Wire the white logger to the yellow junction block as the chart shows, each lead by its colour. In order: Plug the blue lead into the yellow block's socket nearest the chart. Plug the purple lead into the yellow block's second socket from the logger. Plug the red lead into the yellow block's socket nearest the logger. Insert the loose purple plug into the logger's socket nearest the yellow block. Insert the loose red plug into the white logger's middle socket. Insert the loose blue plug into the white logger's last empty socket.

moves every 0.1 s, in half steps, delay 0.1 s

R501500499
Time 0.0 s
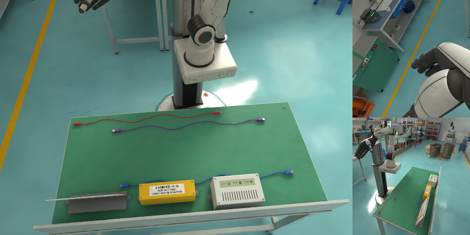C558 R400644479429548448461534585136t521485675i530648677m506649678r482650673l460647646e561614511

Ri499500500m500497500
Ri497500500m500473498r500485502l500497502
Ri494500500m501438479r501441491l502469509
Ri493500499m502425446r502417458l509424494
Rm503449441r503434425l510416453
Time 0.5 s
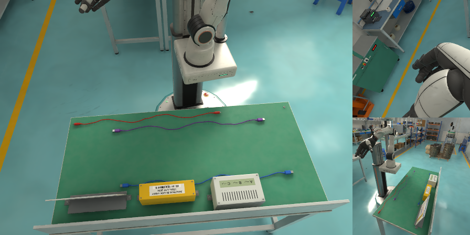C558 R401645479429548448461534585116t521484675i525648677m506597664r483603669l462623654e561614511

Rm502480460r501474440l505452435
Rr501495474l502489452
Rm500499491r501500497l500501485
Ri500501500r501500494l501501494
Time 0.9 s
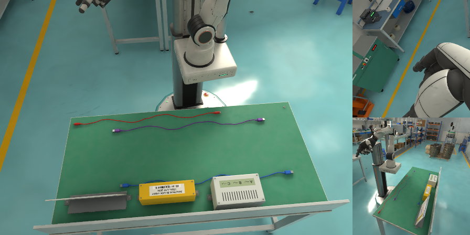C558 R401644479429548448461534585097t521484675i522643678m509562611r485557600l469555589e561614511

R498502484503496500500t500506501i500496500m500500496
R496508460504488499500t500511501i500490500
R499514432508480497500t500513501i500488500l500500499
R501518409513474496500t500513500i500489500
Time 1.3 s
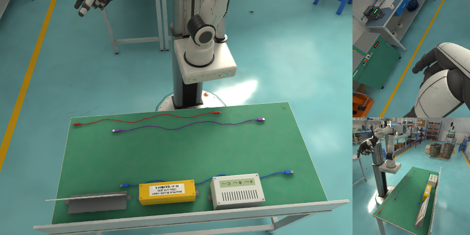C558 R400646473433550445456532584083t522494677i522635678m509562606r486557594l470556585e559613512

R505522397514470497500t500512500i500488500
R509522395513468498500t500512500i500488500
R515524395511466497500t500512500i500489500
R519524396513466496500t500511500i500488493
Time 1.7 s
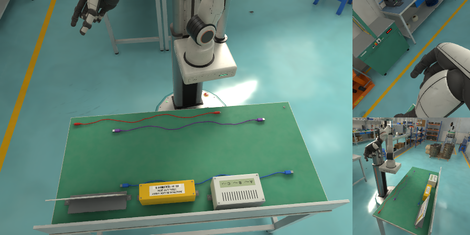C558 R402651451447558438439525575059t522510677i522619678m509562606r486557594l470556585e552611514

R524524398513468498500t500509498i500488486
R529524398511468500500t500509493i502489480
R533524399511468500500t500510485i502490486
R536524402513468498500t500507486i501490494
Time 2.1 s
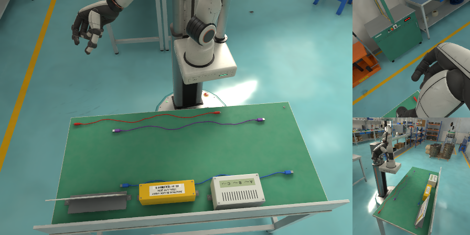C558 R408657428463565434424519562037t522524672i523602659m509562606r486557594l470556585e544609514

R542526404511468500500t500504491i501490499
R546526406511468500500t502507492i501495500
R551526410511468500500t502511494i500497499
R553526410511468500500t502510496i500498500
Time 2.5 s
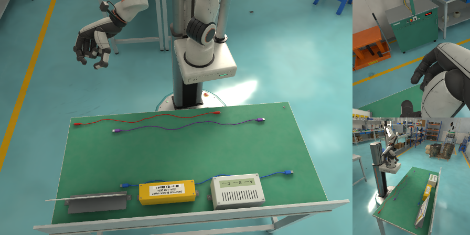C558 R418663408478572434412514545022t523533657i525592657m509561606r486557594l470556585e537608511

R558526411511468503500t501507499
R562528413511466503500t500501499i500497499m500500499
R566528417510468501500t501510496i502488495m500500496r500500497l501500497
R571528421510468501500t500501500i500501500m500501500r500499500l501500500
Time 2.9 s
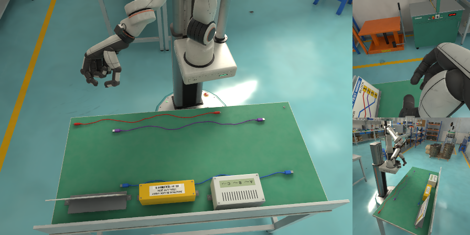C558 R431670389492578438403509524012t524541654i525589656m509561604r486557594l470556585e531607507

R572528425509468503500t501505499i501496499m500501500r500500499l500500499
R575528428509468503500t500497502i499506502m500500503r500500502l500500502
R579530429510468504500l500500501
R582530432510470504500
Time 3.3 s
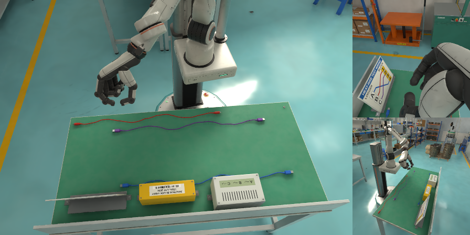C558 R447676372503583445400505502008t525545654i525588656m509562605r486557593l470556584e527607502

R582528438510470504500
R587528442509468503500
R589530445509468503500
R590530447509470505500
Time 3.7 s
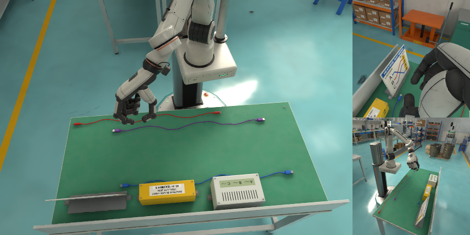C558 R466683359512588453402502480011t525543654i525591656m509561606r486557594l470556585e525607495

R592530450509470505500
R595530456507470504500
R581526467506474503500
R558518478503480503500
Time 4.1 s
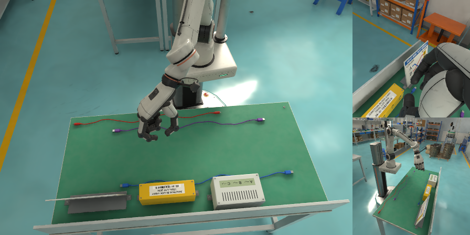C558 R486690349516591463408500460011t525543654i525591656m509561606r486557594l470556585e524608489

R531508488
R511502497499496499500
hold
hold
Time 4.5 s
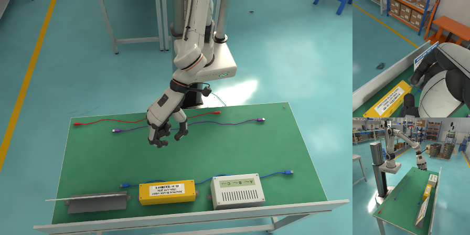C558 R492693346518592465411500454011t525543654i525591656m509561606r486557594l470556585e525608486

hold
R500498503
hold
R501496504
hold
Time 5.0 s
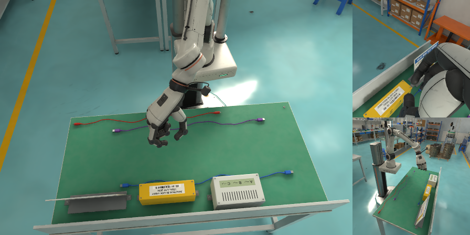C558 R492692347518592465411500454011t525543654i525591656m509561606r486557594l470556585e525608487

hold
hold
B500499499
B501490495
B504476489
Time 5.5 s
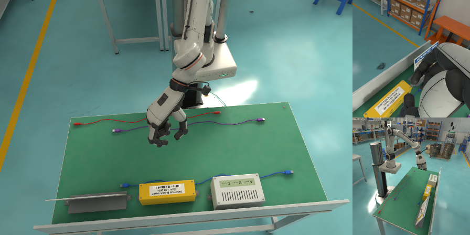C558 R492692347518592465411500454011t525543654i525591656m509561606r486557594l470556585e525608487

R492500500501500499500 B506461482
B507450477
B507446474
B507447474
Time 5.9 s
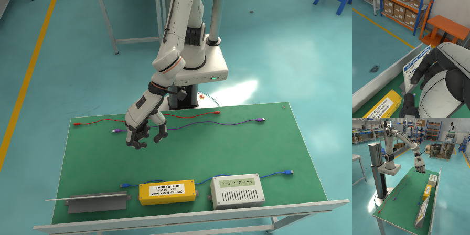C558 R469692344516592465409500458011t525543654i525591656m509561606r486557594l470556585e509608482

B506453477
B505463482
B503478489
hold
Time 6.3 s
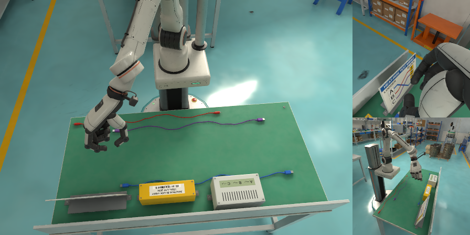C558 R437692341515592464407501464011t525543654i525591656m509561606r486557594l470556585e487608476

hold
hold
hold
hold
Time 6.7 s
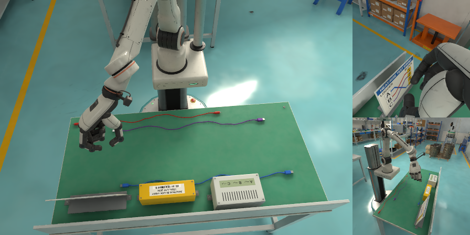C558 R436692341514592463406500465011t525543654i525591656m509561606r486557594l470556585e485608476

hold
hold
hold
R500502503
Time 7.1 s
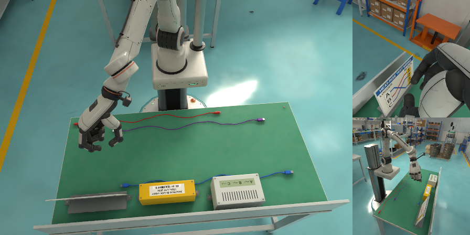C558 R435692341514592463406500465011t525543654i525591656m509561606r486557594l470556585e485608476

R500510503e500512500
R501520501e500524500
R500530500e500534500
R500536500e500538500
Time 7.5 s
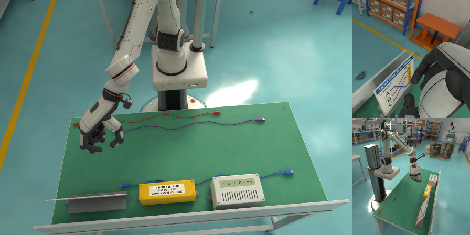C558 R435696341514592463406500465011t525543654i525591656m509561606r486557594l470556585e485610476

R500546503e500542500
R500552503e500542497
R500548503e499542499
R500540503e500540500
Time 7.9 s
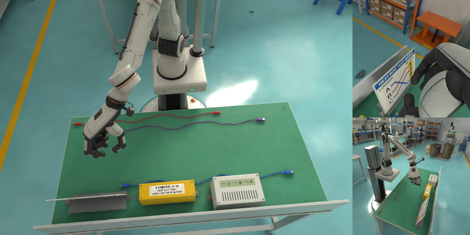C558 R435706341514592463406500465011t525543654i525591656m509561606r486557594l470556585e485619475

R500538503e500540500
R501538501e500540500
R500538500e500542500
R499540501e500542500
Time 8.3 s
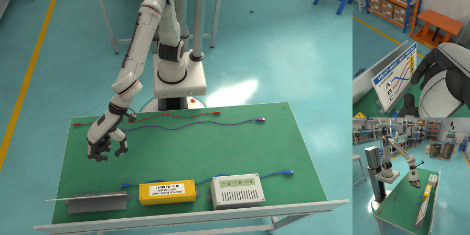C558 R435715341514592463406500465011t525543654i525591656m509561606r486557594l470556585e485628475

R500540503e500542500
R500540503e500540500
R501538501e500540500
R501538501e500540500
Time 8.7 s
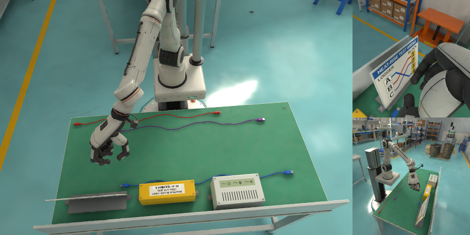C558 R435724341514592463406500465011t525543654i525591656m509561606r486557594l470556585e485637475

R501538501e500540500
R499540501e500542500
R499540501e500542500
R500538503e500542500
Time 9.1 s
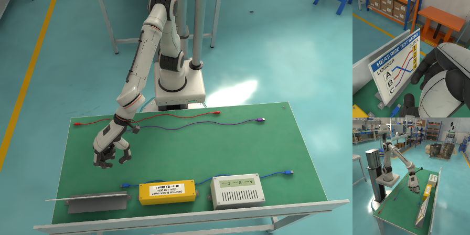C558 R435733341514592463406500465011t525543654i525591656m509561606r486557594l470556585e485646475

R500538503e501542501
R501540501e500542500
R500540500e500542500
R500540500e500542500
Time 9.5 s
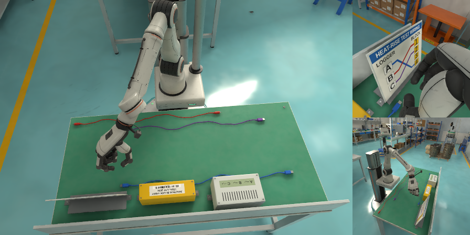C558 R435742341514592463406500465011t525543654i525591656m509561606r486557594l470556585e485655476

R500540503e500542500
R500536503e501540501
R500528503e500540503
R500518500e500530503
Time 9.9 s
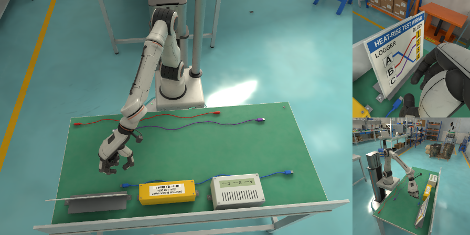C558 R435751341514592463406500465011t525543654i525591656m509561606r486557594l470556585e485664476

Re500514500
hold
hold
hold
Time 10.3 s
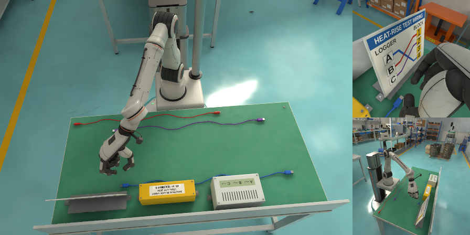C558 R435752341514592463406500465011t525543654i525591656m509561606r486557594l470556585e485668476

R499518501
R497536503
R494562503
R493576504
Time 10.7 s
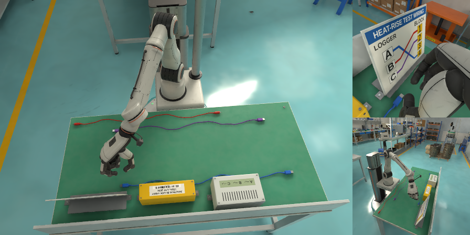C558 R435757341514592463406500465011t525543654i525591656m509561606r486557594l470556585e484668475

R494578503
R494566503
R497544503
R497524503
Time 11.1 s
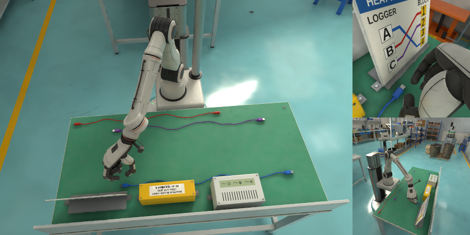C558 R433773341514592464406501465011t525543654i525591656m509561606r486557594l470556585e482670469

hold
hold
hold
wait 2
R500500500
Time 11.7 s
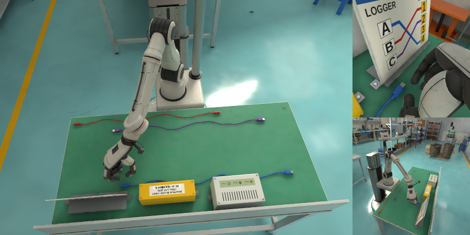C558 R433775342514592463406500465011t525543654i525591656m509561606r486557594l470556585e482670468

hold
R500498500
hold
hold
R512504484500506500500
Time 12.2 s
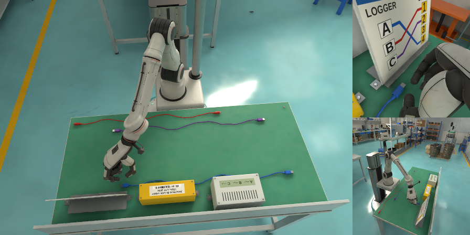C558 R433775341514592463406500465011t525543654i525591656m509561606r486557594l470556585e482670468

R523510467500510500500
R530518457501512501500
R529522458500514500500
R521524470
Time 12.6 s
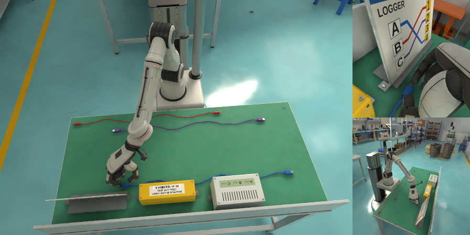C558 R437777335511592463404500471011t525543654i525591656m509561606r486557594l470556585e482672462

R510524487
R503524497499500501500
R500522500
R500514500
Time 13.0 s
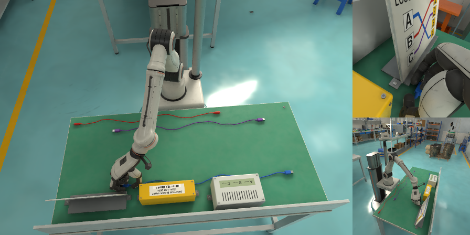C558 R439783331510592462403500475011t525543654i525591656m509561606r486557594l470556585e482674455

R501510501501500499500t499499500i499501502
hold
Ri499501503
R503510506
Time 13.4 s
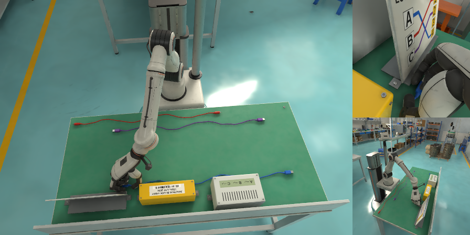C558 R439783330509592462403499475011t524543654i525590655m509561606r486557594l470556585e482674455

R500510520t500500501
R498512540i499502503
R494508567
R495508589m500501500
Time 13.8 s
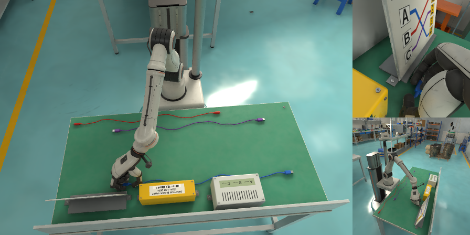C558 R439784334509592462403499475011t525543654i525590656m509561606r486557594l470556585e482673457

R496508585
R496508565
R496508535t498499500i499502501
hold
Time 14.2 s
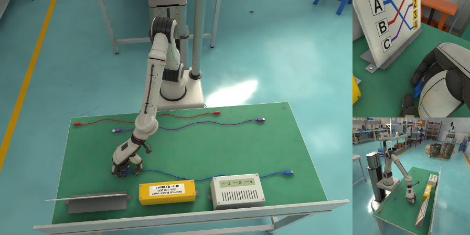C558 R438783349509592461403499475011t525543655i525590657m509562605r486557594l470556585e484669470

R500508506
R500508506t498499501
hold
R500498506e499490499
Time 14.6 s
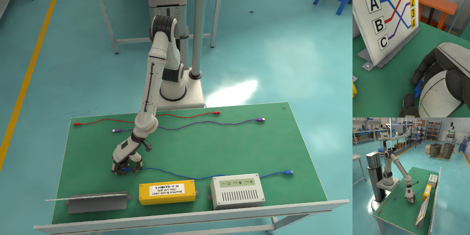C558 R438784351509592462403500475012t524543654i525590657m509562605r486557594l470556585e484669471

R500482506e499476499
R499466504t499498500e499462499
R499460501t501500500i500499499e499460499
R500470500e499470499
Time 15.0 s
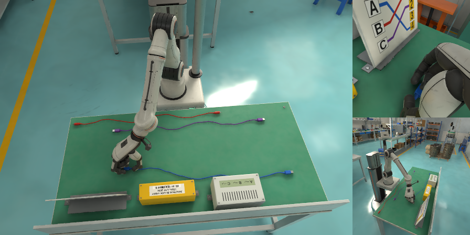C558 R438780351510592462403500475014t523542655i524592658m509562605r486557594l470556585e484664471

R500486500t501501500
hold
hold
hold
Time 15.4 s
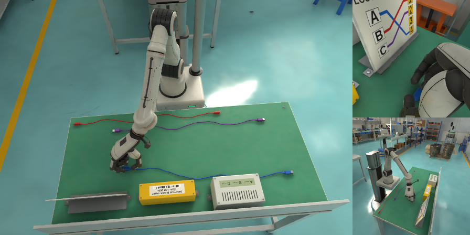C558 R438776351510592463403500475013t524543655i524591657m509562605r486557594l470556585e484661470

hold
R500498503499508501500
R501498501499518501500
R501500501499528501500
R501500501499534501500
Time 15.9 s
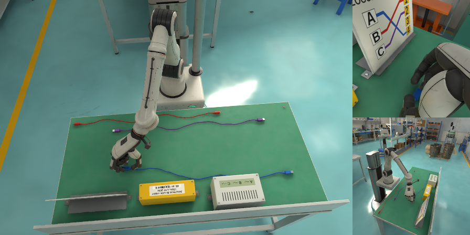C558 R438776351507592461402500481013t524543655i524591657m509562605r486557594l470556585e484661470

R503500500499536501500
R501500499499536501500
R500502500499538501500
R503500500499538501500
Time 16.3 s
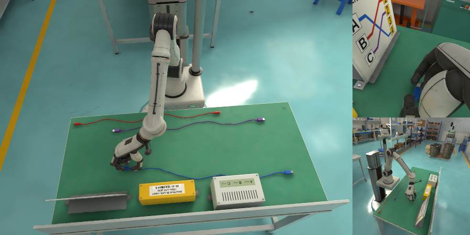C558 R438776351496591459400499508013t524543655i524591657m509562605r486557594l470556585e486662464

R503500500499536501500
R500500500499536501500
R500500500499536501500
R501498499499538501500
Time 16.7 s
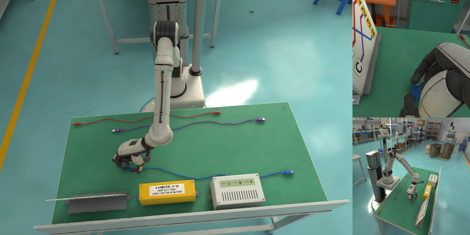C558 R437776351483591461406498535013t524543655i524591657m509562605r486557594l470556585e487665456

R501500499499536501500
R501500499499536501500
R500500500499536501500
R500498500499536501500
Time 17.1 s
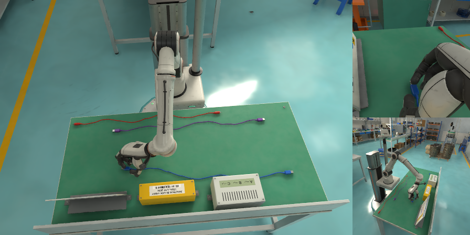C558 R437776351472590466420498560013t524543655i524591657m509562605r486557594l470556585e488670446

R500500500499536501500
R500500500499536501500
R500500500499536501500
R499498499499536501500
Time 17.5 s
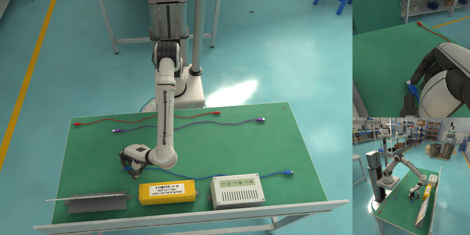C558 R437776351463589474439498580013t524543655i524591657m509562605r486557594l470556585e488676437

R499500499499536501500
R499500499499536501500
R499500499499536501500
R499498499499536501500
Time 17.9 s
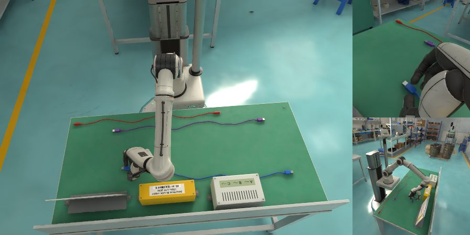C558 R437776351456589485464498593013t524543655i524591657m509562605r486557594l470556585e486684428

R500500500497536503500
R499500499497536503500
R497500500499536501500
R496498499497534500500
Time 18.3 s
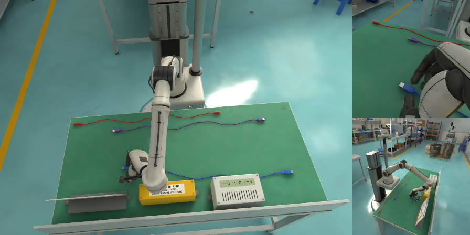C558 R437776351452588496491499600013t524543655i524591657m509562605r486557594l470556585e483693420

R490496496497520500500
R483494495
hold
R496498501
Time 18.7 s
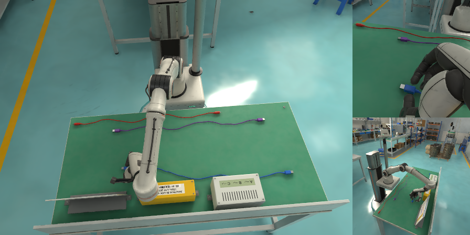C558 R435775351452588503507500600013t524543655i524591657m509562605r486557594l470556585e480700415

R499498501
hold
R500500503
R503508514500498500500
R503516525500496500500
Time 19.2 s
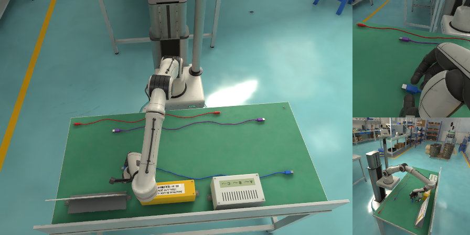C558 R434775351452588503507500600013t524543655i524591657m509562605r486557594l470556585e480700416

R503522525500496500500
R503524520500496500500
R502522513500496500500
R500516506
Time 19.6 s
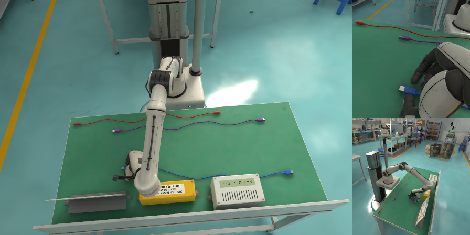C558 R435780355452588502504500600013t524543655i524591657m509562605r486557594l470556585e481696418

R500516503
R501516501
R500508503
R500508503
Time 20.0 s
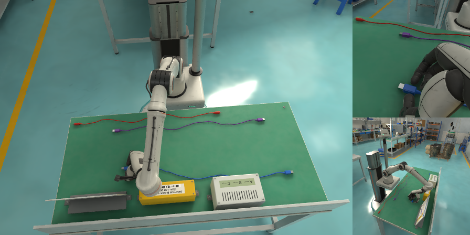C558 R435784356451587501503501600012t525543655i525591656m509562605r486557594l470556585e481696418

hold
hold
R499506501t499503500i500496500
R499504501i500496501
R500504503i500496501
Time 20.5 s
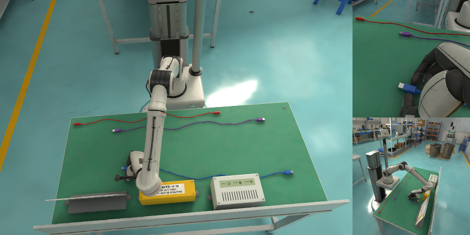C558 R435784355452588501503501600010t525544654i525588656m509562605r486557594l470556585e481696418

Rt499503501i500496501
Ri500496501
Rt499503500i500495500
Rt499503500i500495500
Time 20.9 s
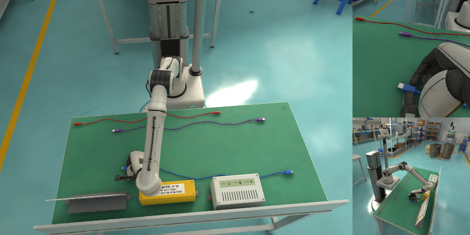C558 R435784355452588501503501600004t525547655i525584657m509562605r486557594l470556585e481696418

Rt499499500i500499500
R500498503t499502499i500498499m500500499r500500498l501500499
R499492501t500505498i501496498m500499495r500500496l501500496
R499482501t500507497i501494497r500500496
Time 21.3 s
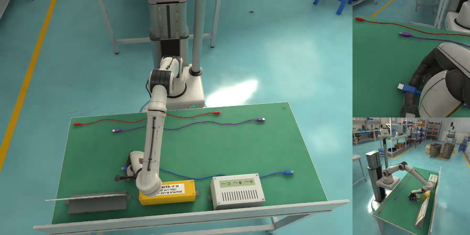C558 R435784356452588501503500600003t525548654i526582656m509562605r486557593l470556584e481696418

R499474501t501504499i501496498m500500495r500500496l501501496
R500470503t500503500i500497499m500500495r500500496l501501496
R500470503m500500496r500500496
R501480501m500500496r500501496l500501497
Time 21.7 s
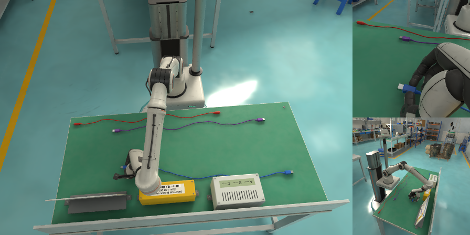C558 R435778356452588501503500600002t524548654i526582657m509562597r486557587l470557578e481694419

R500492500m500501496l500501497
hold
Rr499502498
hold
hold
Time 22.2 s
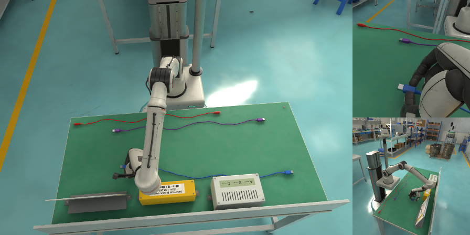C558 R435777355452588501503500600002t524548655i526582657m509563593r486558583l470558575e481694420

hold
R500500503
hold
R500498503
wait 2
R507490501500496500500t501505498i501495498
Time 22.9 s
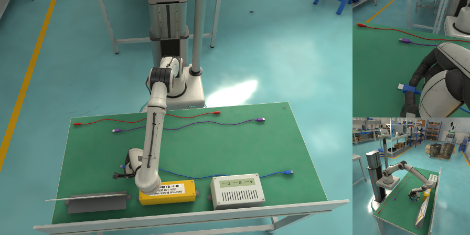C558 R435777356452588501503500600002t524548655i526582657m509563593r486559583l470558575e481694420

R514480500500490500500t502508496i502492496m500501499r500502499l500501499
R517476500500478500500m500501498r500502498l500501498
R514482500500468500500t501508497i501492496m500501497r500501497
R514482500500464500500t501509497i501491496r499501498
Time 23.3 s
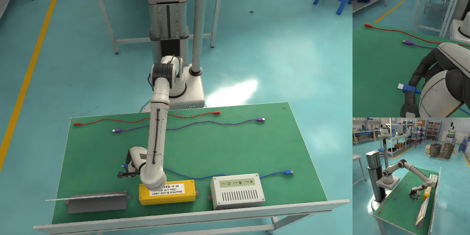C558 R437773355452588495491500600002t525549654i526581656m509564591r486560581l469559573e483690422

R516482501500462500500t502511496i502489495
R514484503500462500500t502512495i503488494
R516486501501462499500t502514494i503486493
R516486501501464499500t502516493i502484491
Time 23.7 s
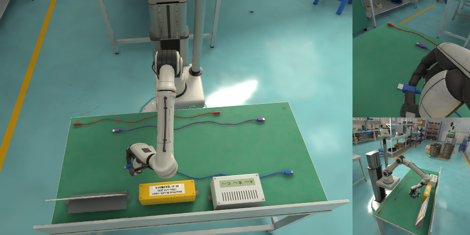C558 R441770354455588482463500593001t525550654i527581657m509564590r485561580l469559573e488681431

R517486503499462499500t502517492i502483490
R517488503499462499500r500501499l500501499
R520490502500462500500
R520494502500464500500
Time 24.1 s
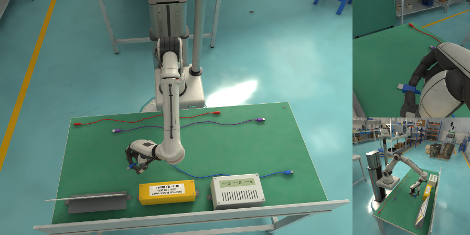C558 R445768353463588470438500578001t525550654i527581657m509564590r485561580l469560572e490673442

R520496502500464500500
R520496502501462499500
R518498504500462497500
R517498503499462499500
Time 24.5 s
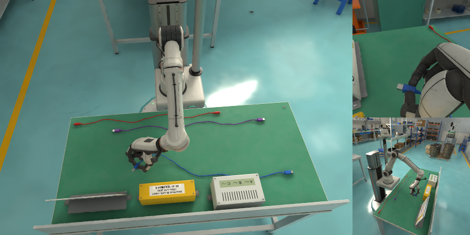C558 R450768353473588461418500558001t525550654i527581657m509564590r485562579l468560572e492667452

R518500501499462499500
R518500498500462500500
R517500497500464500500
R517500494499464499500
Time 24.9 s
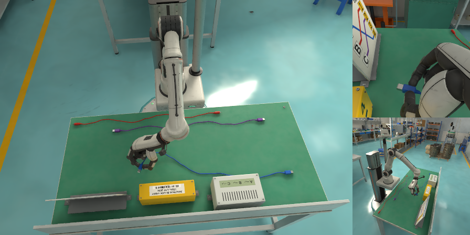C558 R454768352485588455405500532001t525550654i527581657m509564590r485562579l468560572e491663462

R517502494500462497500
R514502494501462499500
R515502493499464499500
R517504491499478499500
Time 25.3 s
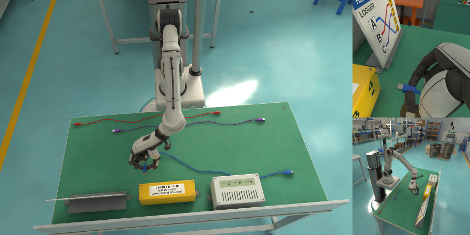C558 R459769350499588453400501504001t525550654i527581657m509564590r485562579l468560572e490661470

R515504490500492500500
R510502493t503515493i502484491m500500499
Rt502511496i501488494r500500499
R499500501499500499500t502507497i501492496m500501499
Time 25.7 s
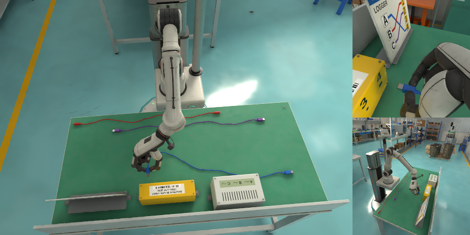C558 R462770348502588453400501497002t525549654i526581657m509564589r485562579l468560572e490661471

hold
R499498501
Rt501508497
hold
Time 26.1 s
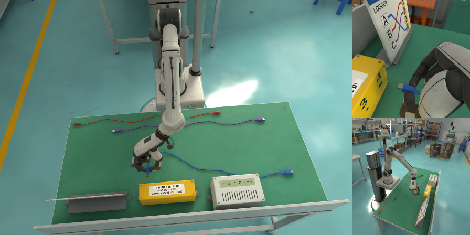C558 R462770348503588453400501497002t526549654i526581657m509565588r486561579l468560572e490660471

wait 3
R500506483500496503500
R501512467503492506500
R502514463503490506500
R502508466500492506500t501510496i502490495m500499501
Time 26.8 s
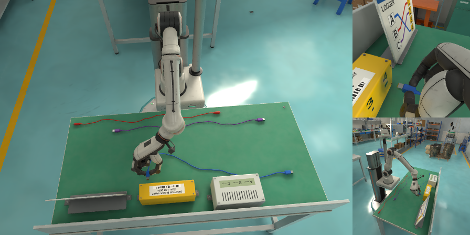C558 R462772343502589454400499493002t526549655i526581657m509565588r486561579l468560572e490661467

R502502474t501512495i502489494
R502498480499498501500t501511496
R500498486t501508497i501492496m500500499
R500498486
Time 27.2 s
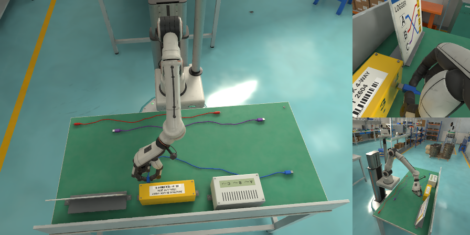C558 R462773338502589454401497490002t526549655i526581657m509564589r486561579l468560572e490663462

hold
Rt502509497i502491496m500500501
Rt502511496i502489495
Rt502512495i502488493
Rt503516493i503484491r500500501l501499501
R501498496t504524488i505477486
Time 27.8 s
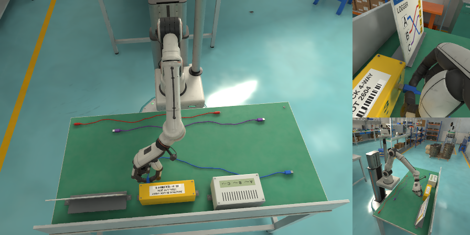C558 R462773337502589454401497490002t525549654i526581657m509564589r486561579l468560572e490664460

R503498494t504526487i505476485
R504498490i505475484r500500499
R504500490t504526486
R504498487
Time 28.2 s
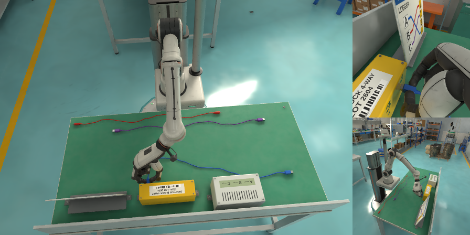C558 R462773336501589454400497491001t525550655i526581657m509564589r486561580l469559573e491664460

R504498484
R504498482
R505498483
R504496487
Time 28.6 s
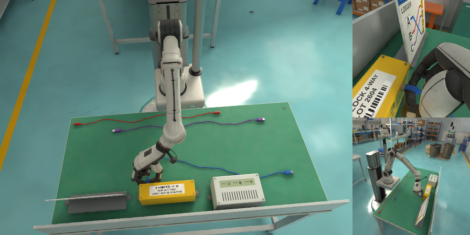C558 R463773334502589454400497491001t524550654i527581657m509564589r486561580l469559572e491664458

hold
hold
R501496496t504519491i503480489
R501496499t502507498i501493497
R501496499t500499500i500501500
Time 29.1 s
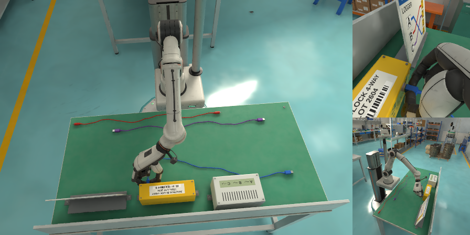C558 R463773334501589454400497491001t524550654i527581657m509564589r486561580l469559572e491665458

R501498501501500499500t500499500
R499502518501510496500t500498500i500501500
R496508535501518496500t500498499i500501499
R499506530500512497500t500496499i500503499
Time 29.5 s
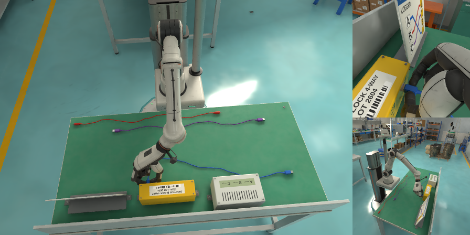C558 R463773335502589454400498494004t524548655i527583657m509564589r486561580l469559572e491664458

R499502513501504499500i499503500
Rt500499500i499503500m500499505r500499502l500499502
Rt500501501m500498510r500497509l500499505
Rt501505501i500497500m499498515r500497514l501497512
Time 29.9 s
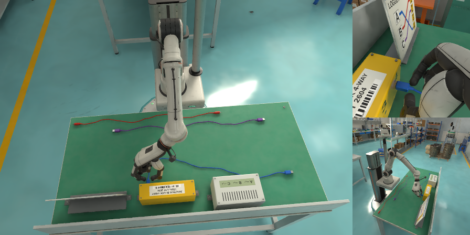C558 R462774339500589454400500499009t524545654i526587657m509563591r486561580l469559573e491664459

R500496500t500506500i500495500r500498511
Rt500505500i500495500
R500498500t500503500i500495500l501500501
R500498500t500497500i500495500
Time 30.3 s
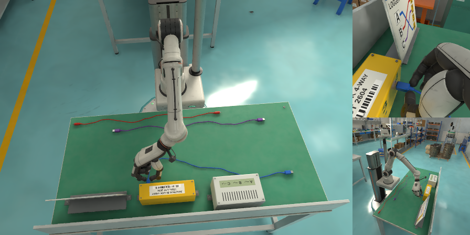C558 R463774338500589455400500499001t524550655i526583657m509561605r486557594l469556585e491664459

Rt500499500i500499500
R500498500t502509496i502491495m500501498r500500498l500500498
R500500497t503519491i504483489m500500496r500500496l500500496
R500500494t504525487i505477485m500500495r500500496l501501496
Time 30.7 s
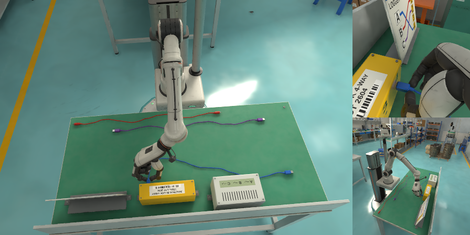C558 R463774338500589455400500499000t524550654i526580657m509561605r486557594l470556584e491664459

R501498490m500500495r500500496l501501496
R501496484t503525487i502477486m501500495r500500496l501501497
R501496482t504525486i505478487m500500496r500500496l501501497
R502496477m500500496r500501496l500501497
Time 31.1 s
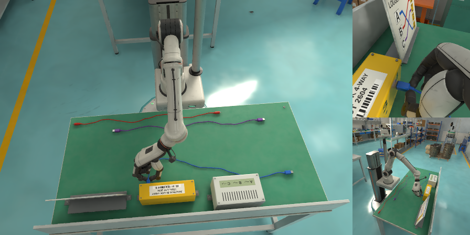C558 R463774338500589455400500500000t524552654i526578655m509562598r486557588l470557579e491664459

R504496473m500500496r500501496l500501497
R504496470t504525486m500500496r499501496l500501497
Rm500501496r499501496l500501497
hold
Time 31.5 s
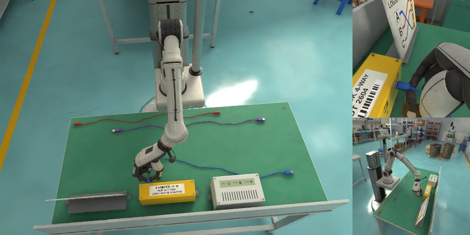C558 R463774338500589454400500501000t524552654i526579655m509562592r486558583l470558575e491665458

Rm500502498r500502498
hold
R502496472
R501496484t503517491i503485492m500499503r500500502l501499502
R500496497t501502497i500500498m500499508r500499505l501498507
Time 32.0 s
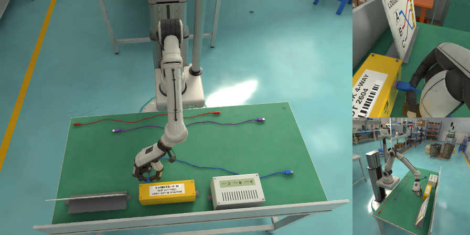C558 R463774338500589454400501501000t524552654i526579655m509564589r486560580l469559573e491665458

R501496499t501492501i499511501m500499513r500498511
R501494499t500490502i498512502m500499507r500499507l501498509
R500486503t500489502i498511502m500500503l500499506
R496478513t500496500i499504501m500500503r500500503l500499503
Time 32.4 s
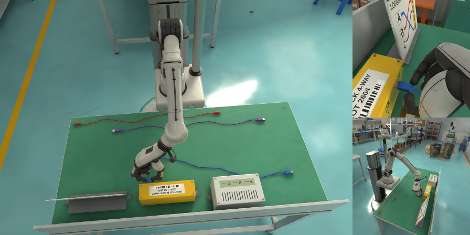C558 R463774338500589454400500499010t524544655i525590656m509562601r486558590l470556583e491664459

R493468524500500500500t500500499i500500499l500500501
R491462536500502500500i500498500m500500503r500500503
R490462545500508500500m500500503r500499502
R487470551500514500500i500499500
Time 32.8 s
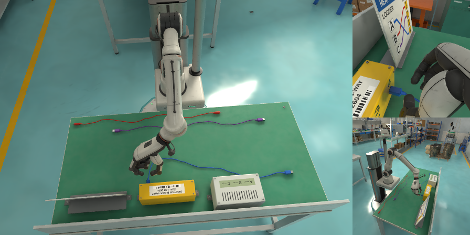C558 R462767343500589454400500501013t524542654i524591657m509562604r486558593l470556584e491662466

R485476555500524500500
R481482560500534500500
R477486558501538501500
R473490557503538500500
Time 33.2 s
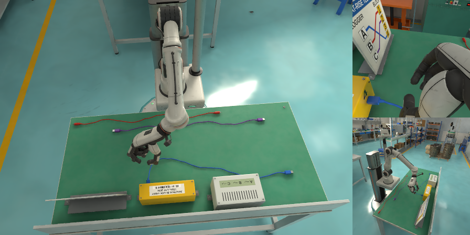C558 R458762356491588454402500520012t524543654i524591657m509562606r486557594l470556584e490660474

R469496556503538500500
R463498553500538500500
R461502549500538500500
R458504549501538501500
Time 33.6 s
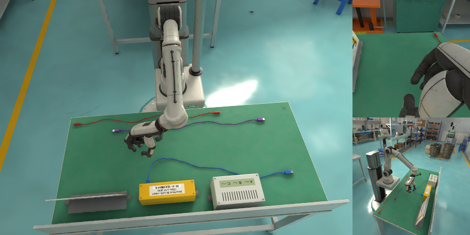C558 R450761368479589459411501546012t524543654i524591657m509562606r486557594l470556584e490660475

R457504547503538500500
R456504549503538500500
R457504547501538501500
R457506547501538501500
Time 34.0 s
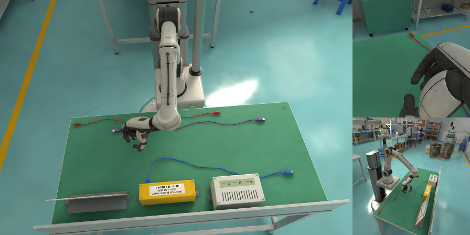C558 R440762379469589467427500569012t524543654i524591657m509562606r486557594l470556584e489660473

R457506547501538501500
R457506547501538501500
R458508546500538500500
R457514545500538500500
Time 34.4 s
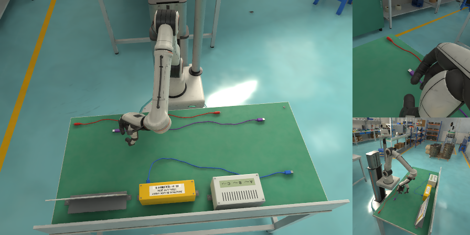C558 R431763389461589477450500586012t524543654i524591657m509562606r486557594l470556584e487661469

R458522543501538501500
R460530542501538501500
R465538539501536501500
R471538533501530501500
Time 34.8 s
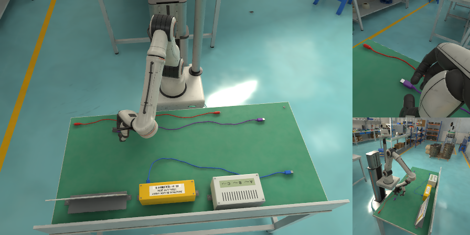C558 R422769399456589489476500597012t524543654i524591657m509562606r486557594l470556584e483663463

R479530524500518500500
R488520516
hold
R500502503
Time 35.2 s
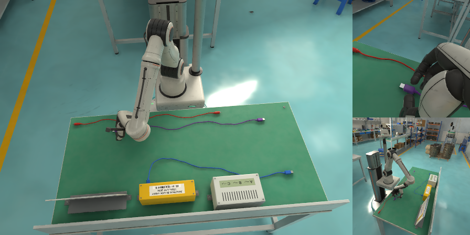C558 R418775404455589494487500599012t524543654i524591657m509562606r486557594l470556584e480665459

hold
hold
R497508511500504500500
R493520521500506500500
R493526521500506500500
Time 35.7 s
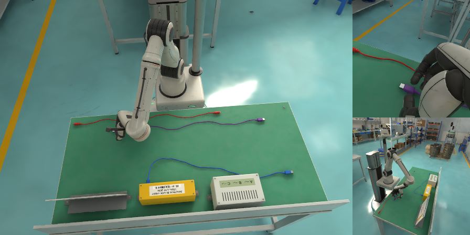C558 R418776405455589494488500599012t524543654i524591657m509562606r486557594l470556584e480665459

R497524517500506500500
R499522510500504500500
R500518506
R500516503
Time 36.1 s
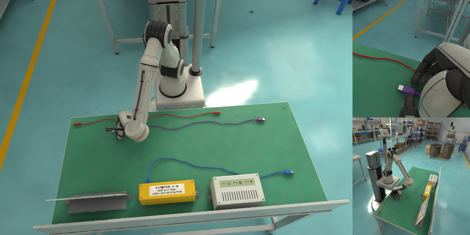C558 R417781408454589496492500600012t524543654i524591657m509562606r486557594l470556584e479666457

R500516500
R500510500
hold
hold
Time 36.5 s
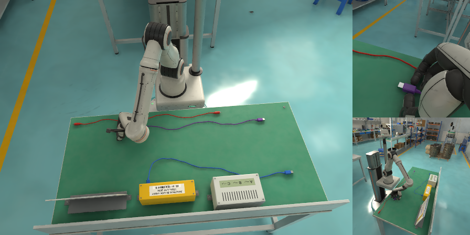C558 R417784408454589496492500600011t525543654i525590656m509562606r486557594l470556584e478666455

Rt500503501i501496501
R500502503
Ri500496501
Rt499503500i500495500
Rt499503500i500495500
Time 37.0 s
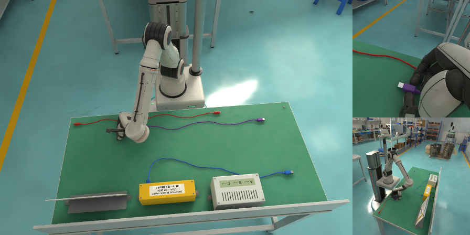C558 R417784408454589496492500600007t525546654i526586656m509562606r486557594l470556584e478666456

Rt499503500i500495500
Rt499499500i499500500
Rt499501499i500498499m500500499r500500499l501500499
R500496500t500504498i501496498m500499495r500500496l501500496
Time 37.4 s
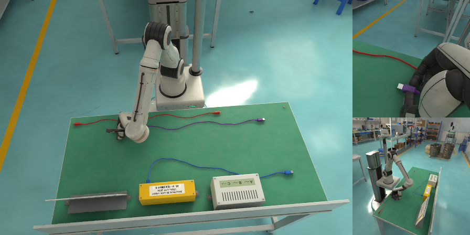C558 R417784408454589496492500600003t525547654i526582656m509562606r486557594l470556584e478666456

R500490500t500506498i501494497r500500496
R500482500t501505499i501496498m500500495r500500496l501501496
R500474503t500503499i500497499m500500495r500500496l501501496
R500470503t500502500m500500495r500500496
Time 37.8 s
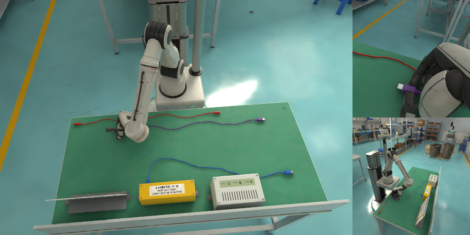C558 R417781408455589496492500600002t525548654i526581656m509561600r486557589l470556580e478666456

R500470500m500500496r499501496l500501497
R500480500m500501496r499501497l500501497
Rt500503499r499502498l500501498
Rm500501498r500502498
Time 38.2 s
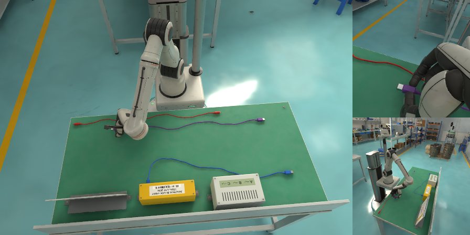C558 R417776409455589496492500600002t525548654i526581656m510562594r486557584l470558575e479664460

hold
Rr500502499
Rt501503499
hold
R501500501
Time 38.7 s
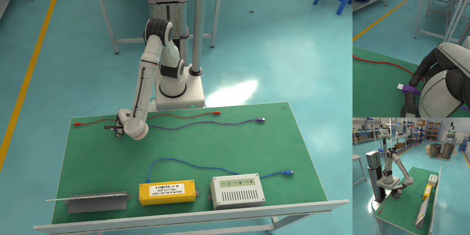C558 R417777409455589496492500600003t525548654i526581656m510563592r486560583l470558575e479664459

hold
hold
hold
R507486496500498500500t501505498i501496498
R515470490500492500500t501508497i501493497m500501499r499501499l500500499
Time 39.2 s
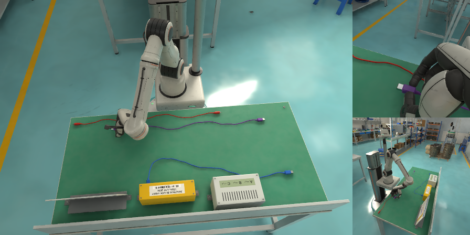C558 R417777409455589496492500600003t525548654i526581656m510563592r486560583l470558575e479664459

R527452481500480500500t501509497i501492497m500501498r499501498l500501498
R535444475500470500500t501507497i501493497m500501498r500501498
R545446468500464500500t501508496m500500498r500501498
R550458465500464500500t501510495i502491495l500500499
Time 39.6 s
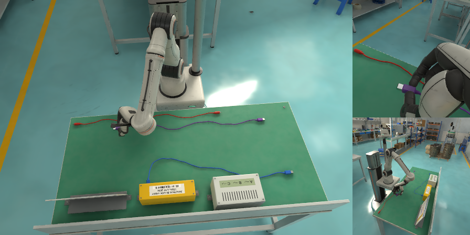C558 R423766403456589489475500597002t525549654i526581656m510564590r486561581l469559573e483662466

R556472459500464500500t501512495i502489494
R559484456500464500500t502513494i503487493
R561494456501464499500t502515493i503486492
R560498458501464499500t502517492i503484491
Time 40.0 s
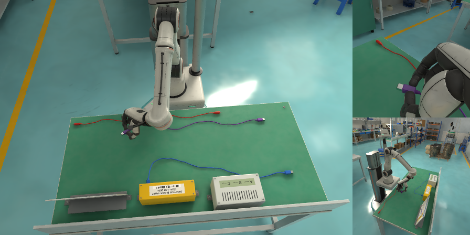C558 R436761394460589478450499586002t525549654i527581656m510563589r486561580l468559572e488660473

R561500456500464500500
R561500456499464499500t502518492i503483491r500500499
R561500456500464497500
R561500456500464497500
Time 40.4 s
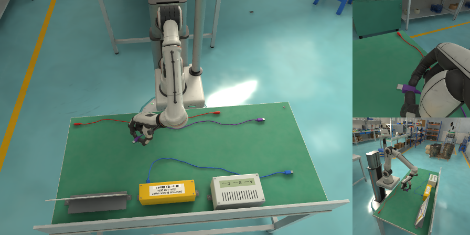C558 R450761383468589469428498570001t525550654i528581657m510563589r486561579l468559572e490660474

R560500455499464499500
R559498456499464499500
R559498456500462497500
R560500455500462497500
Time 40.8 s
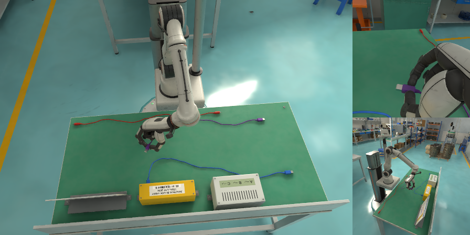C558 R464761373477590462412498548001t525550654i529581657m510563589r486561579l468559572e492660475

R559504456499464499500
R557508455499464499500
R554514452500464497500
R551520452500464497500t504517492
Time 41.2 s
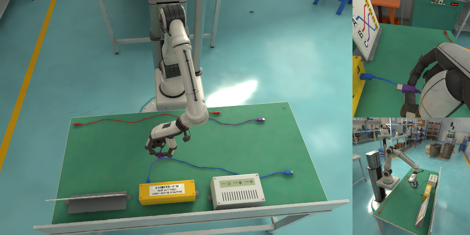C558 R477762362488590458403498523001t525550654i529581657m510563589r486561579l468559572e494660475

R549528452500464497500
R543530455499466499500
R529524467499478499500
R515514481
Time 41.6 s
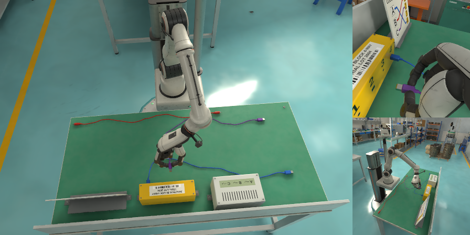C558 R488769352499590457400498498001t526550654i529580657m510563589r486561579l468559572e495661470

R504506493
Rt503516493i499484491m500501499
R499498501t503511495i499489494r499501499l500501499
Rt503508497i501492497m500501499
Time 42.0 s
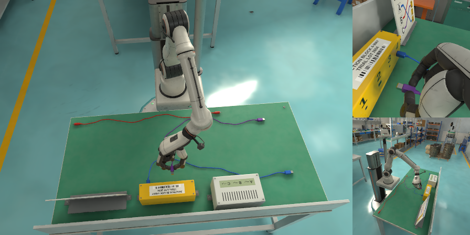C558 R490770350500590457400499497002t526549655i526581657m510564589r486561579l468559572e496661468

Ri501493497l501500500
Rt501508496
R497498500
R496496501
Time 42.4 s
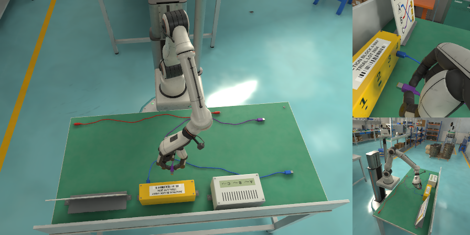C558 R490770350500590457400499497003t527549655i526581657m509565588r485562579l468560572e496661468

hold
R499498501
hold
hold
R501506484501494501500
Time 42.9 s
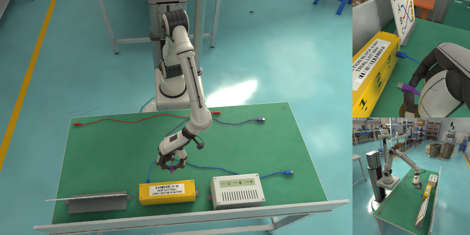C558 R489770350500590457400499497003t527549655i526581657m509565588r485562579l468560572e496661468

R504514470501490504500
R504516465503490506500
R502510466503490506500t501510495i502491495m500499501
R501502473t501509496i502492496m500499500
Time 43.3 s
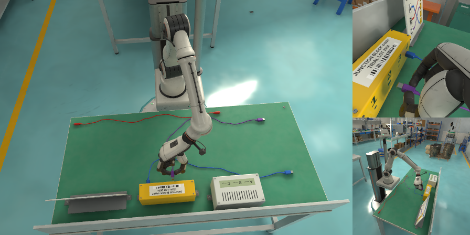C558 R490773344500591459401496490003t527549655i526581657m509565588r485562579l468560572e497663463

R501498482t501510496i502491496
R500498486t500509496i501492496
R498498487
R498498493
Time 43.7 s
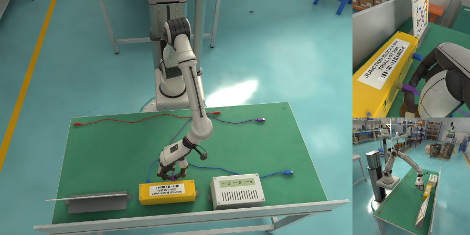C558 R490773340500591459401495489002t526549654i526581657m510564588r485562579l468560572e498664459

Rt502510496i502491496
R501500499t502512495i502489495m500500501
Rt502514494i502487493
Rt503518492i503483491r500500501l501500501
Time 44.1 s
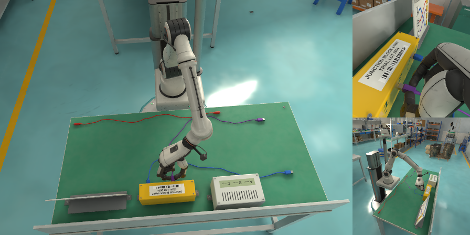C558 R490773339500591459401495489002t525549654i526581657m509564589r485562579l468560572e498665459

R501500496t504525487i505477486
R504500493t504526486i505476485
R504498490
R504498487t504526486i505475485r500500499
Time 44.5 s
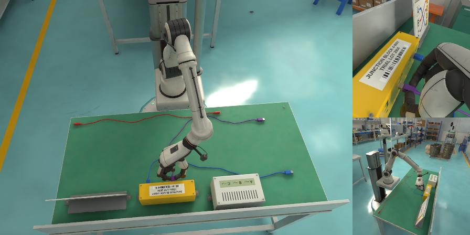C558 R490773339500591459401495489001t526549654i526581656m509564589r485562580l469560572e499665458

R503500486
R504498482
R505498480
R503500486500498500500
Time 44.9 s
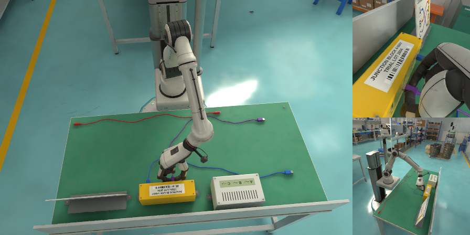C558 R491773337500591459401495489001t525550654i526581657m509564589r485561579l469560572e499665457

R503498489
hold
hold
R503498497t502513494i502486493
R503498500t501500500i500499500l500500501
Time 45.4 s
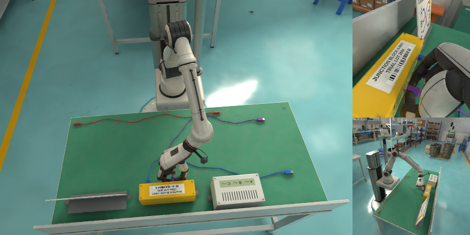C558 R491773336500591458401495489001t525550654i526581657m509564589r485561579l469560572e499666456

Rt500499500i500501500l500500501
R501500501t500498500i501502500l501500500
R500504511501506499500t500498500l501500500
R498506526501512496500t500497500i500502500
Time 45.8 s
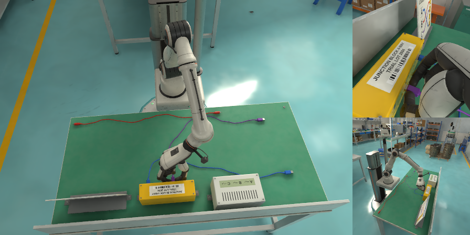C558 R491773336500591458401495488004t525548655i526584658m509564589r485561579l468560573e499666456

R496506533501514493500t500497500i499503500
R496506530501514493500t500499500
R496502518i499502499m500498507r500498506l501498505
R499500507t499500500m500499508r500498505l500499505
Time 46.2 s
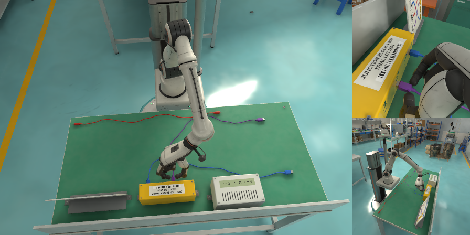C558 R491775341500591459400499498008t525545654i525587657m509564589r486561579l468560573e499665458

R500498503500502500500t499500500m499500509r500497509l501498504
Rm499500508r500500505l502497505
Rm500500503r500501505l502497505
Rt500503500i500497500m500500505r500499505l501499506
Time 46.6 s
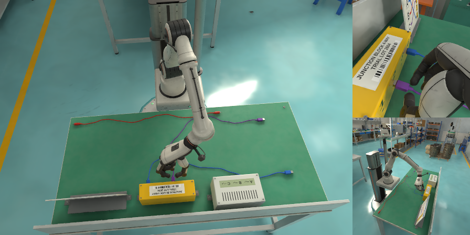C558 R491775342500591459400500500008t524545655i525588657m509562600r486558589l469556579e499665458

R499500499t500505500i501495500m500500504
Ri501495500
Rt500503500i501495500
Rt500498500i500495500
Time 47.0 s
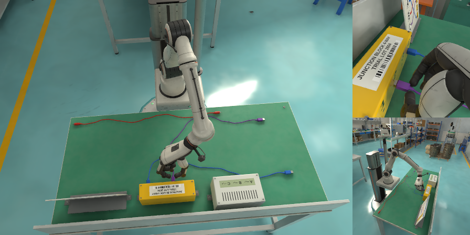C558 R491775342500591459400500500002t524550655i526584657m509562605r486557593l470555585e499665458

Ri500495500
R499498499t500503499i500496498l500500499
R500496497t501511496i502491495m500500496r500500496l500501497
R501494496t501512495i502490494m500499495l501501496
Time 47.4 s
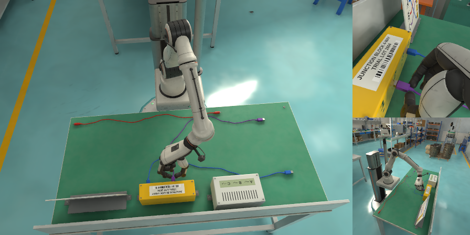C558 R491775342500591459400500500001t524549654i526580657m509562605r486557594l470555585e499665457

R501494490t502513494i502488493m500500495r500500496l502501496
R501496484t503516493i503484491m500500495r500500496l501501496
R502496480t504518492i504482490m500500496r500501496
R504496476t505520491i504480488m500500496r500501496l500501497
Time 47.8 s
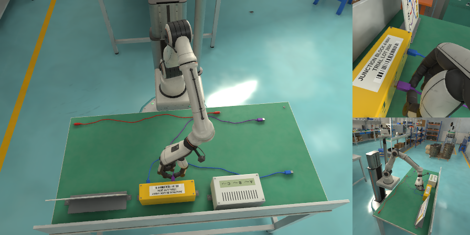C558 R491775341500591459400500500000t522553653i526579656m509562599r486557588l470557580e499666457

R505496472t506521489i505477486m500500496r500501496l500501497
R505496472t506522488i505476485m500500496r500501496l500501497
R507494473500496500500m500500496r500501496l500501497
Rm500501497l500501497
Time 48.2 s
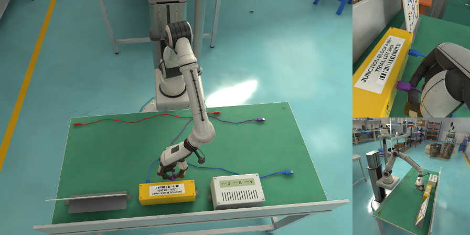C558 R490775340499591459400500501000t521556652i526579656m509562593r486558583l469558575e500666455

Rm500502498r499502498
hold
R507494476t507521489i505476486m500501499
R504494487t506513493i503484490m500500503r500499502l501499502
R504494499t504499499i500499497m500497506r500499505l501499505
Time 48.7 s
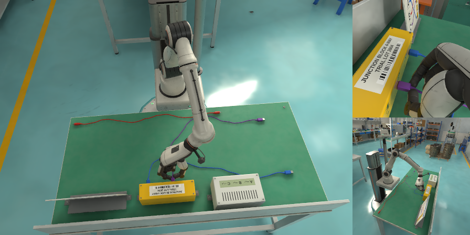C558 R491775340499591458400500501000t521556652i526579656m509564590r486560580l469559573e500666455

R504494499t503488503i498510501m500497512r500499508l502496508
R503492497t502486503i498512501m500498511r500499506l501498509
R500486503t502487503i498511501m500498505l500499506
R496478513t500496500i499504500m499501503r500500503l500500503
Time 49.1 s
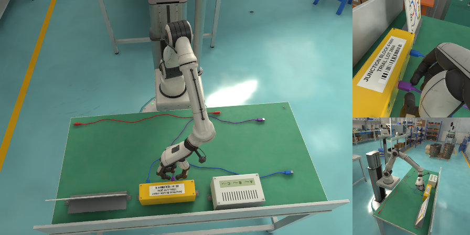C558 R491774340500591459400500499010t524544655i525590656m509560603r486558589l470556582e499666457

R493464524t500501499i500499500m499502502r500500503l500500502
R488456536r500500503l501500501
R480460553500506500500r500499502
R470466563500514500500r500499502
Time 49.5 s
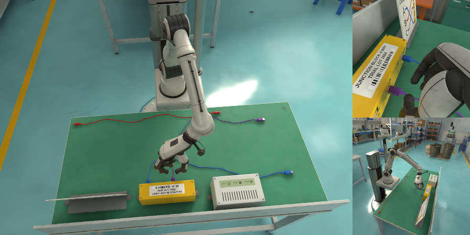C558 R489766346500591459400500500012t525543654i525591657m508561605r486558592l470556585e497663463

R455472573499522501500
R438478576499526501500
R419488569499530501500
R406496557500532503500
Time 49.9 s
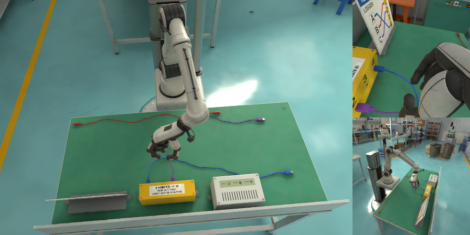C558 R478761361493590458401500516012t525543654i525591657m508561605r486557593l470556585e493660476

R400502549500532503500
R399504547500530503500
R399504547500530503500
R399502544500532503500
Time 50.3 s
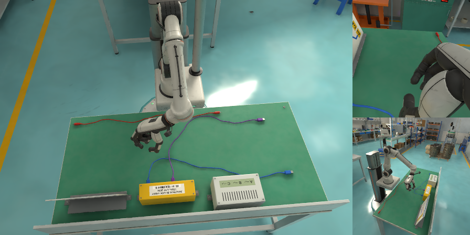C558 R457761372483590460407499537012t525543654i525591657m508561605r486557593l470556585e490659481

R400502543499532504500
R400502543499532504500
R399504544499532504500
R399504544500532503500
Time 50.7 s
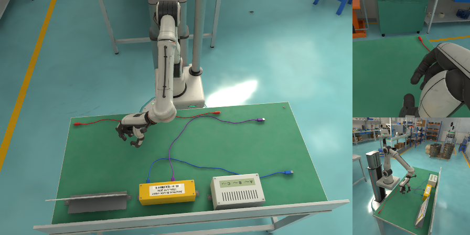C558 R435762382474589463418499557012t525543654i525591657m508561605r486557593l470556585e489659481

R398502546500532503500
R398502546499532504500
R399504544499532504500
R399504544499532504500
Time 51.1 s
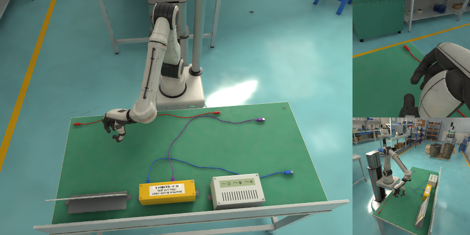C558 R413763392466589469433499574012t525543654i525591657m508561605r486557593l470556585e486659478

R398502546499532504500
R398502543499530504500
R398504543499530504500
R399506544499532504500
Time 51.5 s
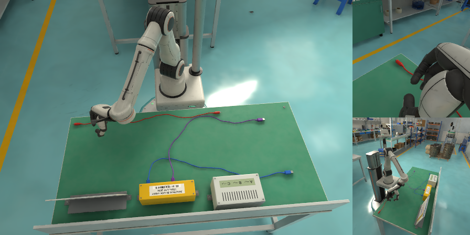C558 R391763402459588477450500587012t525543654i525591657m508561605r486557593l470556585e480661472

R399514544499532504500
R403526543501530504500
R416542536501528504500
R433550530499526504500
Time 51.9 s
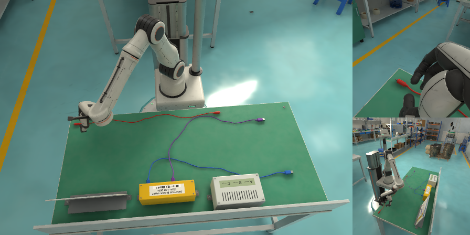C558 R370767412454588486471500596012t525543654i525591657m508561605r486557593l470556585e470665464

R455542521
R478526512
R493510504
R499502501
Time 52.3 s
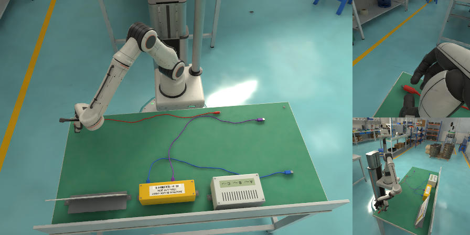C558 R361775415452587490480500598012t525543654i525591657m508561605r486557593l470556585e462669458

hold
R501498501500502500500
hold
hold
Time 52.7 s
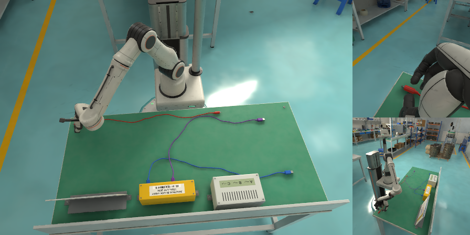C558 R361775416451587490480500598012t525543654i525591657m508561605r486557593l470556585e461670457

hold
hold
hold
R503500500
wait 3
R497506511500506500500
R493516521497514500500
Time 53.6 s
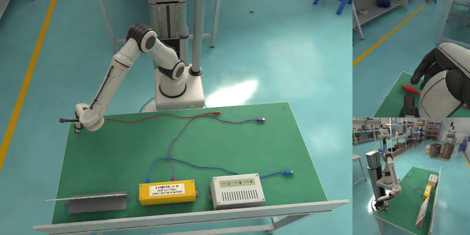C558 R361775415451587490480500598012t525543654i525591657m508561605r486557593l470556585e461670457

R492524523497516500500
R495524517497514500500
R497524511500510500500
R499518507500504500500
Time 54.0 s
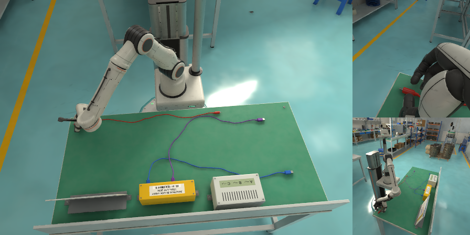C558 R360780419451587494490502600012t525543654i525591657m508561605r486557593l470556585e458672455

R500518503
R501514501
R503508500
hold
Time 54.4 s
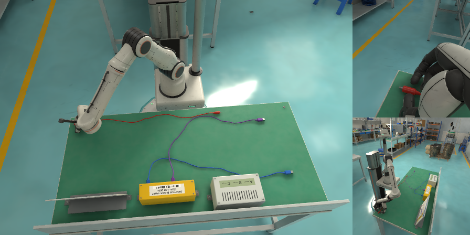C558 R359784420450587495492502600012t525543654i525590656m508561605r486557593l470556585e456673454

R503506500
Rt499500501m500500501
Rt499502500i499498501
Rt499504500i500496501
R503504500
Rt499503501i500496501
Ri500496501
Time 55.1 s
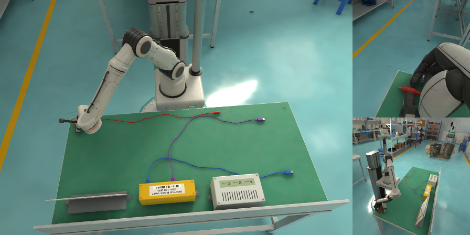C558 R360784420451587495492502600007t525546654i525587656m509561605r486557593l470556585e456673454

Rt500502500i500496500
Rt500503500i501495500
Rt499503500i500495500
Rt499503500
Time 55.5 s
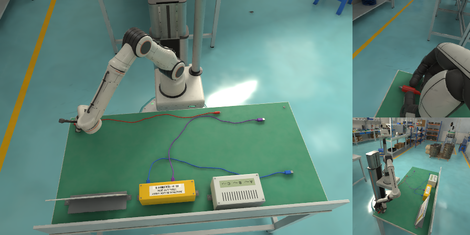C558 R360784420451587495492502600002t525549654i526583656m509561605r486557593l470556585e456673454

Rt499499500i499500500
R501502501t500500499i500499499m500501499r500500499l500500499
R501498501t500503498i501496498m500500496r500500496l500500496
R501492501t500505498i501495498m500500495r500500496l501500496
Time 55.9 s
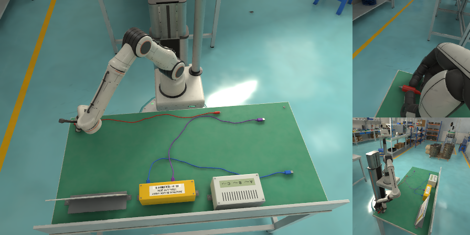C558 R360784420451587495492502600000t525550654i526581656m509561605r486557593l470556584e456673454

R500482500t500503499i500497499m500500495r500500496l501501496
R500472500t500502500i500498500m500500495r500500496l501501496
R501468501i500499500m500500496r500501496
R501470501i500498500m500500496r500501497l500501497
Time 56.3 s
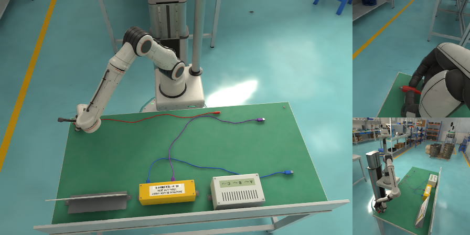C558 R359781420451587495492502600000t525550654i526580656m509562598r486557587l470557579e457672455

R500482500m500501498r499502498
R500492500
hold
hold
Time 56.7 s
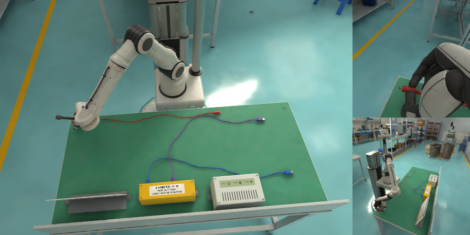C558 R359777420451587495492502600000t524550654i526580657m509562595r486559584l469558576e458671456

R511484497500498500500
R522466491500494500500
R542442482500486500500t501503499i501497498
R559432476500476500500
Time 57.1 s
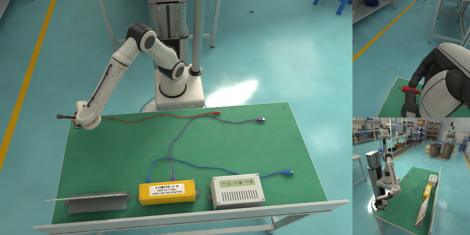C558 R363772419451587493489502599000t525550654i526580657m509563595r486559584l469558576e461670458

R577440469501472501500i501496498
R587460464501472501500t500504499m500500498r500501499l500500499
R593480459500472500500i500495498m500501497r500501497l500501498
R594494460501472499500t500505499m500501496r500501497l500501497
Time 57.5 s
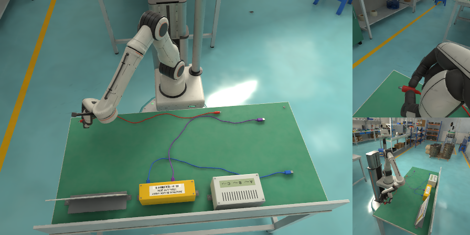C558 R380761411452586484469501595000t525551654i526579656m509563594r486559583l469558576e474663467

R597500457501472499500t501505498i501495497r500501497
R595500459500474497500t501506498m500500498
R594500460500472497500i501494497r500501498
R594502460500472497500l501501499
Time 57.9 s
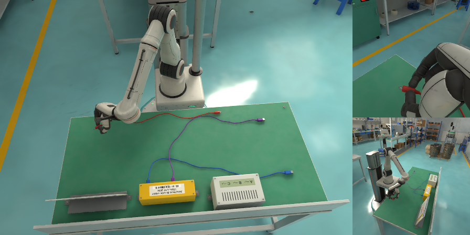C558 R401761401457587475450500587000t524551654i526579656m509564590r486560580l469559573e482660474

R598502459500472497500
R595500459500472497500
R594500457500470497500
R594500457500470497500
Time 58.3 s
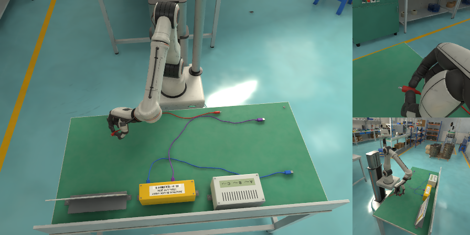C558 R422761391463587467433499574000t524551655i526579656m509563590r486561579l469560572e487659479

R594500457500472497500
R595500459500472497500
R595500459500470497500
R594500457500470497500
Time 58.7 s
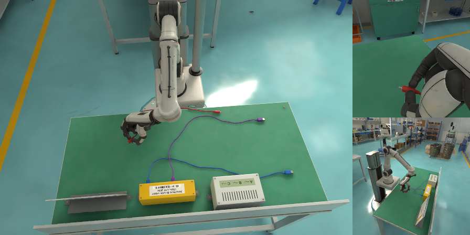C558 R443761382470587461419499559000t524551655i526579656m509563590r486561579l469560572e489659482

R594500457500470497500
R595500456500470497500
R593500456500472497500
R593500456500472497500
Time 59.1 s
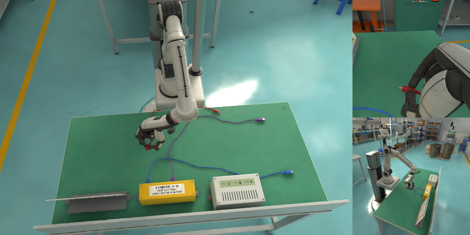C558 R464761372479587456408498540000t524551655i526579656m509563590r486561579l469560572e491659481

R593500456500470497500
R593502456501470496500
R592510453501470496500
R590520450500470497500
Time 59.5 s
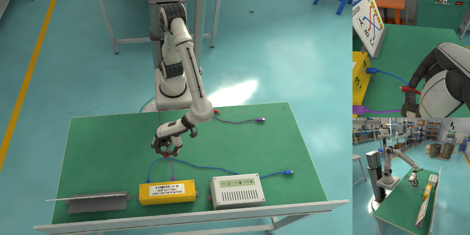C558 R485761363490588454402499520000t524551655i526579656m509563590r486561579l469560572e494659477

R581532450500472497500
R568538455500476497500
R545530468499484499500
R524516481
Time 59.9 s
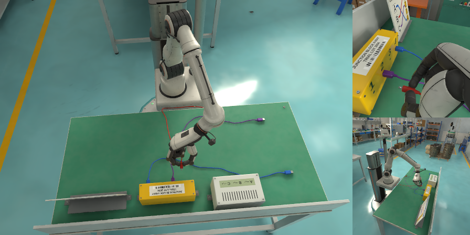C558 R502768353498588453400499502000t524551655i526579656m509563590r486561579l469560572e499662468

R508506491
Rt502505498i501495498m500501499
R499500501t501503499i500497499m500501500r499500500
Ri500498499m500500502r500500502l501499502
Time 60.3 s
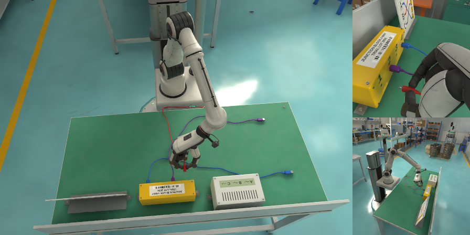C558 R504770351499588453400499500000t525551655i526579657m509564589r486561579l469560572e501663466

Rm500499504r500499503l501498503
Rm500499504r500499503l501498503
R497498500m500499503r500499502
R496498501
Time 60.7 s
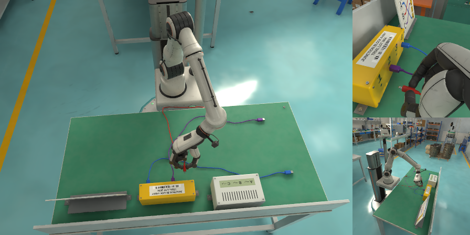C558 R504770351499588453400499500000t525551655i526580657m509563593r486560583l470558575e501663466

hold
hold
hold
R498506484500496500500
R499514469499494499500
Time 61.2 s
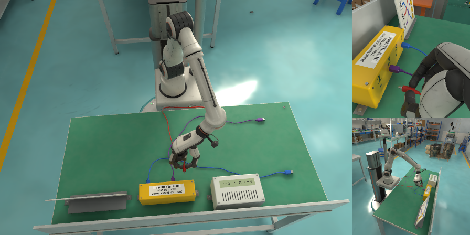C558 R504770351500588453400499500000t525551655i526580657m509562594r486559583l470557575e501663466

R499516463499494499500
R501508465499494499500i501496498l500500501
R500502475499496499500t501504499i501495498m500500499l500501500
R501498482t501505498m500501498r499501498l500501498
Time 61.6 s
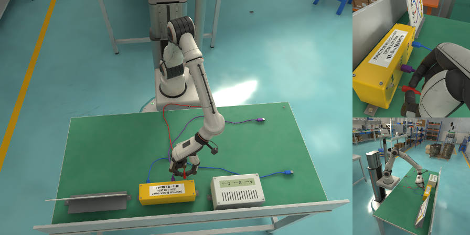C558 R504773342502588452400500495000t525551655i526579657m509562594r486559583l469557576e502664461

R500498486t501504498m500501497r499501497
R501498487t500503499i500497499m500500499r500501499l501500499
R500498492i500497498m500500501r500500501l501500501
Rt501503499
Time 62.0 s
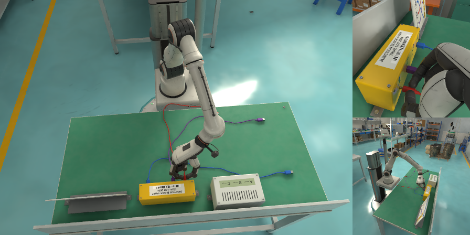C558 R504773339503588452400500495000t525551655i526579657m509563592r486560582l469558574e502665458

Rt502504498i501496498
Rm500500499r500500499l500500499
Rt502507497i501494497
R499498499t502514494i502488494m500500501l501500500
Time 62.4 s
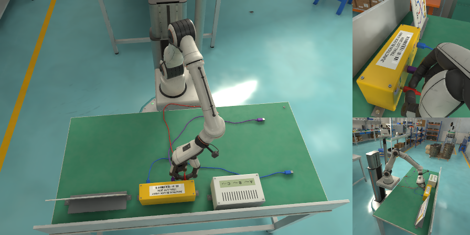C558 R504773339503588452400500495000t525551655i526578656m509563592r486560582l469558574e503666458

R500498494t504521489i504481488m500500501l501500500
R500498492t504522488i504480487m500500499r500501499l501501499
R500498489t504522488i504479487m500501497r500501498
R498498484l500501499
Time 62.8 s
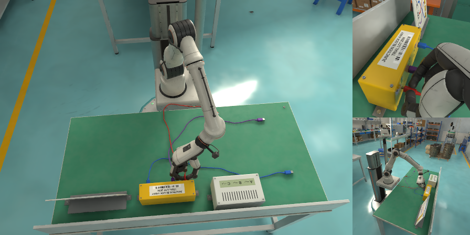C558 R505773339503588452400500495000t525552654i527578657m509563592r486560581l469559574e503666457

R501496482l500500499
R501496484m500500499
hold
hold
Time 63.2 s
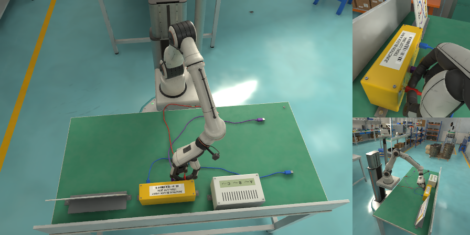C558 R505773337502588452400500495000t522553654i527578657m509564589r486561580l469559573e503666456

R500496494t504516492i502484490
R501496499t501506498i500494497
R501496499t500499500i500501500
R501498501t500498500
R500504511500502500500t500497500i500502500
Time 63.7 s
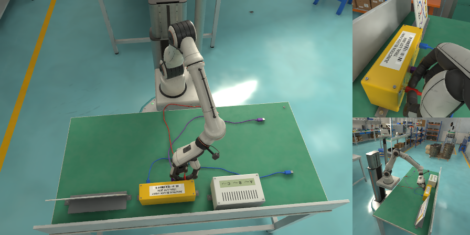C558 R505773337503588452400500495000t521552654i527579657m509564589r486561580l469559573e503666456

R498510523500504500500t500497500i500502500
R496512530500506500500t500495500i499507500m500499503r500499502l500499502
R493512530500506500500t502496500i498508500m500499508r500498506l500499504
R496506518500504500500m500498510r500499505l501498504
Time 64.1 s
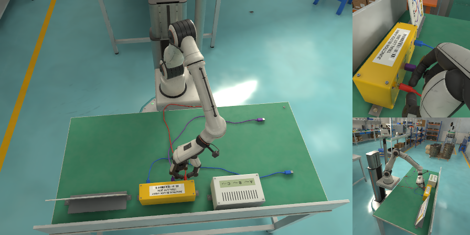C558 R505775342501588452400500498005t522547654i527585657m509563591r486560581l469558574e503666458

Rt502501501i499501500m500499510r500498509l502496505
Ri499500500m500500507l501498505
R497500503i499500500m500500505r500499506l501499504
Rt500503500i499498500r500500503l500501505
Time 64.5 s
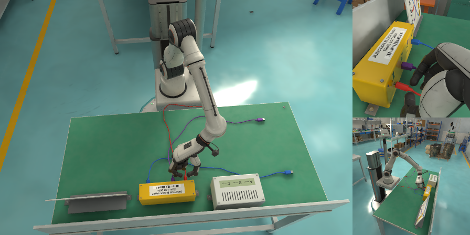C558 R505775343500587452400500499005t524547655i525586656m509562603r486557591l470555581e503666458

Rt500505499i500496500
R497502500i500496500l500500502
Rt501504500i501495500
Ri500495500
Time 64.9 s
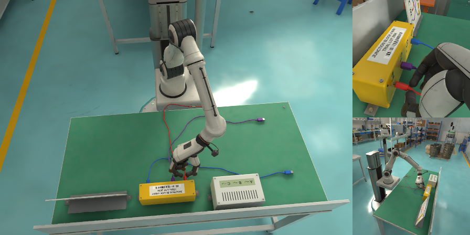C558 R504776343500588452400500499000t524552654i526582657m509561605r486557593l470555585e503666458

Rt500503500i500495500
Rt500498500i501495500
Rt501503498i501496498
Rt502513494i503488493m500501497r500500497l501501497
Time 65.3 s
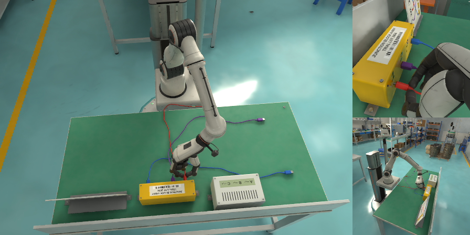C558 R504776343500588452400500499000t524552655i526578657m509561605r486557593l470555585e503666458

Rt503521489i504481488m500499495r500500496l501501496
Rt503523488i504479486m500500495r500500496
Rt504524487i505477485m500500495r500500496l501501496
Ri505477485m500500496r500500496
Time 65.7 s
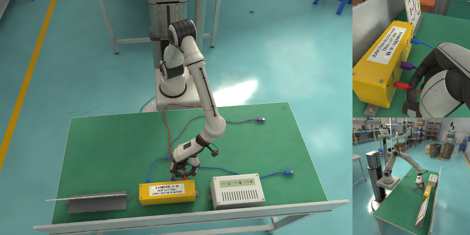C558 R504776343500588452400500499000t524556653i526576656m509561599r486557589l470556581e503666458

Rm500500496r500501496l500501497
Rt504523487m500500496r499501496l500501497
Rm500500496r499501496l500501497
R500496500m500500496r500501496l500501497
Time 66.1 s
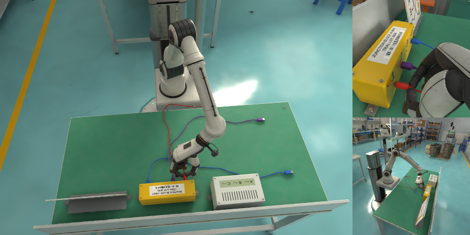C558 R504776343500588452400500500000t524556653i526576656m510562594r486558584l470558576e503666458

R501494499
R501496493m500502498r500502498l500501498
R500496489
R501496484
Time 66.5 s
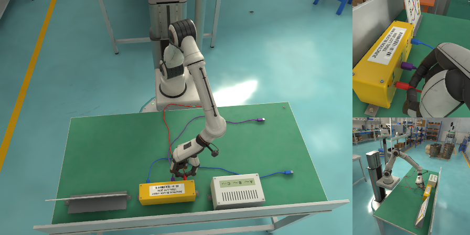C558 R504776343500588452400500500000t524556653i526577656m510563590r486559580l469559573e503666458

R504496482m500501499r499502499
R504496479
R504494476
hold
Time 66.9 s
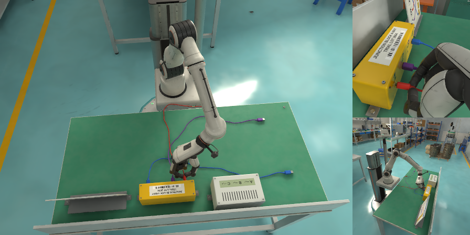C558 R504776342500587452400500500000t522558651i526577656m510564589r486561580l469560572e504666457

hold
R505498480
R508502480
R511506480
R511506477
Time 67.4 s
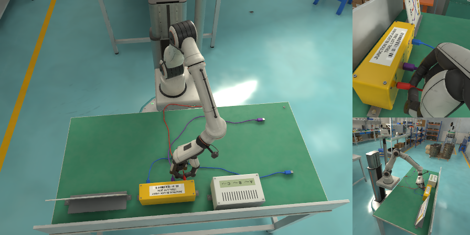C558 R504776341500587451400500501000t522558651i526577656m510564589r486561580l469560572e504667456

R509504473
hold
hold
R503502486t506519492i505477487
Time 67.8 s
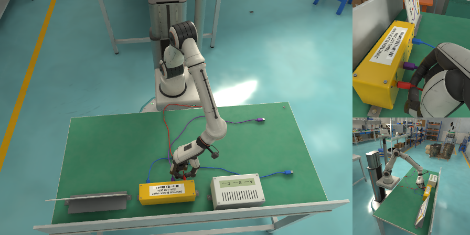C558 R504776341499587451400500502000t522559650i526577655m510564589r486561580l469560572e504667455

R497502497t504512495i503484491m500499504r500499502l501499502
R496502499t503499501i501498498m499497510r500497509l501498504
R497500497t501490504i498508501m499500511r500498507l501497510
R501492499t501489504i498509501m499500509r500498510
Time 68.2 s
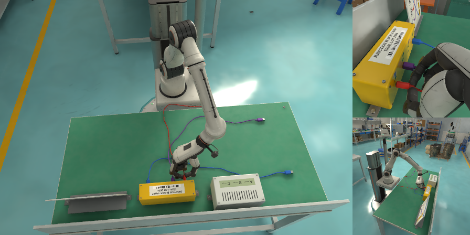C558 R504776341500587451400500500000t524557651i528578655m509562597r486559586l469558576e504666457

R501486504t501490504i497509502m500500503l500499506
R500488508t501496502i498506502m500500503r500499504
R497494506t500499500i498504501m500500503r500500502l501499502
Rt500501499
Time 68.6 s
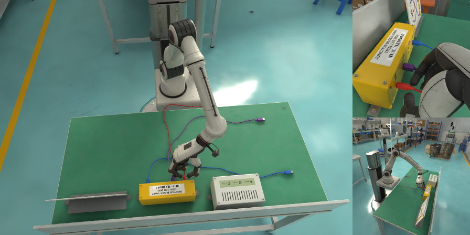C558 R505774342500587452400500499008t525546655i525588657m509562603r486557593l469556584e503666458

Ri499501500
Rt500504500i500498500m500500501
Rt500505500i501495500
R497498500i501495500
Rt500503500i501495500
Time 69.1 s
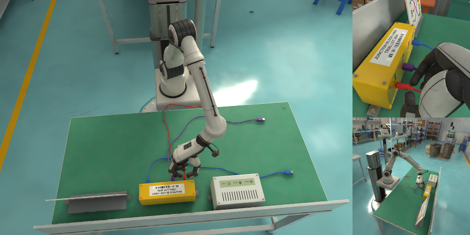C558 R504774342500588452400500499003t525550655i525586657m509562605r486557594l470555585e503666458

Ri500495500
Rt500502500i500495500
Rt500497500i501494500
Rt500502498i501496497r500500499l500500499
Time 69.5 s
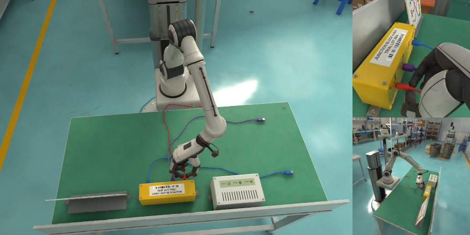C558 R504774342500588452400500499000t525552655i526581657m509562605r486557594l470555585e503666458

Rt501510495i502491494m500500496r500500496l500501497
R500498500t502513495i502491494l501500496
Ri502490495m500500495r500500496l501501496
Rt502512495i502488494m500500495r500500496l501501496
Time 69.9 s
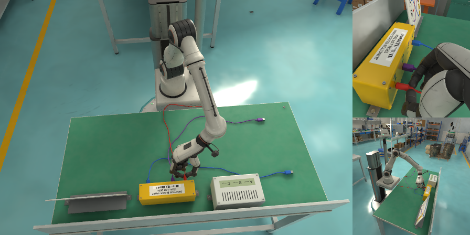C558 R504774342500588452400500499000t525554653i527577656m509562602r486557591l470556582e503666458

Rt502514493i502485492m500500496r500500496l501501496
Rt502517491i502483490m500500496r500501496l501501497
Rt503519490i502481488m500500496r500501496l500501497
R501498499t503523488i502478486m500500496r500501496l500501497
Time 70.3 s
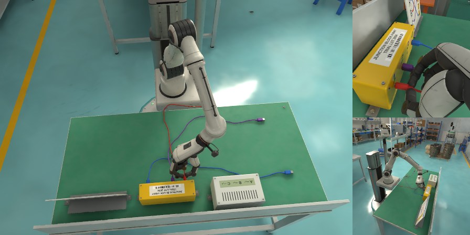C558 R504774342500588452400500500000t525555653i529577656m509562596r486557586l470557577e503666458

R503500500t504523487i505477485m500500496r500501496l500501497
R504500501t503520489i504480488m500501496l500501497
R504500496t504522488i505477486r499502498
R503498491m500501498l500501499
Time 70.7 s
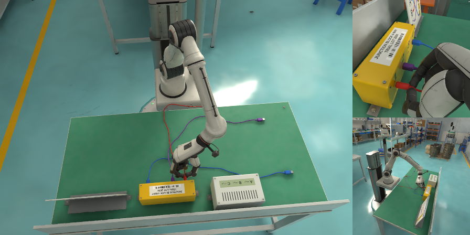C558 R505775342500588452400500500000t524556653i526577655m509563591r486558581l469559573e504666458

R503498489m500501499r499502499
R504498484
R504498482
R504496479
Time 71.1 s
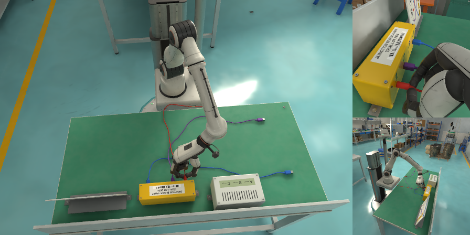C558 R505775341500588452400500500000t524557652i526577655m509564589r486560580l469560572e504666457

hold
hold
R504496490t504519490i504480488m500500501r500500501l501499501
R503496500t503506497i502493495m500500503r500499502l501499502
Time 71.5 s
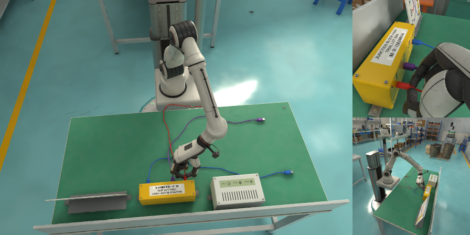C558 R505775341500587451400500501000t524557652i526577655m509564589r486560580l469560572e504667456

R503498500t501492502i499508500m500498509r500497509l501498506
R503496500t500486503i498513501m500498514r500497512l501498507
R501484504t500485504i498513502
R499474513t500492501m500500507r500501504l500499502
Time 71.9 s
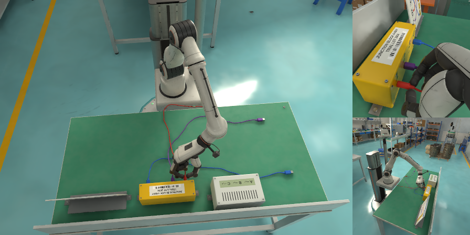C558 R506775341500587451400500500002t525550654i526585656m509562599r486557589l470557578e504666457

R500464525t500498499i500501500r500500502l500500502
R504460537t500501499l500500502
R508460552500492500500l500500502
R514468566500484500500l500500502
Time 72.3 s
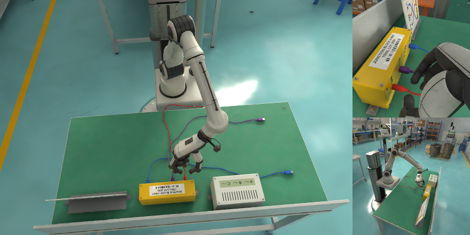C558 R506768346500587451400500499013t524542654i525591657m509562605r486557594l469557582e502663463

R527472579500474500500
R543478585503466500500l501499501
R559486579503462500500l501499501
R572494572501462499500
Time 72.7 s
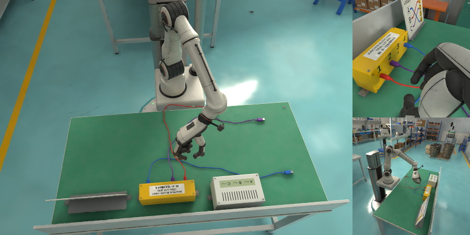C558 R513762362509587452402499481012t524543655i525591657m509562606r486557594l469556584e494659482

R580500564501462499500
R585502559503462500500
R585504559503460500500
R585504559501460499500
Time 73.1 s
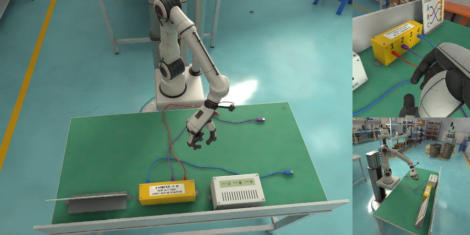C558 R530761376521588456411499455012t525543655i525591657m509562606r486557594l470556584e487658493

R585502556503460497500
R586502558503460497500
R586504558503462497500
R586504558501462499500
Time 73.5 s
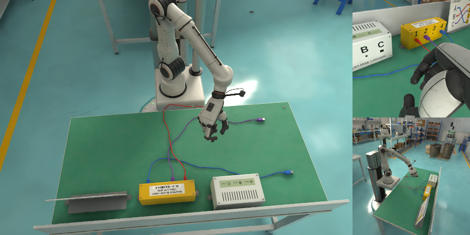C558 R549762389532588464427499432012t525543655i525591657m509562606r486557594l470556584e481659497

R586502558503460500500
R586502558504458499500
R586502558503460497500
R586502558501460499500
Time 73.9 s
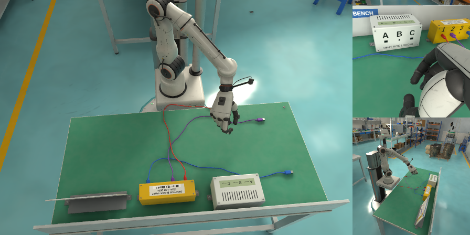C558 R569763402540588475449499414012t525543655i525591657m509562606r486557594l470555584e479659497

R586504558501460499500
R585506556503460497500
R586514555503460497500
R583524552501462499500
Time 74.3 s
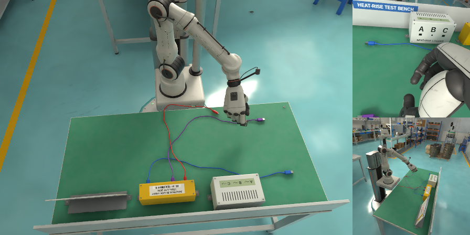C558 R587764416545588488475499403012t525543655i525591657m509562606r486557594l470555584e481659494

R570540545501464499500
R557550539503468497500
R534540525503482497500
R517524514
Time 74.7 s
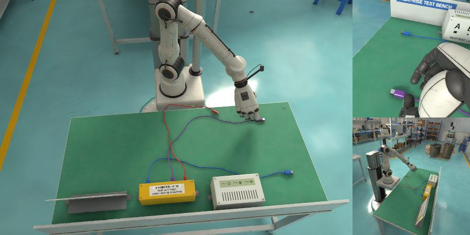C558 R603772426547588500501499400012t525543655i525591657m509562606r486557594l470555584e490658490

R507510507501498499500
hold
hold
hold
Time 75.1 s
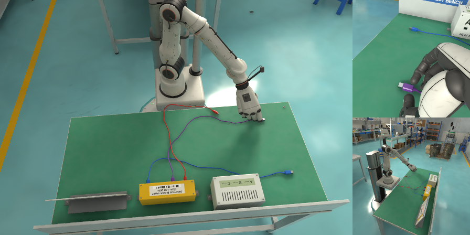C558 R606775428547588502504500400012t525543655i525591657m509562606r486557594l470555584e493658489

R499498499
R500500497
R504508487500498500500
R508516477500496500500
R507522476500496500500
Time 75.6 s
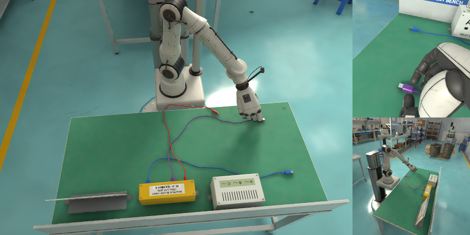C558 R606776427547588502505500400012t525543655i525591657m509562606r486557594l470555584e495658488

R505522480499498499500
R503520489499498499500
R501518496
R497516500
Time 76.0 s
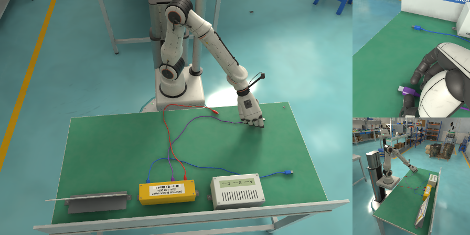C558 R608781423547588504508500400012t525543655i525591657m509562606r486557594l470555584e500659485

R497514500
R497508500
hold
Ri499500501
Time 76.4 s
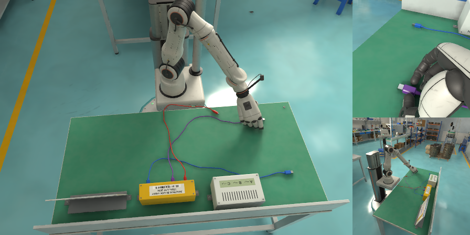C558 R608784423548588503507500400012t525543654i525591656m509562606r486557594l470555584e502659485

hold
Rt499502501i499498501
Rt499504501i500496501
hold
R499504501t499503500i500495500
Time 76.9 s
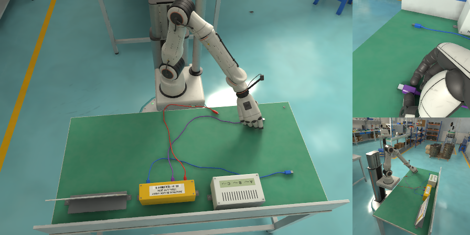C558 R608784423548588503507500400008t525545655i525587656m509562606r486557594l470555584e502659485

Rt499503500i500495500
Ri500495500
Rt499503500i500495500
R497502500t499500500i500499500
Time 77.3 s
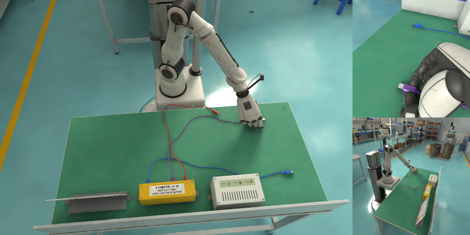C558 R608784423547588503507500400003t525548654i525583657m509562606r486557594l470555584e502659485

Rt500502498i501497498m500500497r500501497l500500498
R497498500t500505497i501495497m500499495r500500496l501500496
R497490500r500500496l501501496
R499480501t500506499i501495498m500500495r500500496l501501496
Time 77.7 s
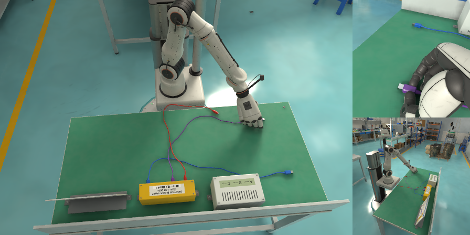C558 R608784423547588503507500400001t525548653i526581656m509561602r486557591l470556581e502659485

R500474500t500503500i500497499m500500495r500500496l501501497
R500470500t500502500m500500496r500501496l500501497
R499470499m500500496r500501496l500501497
R497480500m500501497l500501497
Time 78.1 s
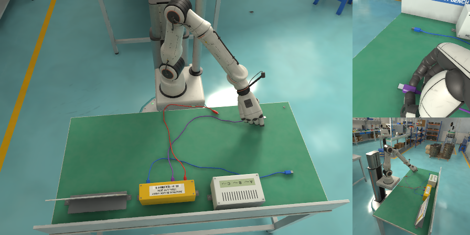C558 R608778423547588503507500400002t525548654i526582656m509561596r486557586l470557577e499659486

Rm500501497r499502498
hold
hold
hold
R496484490500504500500t501504499m500501500
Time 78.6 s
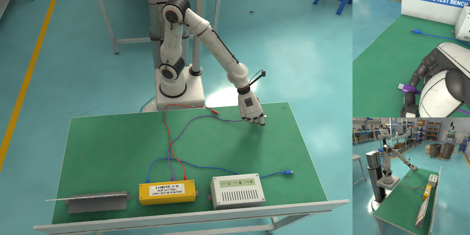C558 R608776423547588503507500400002t525548654i526582656m509562592r486559583l470558575e497659487

R490470479500510500500t501506497i501494497r500501499
R484456462500520500500t501508496i501492496m500501499r500501498l500501499
R478450451500532500500t501507497i501493497m500501498r500501497l500501498
R475456442501536501500t501508497i502491496m500501498r500501498
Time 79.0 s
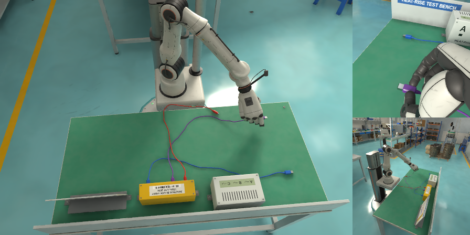C558 R606770417548588498496500400002t525549654i526581656m509563592r486560582l469559574e495658488

R472466437501538501500t501510496i502490495m500500498r500501498
R470476430500540500500t501512495i502488494
R469484428499538501500t502514494i503486493
R466492426499538501500t502516493i503485492
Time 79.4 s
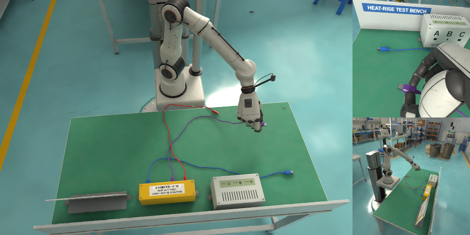C558 R600763402545588486468501405002t525549654i526581656m509564589r486561580l469559572e496659487

R468496427499540501500i503484491
R463498429499540501500
R459498430499540501500
R451500436499538501500
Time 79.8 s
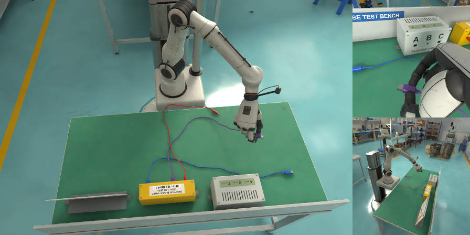C558 R592762386539589475443502418001t525550654i527581656m509564589r486561580l469559572e503660482

R447500443499538501500
R438500452499540501500
R433498457499540501500
R429498465499538501500
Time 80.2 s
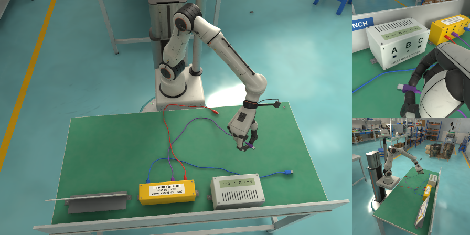C558 R579763374530589465422502437001t525550654i527581656m509564589r486561580l469559572e509662476

R424500469499538501500
R426504470499538501500
R429506467499540501500
R429512465499540501500
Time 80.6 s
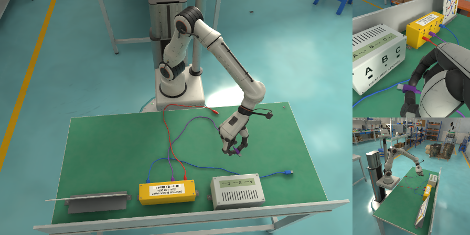C558 R563763367519589458408502461001t525550654i527581656m509564589r486561580l469559572e510663473

R431516462500538503500
R436522460501538501500
R443526459500536500500
R457522470499522501500
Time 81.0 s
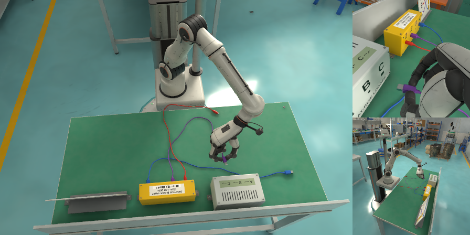C558 R549767358507589456401502489001t525550654i527581656m509564589r486561580l469559572e514666465

R473512482499508501500t503516493
R487502493
Rt503512495i501488493m500501499l500501499
Rt502507497i500492495m500501498r499501498
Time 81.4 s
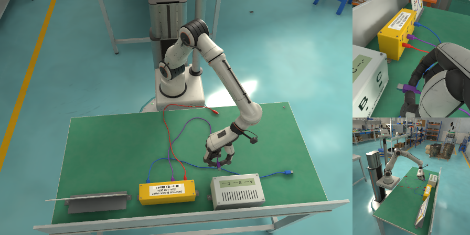C558 R544770354503589455400502496001t525550654i527581656m509564589r486561580l469559572e515668460

Rt502506498i500493496
Rm499500500r500501499
R499500499m500500501
R500504489501502501500
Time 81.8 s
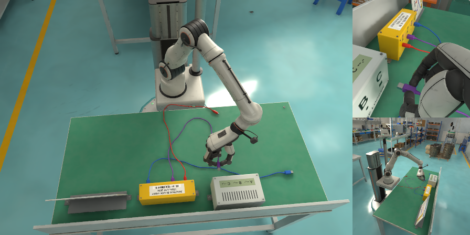C558 R544770354503589455400501496002t527549654i526581656m509564588r486562578l468560571e515668460

R501510476503504503500
R502512466503504503500
R502510463501504504500
R501506473t501509497i502492496r500500501l501499501
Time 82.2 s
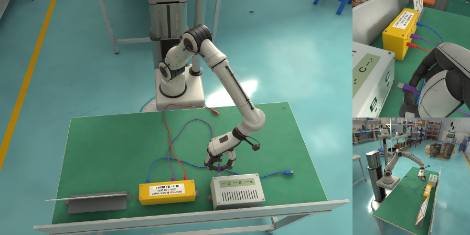C558 R544772349500590456400499498002t527549654i526581656m509565589r486562578l468560571e518671455

R500502483500502500500t500508497
R498496487t500507497i501493497
R500496486
R501498487
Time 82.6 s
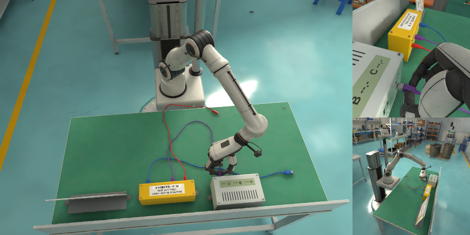C558 R545773344499590457400498500002t526549654i526581656m509565589r486561580l469559572e521674450

R500498489t501508497i501492496
R498498490t502509496i502491495
Rt502511495i502489494
Rt502513494i502488493
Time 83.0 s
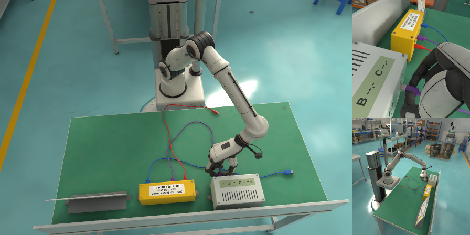C558 R545773342499590457400498500002t525549654i526581656m509565589r486561580l469559572e521675449

Rt503515494i503486493
Rt503516493i503485492
R497498494
R498498490t502515494i502486493
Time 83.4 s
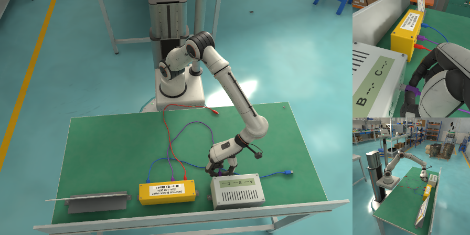C558 R545773342499590457400498500002t526549654i526581656m509565589r486561580l469559572e521675449

hold
hold
hold
Rt503514494i503487493
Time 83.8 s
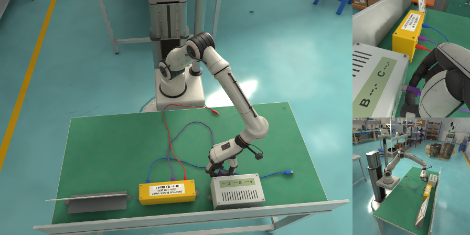C558 R545773341499590457400498500002t525549654i526581656m509565589r486561580l469559572e522676449

Rt503516493i503485492
R497500497t504523488i505478486m500499501
R497500494t504524488i504477486
R496500493t504526487i505476486
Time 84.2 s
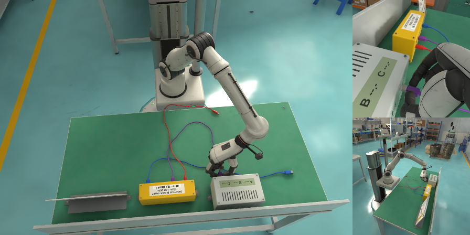C558 R545773341499590457400498500002t525549654i526581656m509564589r486561580l469559572e522676449

R496500490i505476485
hold
hold
hold
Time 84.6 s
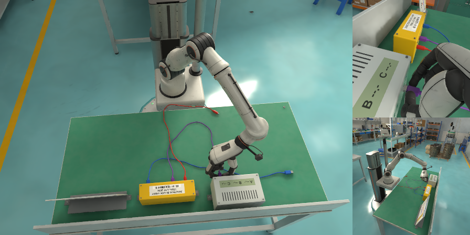C558 R545773340499590457400498500001t524550654i526581656m509564589r486561580l469559572e522676448

R499500499t504521490i504480488
R500500500t501508497i501492496
Rt500499500i501500500
R500502503i500501500
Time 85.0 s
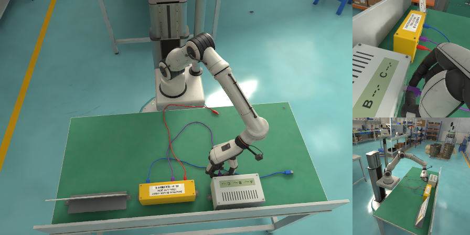C558 R545773340499590456400498500002t524549654i526581656m509564589r486561580l469559572e522676448

R499504513t500498500i500502500
R496504524t500498500i499502500
R493504530500500497500t500497500i500503500
R493504530t500497500
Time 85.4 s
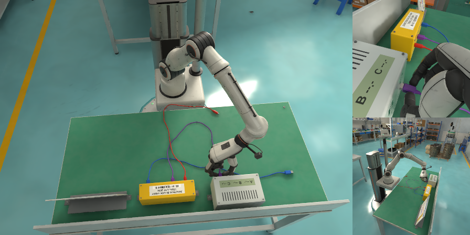C558 R545774343499590457400499500006t524547654i525584657m509564589r486561580l469559572e521675449

R496502518
Rt501500500i499502500m500499504r500499502l500499502
R499498501t500501500m500499508r500500505l501496504
Rm500500508r500499506l500499506
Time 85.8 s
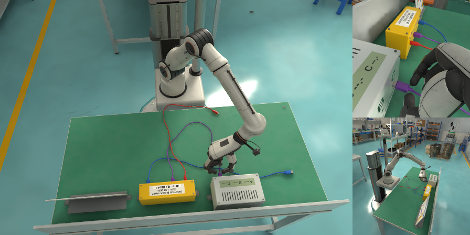C558 R545775346500590457400500500009t525545654i525587657m509563592r486561581l469558574e520673452

Rt500504500i501497500m499499512r500496512l501498510
Rt500505500i501495500
R499498499i500495500
Rt500503500i500495500
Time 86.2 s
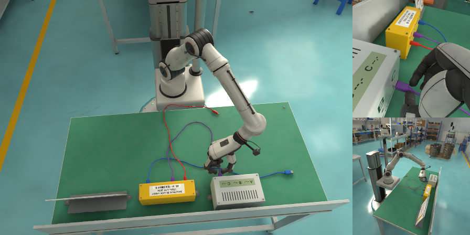C558 R544775346500590457400500500002t524549654i526584657m509561605r486557594l470555584e520673452

Rt500498500i500495500
Ri501494499m500501500
R497498500i501494499
R499496499t501504499i501496498r500500499
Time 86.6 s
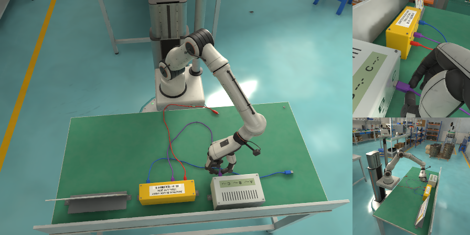C558 R544775346500590457400500500001t524548654i526579657m509561605r486557594l470555584e520674451

R499494496t502512496i502492495m500500496r500500496l501501497
R500496492t502518493i502487492l501501496
R500496489t503520490i503483489m500500495r500500496
R501498484t504522489i504481488m500500495r500500496l501501496
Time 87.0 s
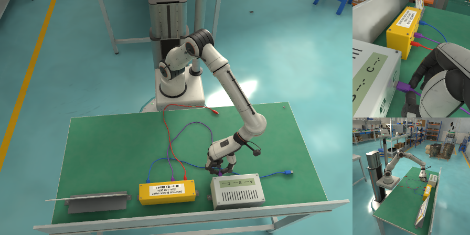C558 R545774346500590457400500500000t523550654i526578656m509562601r486557590l470556581e520674451

R501498482t505524487i505479486r500500496
R501496476t505525486i505477485m500500496r500501496l500501497
R502496474t506524488i505477486m500500496r500501496l500501497
R504494473m500500496r499501496l500501497
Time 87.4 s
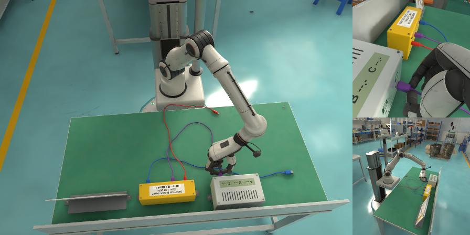C558 R544774344500590457400500500000t522553652i526577655m509562596r486557585l470557577e521675450

R505494474m500500496r499501496l500501497
R505496474
Rm500501497r500502498l500501498
hold
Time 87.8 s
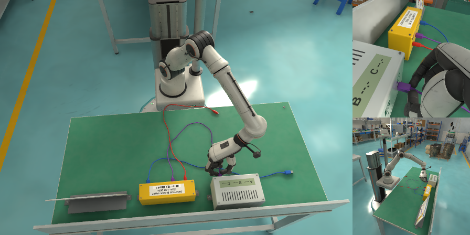C558 R544774344500590456400500501000t520554652i526578655m509562591r486559581l469559573e521675449

hold
R504496490t507519491i505479488m500501501l500500501
R503496500t505505497i501494495m500500503r500498503l500500503
R503496500t503488503i498513500m500499508r500498509l502496507
R501494499t502482502i498519501m500499514r500499507l501496510
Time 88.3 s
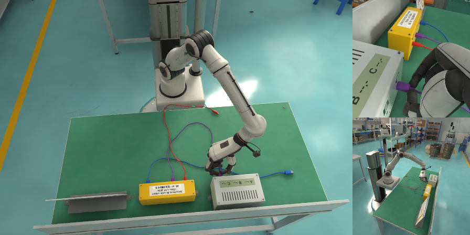C558 R544774344500590456400500500000t522554653i526579655m509563592r486558582l469559575e521674450

R500484503t502480502i497520502r500499504
R497476511t500490500i499509501m500500507r500500503l500500505
R498462523t500498500i500501500r500500503l501500502
R496456535r500500503
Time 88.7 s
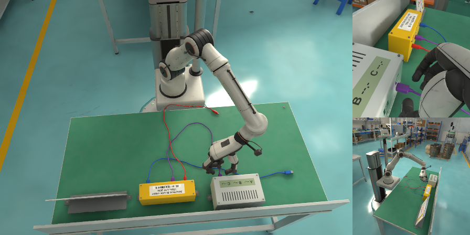C558 R545771345500590457400500500025t524534655i524599656m509562605r486557590l469555584e520673451

R495452557t500502500r500500503
R492452575t500501500
R492442584
R492434584
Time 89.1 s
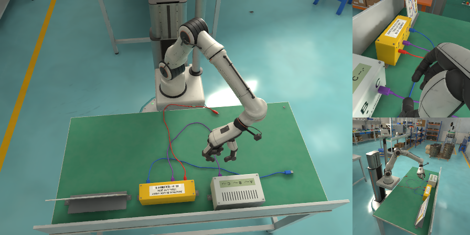C558 R544761359500590456400500499023t524536655i524598656m509562606r486557593l470555585e515667461

R493428579
R494426572
R494440555
R495462537
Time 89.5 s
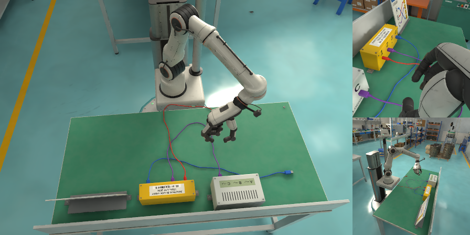C558 R543745375501590456400500499023t524536655i524598656m509562606r486557593l470555585e505661475

R496484516
hold
hold
hold
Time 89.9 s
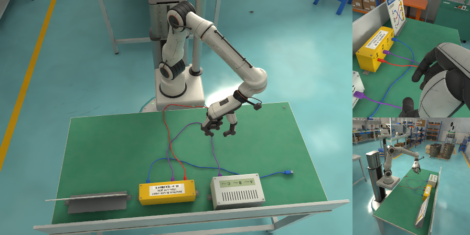C558 R543742378500590457400500499023t524536655i524598656m509562606r486557593l470555585e503660478

B500499500
B500491500
B499476500
B499461500
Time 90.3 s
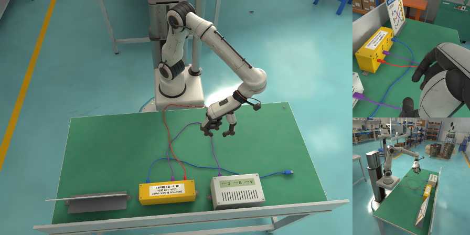C558 R541742378499590457400499500023t524536655i524598656m509562606r486557593l470555585e502660478

B498451499
B498448499
B498452500
B499463500
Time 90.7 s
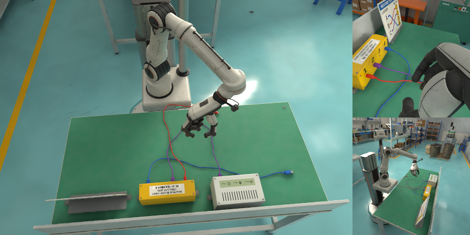C558 R519742377500590457400500500023t524536655i524598656m509562606r486557593l470555585e482660477

B500479500
hold
hold
hold
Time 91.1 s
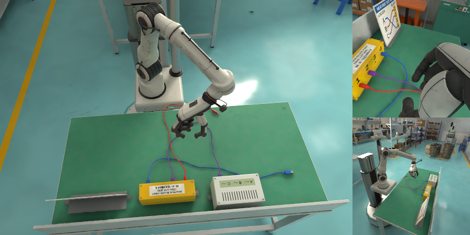C558 R511742376500590457400500500023t524536655i524598656m509562606r486557593l470555585e471660477

hold
hold
R506504517500494500500t500505500i500495500
R518512536499484499500
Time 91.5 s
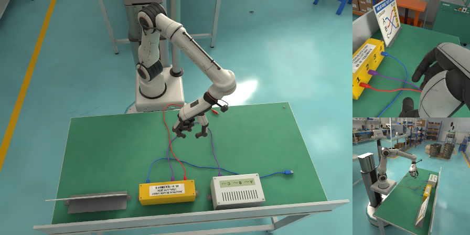C558 R512742377500590457400500499022t524536655i524597656m509562606r486557593l470555585e472660477

R531520563499474499500i500495500
R538526578499468499500t500502500i500497500
R543530585499466499500
R543530585501466499500t500502500
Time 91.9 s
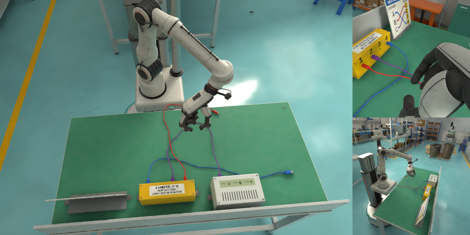C558 R520747391509589456402500479014t524541655i524592657m509562606r486557593l470555585e466659483

R544530584501464499500t500503498i501494498m500500498r500500499l500500499
R545530585501464499500t500500499i500499500m499500500r500500501l500500499
R544530584500464497500t501503499i501496499m500500499r500500499
R544530584500464497500t500499501i499502501m500500501r500500501l500500501
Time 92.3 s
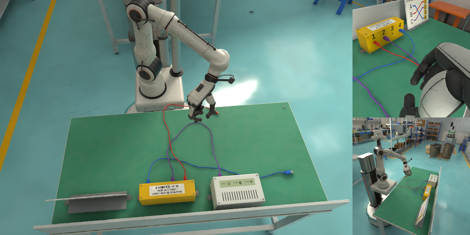C558 R531754409520589459411499455011t524543654i525589656m509562605r486557593l470555584e458658489

R544530584503464497500
R544532581503464497500
R541540578501464499500i500501500
R540548574501464499500
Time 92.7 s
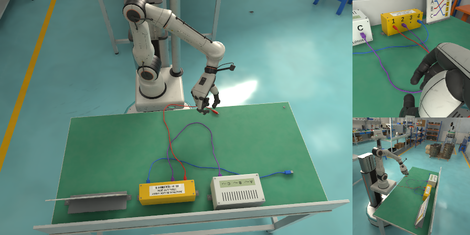C558 R541762427531588465426499433012t524543655i525590657m509562605r486557594l469555585e454658490

R534552563501466499500
R526552553504472499500
R518540534504484499500
R509522517
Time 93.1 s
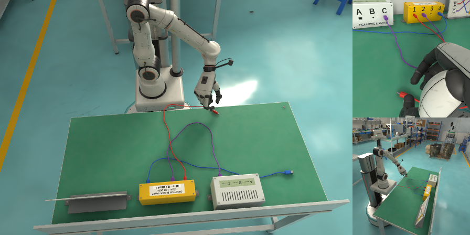C558 R549773441538588472442499419012t524542655i525591657m509562605r486557594l469555585e456658489

R503510506
R499502501
hold
hold
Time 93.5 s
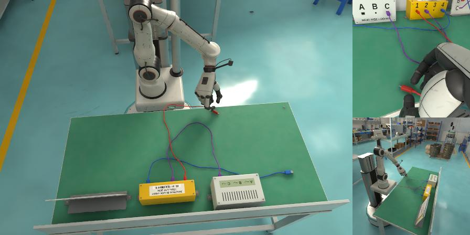C558 R550775442539588473443500418012t524542655i525591657m509562605r486557594l469555585e458658489

hold
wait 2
R500498497
hold
hold
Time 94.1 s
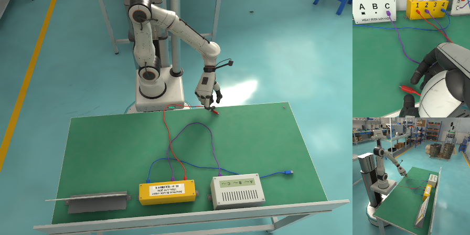C558 R550775442539588473443500418012t524542655i525591657m509562605r486557594l469555585e458658489

hold
R496510487
R495520476501504499500
R494526475501506499500
R495524482501504499500
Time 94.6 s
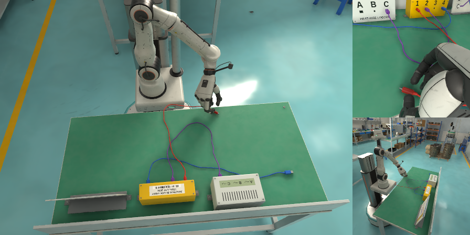C558 R550778439539588473441501419012t524542655i525591657m509562605r486557594l469555585e460658489

R496522490
R499518496
R499518499
R497516500
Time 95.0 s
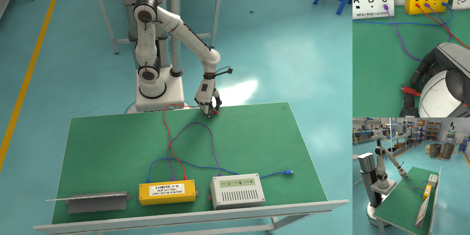C558 R549783437539588473441502420012t524542655i525591657m509562605r486557594l469555585e464659489

R497508500
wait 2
Rt500505500i500496501
R497502500
Ri500496501
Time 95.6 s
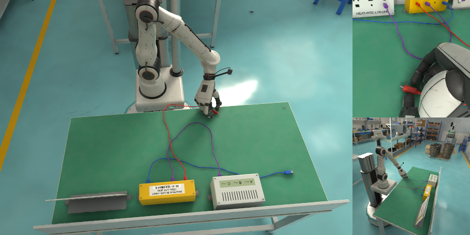C558 R549784437539588473441501420010t525544654i525589656m509562605r486557594l469555585e466659488

Rt499502501i500496501
Rt499502500i500496500
Rt499503500i500495500
Rt500503500i501495500
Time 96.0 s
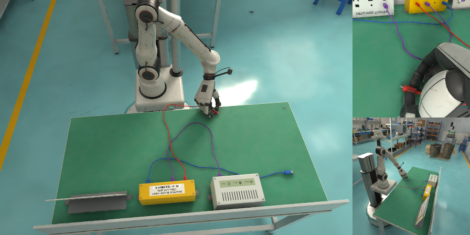C558 R549784437539588473441501420003t525548655i525584656m509561605r486557594l469555585e466659488

Rt500503500
Rt500499500i500500499l501500499
R499500499t500501499i500499499m500500498r500500498l501500498
R499496499t500504498i500496498m500499495r500500496l501500496
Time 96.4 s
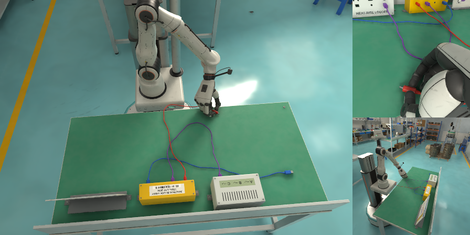C558 R549784437539588473441502420000t525550654i526581656m509561605r486557594l470555585e466659488

R499488499t500504499r500500496
R497480500t500503499i500498499m500500495r500500496l501501496
R497476500t500502500i500499500m500500495r500500496l501501496
R500472500r500500496l500501497
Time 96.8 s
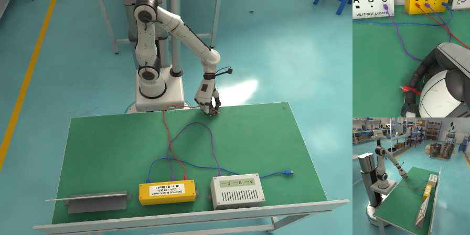C558 R549782437539588473441501420000t524550654i526580656m509561600r486557589l470556580e464658489

R500470500m500501497r499501497l500501498
R499480499i500497499r499502498
hold
R499498499t501503499
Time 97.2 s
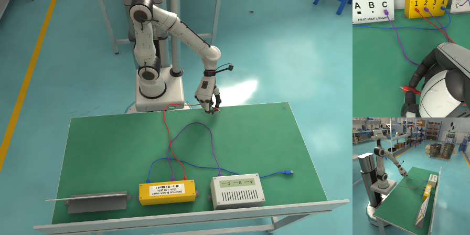C558 R549776437539588473441502420000t524550654i526580656m509562595r486558585l470557577e460658489

R497498500
R499496499500502500500
R498484490500504500500
R501466476500508500500
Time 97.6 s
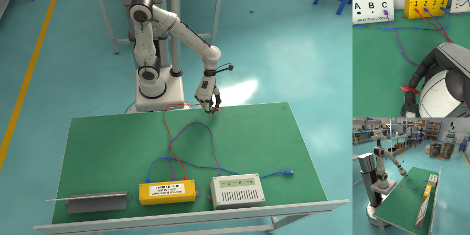C558 R549776437538588473440502420000t525550655i526580657m509562595r486558585l470557577e460658489

R505442455500518500500
R510428435501528501500
R511442416501532501500
R512464401500532500500t500503499i501497499m500501499r500501499l500500499
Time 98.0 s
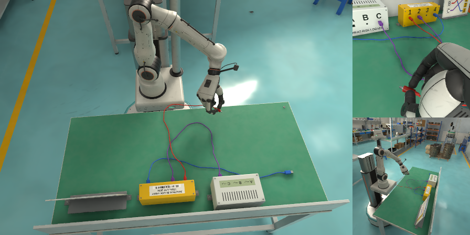C558 R550765427534589469431502428000t525551654i526579656m509562595r486558585l470557577e460658489

R512484392499534501500m500501498r500501497l500501498
R513494388499534501500t500504498i501496498m500501497l500501497
R515500389499534501500t500505498m500501497r500501497
R512502389497534500500i500495497m500501497l500501498
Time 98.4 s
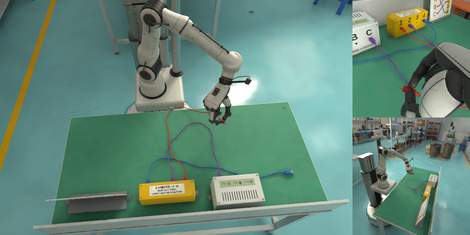C558 R553760405525590463415502447000t525551654i526579657m509563593r486559582l469558575e475660483

R512502389497534500500r499502498
R513504388499534501500t501506497i501494497
R515510389499532501500i501494498m500500499
R514520394499532501500
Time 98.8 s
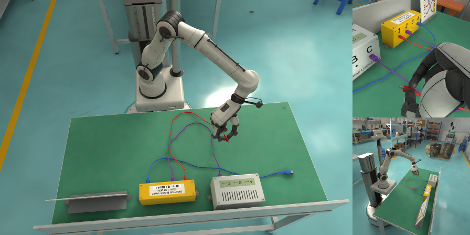C558 R555760380514590459404501471000t525551654i526579656m509564590r485561580l469559573e493668469

R511530399497530500500
R510538409497528500500
R506530439497516500500
R502518466497506500500
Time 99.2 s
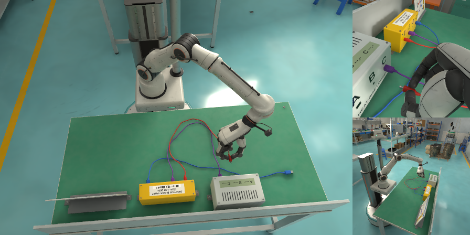C558 R557767358503590458400500494000t525551654i526579657m509564589r485561580l469559573e508684452

R500502489
Rt500505498i501496498r500500499l501500499
Rt500503499i500497499m500500501l501500500
Ri500498499m500499503r500499502l501499502
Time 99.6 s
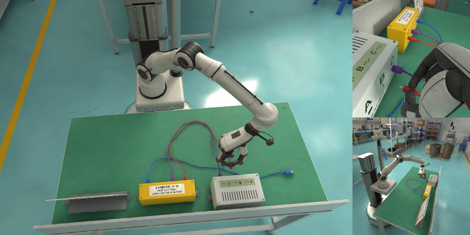C558 R558769354501590457400500497000t525551654i526579657m509564589r485561580l469559573e511688448

Rm500499504r500499503
Rm500499504r500499503l501499503
hold
R499496504
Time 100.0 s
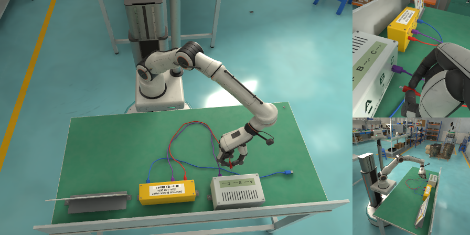C558 R558769354501590456400500496000t525551655i526579657m509563593r486560583l469558575e511688449

hold
hold
hold
R497508486504496499500
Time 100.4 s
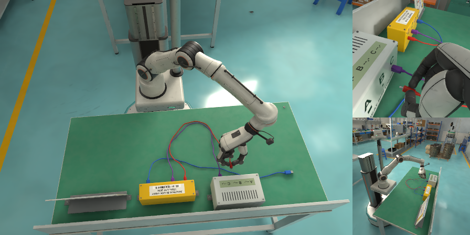C558 R558769354501590456400500496000t525551655i526579657m509563594r486559583l469558576e511688449

R498516470508494500500
R498516462511494500500i501497498m500500501r500500501
R501508465508494500500
R500502475504496499500
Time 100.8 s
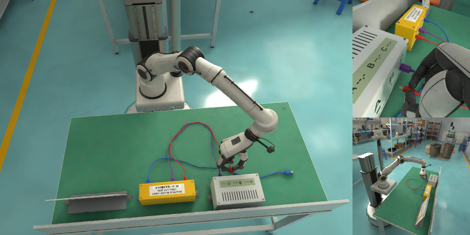C558 R558772348503593463400500493000t525551655i526579657m509562594r486559584l469558576e512691445

R498498482m500500499r500500499
R498496484
R500496486m499500500r499500500
R498500490
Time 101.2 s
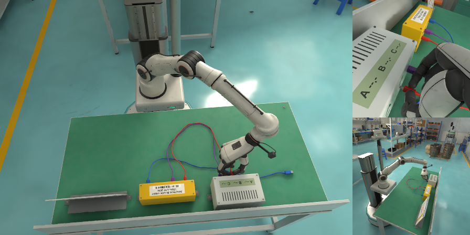C558 R558772344504593464400501491000t524551655i526579657m509562594r486559584l469558576e512695442

hold
Rt501504498i500496498m500500499r500500499l501500499
Rm501501497r500501498l500500498
Rt502507497i501494497r500501497
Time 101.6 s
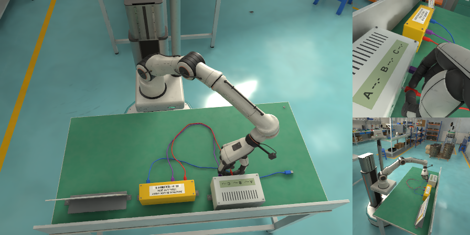C558 R558773343504593464400500491000t524551654i526579656m509563594r485559583l469558576e513696441

R497498497t503511495i502490495r500501499
R499498496t503515493i502487493r500501499l501501499
R497498494m500500499r500501498l501501499
R499498496t503516493i503486493m500500498
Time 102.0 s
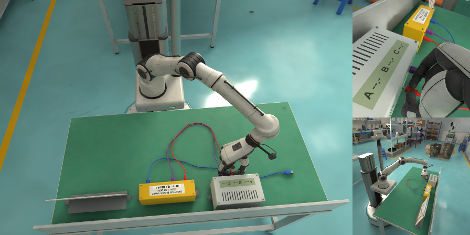C558 R558773343504593464400500492000t524552654i526578657m510563591r486561581l469559574e513696441

Ri503486492l500500499
Rt504515493
hold
Rt504520490i503481488
R497496494t505521489i504479487
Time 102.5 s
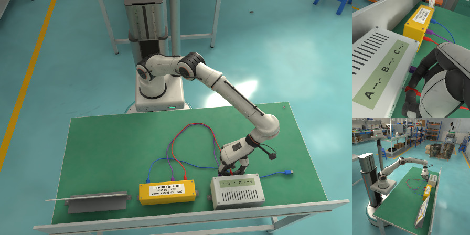C558 R559773343504593464400501491000t524553654i526579657m510563589r486561580l468559573e513696441

R498496493t504522488
Rt505522488i503478486
R497498497
hold
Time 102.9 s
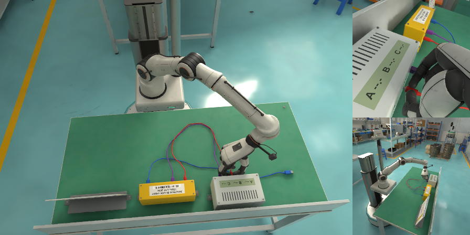C558 R559772342504593464400501492000t523553655i526579657m510563589r486561580l468559573e513696441

hold
R499496499t504516492i503484491
R500496500t501505498i500495498
Rt499499500i497500499
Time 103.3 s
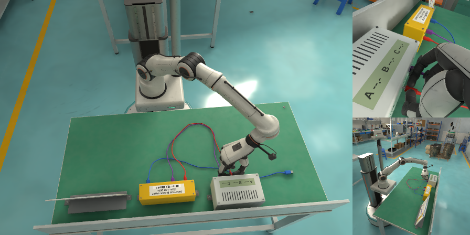C558 R558773342504593464400501492000t524553655i533579658m510563589r486561580l468559573e513696441

R501496501t500498500i495501499
R499504513500504500500t501497500i499502499
R498508526500508500500t500497500i499502500
R496512530500510500500t500495500i498507500m500499503r500499502l500499502
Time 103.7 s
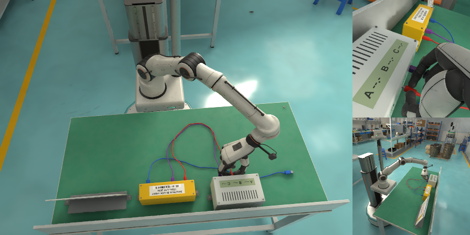C558 R559773343503593463400501493000t524551655i527580657m510563589r486561580l468559573e513696441

R496512530500510500500t500497500i498508500m500499508l501497504
R497506517500506500500m499498510r500497508l501498507
Rt501500500i500501500m499500509r500498505l501499504
Ri499500500m499500507r500499503l501500502
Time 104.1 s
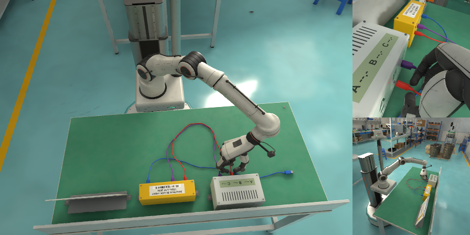C558 R559775348501593463400500499006t524547655i525587656m509561599r486558586l469556578e514696442

R497498503m500500503r500500503l501500502
Rt500504500i500498500m500500503r500499507l501499506
R499500501t500505500i500496501
R497502500500502500500i501495501
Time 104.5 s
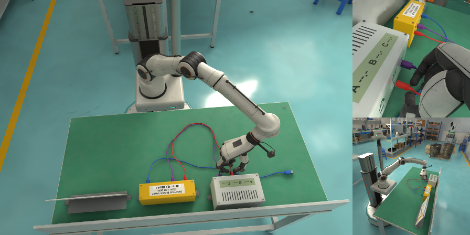C558 R559775348501593463400500499003t524549655i525585656m509561604r486557592l470555583e514696442

Rt500503500i501495500
Rt500503500i501494499
Rt500503500i500494500
Rt500499500i500498500
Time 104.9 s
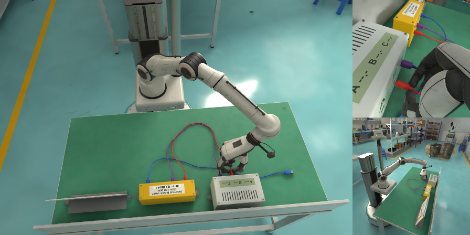C558 R559776348500593463400500500000t524553655i526579657m509561605r486557594l470555585e514697442

Rt501508496i501492495m500500499r500501498l501501498
Rt502517491i503484490m500500496r500500496l501500496
Rt504524487i505478486m500500495r500500496l501501496
Rm500500495r500500496l501501496
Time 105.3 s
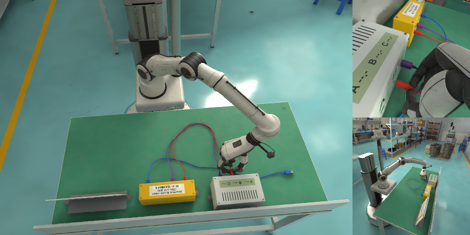C558 R558776348500593463400500500000t524555654i526577656m509561602r486557591l470556582e514697442

Rm500500495r500500496l501501496
Rm500500496r500501496
Ri505479487m500500496r500501496l500501497
Rt504524486i505477485m500500496r500501496l500501497
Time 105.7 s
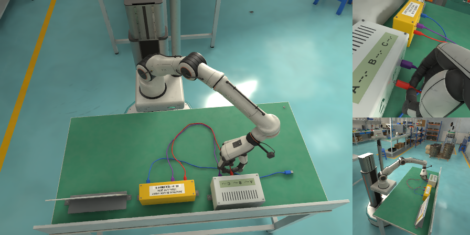C558 R558776348500593463400500500000t524556653i526576656m509562596r486558586l470557577e514697442

R500496500m500500496r500501496l500501497
R500492500m500501496r499501497l500501497
R500490497t504523487r499502498
R500490492m500502498r499502498l500501498
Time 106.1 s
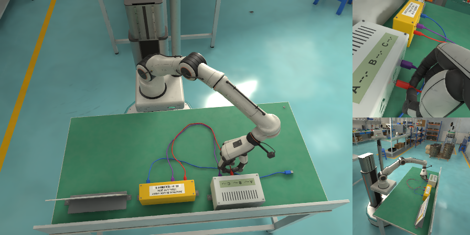C558 R559775348500593463400500500000t524557653i526577656m509562591r486559581l469559573e514697442

R501494487
R501496482
R501496479
R501496476
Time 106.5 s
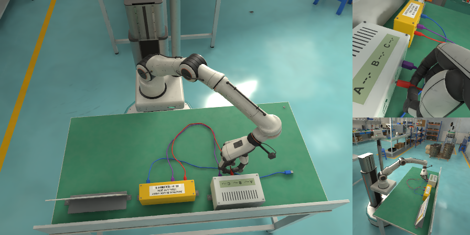C558 R559775347500593464400500500000t524560650i526577656m509564589r486560580l469559572e515699441

R501496476
hold
hold
hold
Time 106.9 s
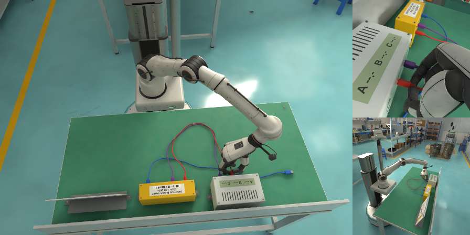C558 R560776346500593463400500501000t524560650i526578657m509564589r486560580l469559572e516701440

R498490490t504518491r500501500
R496490499t503510495i504484489m500500503r500500502l501499502
R494492500t501495501i500500496m500499506r500499505l501497508
R496492499t500484504i499511499m500496511r500497511l501498508
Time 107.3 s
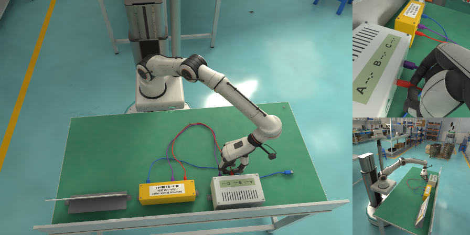C558 R559775346500593463400500500000t524559650i526578657m509564591r486560581l469559573e515699441

R497484500t500483505i498513500m500499511r500498506l501498509
R499474510t500486503i498512501r500500503l501499506
R503464523t500496501i499504501m500500503r500500503
R506458531500498500500m499500503
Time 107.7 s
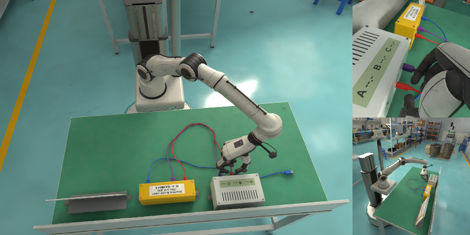C558 R559772347500593463400500500014t524542655i524592656m509562603r486558590l470556584e514698441

R508460538500494500500i500498500r500500503
R514466544500486500500r500500502
R522472543499476499500
R528478540497468497500
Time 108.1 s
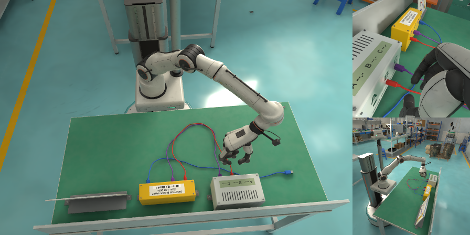C558 R563764355504593463400501492013t524542655i524592657m509561605r486558593l470556585e512690447

R537486530497464497500
R546490519499464499500
R551494508500464497500
R552498500499464496500
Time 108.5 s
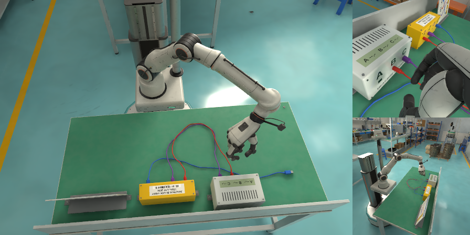C558 R572761360514592464406501466013t524542655i524592657m508561605r486558593l470556585e509682455

R551500496497464494500
R551500493497464494500
R552498492497462494500
R552500492497462497500
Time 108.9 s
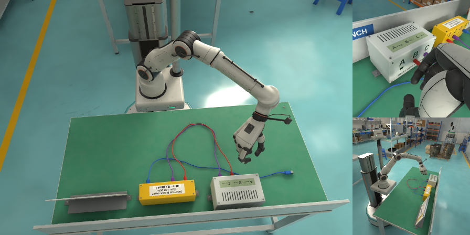C558 R585762359526591468419503441013t524542655i524592657m508561605r486558593l470556585e508681457

R552500492496464496500
R552500492497464494500
R551500491497464494500
R551500491497462494500
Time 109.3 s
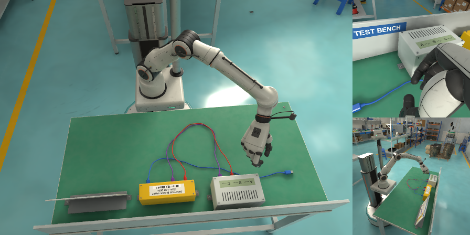C558 R597762358535590475438503422013t524542655i524592657m508561605r486558593l470556585e507680458

R551502491497462494500
R551504491497464494500
R551508491496464496500
R549512489497464497500
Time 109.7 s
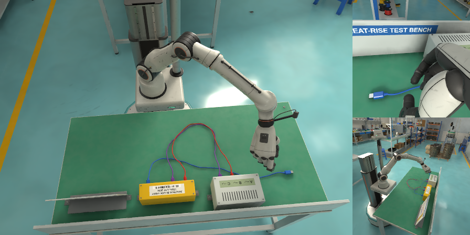C558 R609764356543589484462502408013t524542655i524592657m508561605r486558593l470556585e507681456

R546518489499464496500
R542526491497464494500
R541532492497464494500
R535534492497468494500
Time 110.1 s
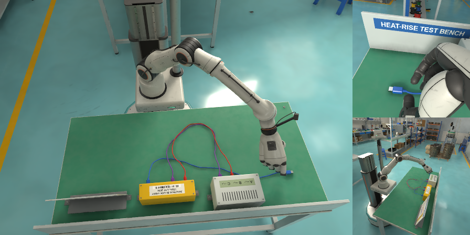C558 R620769355547588495489501401013t524542655i524592657m508561605r486558593l470556585e509685452

R524526492497482494500
R514516494499494496500
R506506497
hold
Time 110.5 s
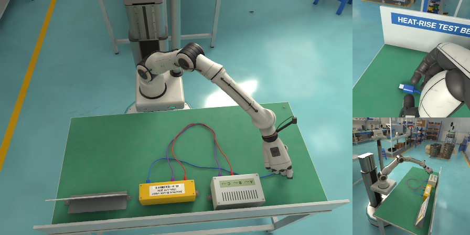C558 R626774354549587500501500400013t524542655i524592657m508561605r486558593l470556585e511689448

hold
hold
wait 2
R501508490500496500500
R505518477500492500500
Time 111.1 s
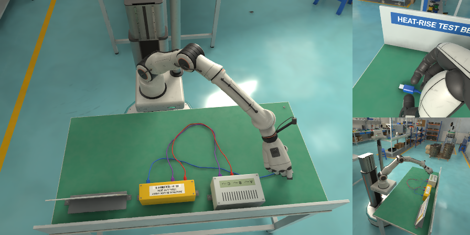C558 R626775354549587500501500400013t524542655i524592657m508561605r486558593l470556585e512690448

R505524477500492500500
R504522484500492500500
R501518493
R499516496499498499500
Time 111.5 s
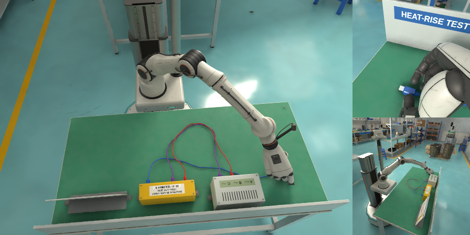C558 R627780349548587504507500400013t524542655i524592657m508561605r486558593l470556585e513695443

R497516500
R497516500
R499508501
hold
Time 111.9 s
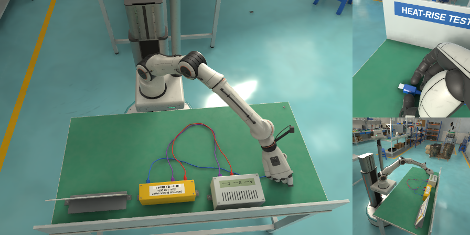C558 R627783349549587503508500400012t525542655i525591656m508561605r486558593l470556585e514696442

Rt500502499i500498499m500500499l500500499
Rt500505498i501494498m500500496r500500496l500500497
Rt500508497i501491497m500500495l501500496
Rt500507498i501493498m500500495r500500496l501501496
R497498503t500505499i501495499m500500495r500500496l501501496
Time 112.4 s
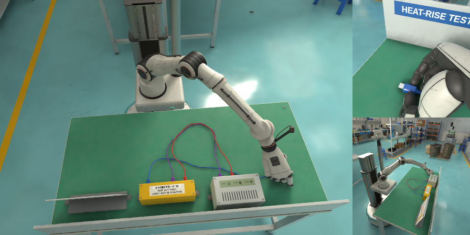C558 R627784349549587503507500400005t525547652i525586654m509561601r486557590l470556582e514696442

Rm500500496r500500496
Rt499502500i500498500m500500496r500501496l501501497
R499498501t499500501i500499501m500500496r500501496l500501497
Rm500501496r500501496l500501497
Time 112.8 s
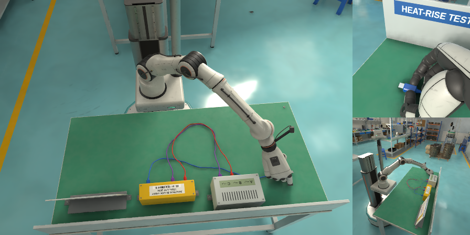C558 R627784349549587503507500400001t525550652i526584654m509561595r486558585l470557577e514696442

Rt500501501i500498500m500502498r499501497
R499498501t500502500i500497499m500502498r499502498l500501498
R499494501t500503500r499502498
R499488501t500504499i500496499m500501498l500501498
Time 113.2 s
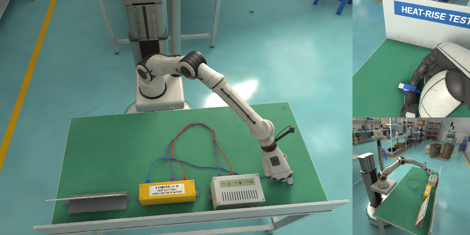C558 R627784349549587503507500400002t525550653i526583655m509563591r486559581l469558574e514696442

R499478501t500502500i500498500r500501499
R499472501t500501499i500499499m500500501r500501500l501500500
R499468501r500500501l501499501
R499468501t500503499i500497499m500499502l501499502
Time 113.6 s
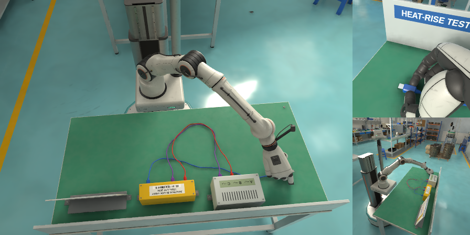C558 R627780349549587503507500400003t525550654i525584656m509564590r486561580l469559573e513695443

R497478500r500500501
Rm500500501r500500501
hold
hold
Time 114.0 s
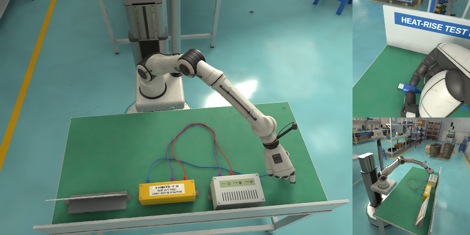C558 R627776349549587503507500400002t525550654i525584656m509563592r486560582l469558574e513694443

R490484504500504500500t501503499i501496498m500500501
R483470506500510500500t501506498i501493497
R476460508500520500500t501508497i501491496m500500499r500501499l500500499
R473462508501532501500t501510496i502490495m500500498r500501498l500501499
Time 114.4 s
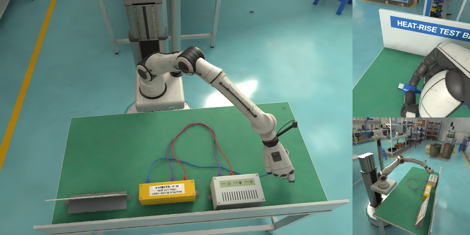C558 R625772349549587501502500400001t525550654i526583656m509563592r486560582l469558574e512692445

R472462509501538501500t501511495i502489494m500501497l500501498
R468462511499538501500t502513494i503487493r499500498
R463468512499538501500t502515494i503486493
R461472512500538503500t502516493i503484492
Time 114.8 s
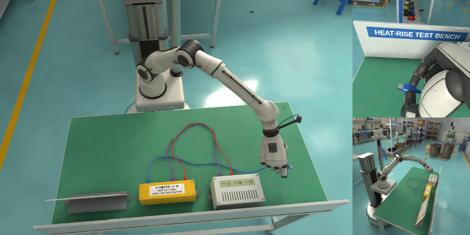C558 R618765350548587488475500403001t525551653i526583656m509564589r486561580l469559572e511687450

R458480512501538504500i502484491r500501499
R456482514500538503500
R455488515500538503500
R455494515500538503500
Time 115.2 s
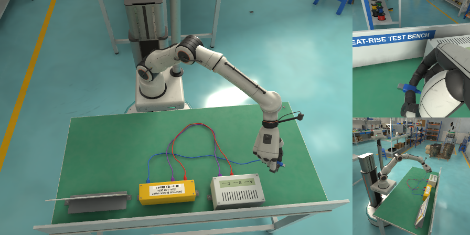C558 R609760352542587475449500414001t525551654i526583656m509564589r486561579l469559572e511685454

R455498515500540503500
R455500515500540503500
R455500515500538503500
R454502514501538504500
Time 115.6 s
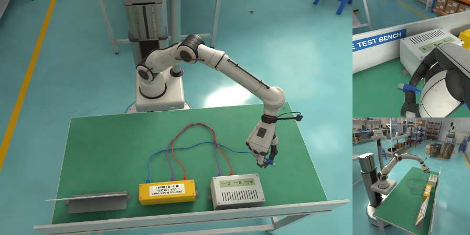C558 R599760354533587464426500432001t525551654i526583656m509564589r486561579l469559572e512685456

R452502512503540503500
R452508512501540501500
R454510511500538503500
R456512508500538503500
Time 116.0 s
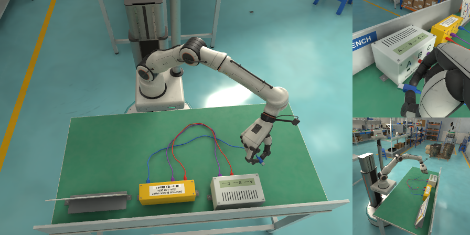C558 R588761356521588457410500456001t525551654i526583656m509564589r486561579l469559572e515688455

R456516505500540503500
R455520504500540503500
R456524502501538501500
R460526501501536501500
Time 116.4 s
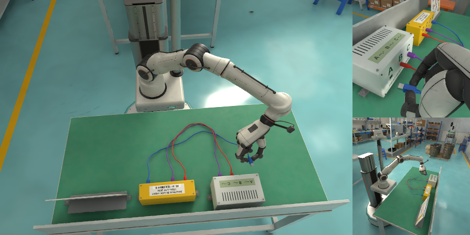C558 R579765357507588452401499484001t525551654i526583656m509564589r486561579l469559572e519694452

R467522499501524501500
R475518500501510501500
Rt502514493i503485492
Rt502510496i502490495m500500499l500500499
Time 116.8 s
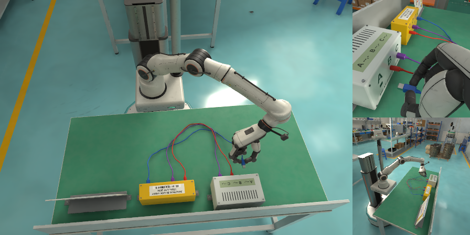C558 R572769357500588452400499498001t525551654i526583656m509564589r486561579l469559572e520698449

R497498503t501506497i501493496r500501499
hold
Rl501500500
R499498499
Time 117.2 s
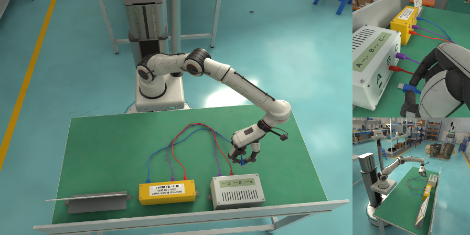C558 R572769357500588453400498498002t525550654i526582656m509564588r486562579l468559571e520698449

R500506486
R498514473501498501500
R499516466501496501500
R501514465500496500500r500499500l501500501
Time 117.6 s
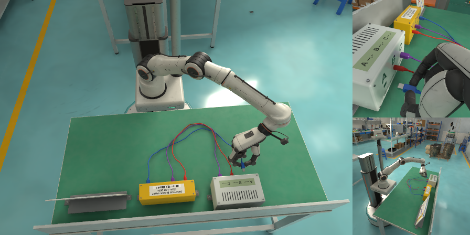C558 R572772353499589453400498497002t525550654i526582656m509564588r486562579l468559571e521701447

R499506472
R498500479500498500500t501508497i501492496
R500496486t501507498i501493497
R500498489
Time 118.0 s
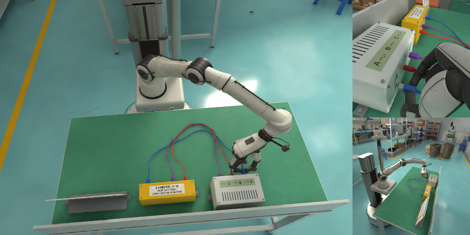C558 R572773347500589454400497495002t525550654i526582656m509564588r486561579l469559572e522706443

R500498489499500499500
R498498487
R498498490t502509496i502491495m500500501
Rt503510496i502490495
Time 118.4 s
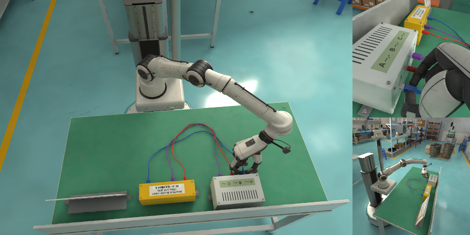C558 R573773344500589453400498495002t524550654i526583656m509564588r486561579l469559572e523709442

Rt503512495i502488494
Rt503514494i503487493
R497498497t503519491i503483490r499500500
R499496496t504524488i504478487
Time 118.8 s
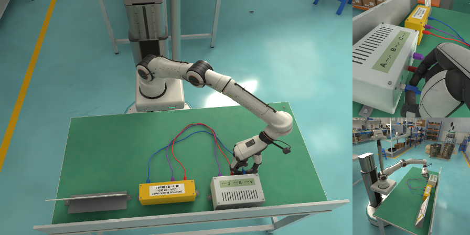C558 R573773344500588453400498495001t525551654i526582656m509564589r486561579l469559572e523709441

R497496494t504524487i505477486
R497496492t504525487i505476486
hold
R499498496
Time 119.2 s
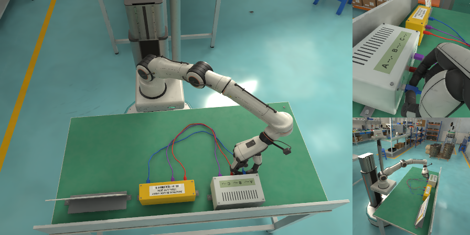C558 R573773343500589454400498495001t524551654i526583656m509564589r485561579l469559572e523710441

hold
hold
hold
Rt503517492i503483491
R499498499t501504498i501496498l501500500
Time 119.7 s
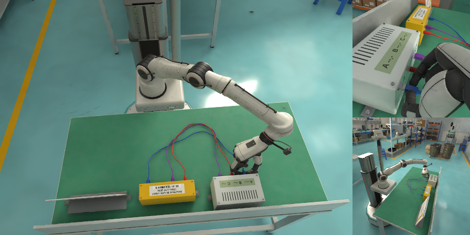C558 R573773343500589453400498495001t524551654i526583656m509564589r485561579l469559572e523711441

Rt500499500i500501500l500500501
R499498501t500498500l500500501
R496502510501502499500t500498500i500502500l501500500
R493506521500504497500t500497500i500502500l501500500
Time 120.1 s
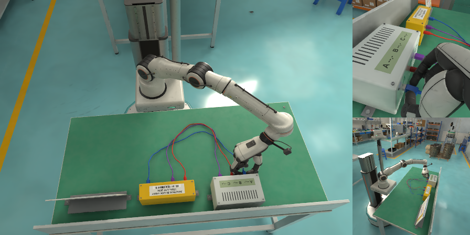C558 R573773343500589453400498495004t524549654i525585656m509564589r485561579l468559573e523711441

R493506527500506497500t500497500i500503500
R493506527500506497500
R496502516m500499505r500498503l501498503
Rm500499508r501496505
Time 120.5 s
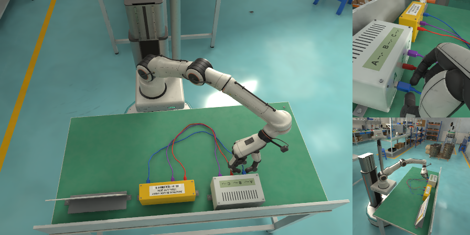C558 R572775348500588453400500499008t524546654i526587656m509564590r485561580l468559572e522707443

Ri499500500m500500508r501498509l501498508
R497498503m500500508r500499506l501499505
Rt500503500i499498500m500499509r500500508l501499508
R499500501t500505500i500495500l501499505
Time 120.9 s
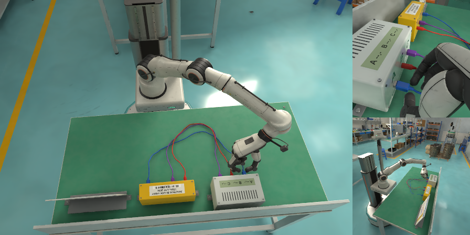C558 R572775348500589454400500499008t524546654i525587656m509563601r486558589l469556580e522706443

R497500500
Rt500503500i501495500
Rt500502500i500495500
R500498500t500497500i500495500
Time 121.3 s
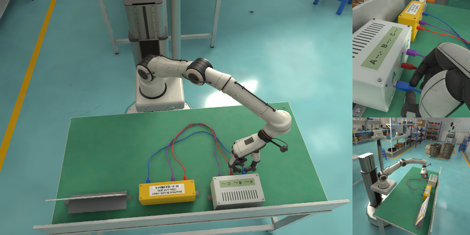C558 R572775348500589454400500499000t524551654i526582657m509562606r486558593l470555585e522707443

R499498499t500498500i500499499
R499496499t501507497i501493496m500500498r500500498l500500498
R499494496t502515493i503487492m500499495r500500496l501500496
R500494492t503522489i504480488r500500496
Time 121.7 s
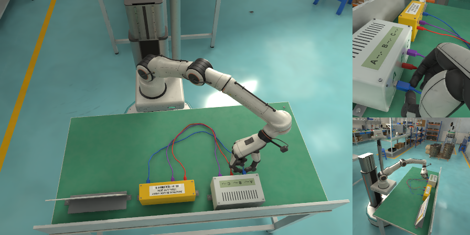C558 R572775348500589454400500499000t524552653i526579656m509562604r486558592l470555583e523707443

R498494484t505523488i505477486m500500495r500500496l501501496
R498494479m500500495r500500496l501501496
R501494473t505520490m500500496r500501496
R501494473m500500496r500501496l500501497
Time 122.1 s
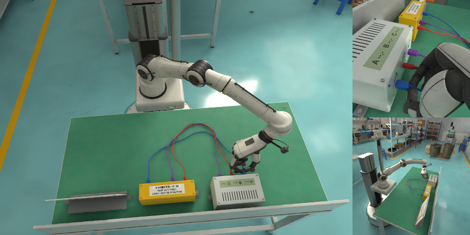C558 R573775347500589454400500500000t524558651i527577654m509561597r486557586l470556578e523709442

R499492469m500500496r499501496l500501497
Rm500500496r499501496l500501497
Rm500501496l500501497
Ri505477487r500502498l500501498
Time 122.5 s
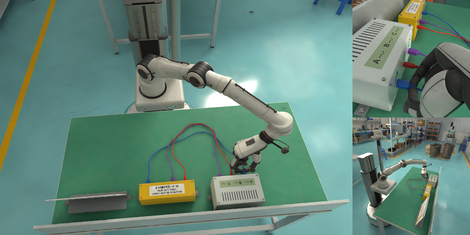C558 R573775347500588453400500501000t523559651i526578654m509562592r486558582l470558574e524711441

hold
R497492472i505477488m500501499r500501499l500501499
R495492485t503509495i503487493m500500502r500500502l501499502
R494492500t501491502i499505500m500499507r500496505l501499505
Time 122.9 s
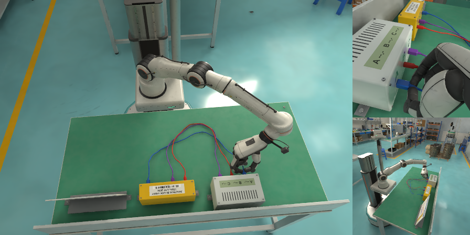C558 R573775347500588453400500501000t523559651i526578654m509563590r486560580l469559572e524711441

R494492500t500479504i497518502m500500511r500498507l501497510
Rt499478503i496520502m499501510r500499506
R497492503t500484501i498515501r500500504l500499506
R496488507t500495500m500500503r500500503
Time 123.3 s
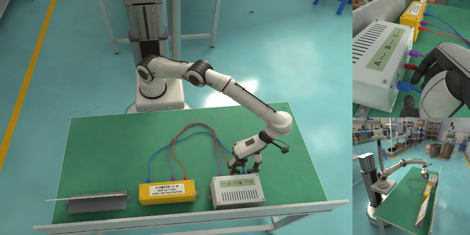C558 R573775346500588453400500500019t524537655i524592655m509563602r486557589l470556582e523708442

R495474514i499507501m500500502r500500503
R493458524t500501500i499506501m500499502r500500503
R494454535m500499502r500500503
R495456545i500498500
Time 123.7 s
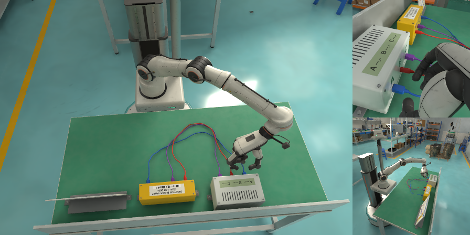C558 R572769350500588453400500499025t524535655i523601656m509562605r486557592l469556584e522705444

R494458561i500496500
R493452577
R493442579
R491434572
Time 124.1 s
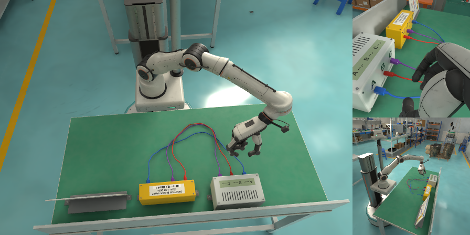C558 R572759364501588453400500499023t524535655i524598656m509562606r486557594l469556584e518693452

R493428565
R494430561
R495444545
R498466528
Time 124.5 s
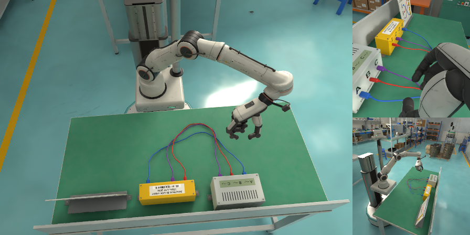C558 R571744378501588453400501499023t524535655i524598656m509562606r486557594l469556584e513683460

R496484513
hold
hold
hold
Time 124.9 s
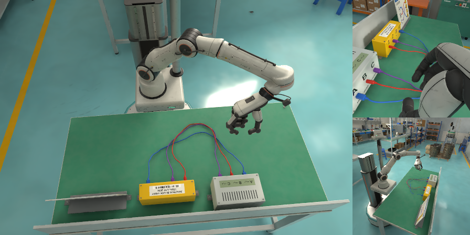C558 R570741380500589454400500499023t524535655i524598656m509562606r486557594l469556584e512682462

R499498501
hold
hold
hold
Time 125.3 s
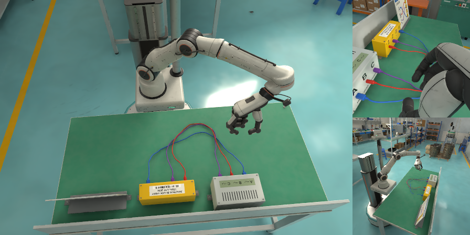C558 R571742380500589454400500499023t524535655i524598656m509562606r486557594l469556584e512682462

hold
hold
hold
hold
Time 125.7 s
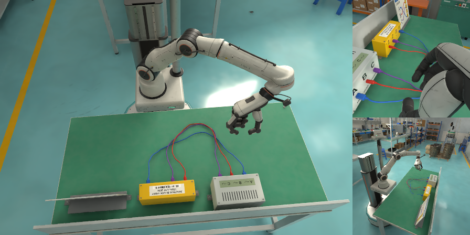C558 R571742380500589454400500499023t524535655i524598656m509562606r486557594l469556584e512682462

done
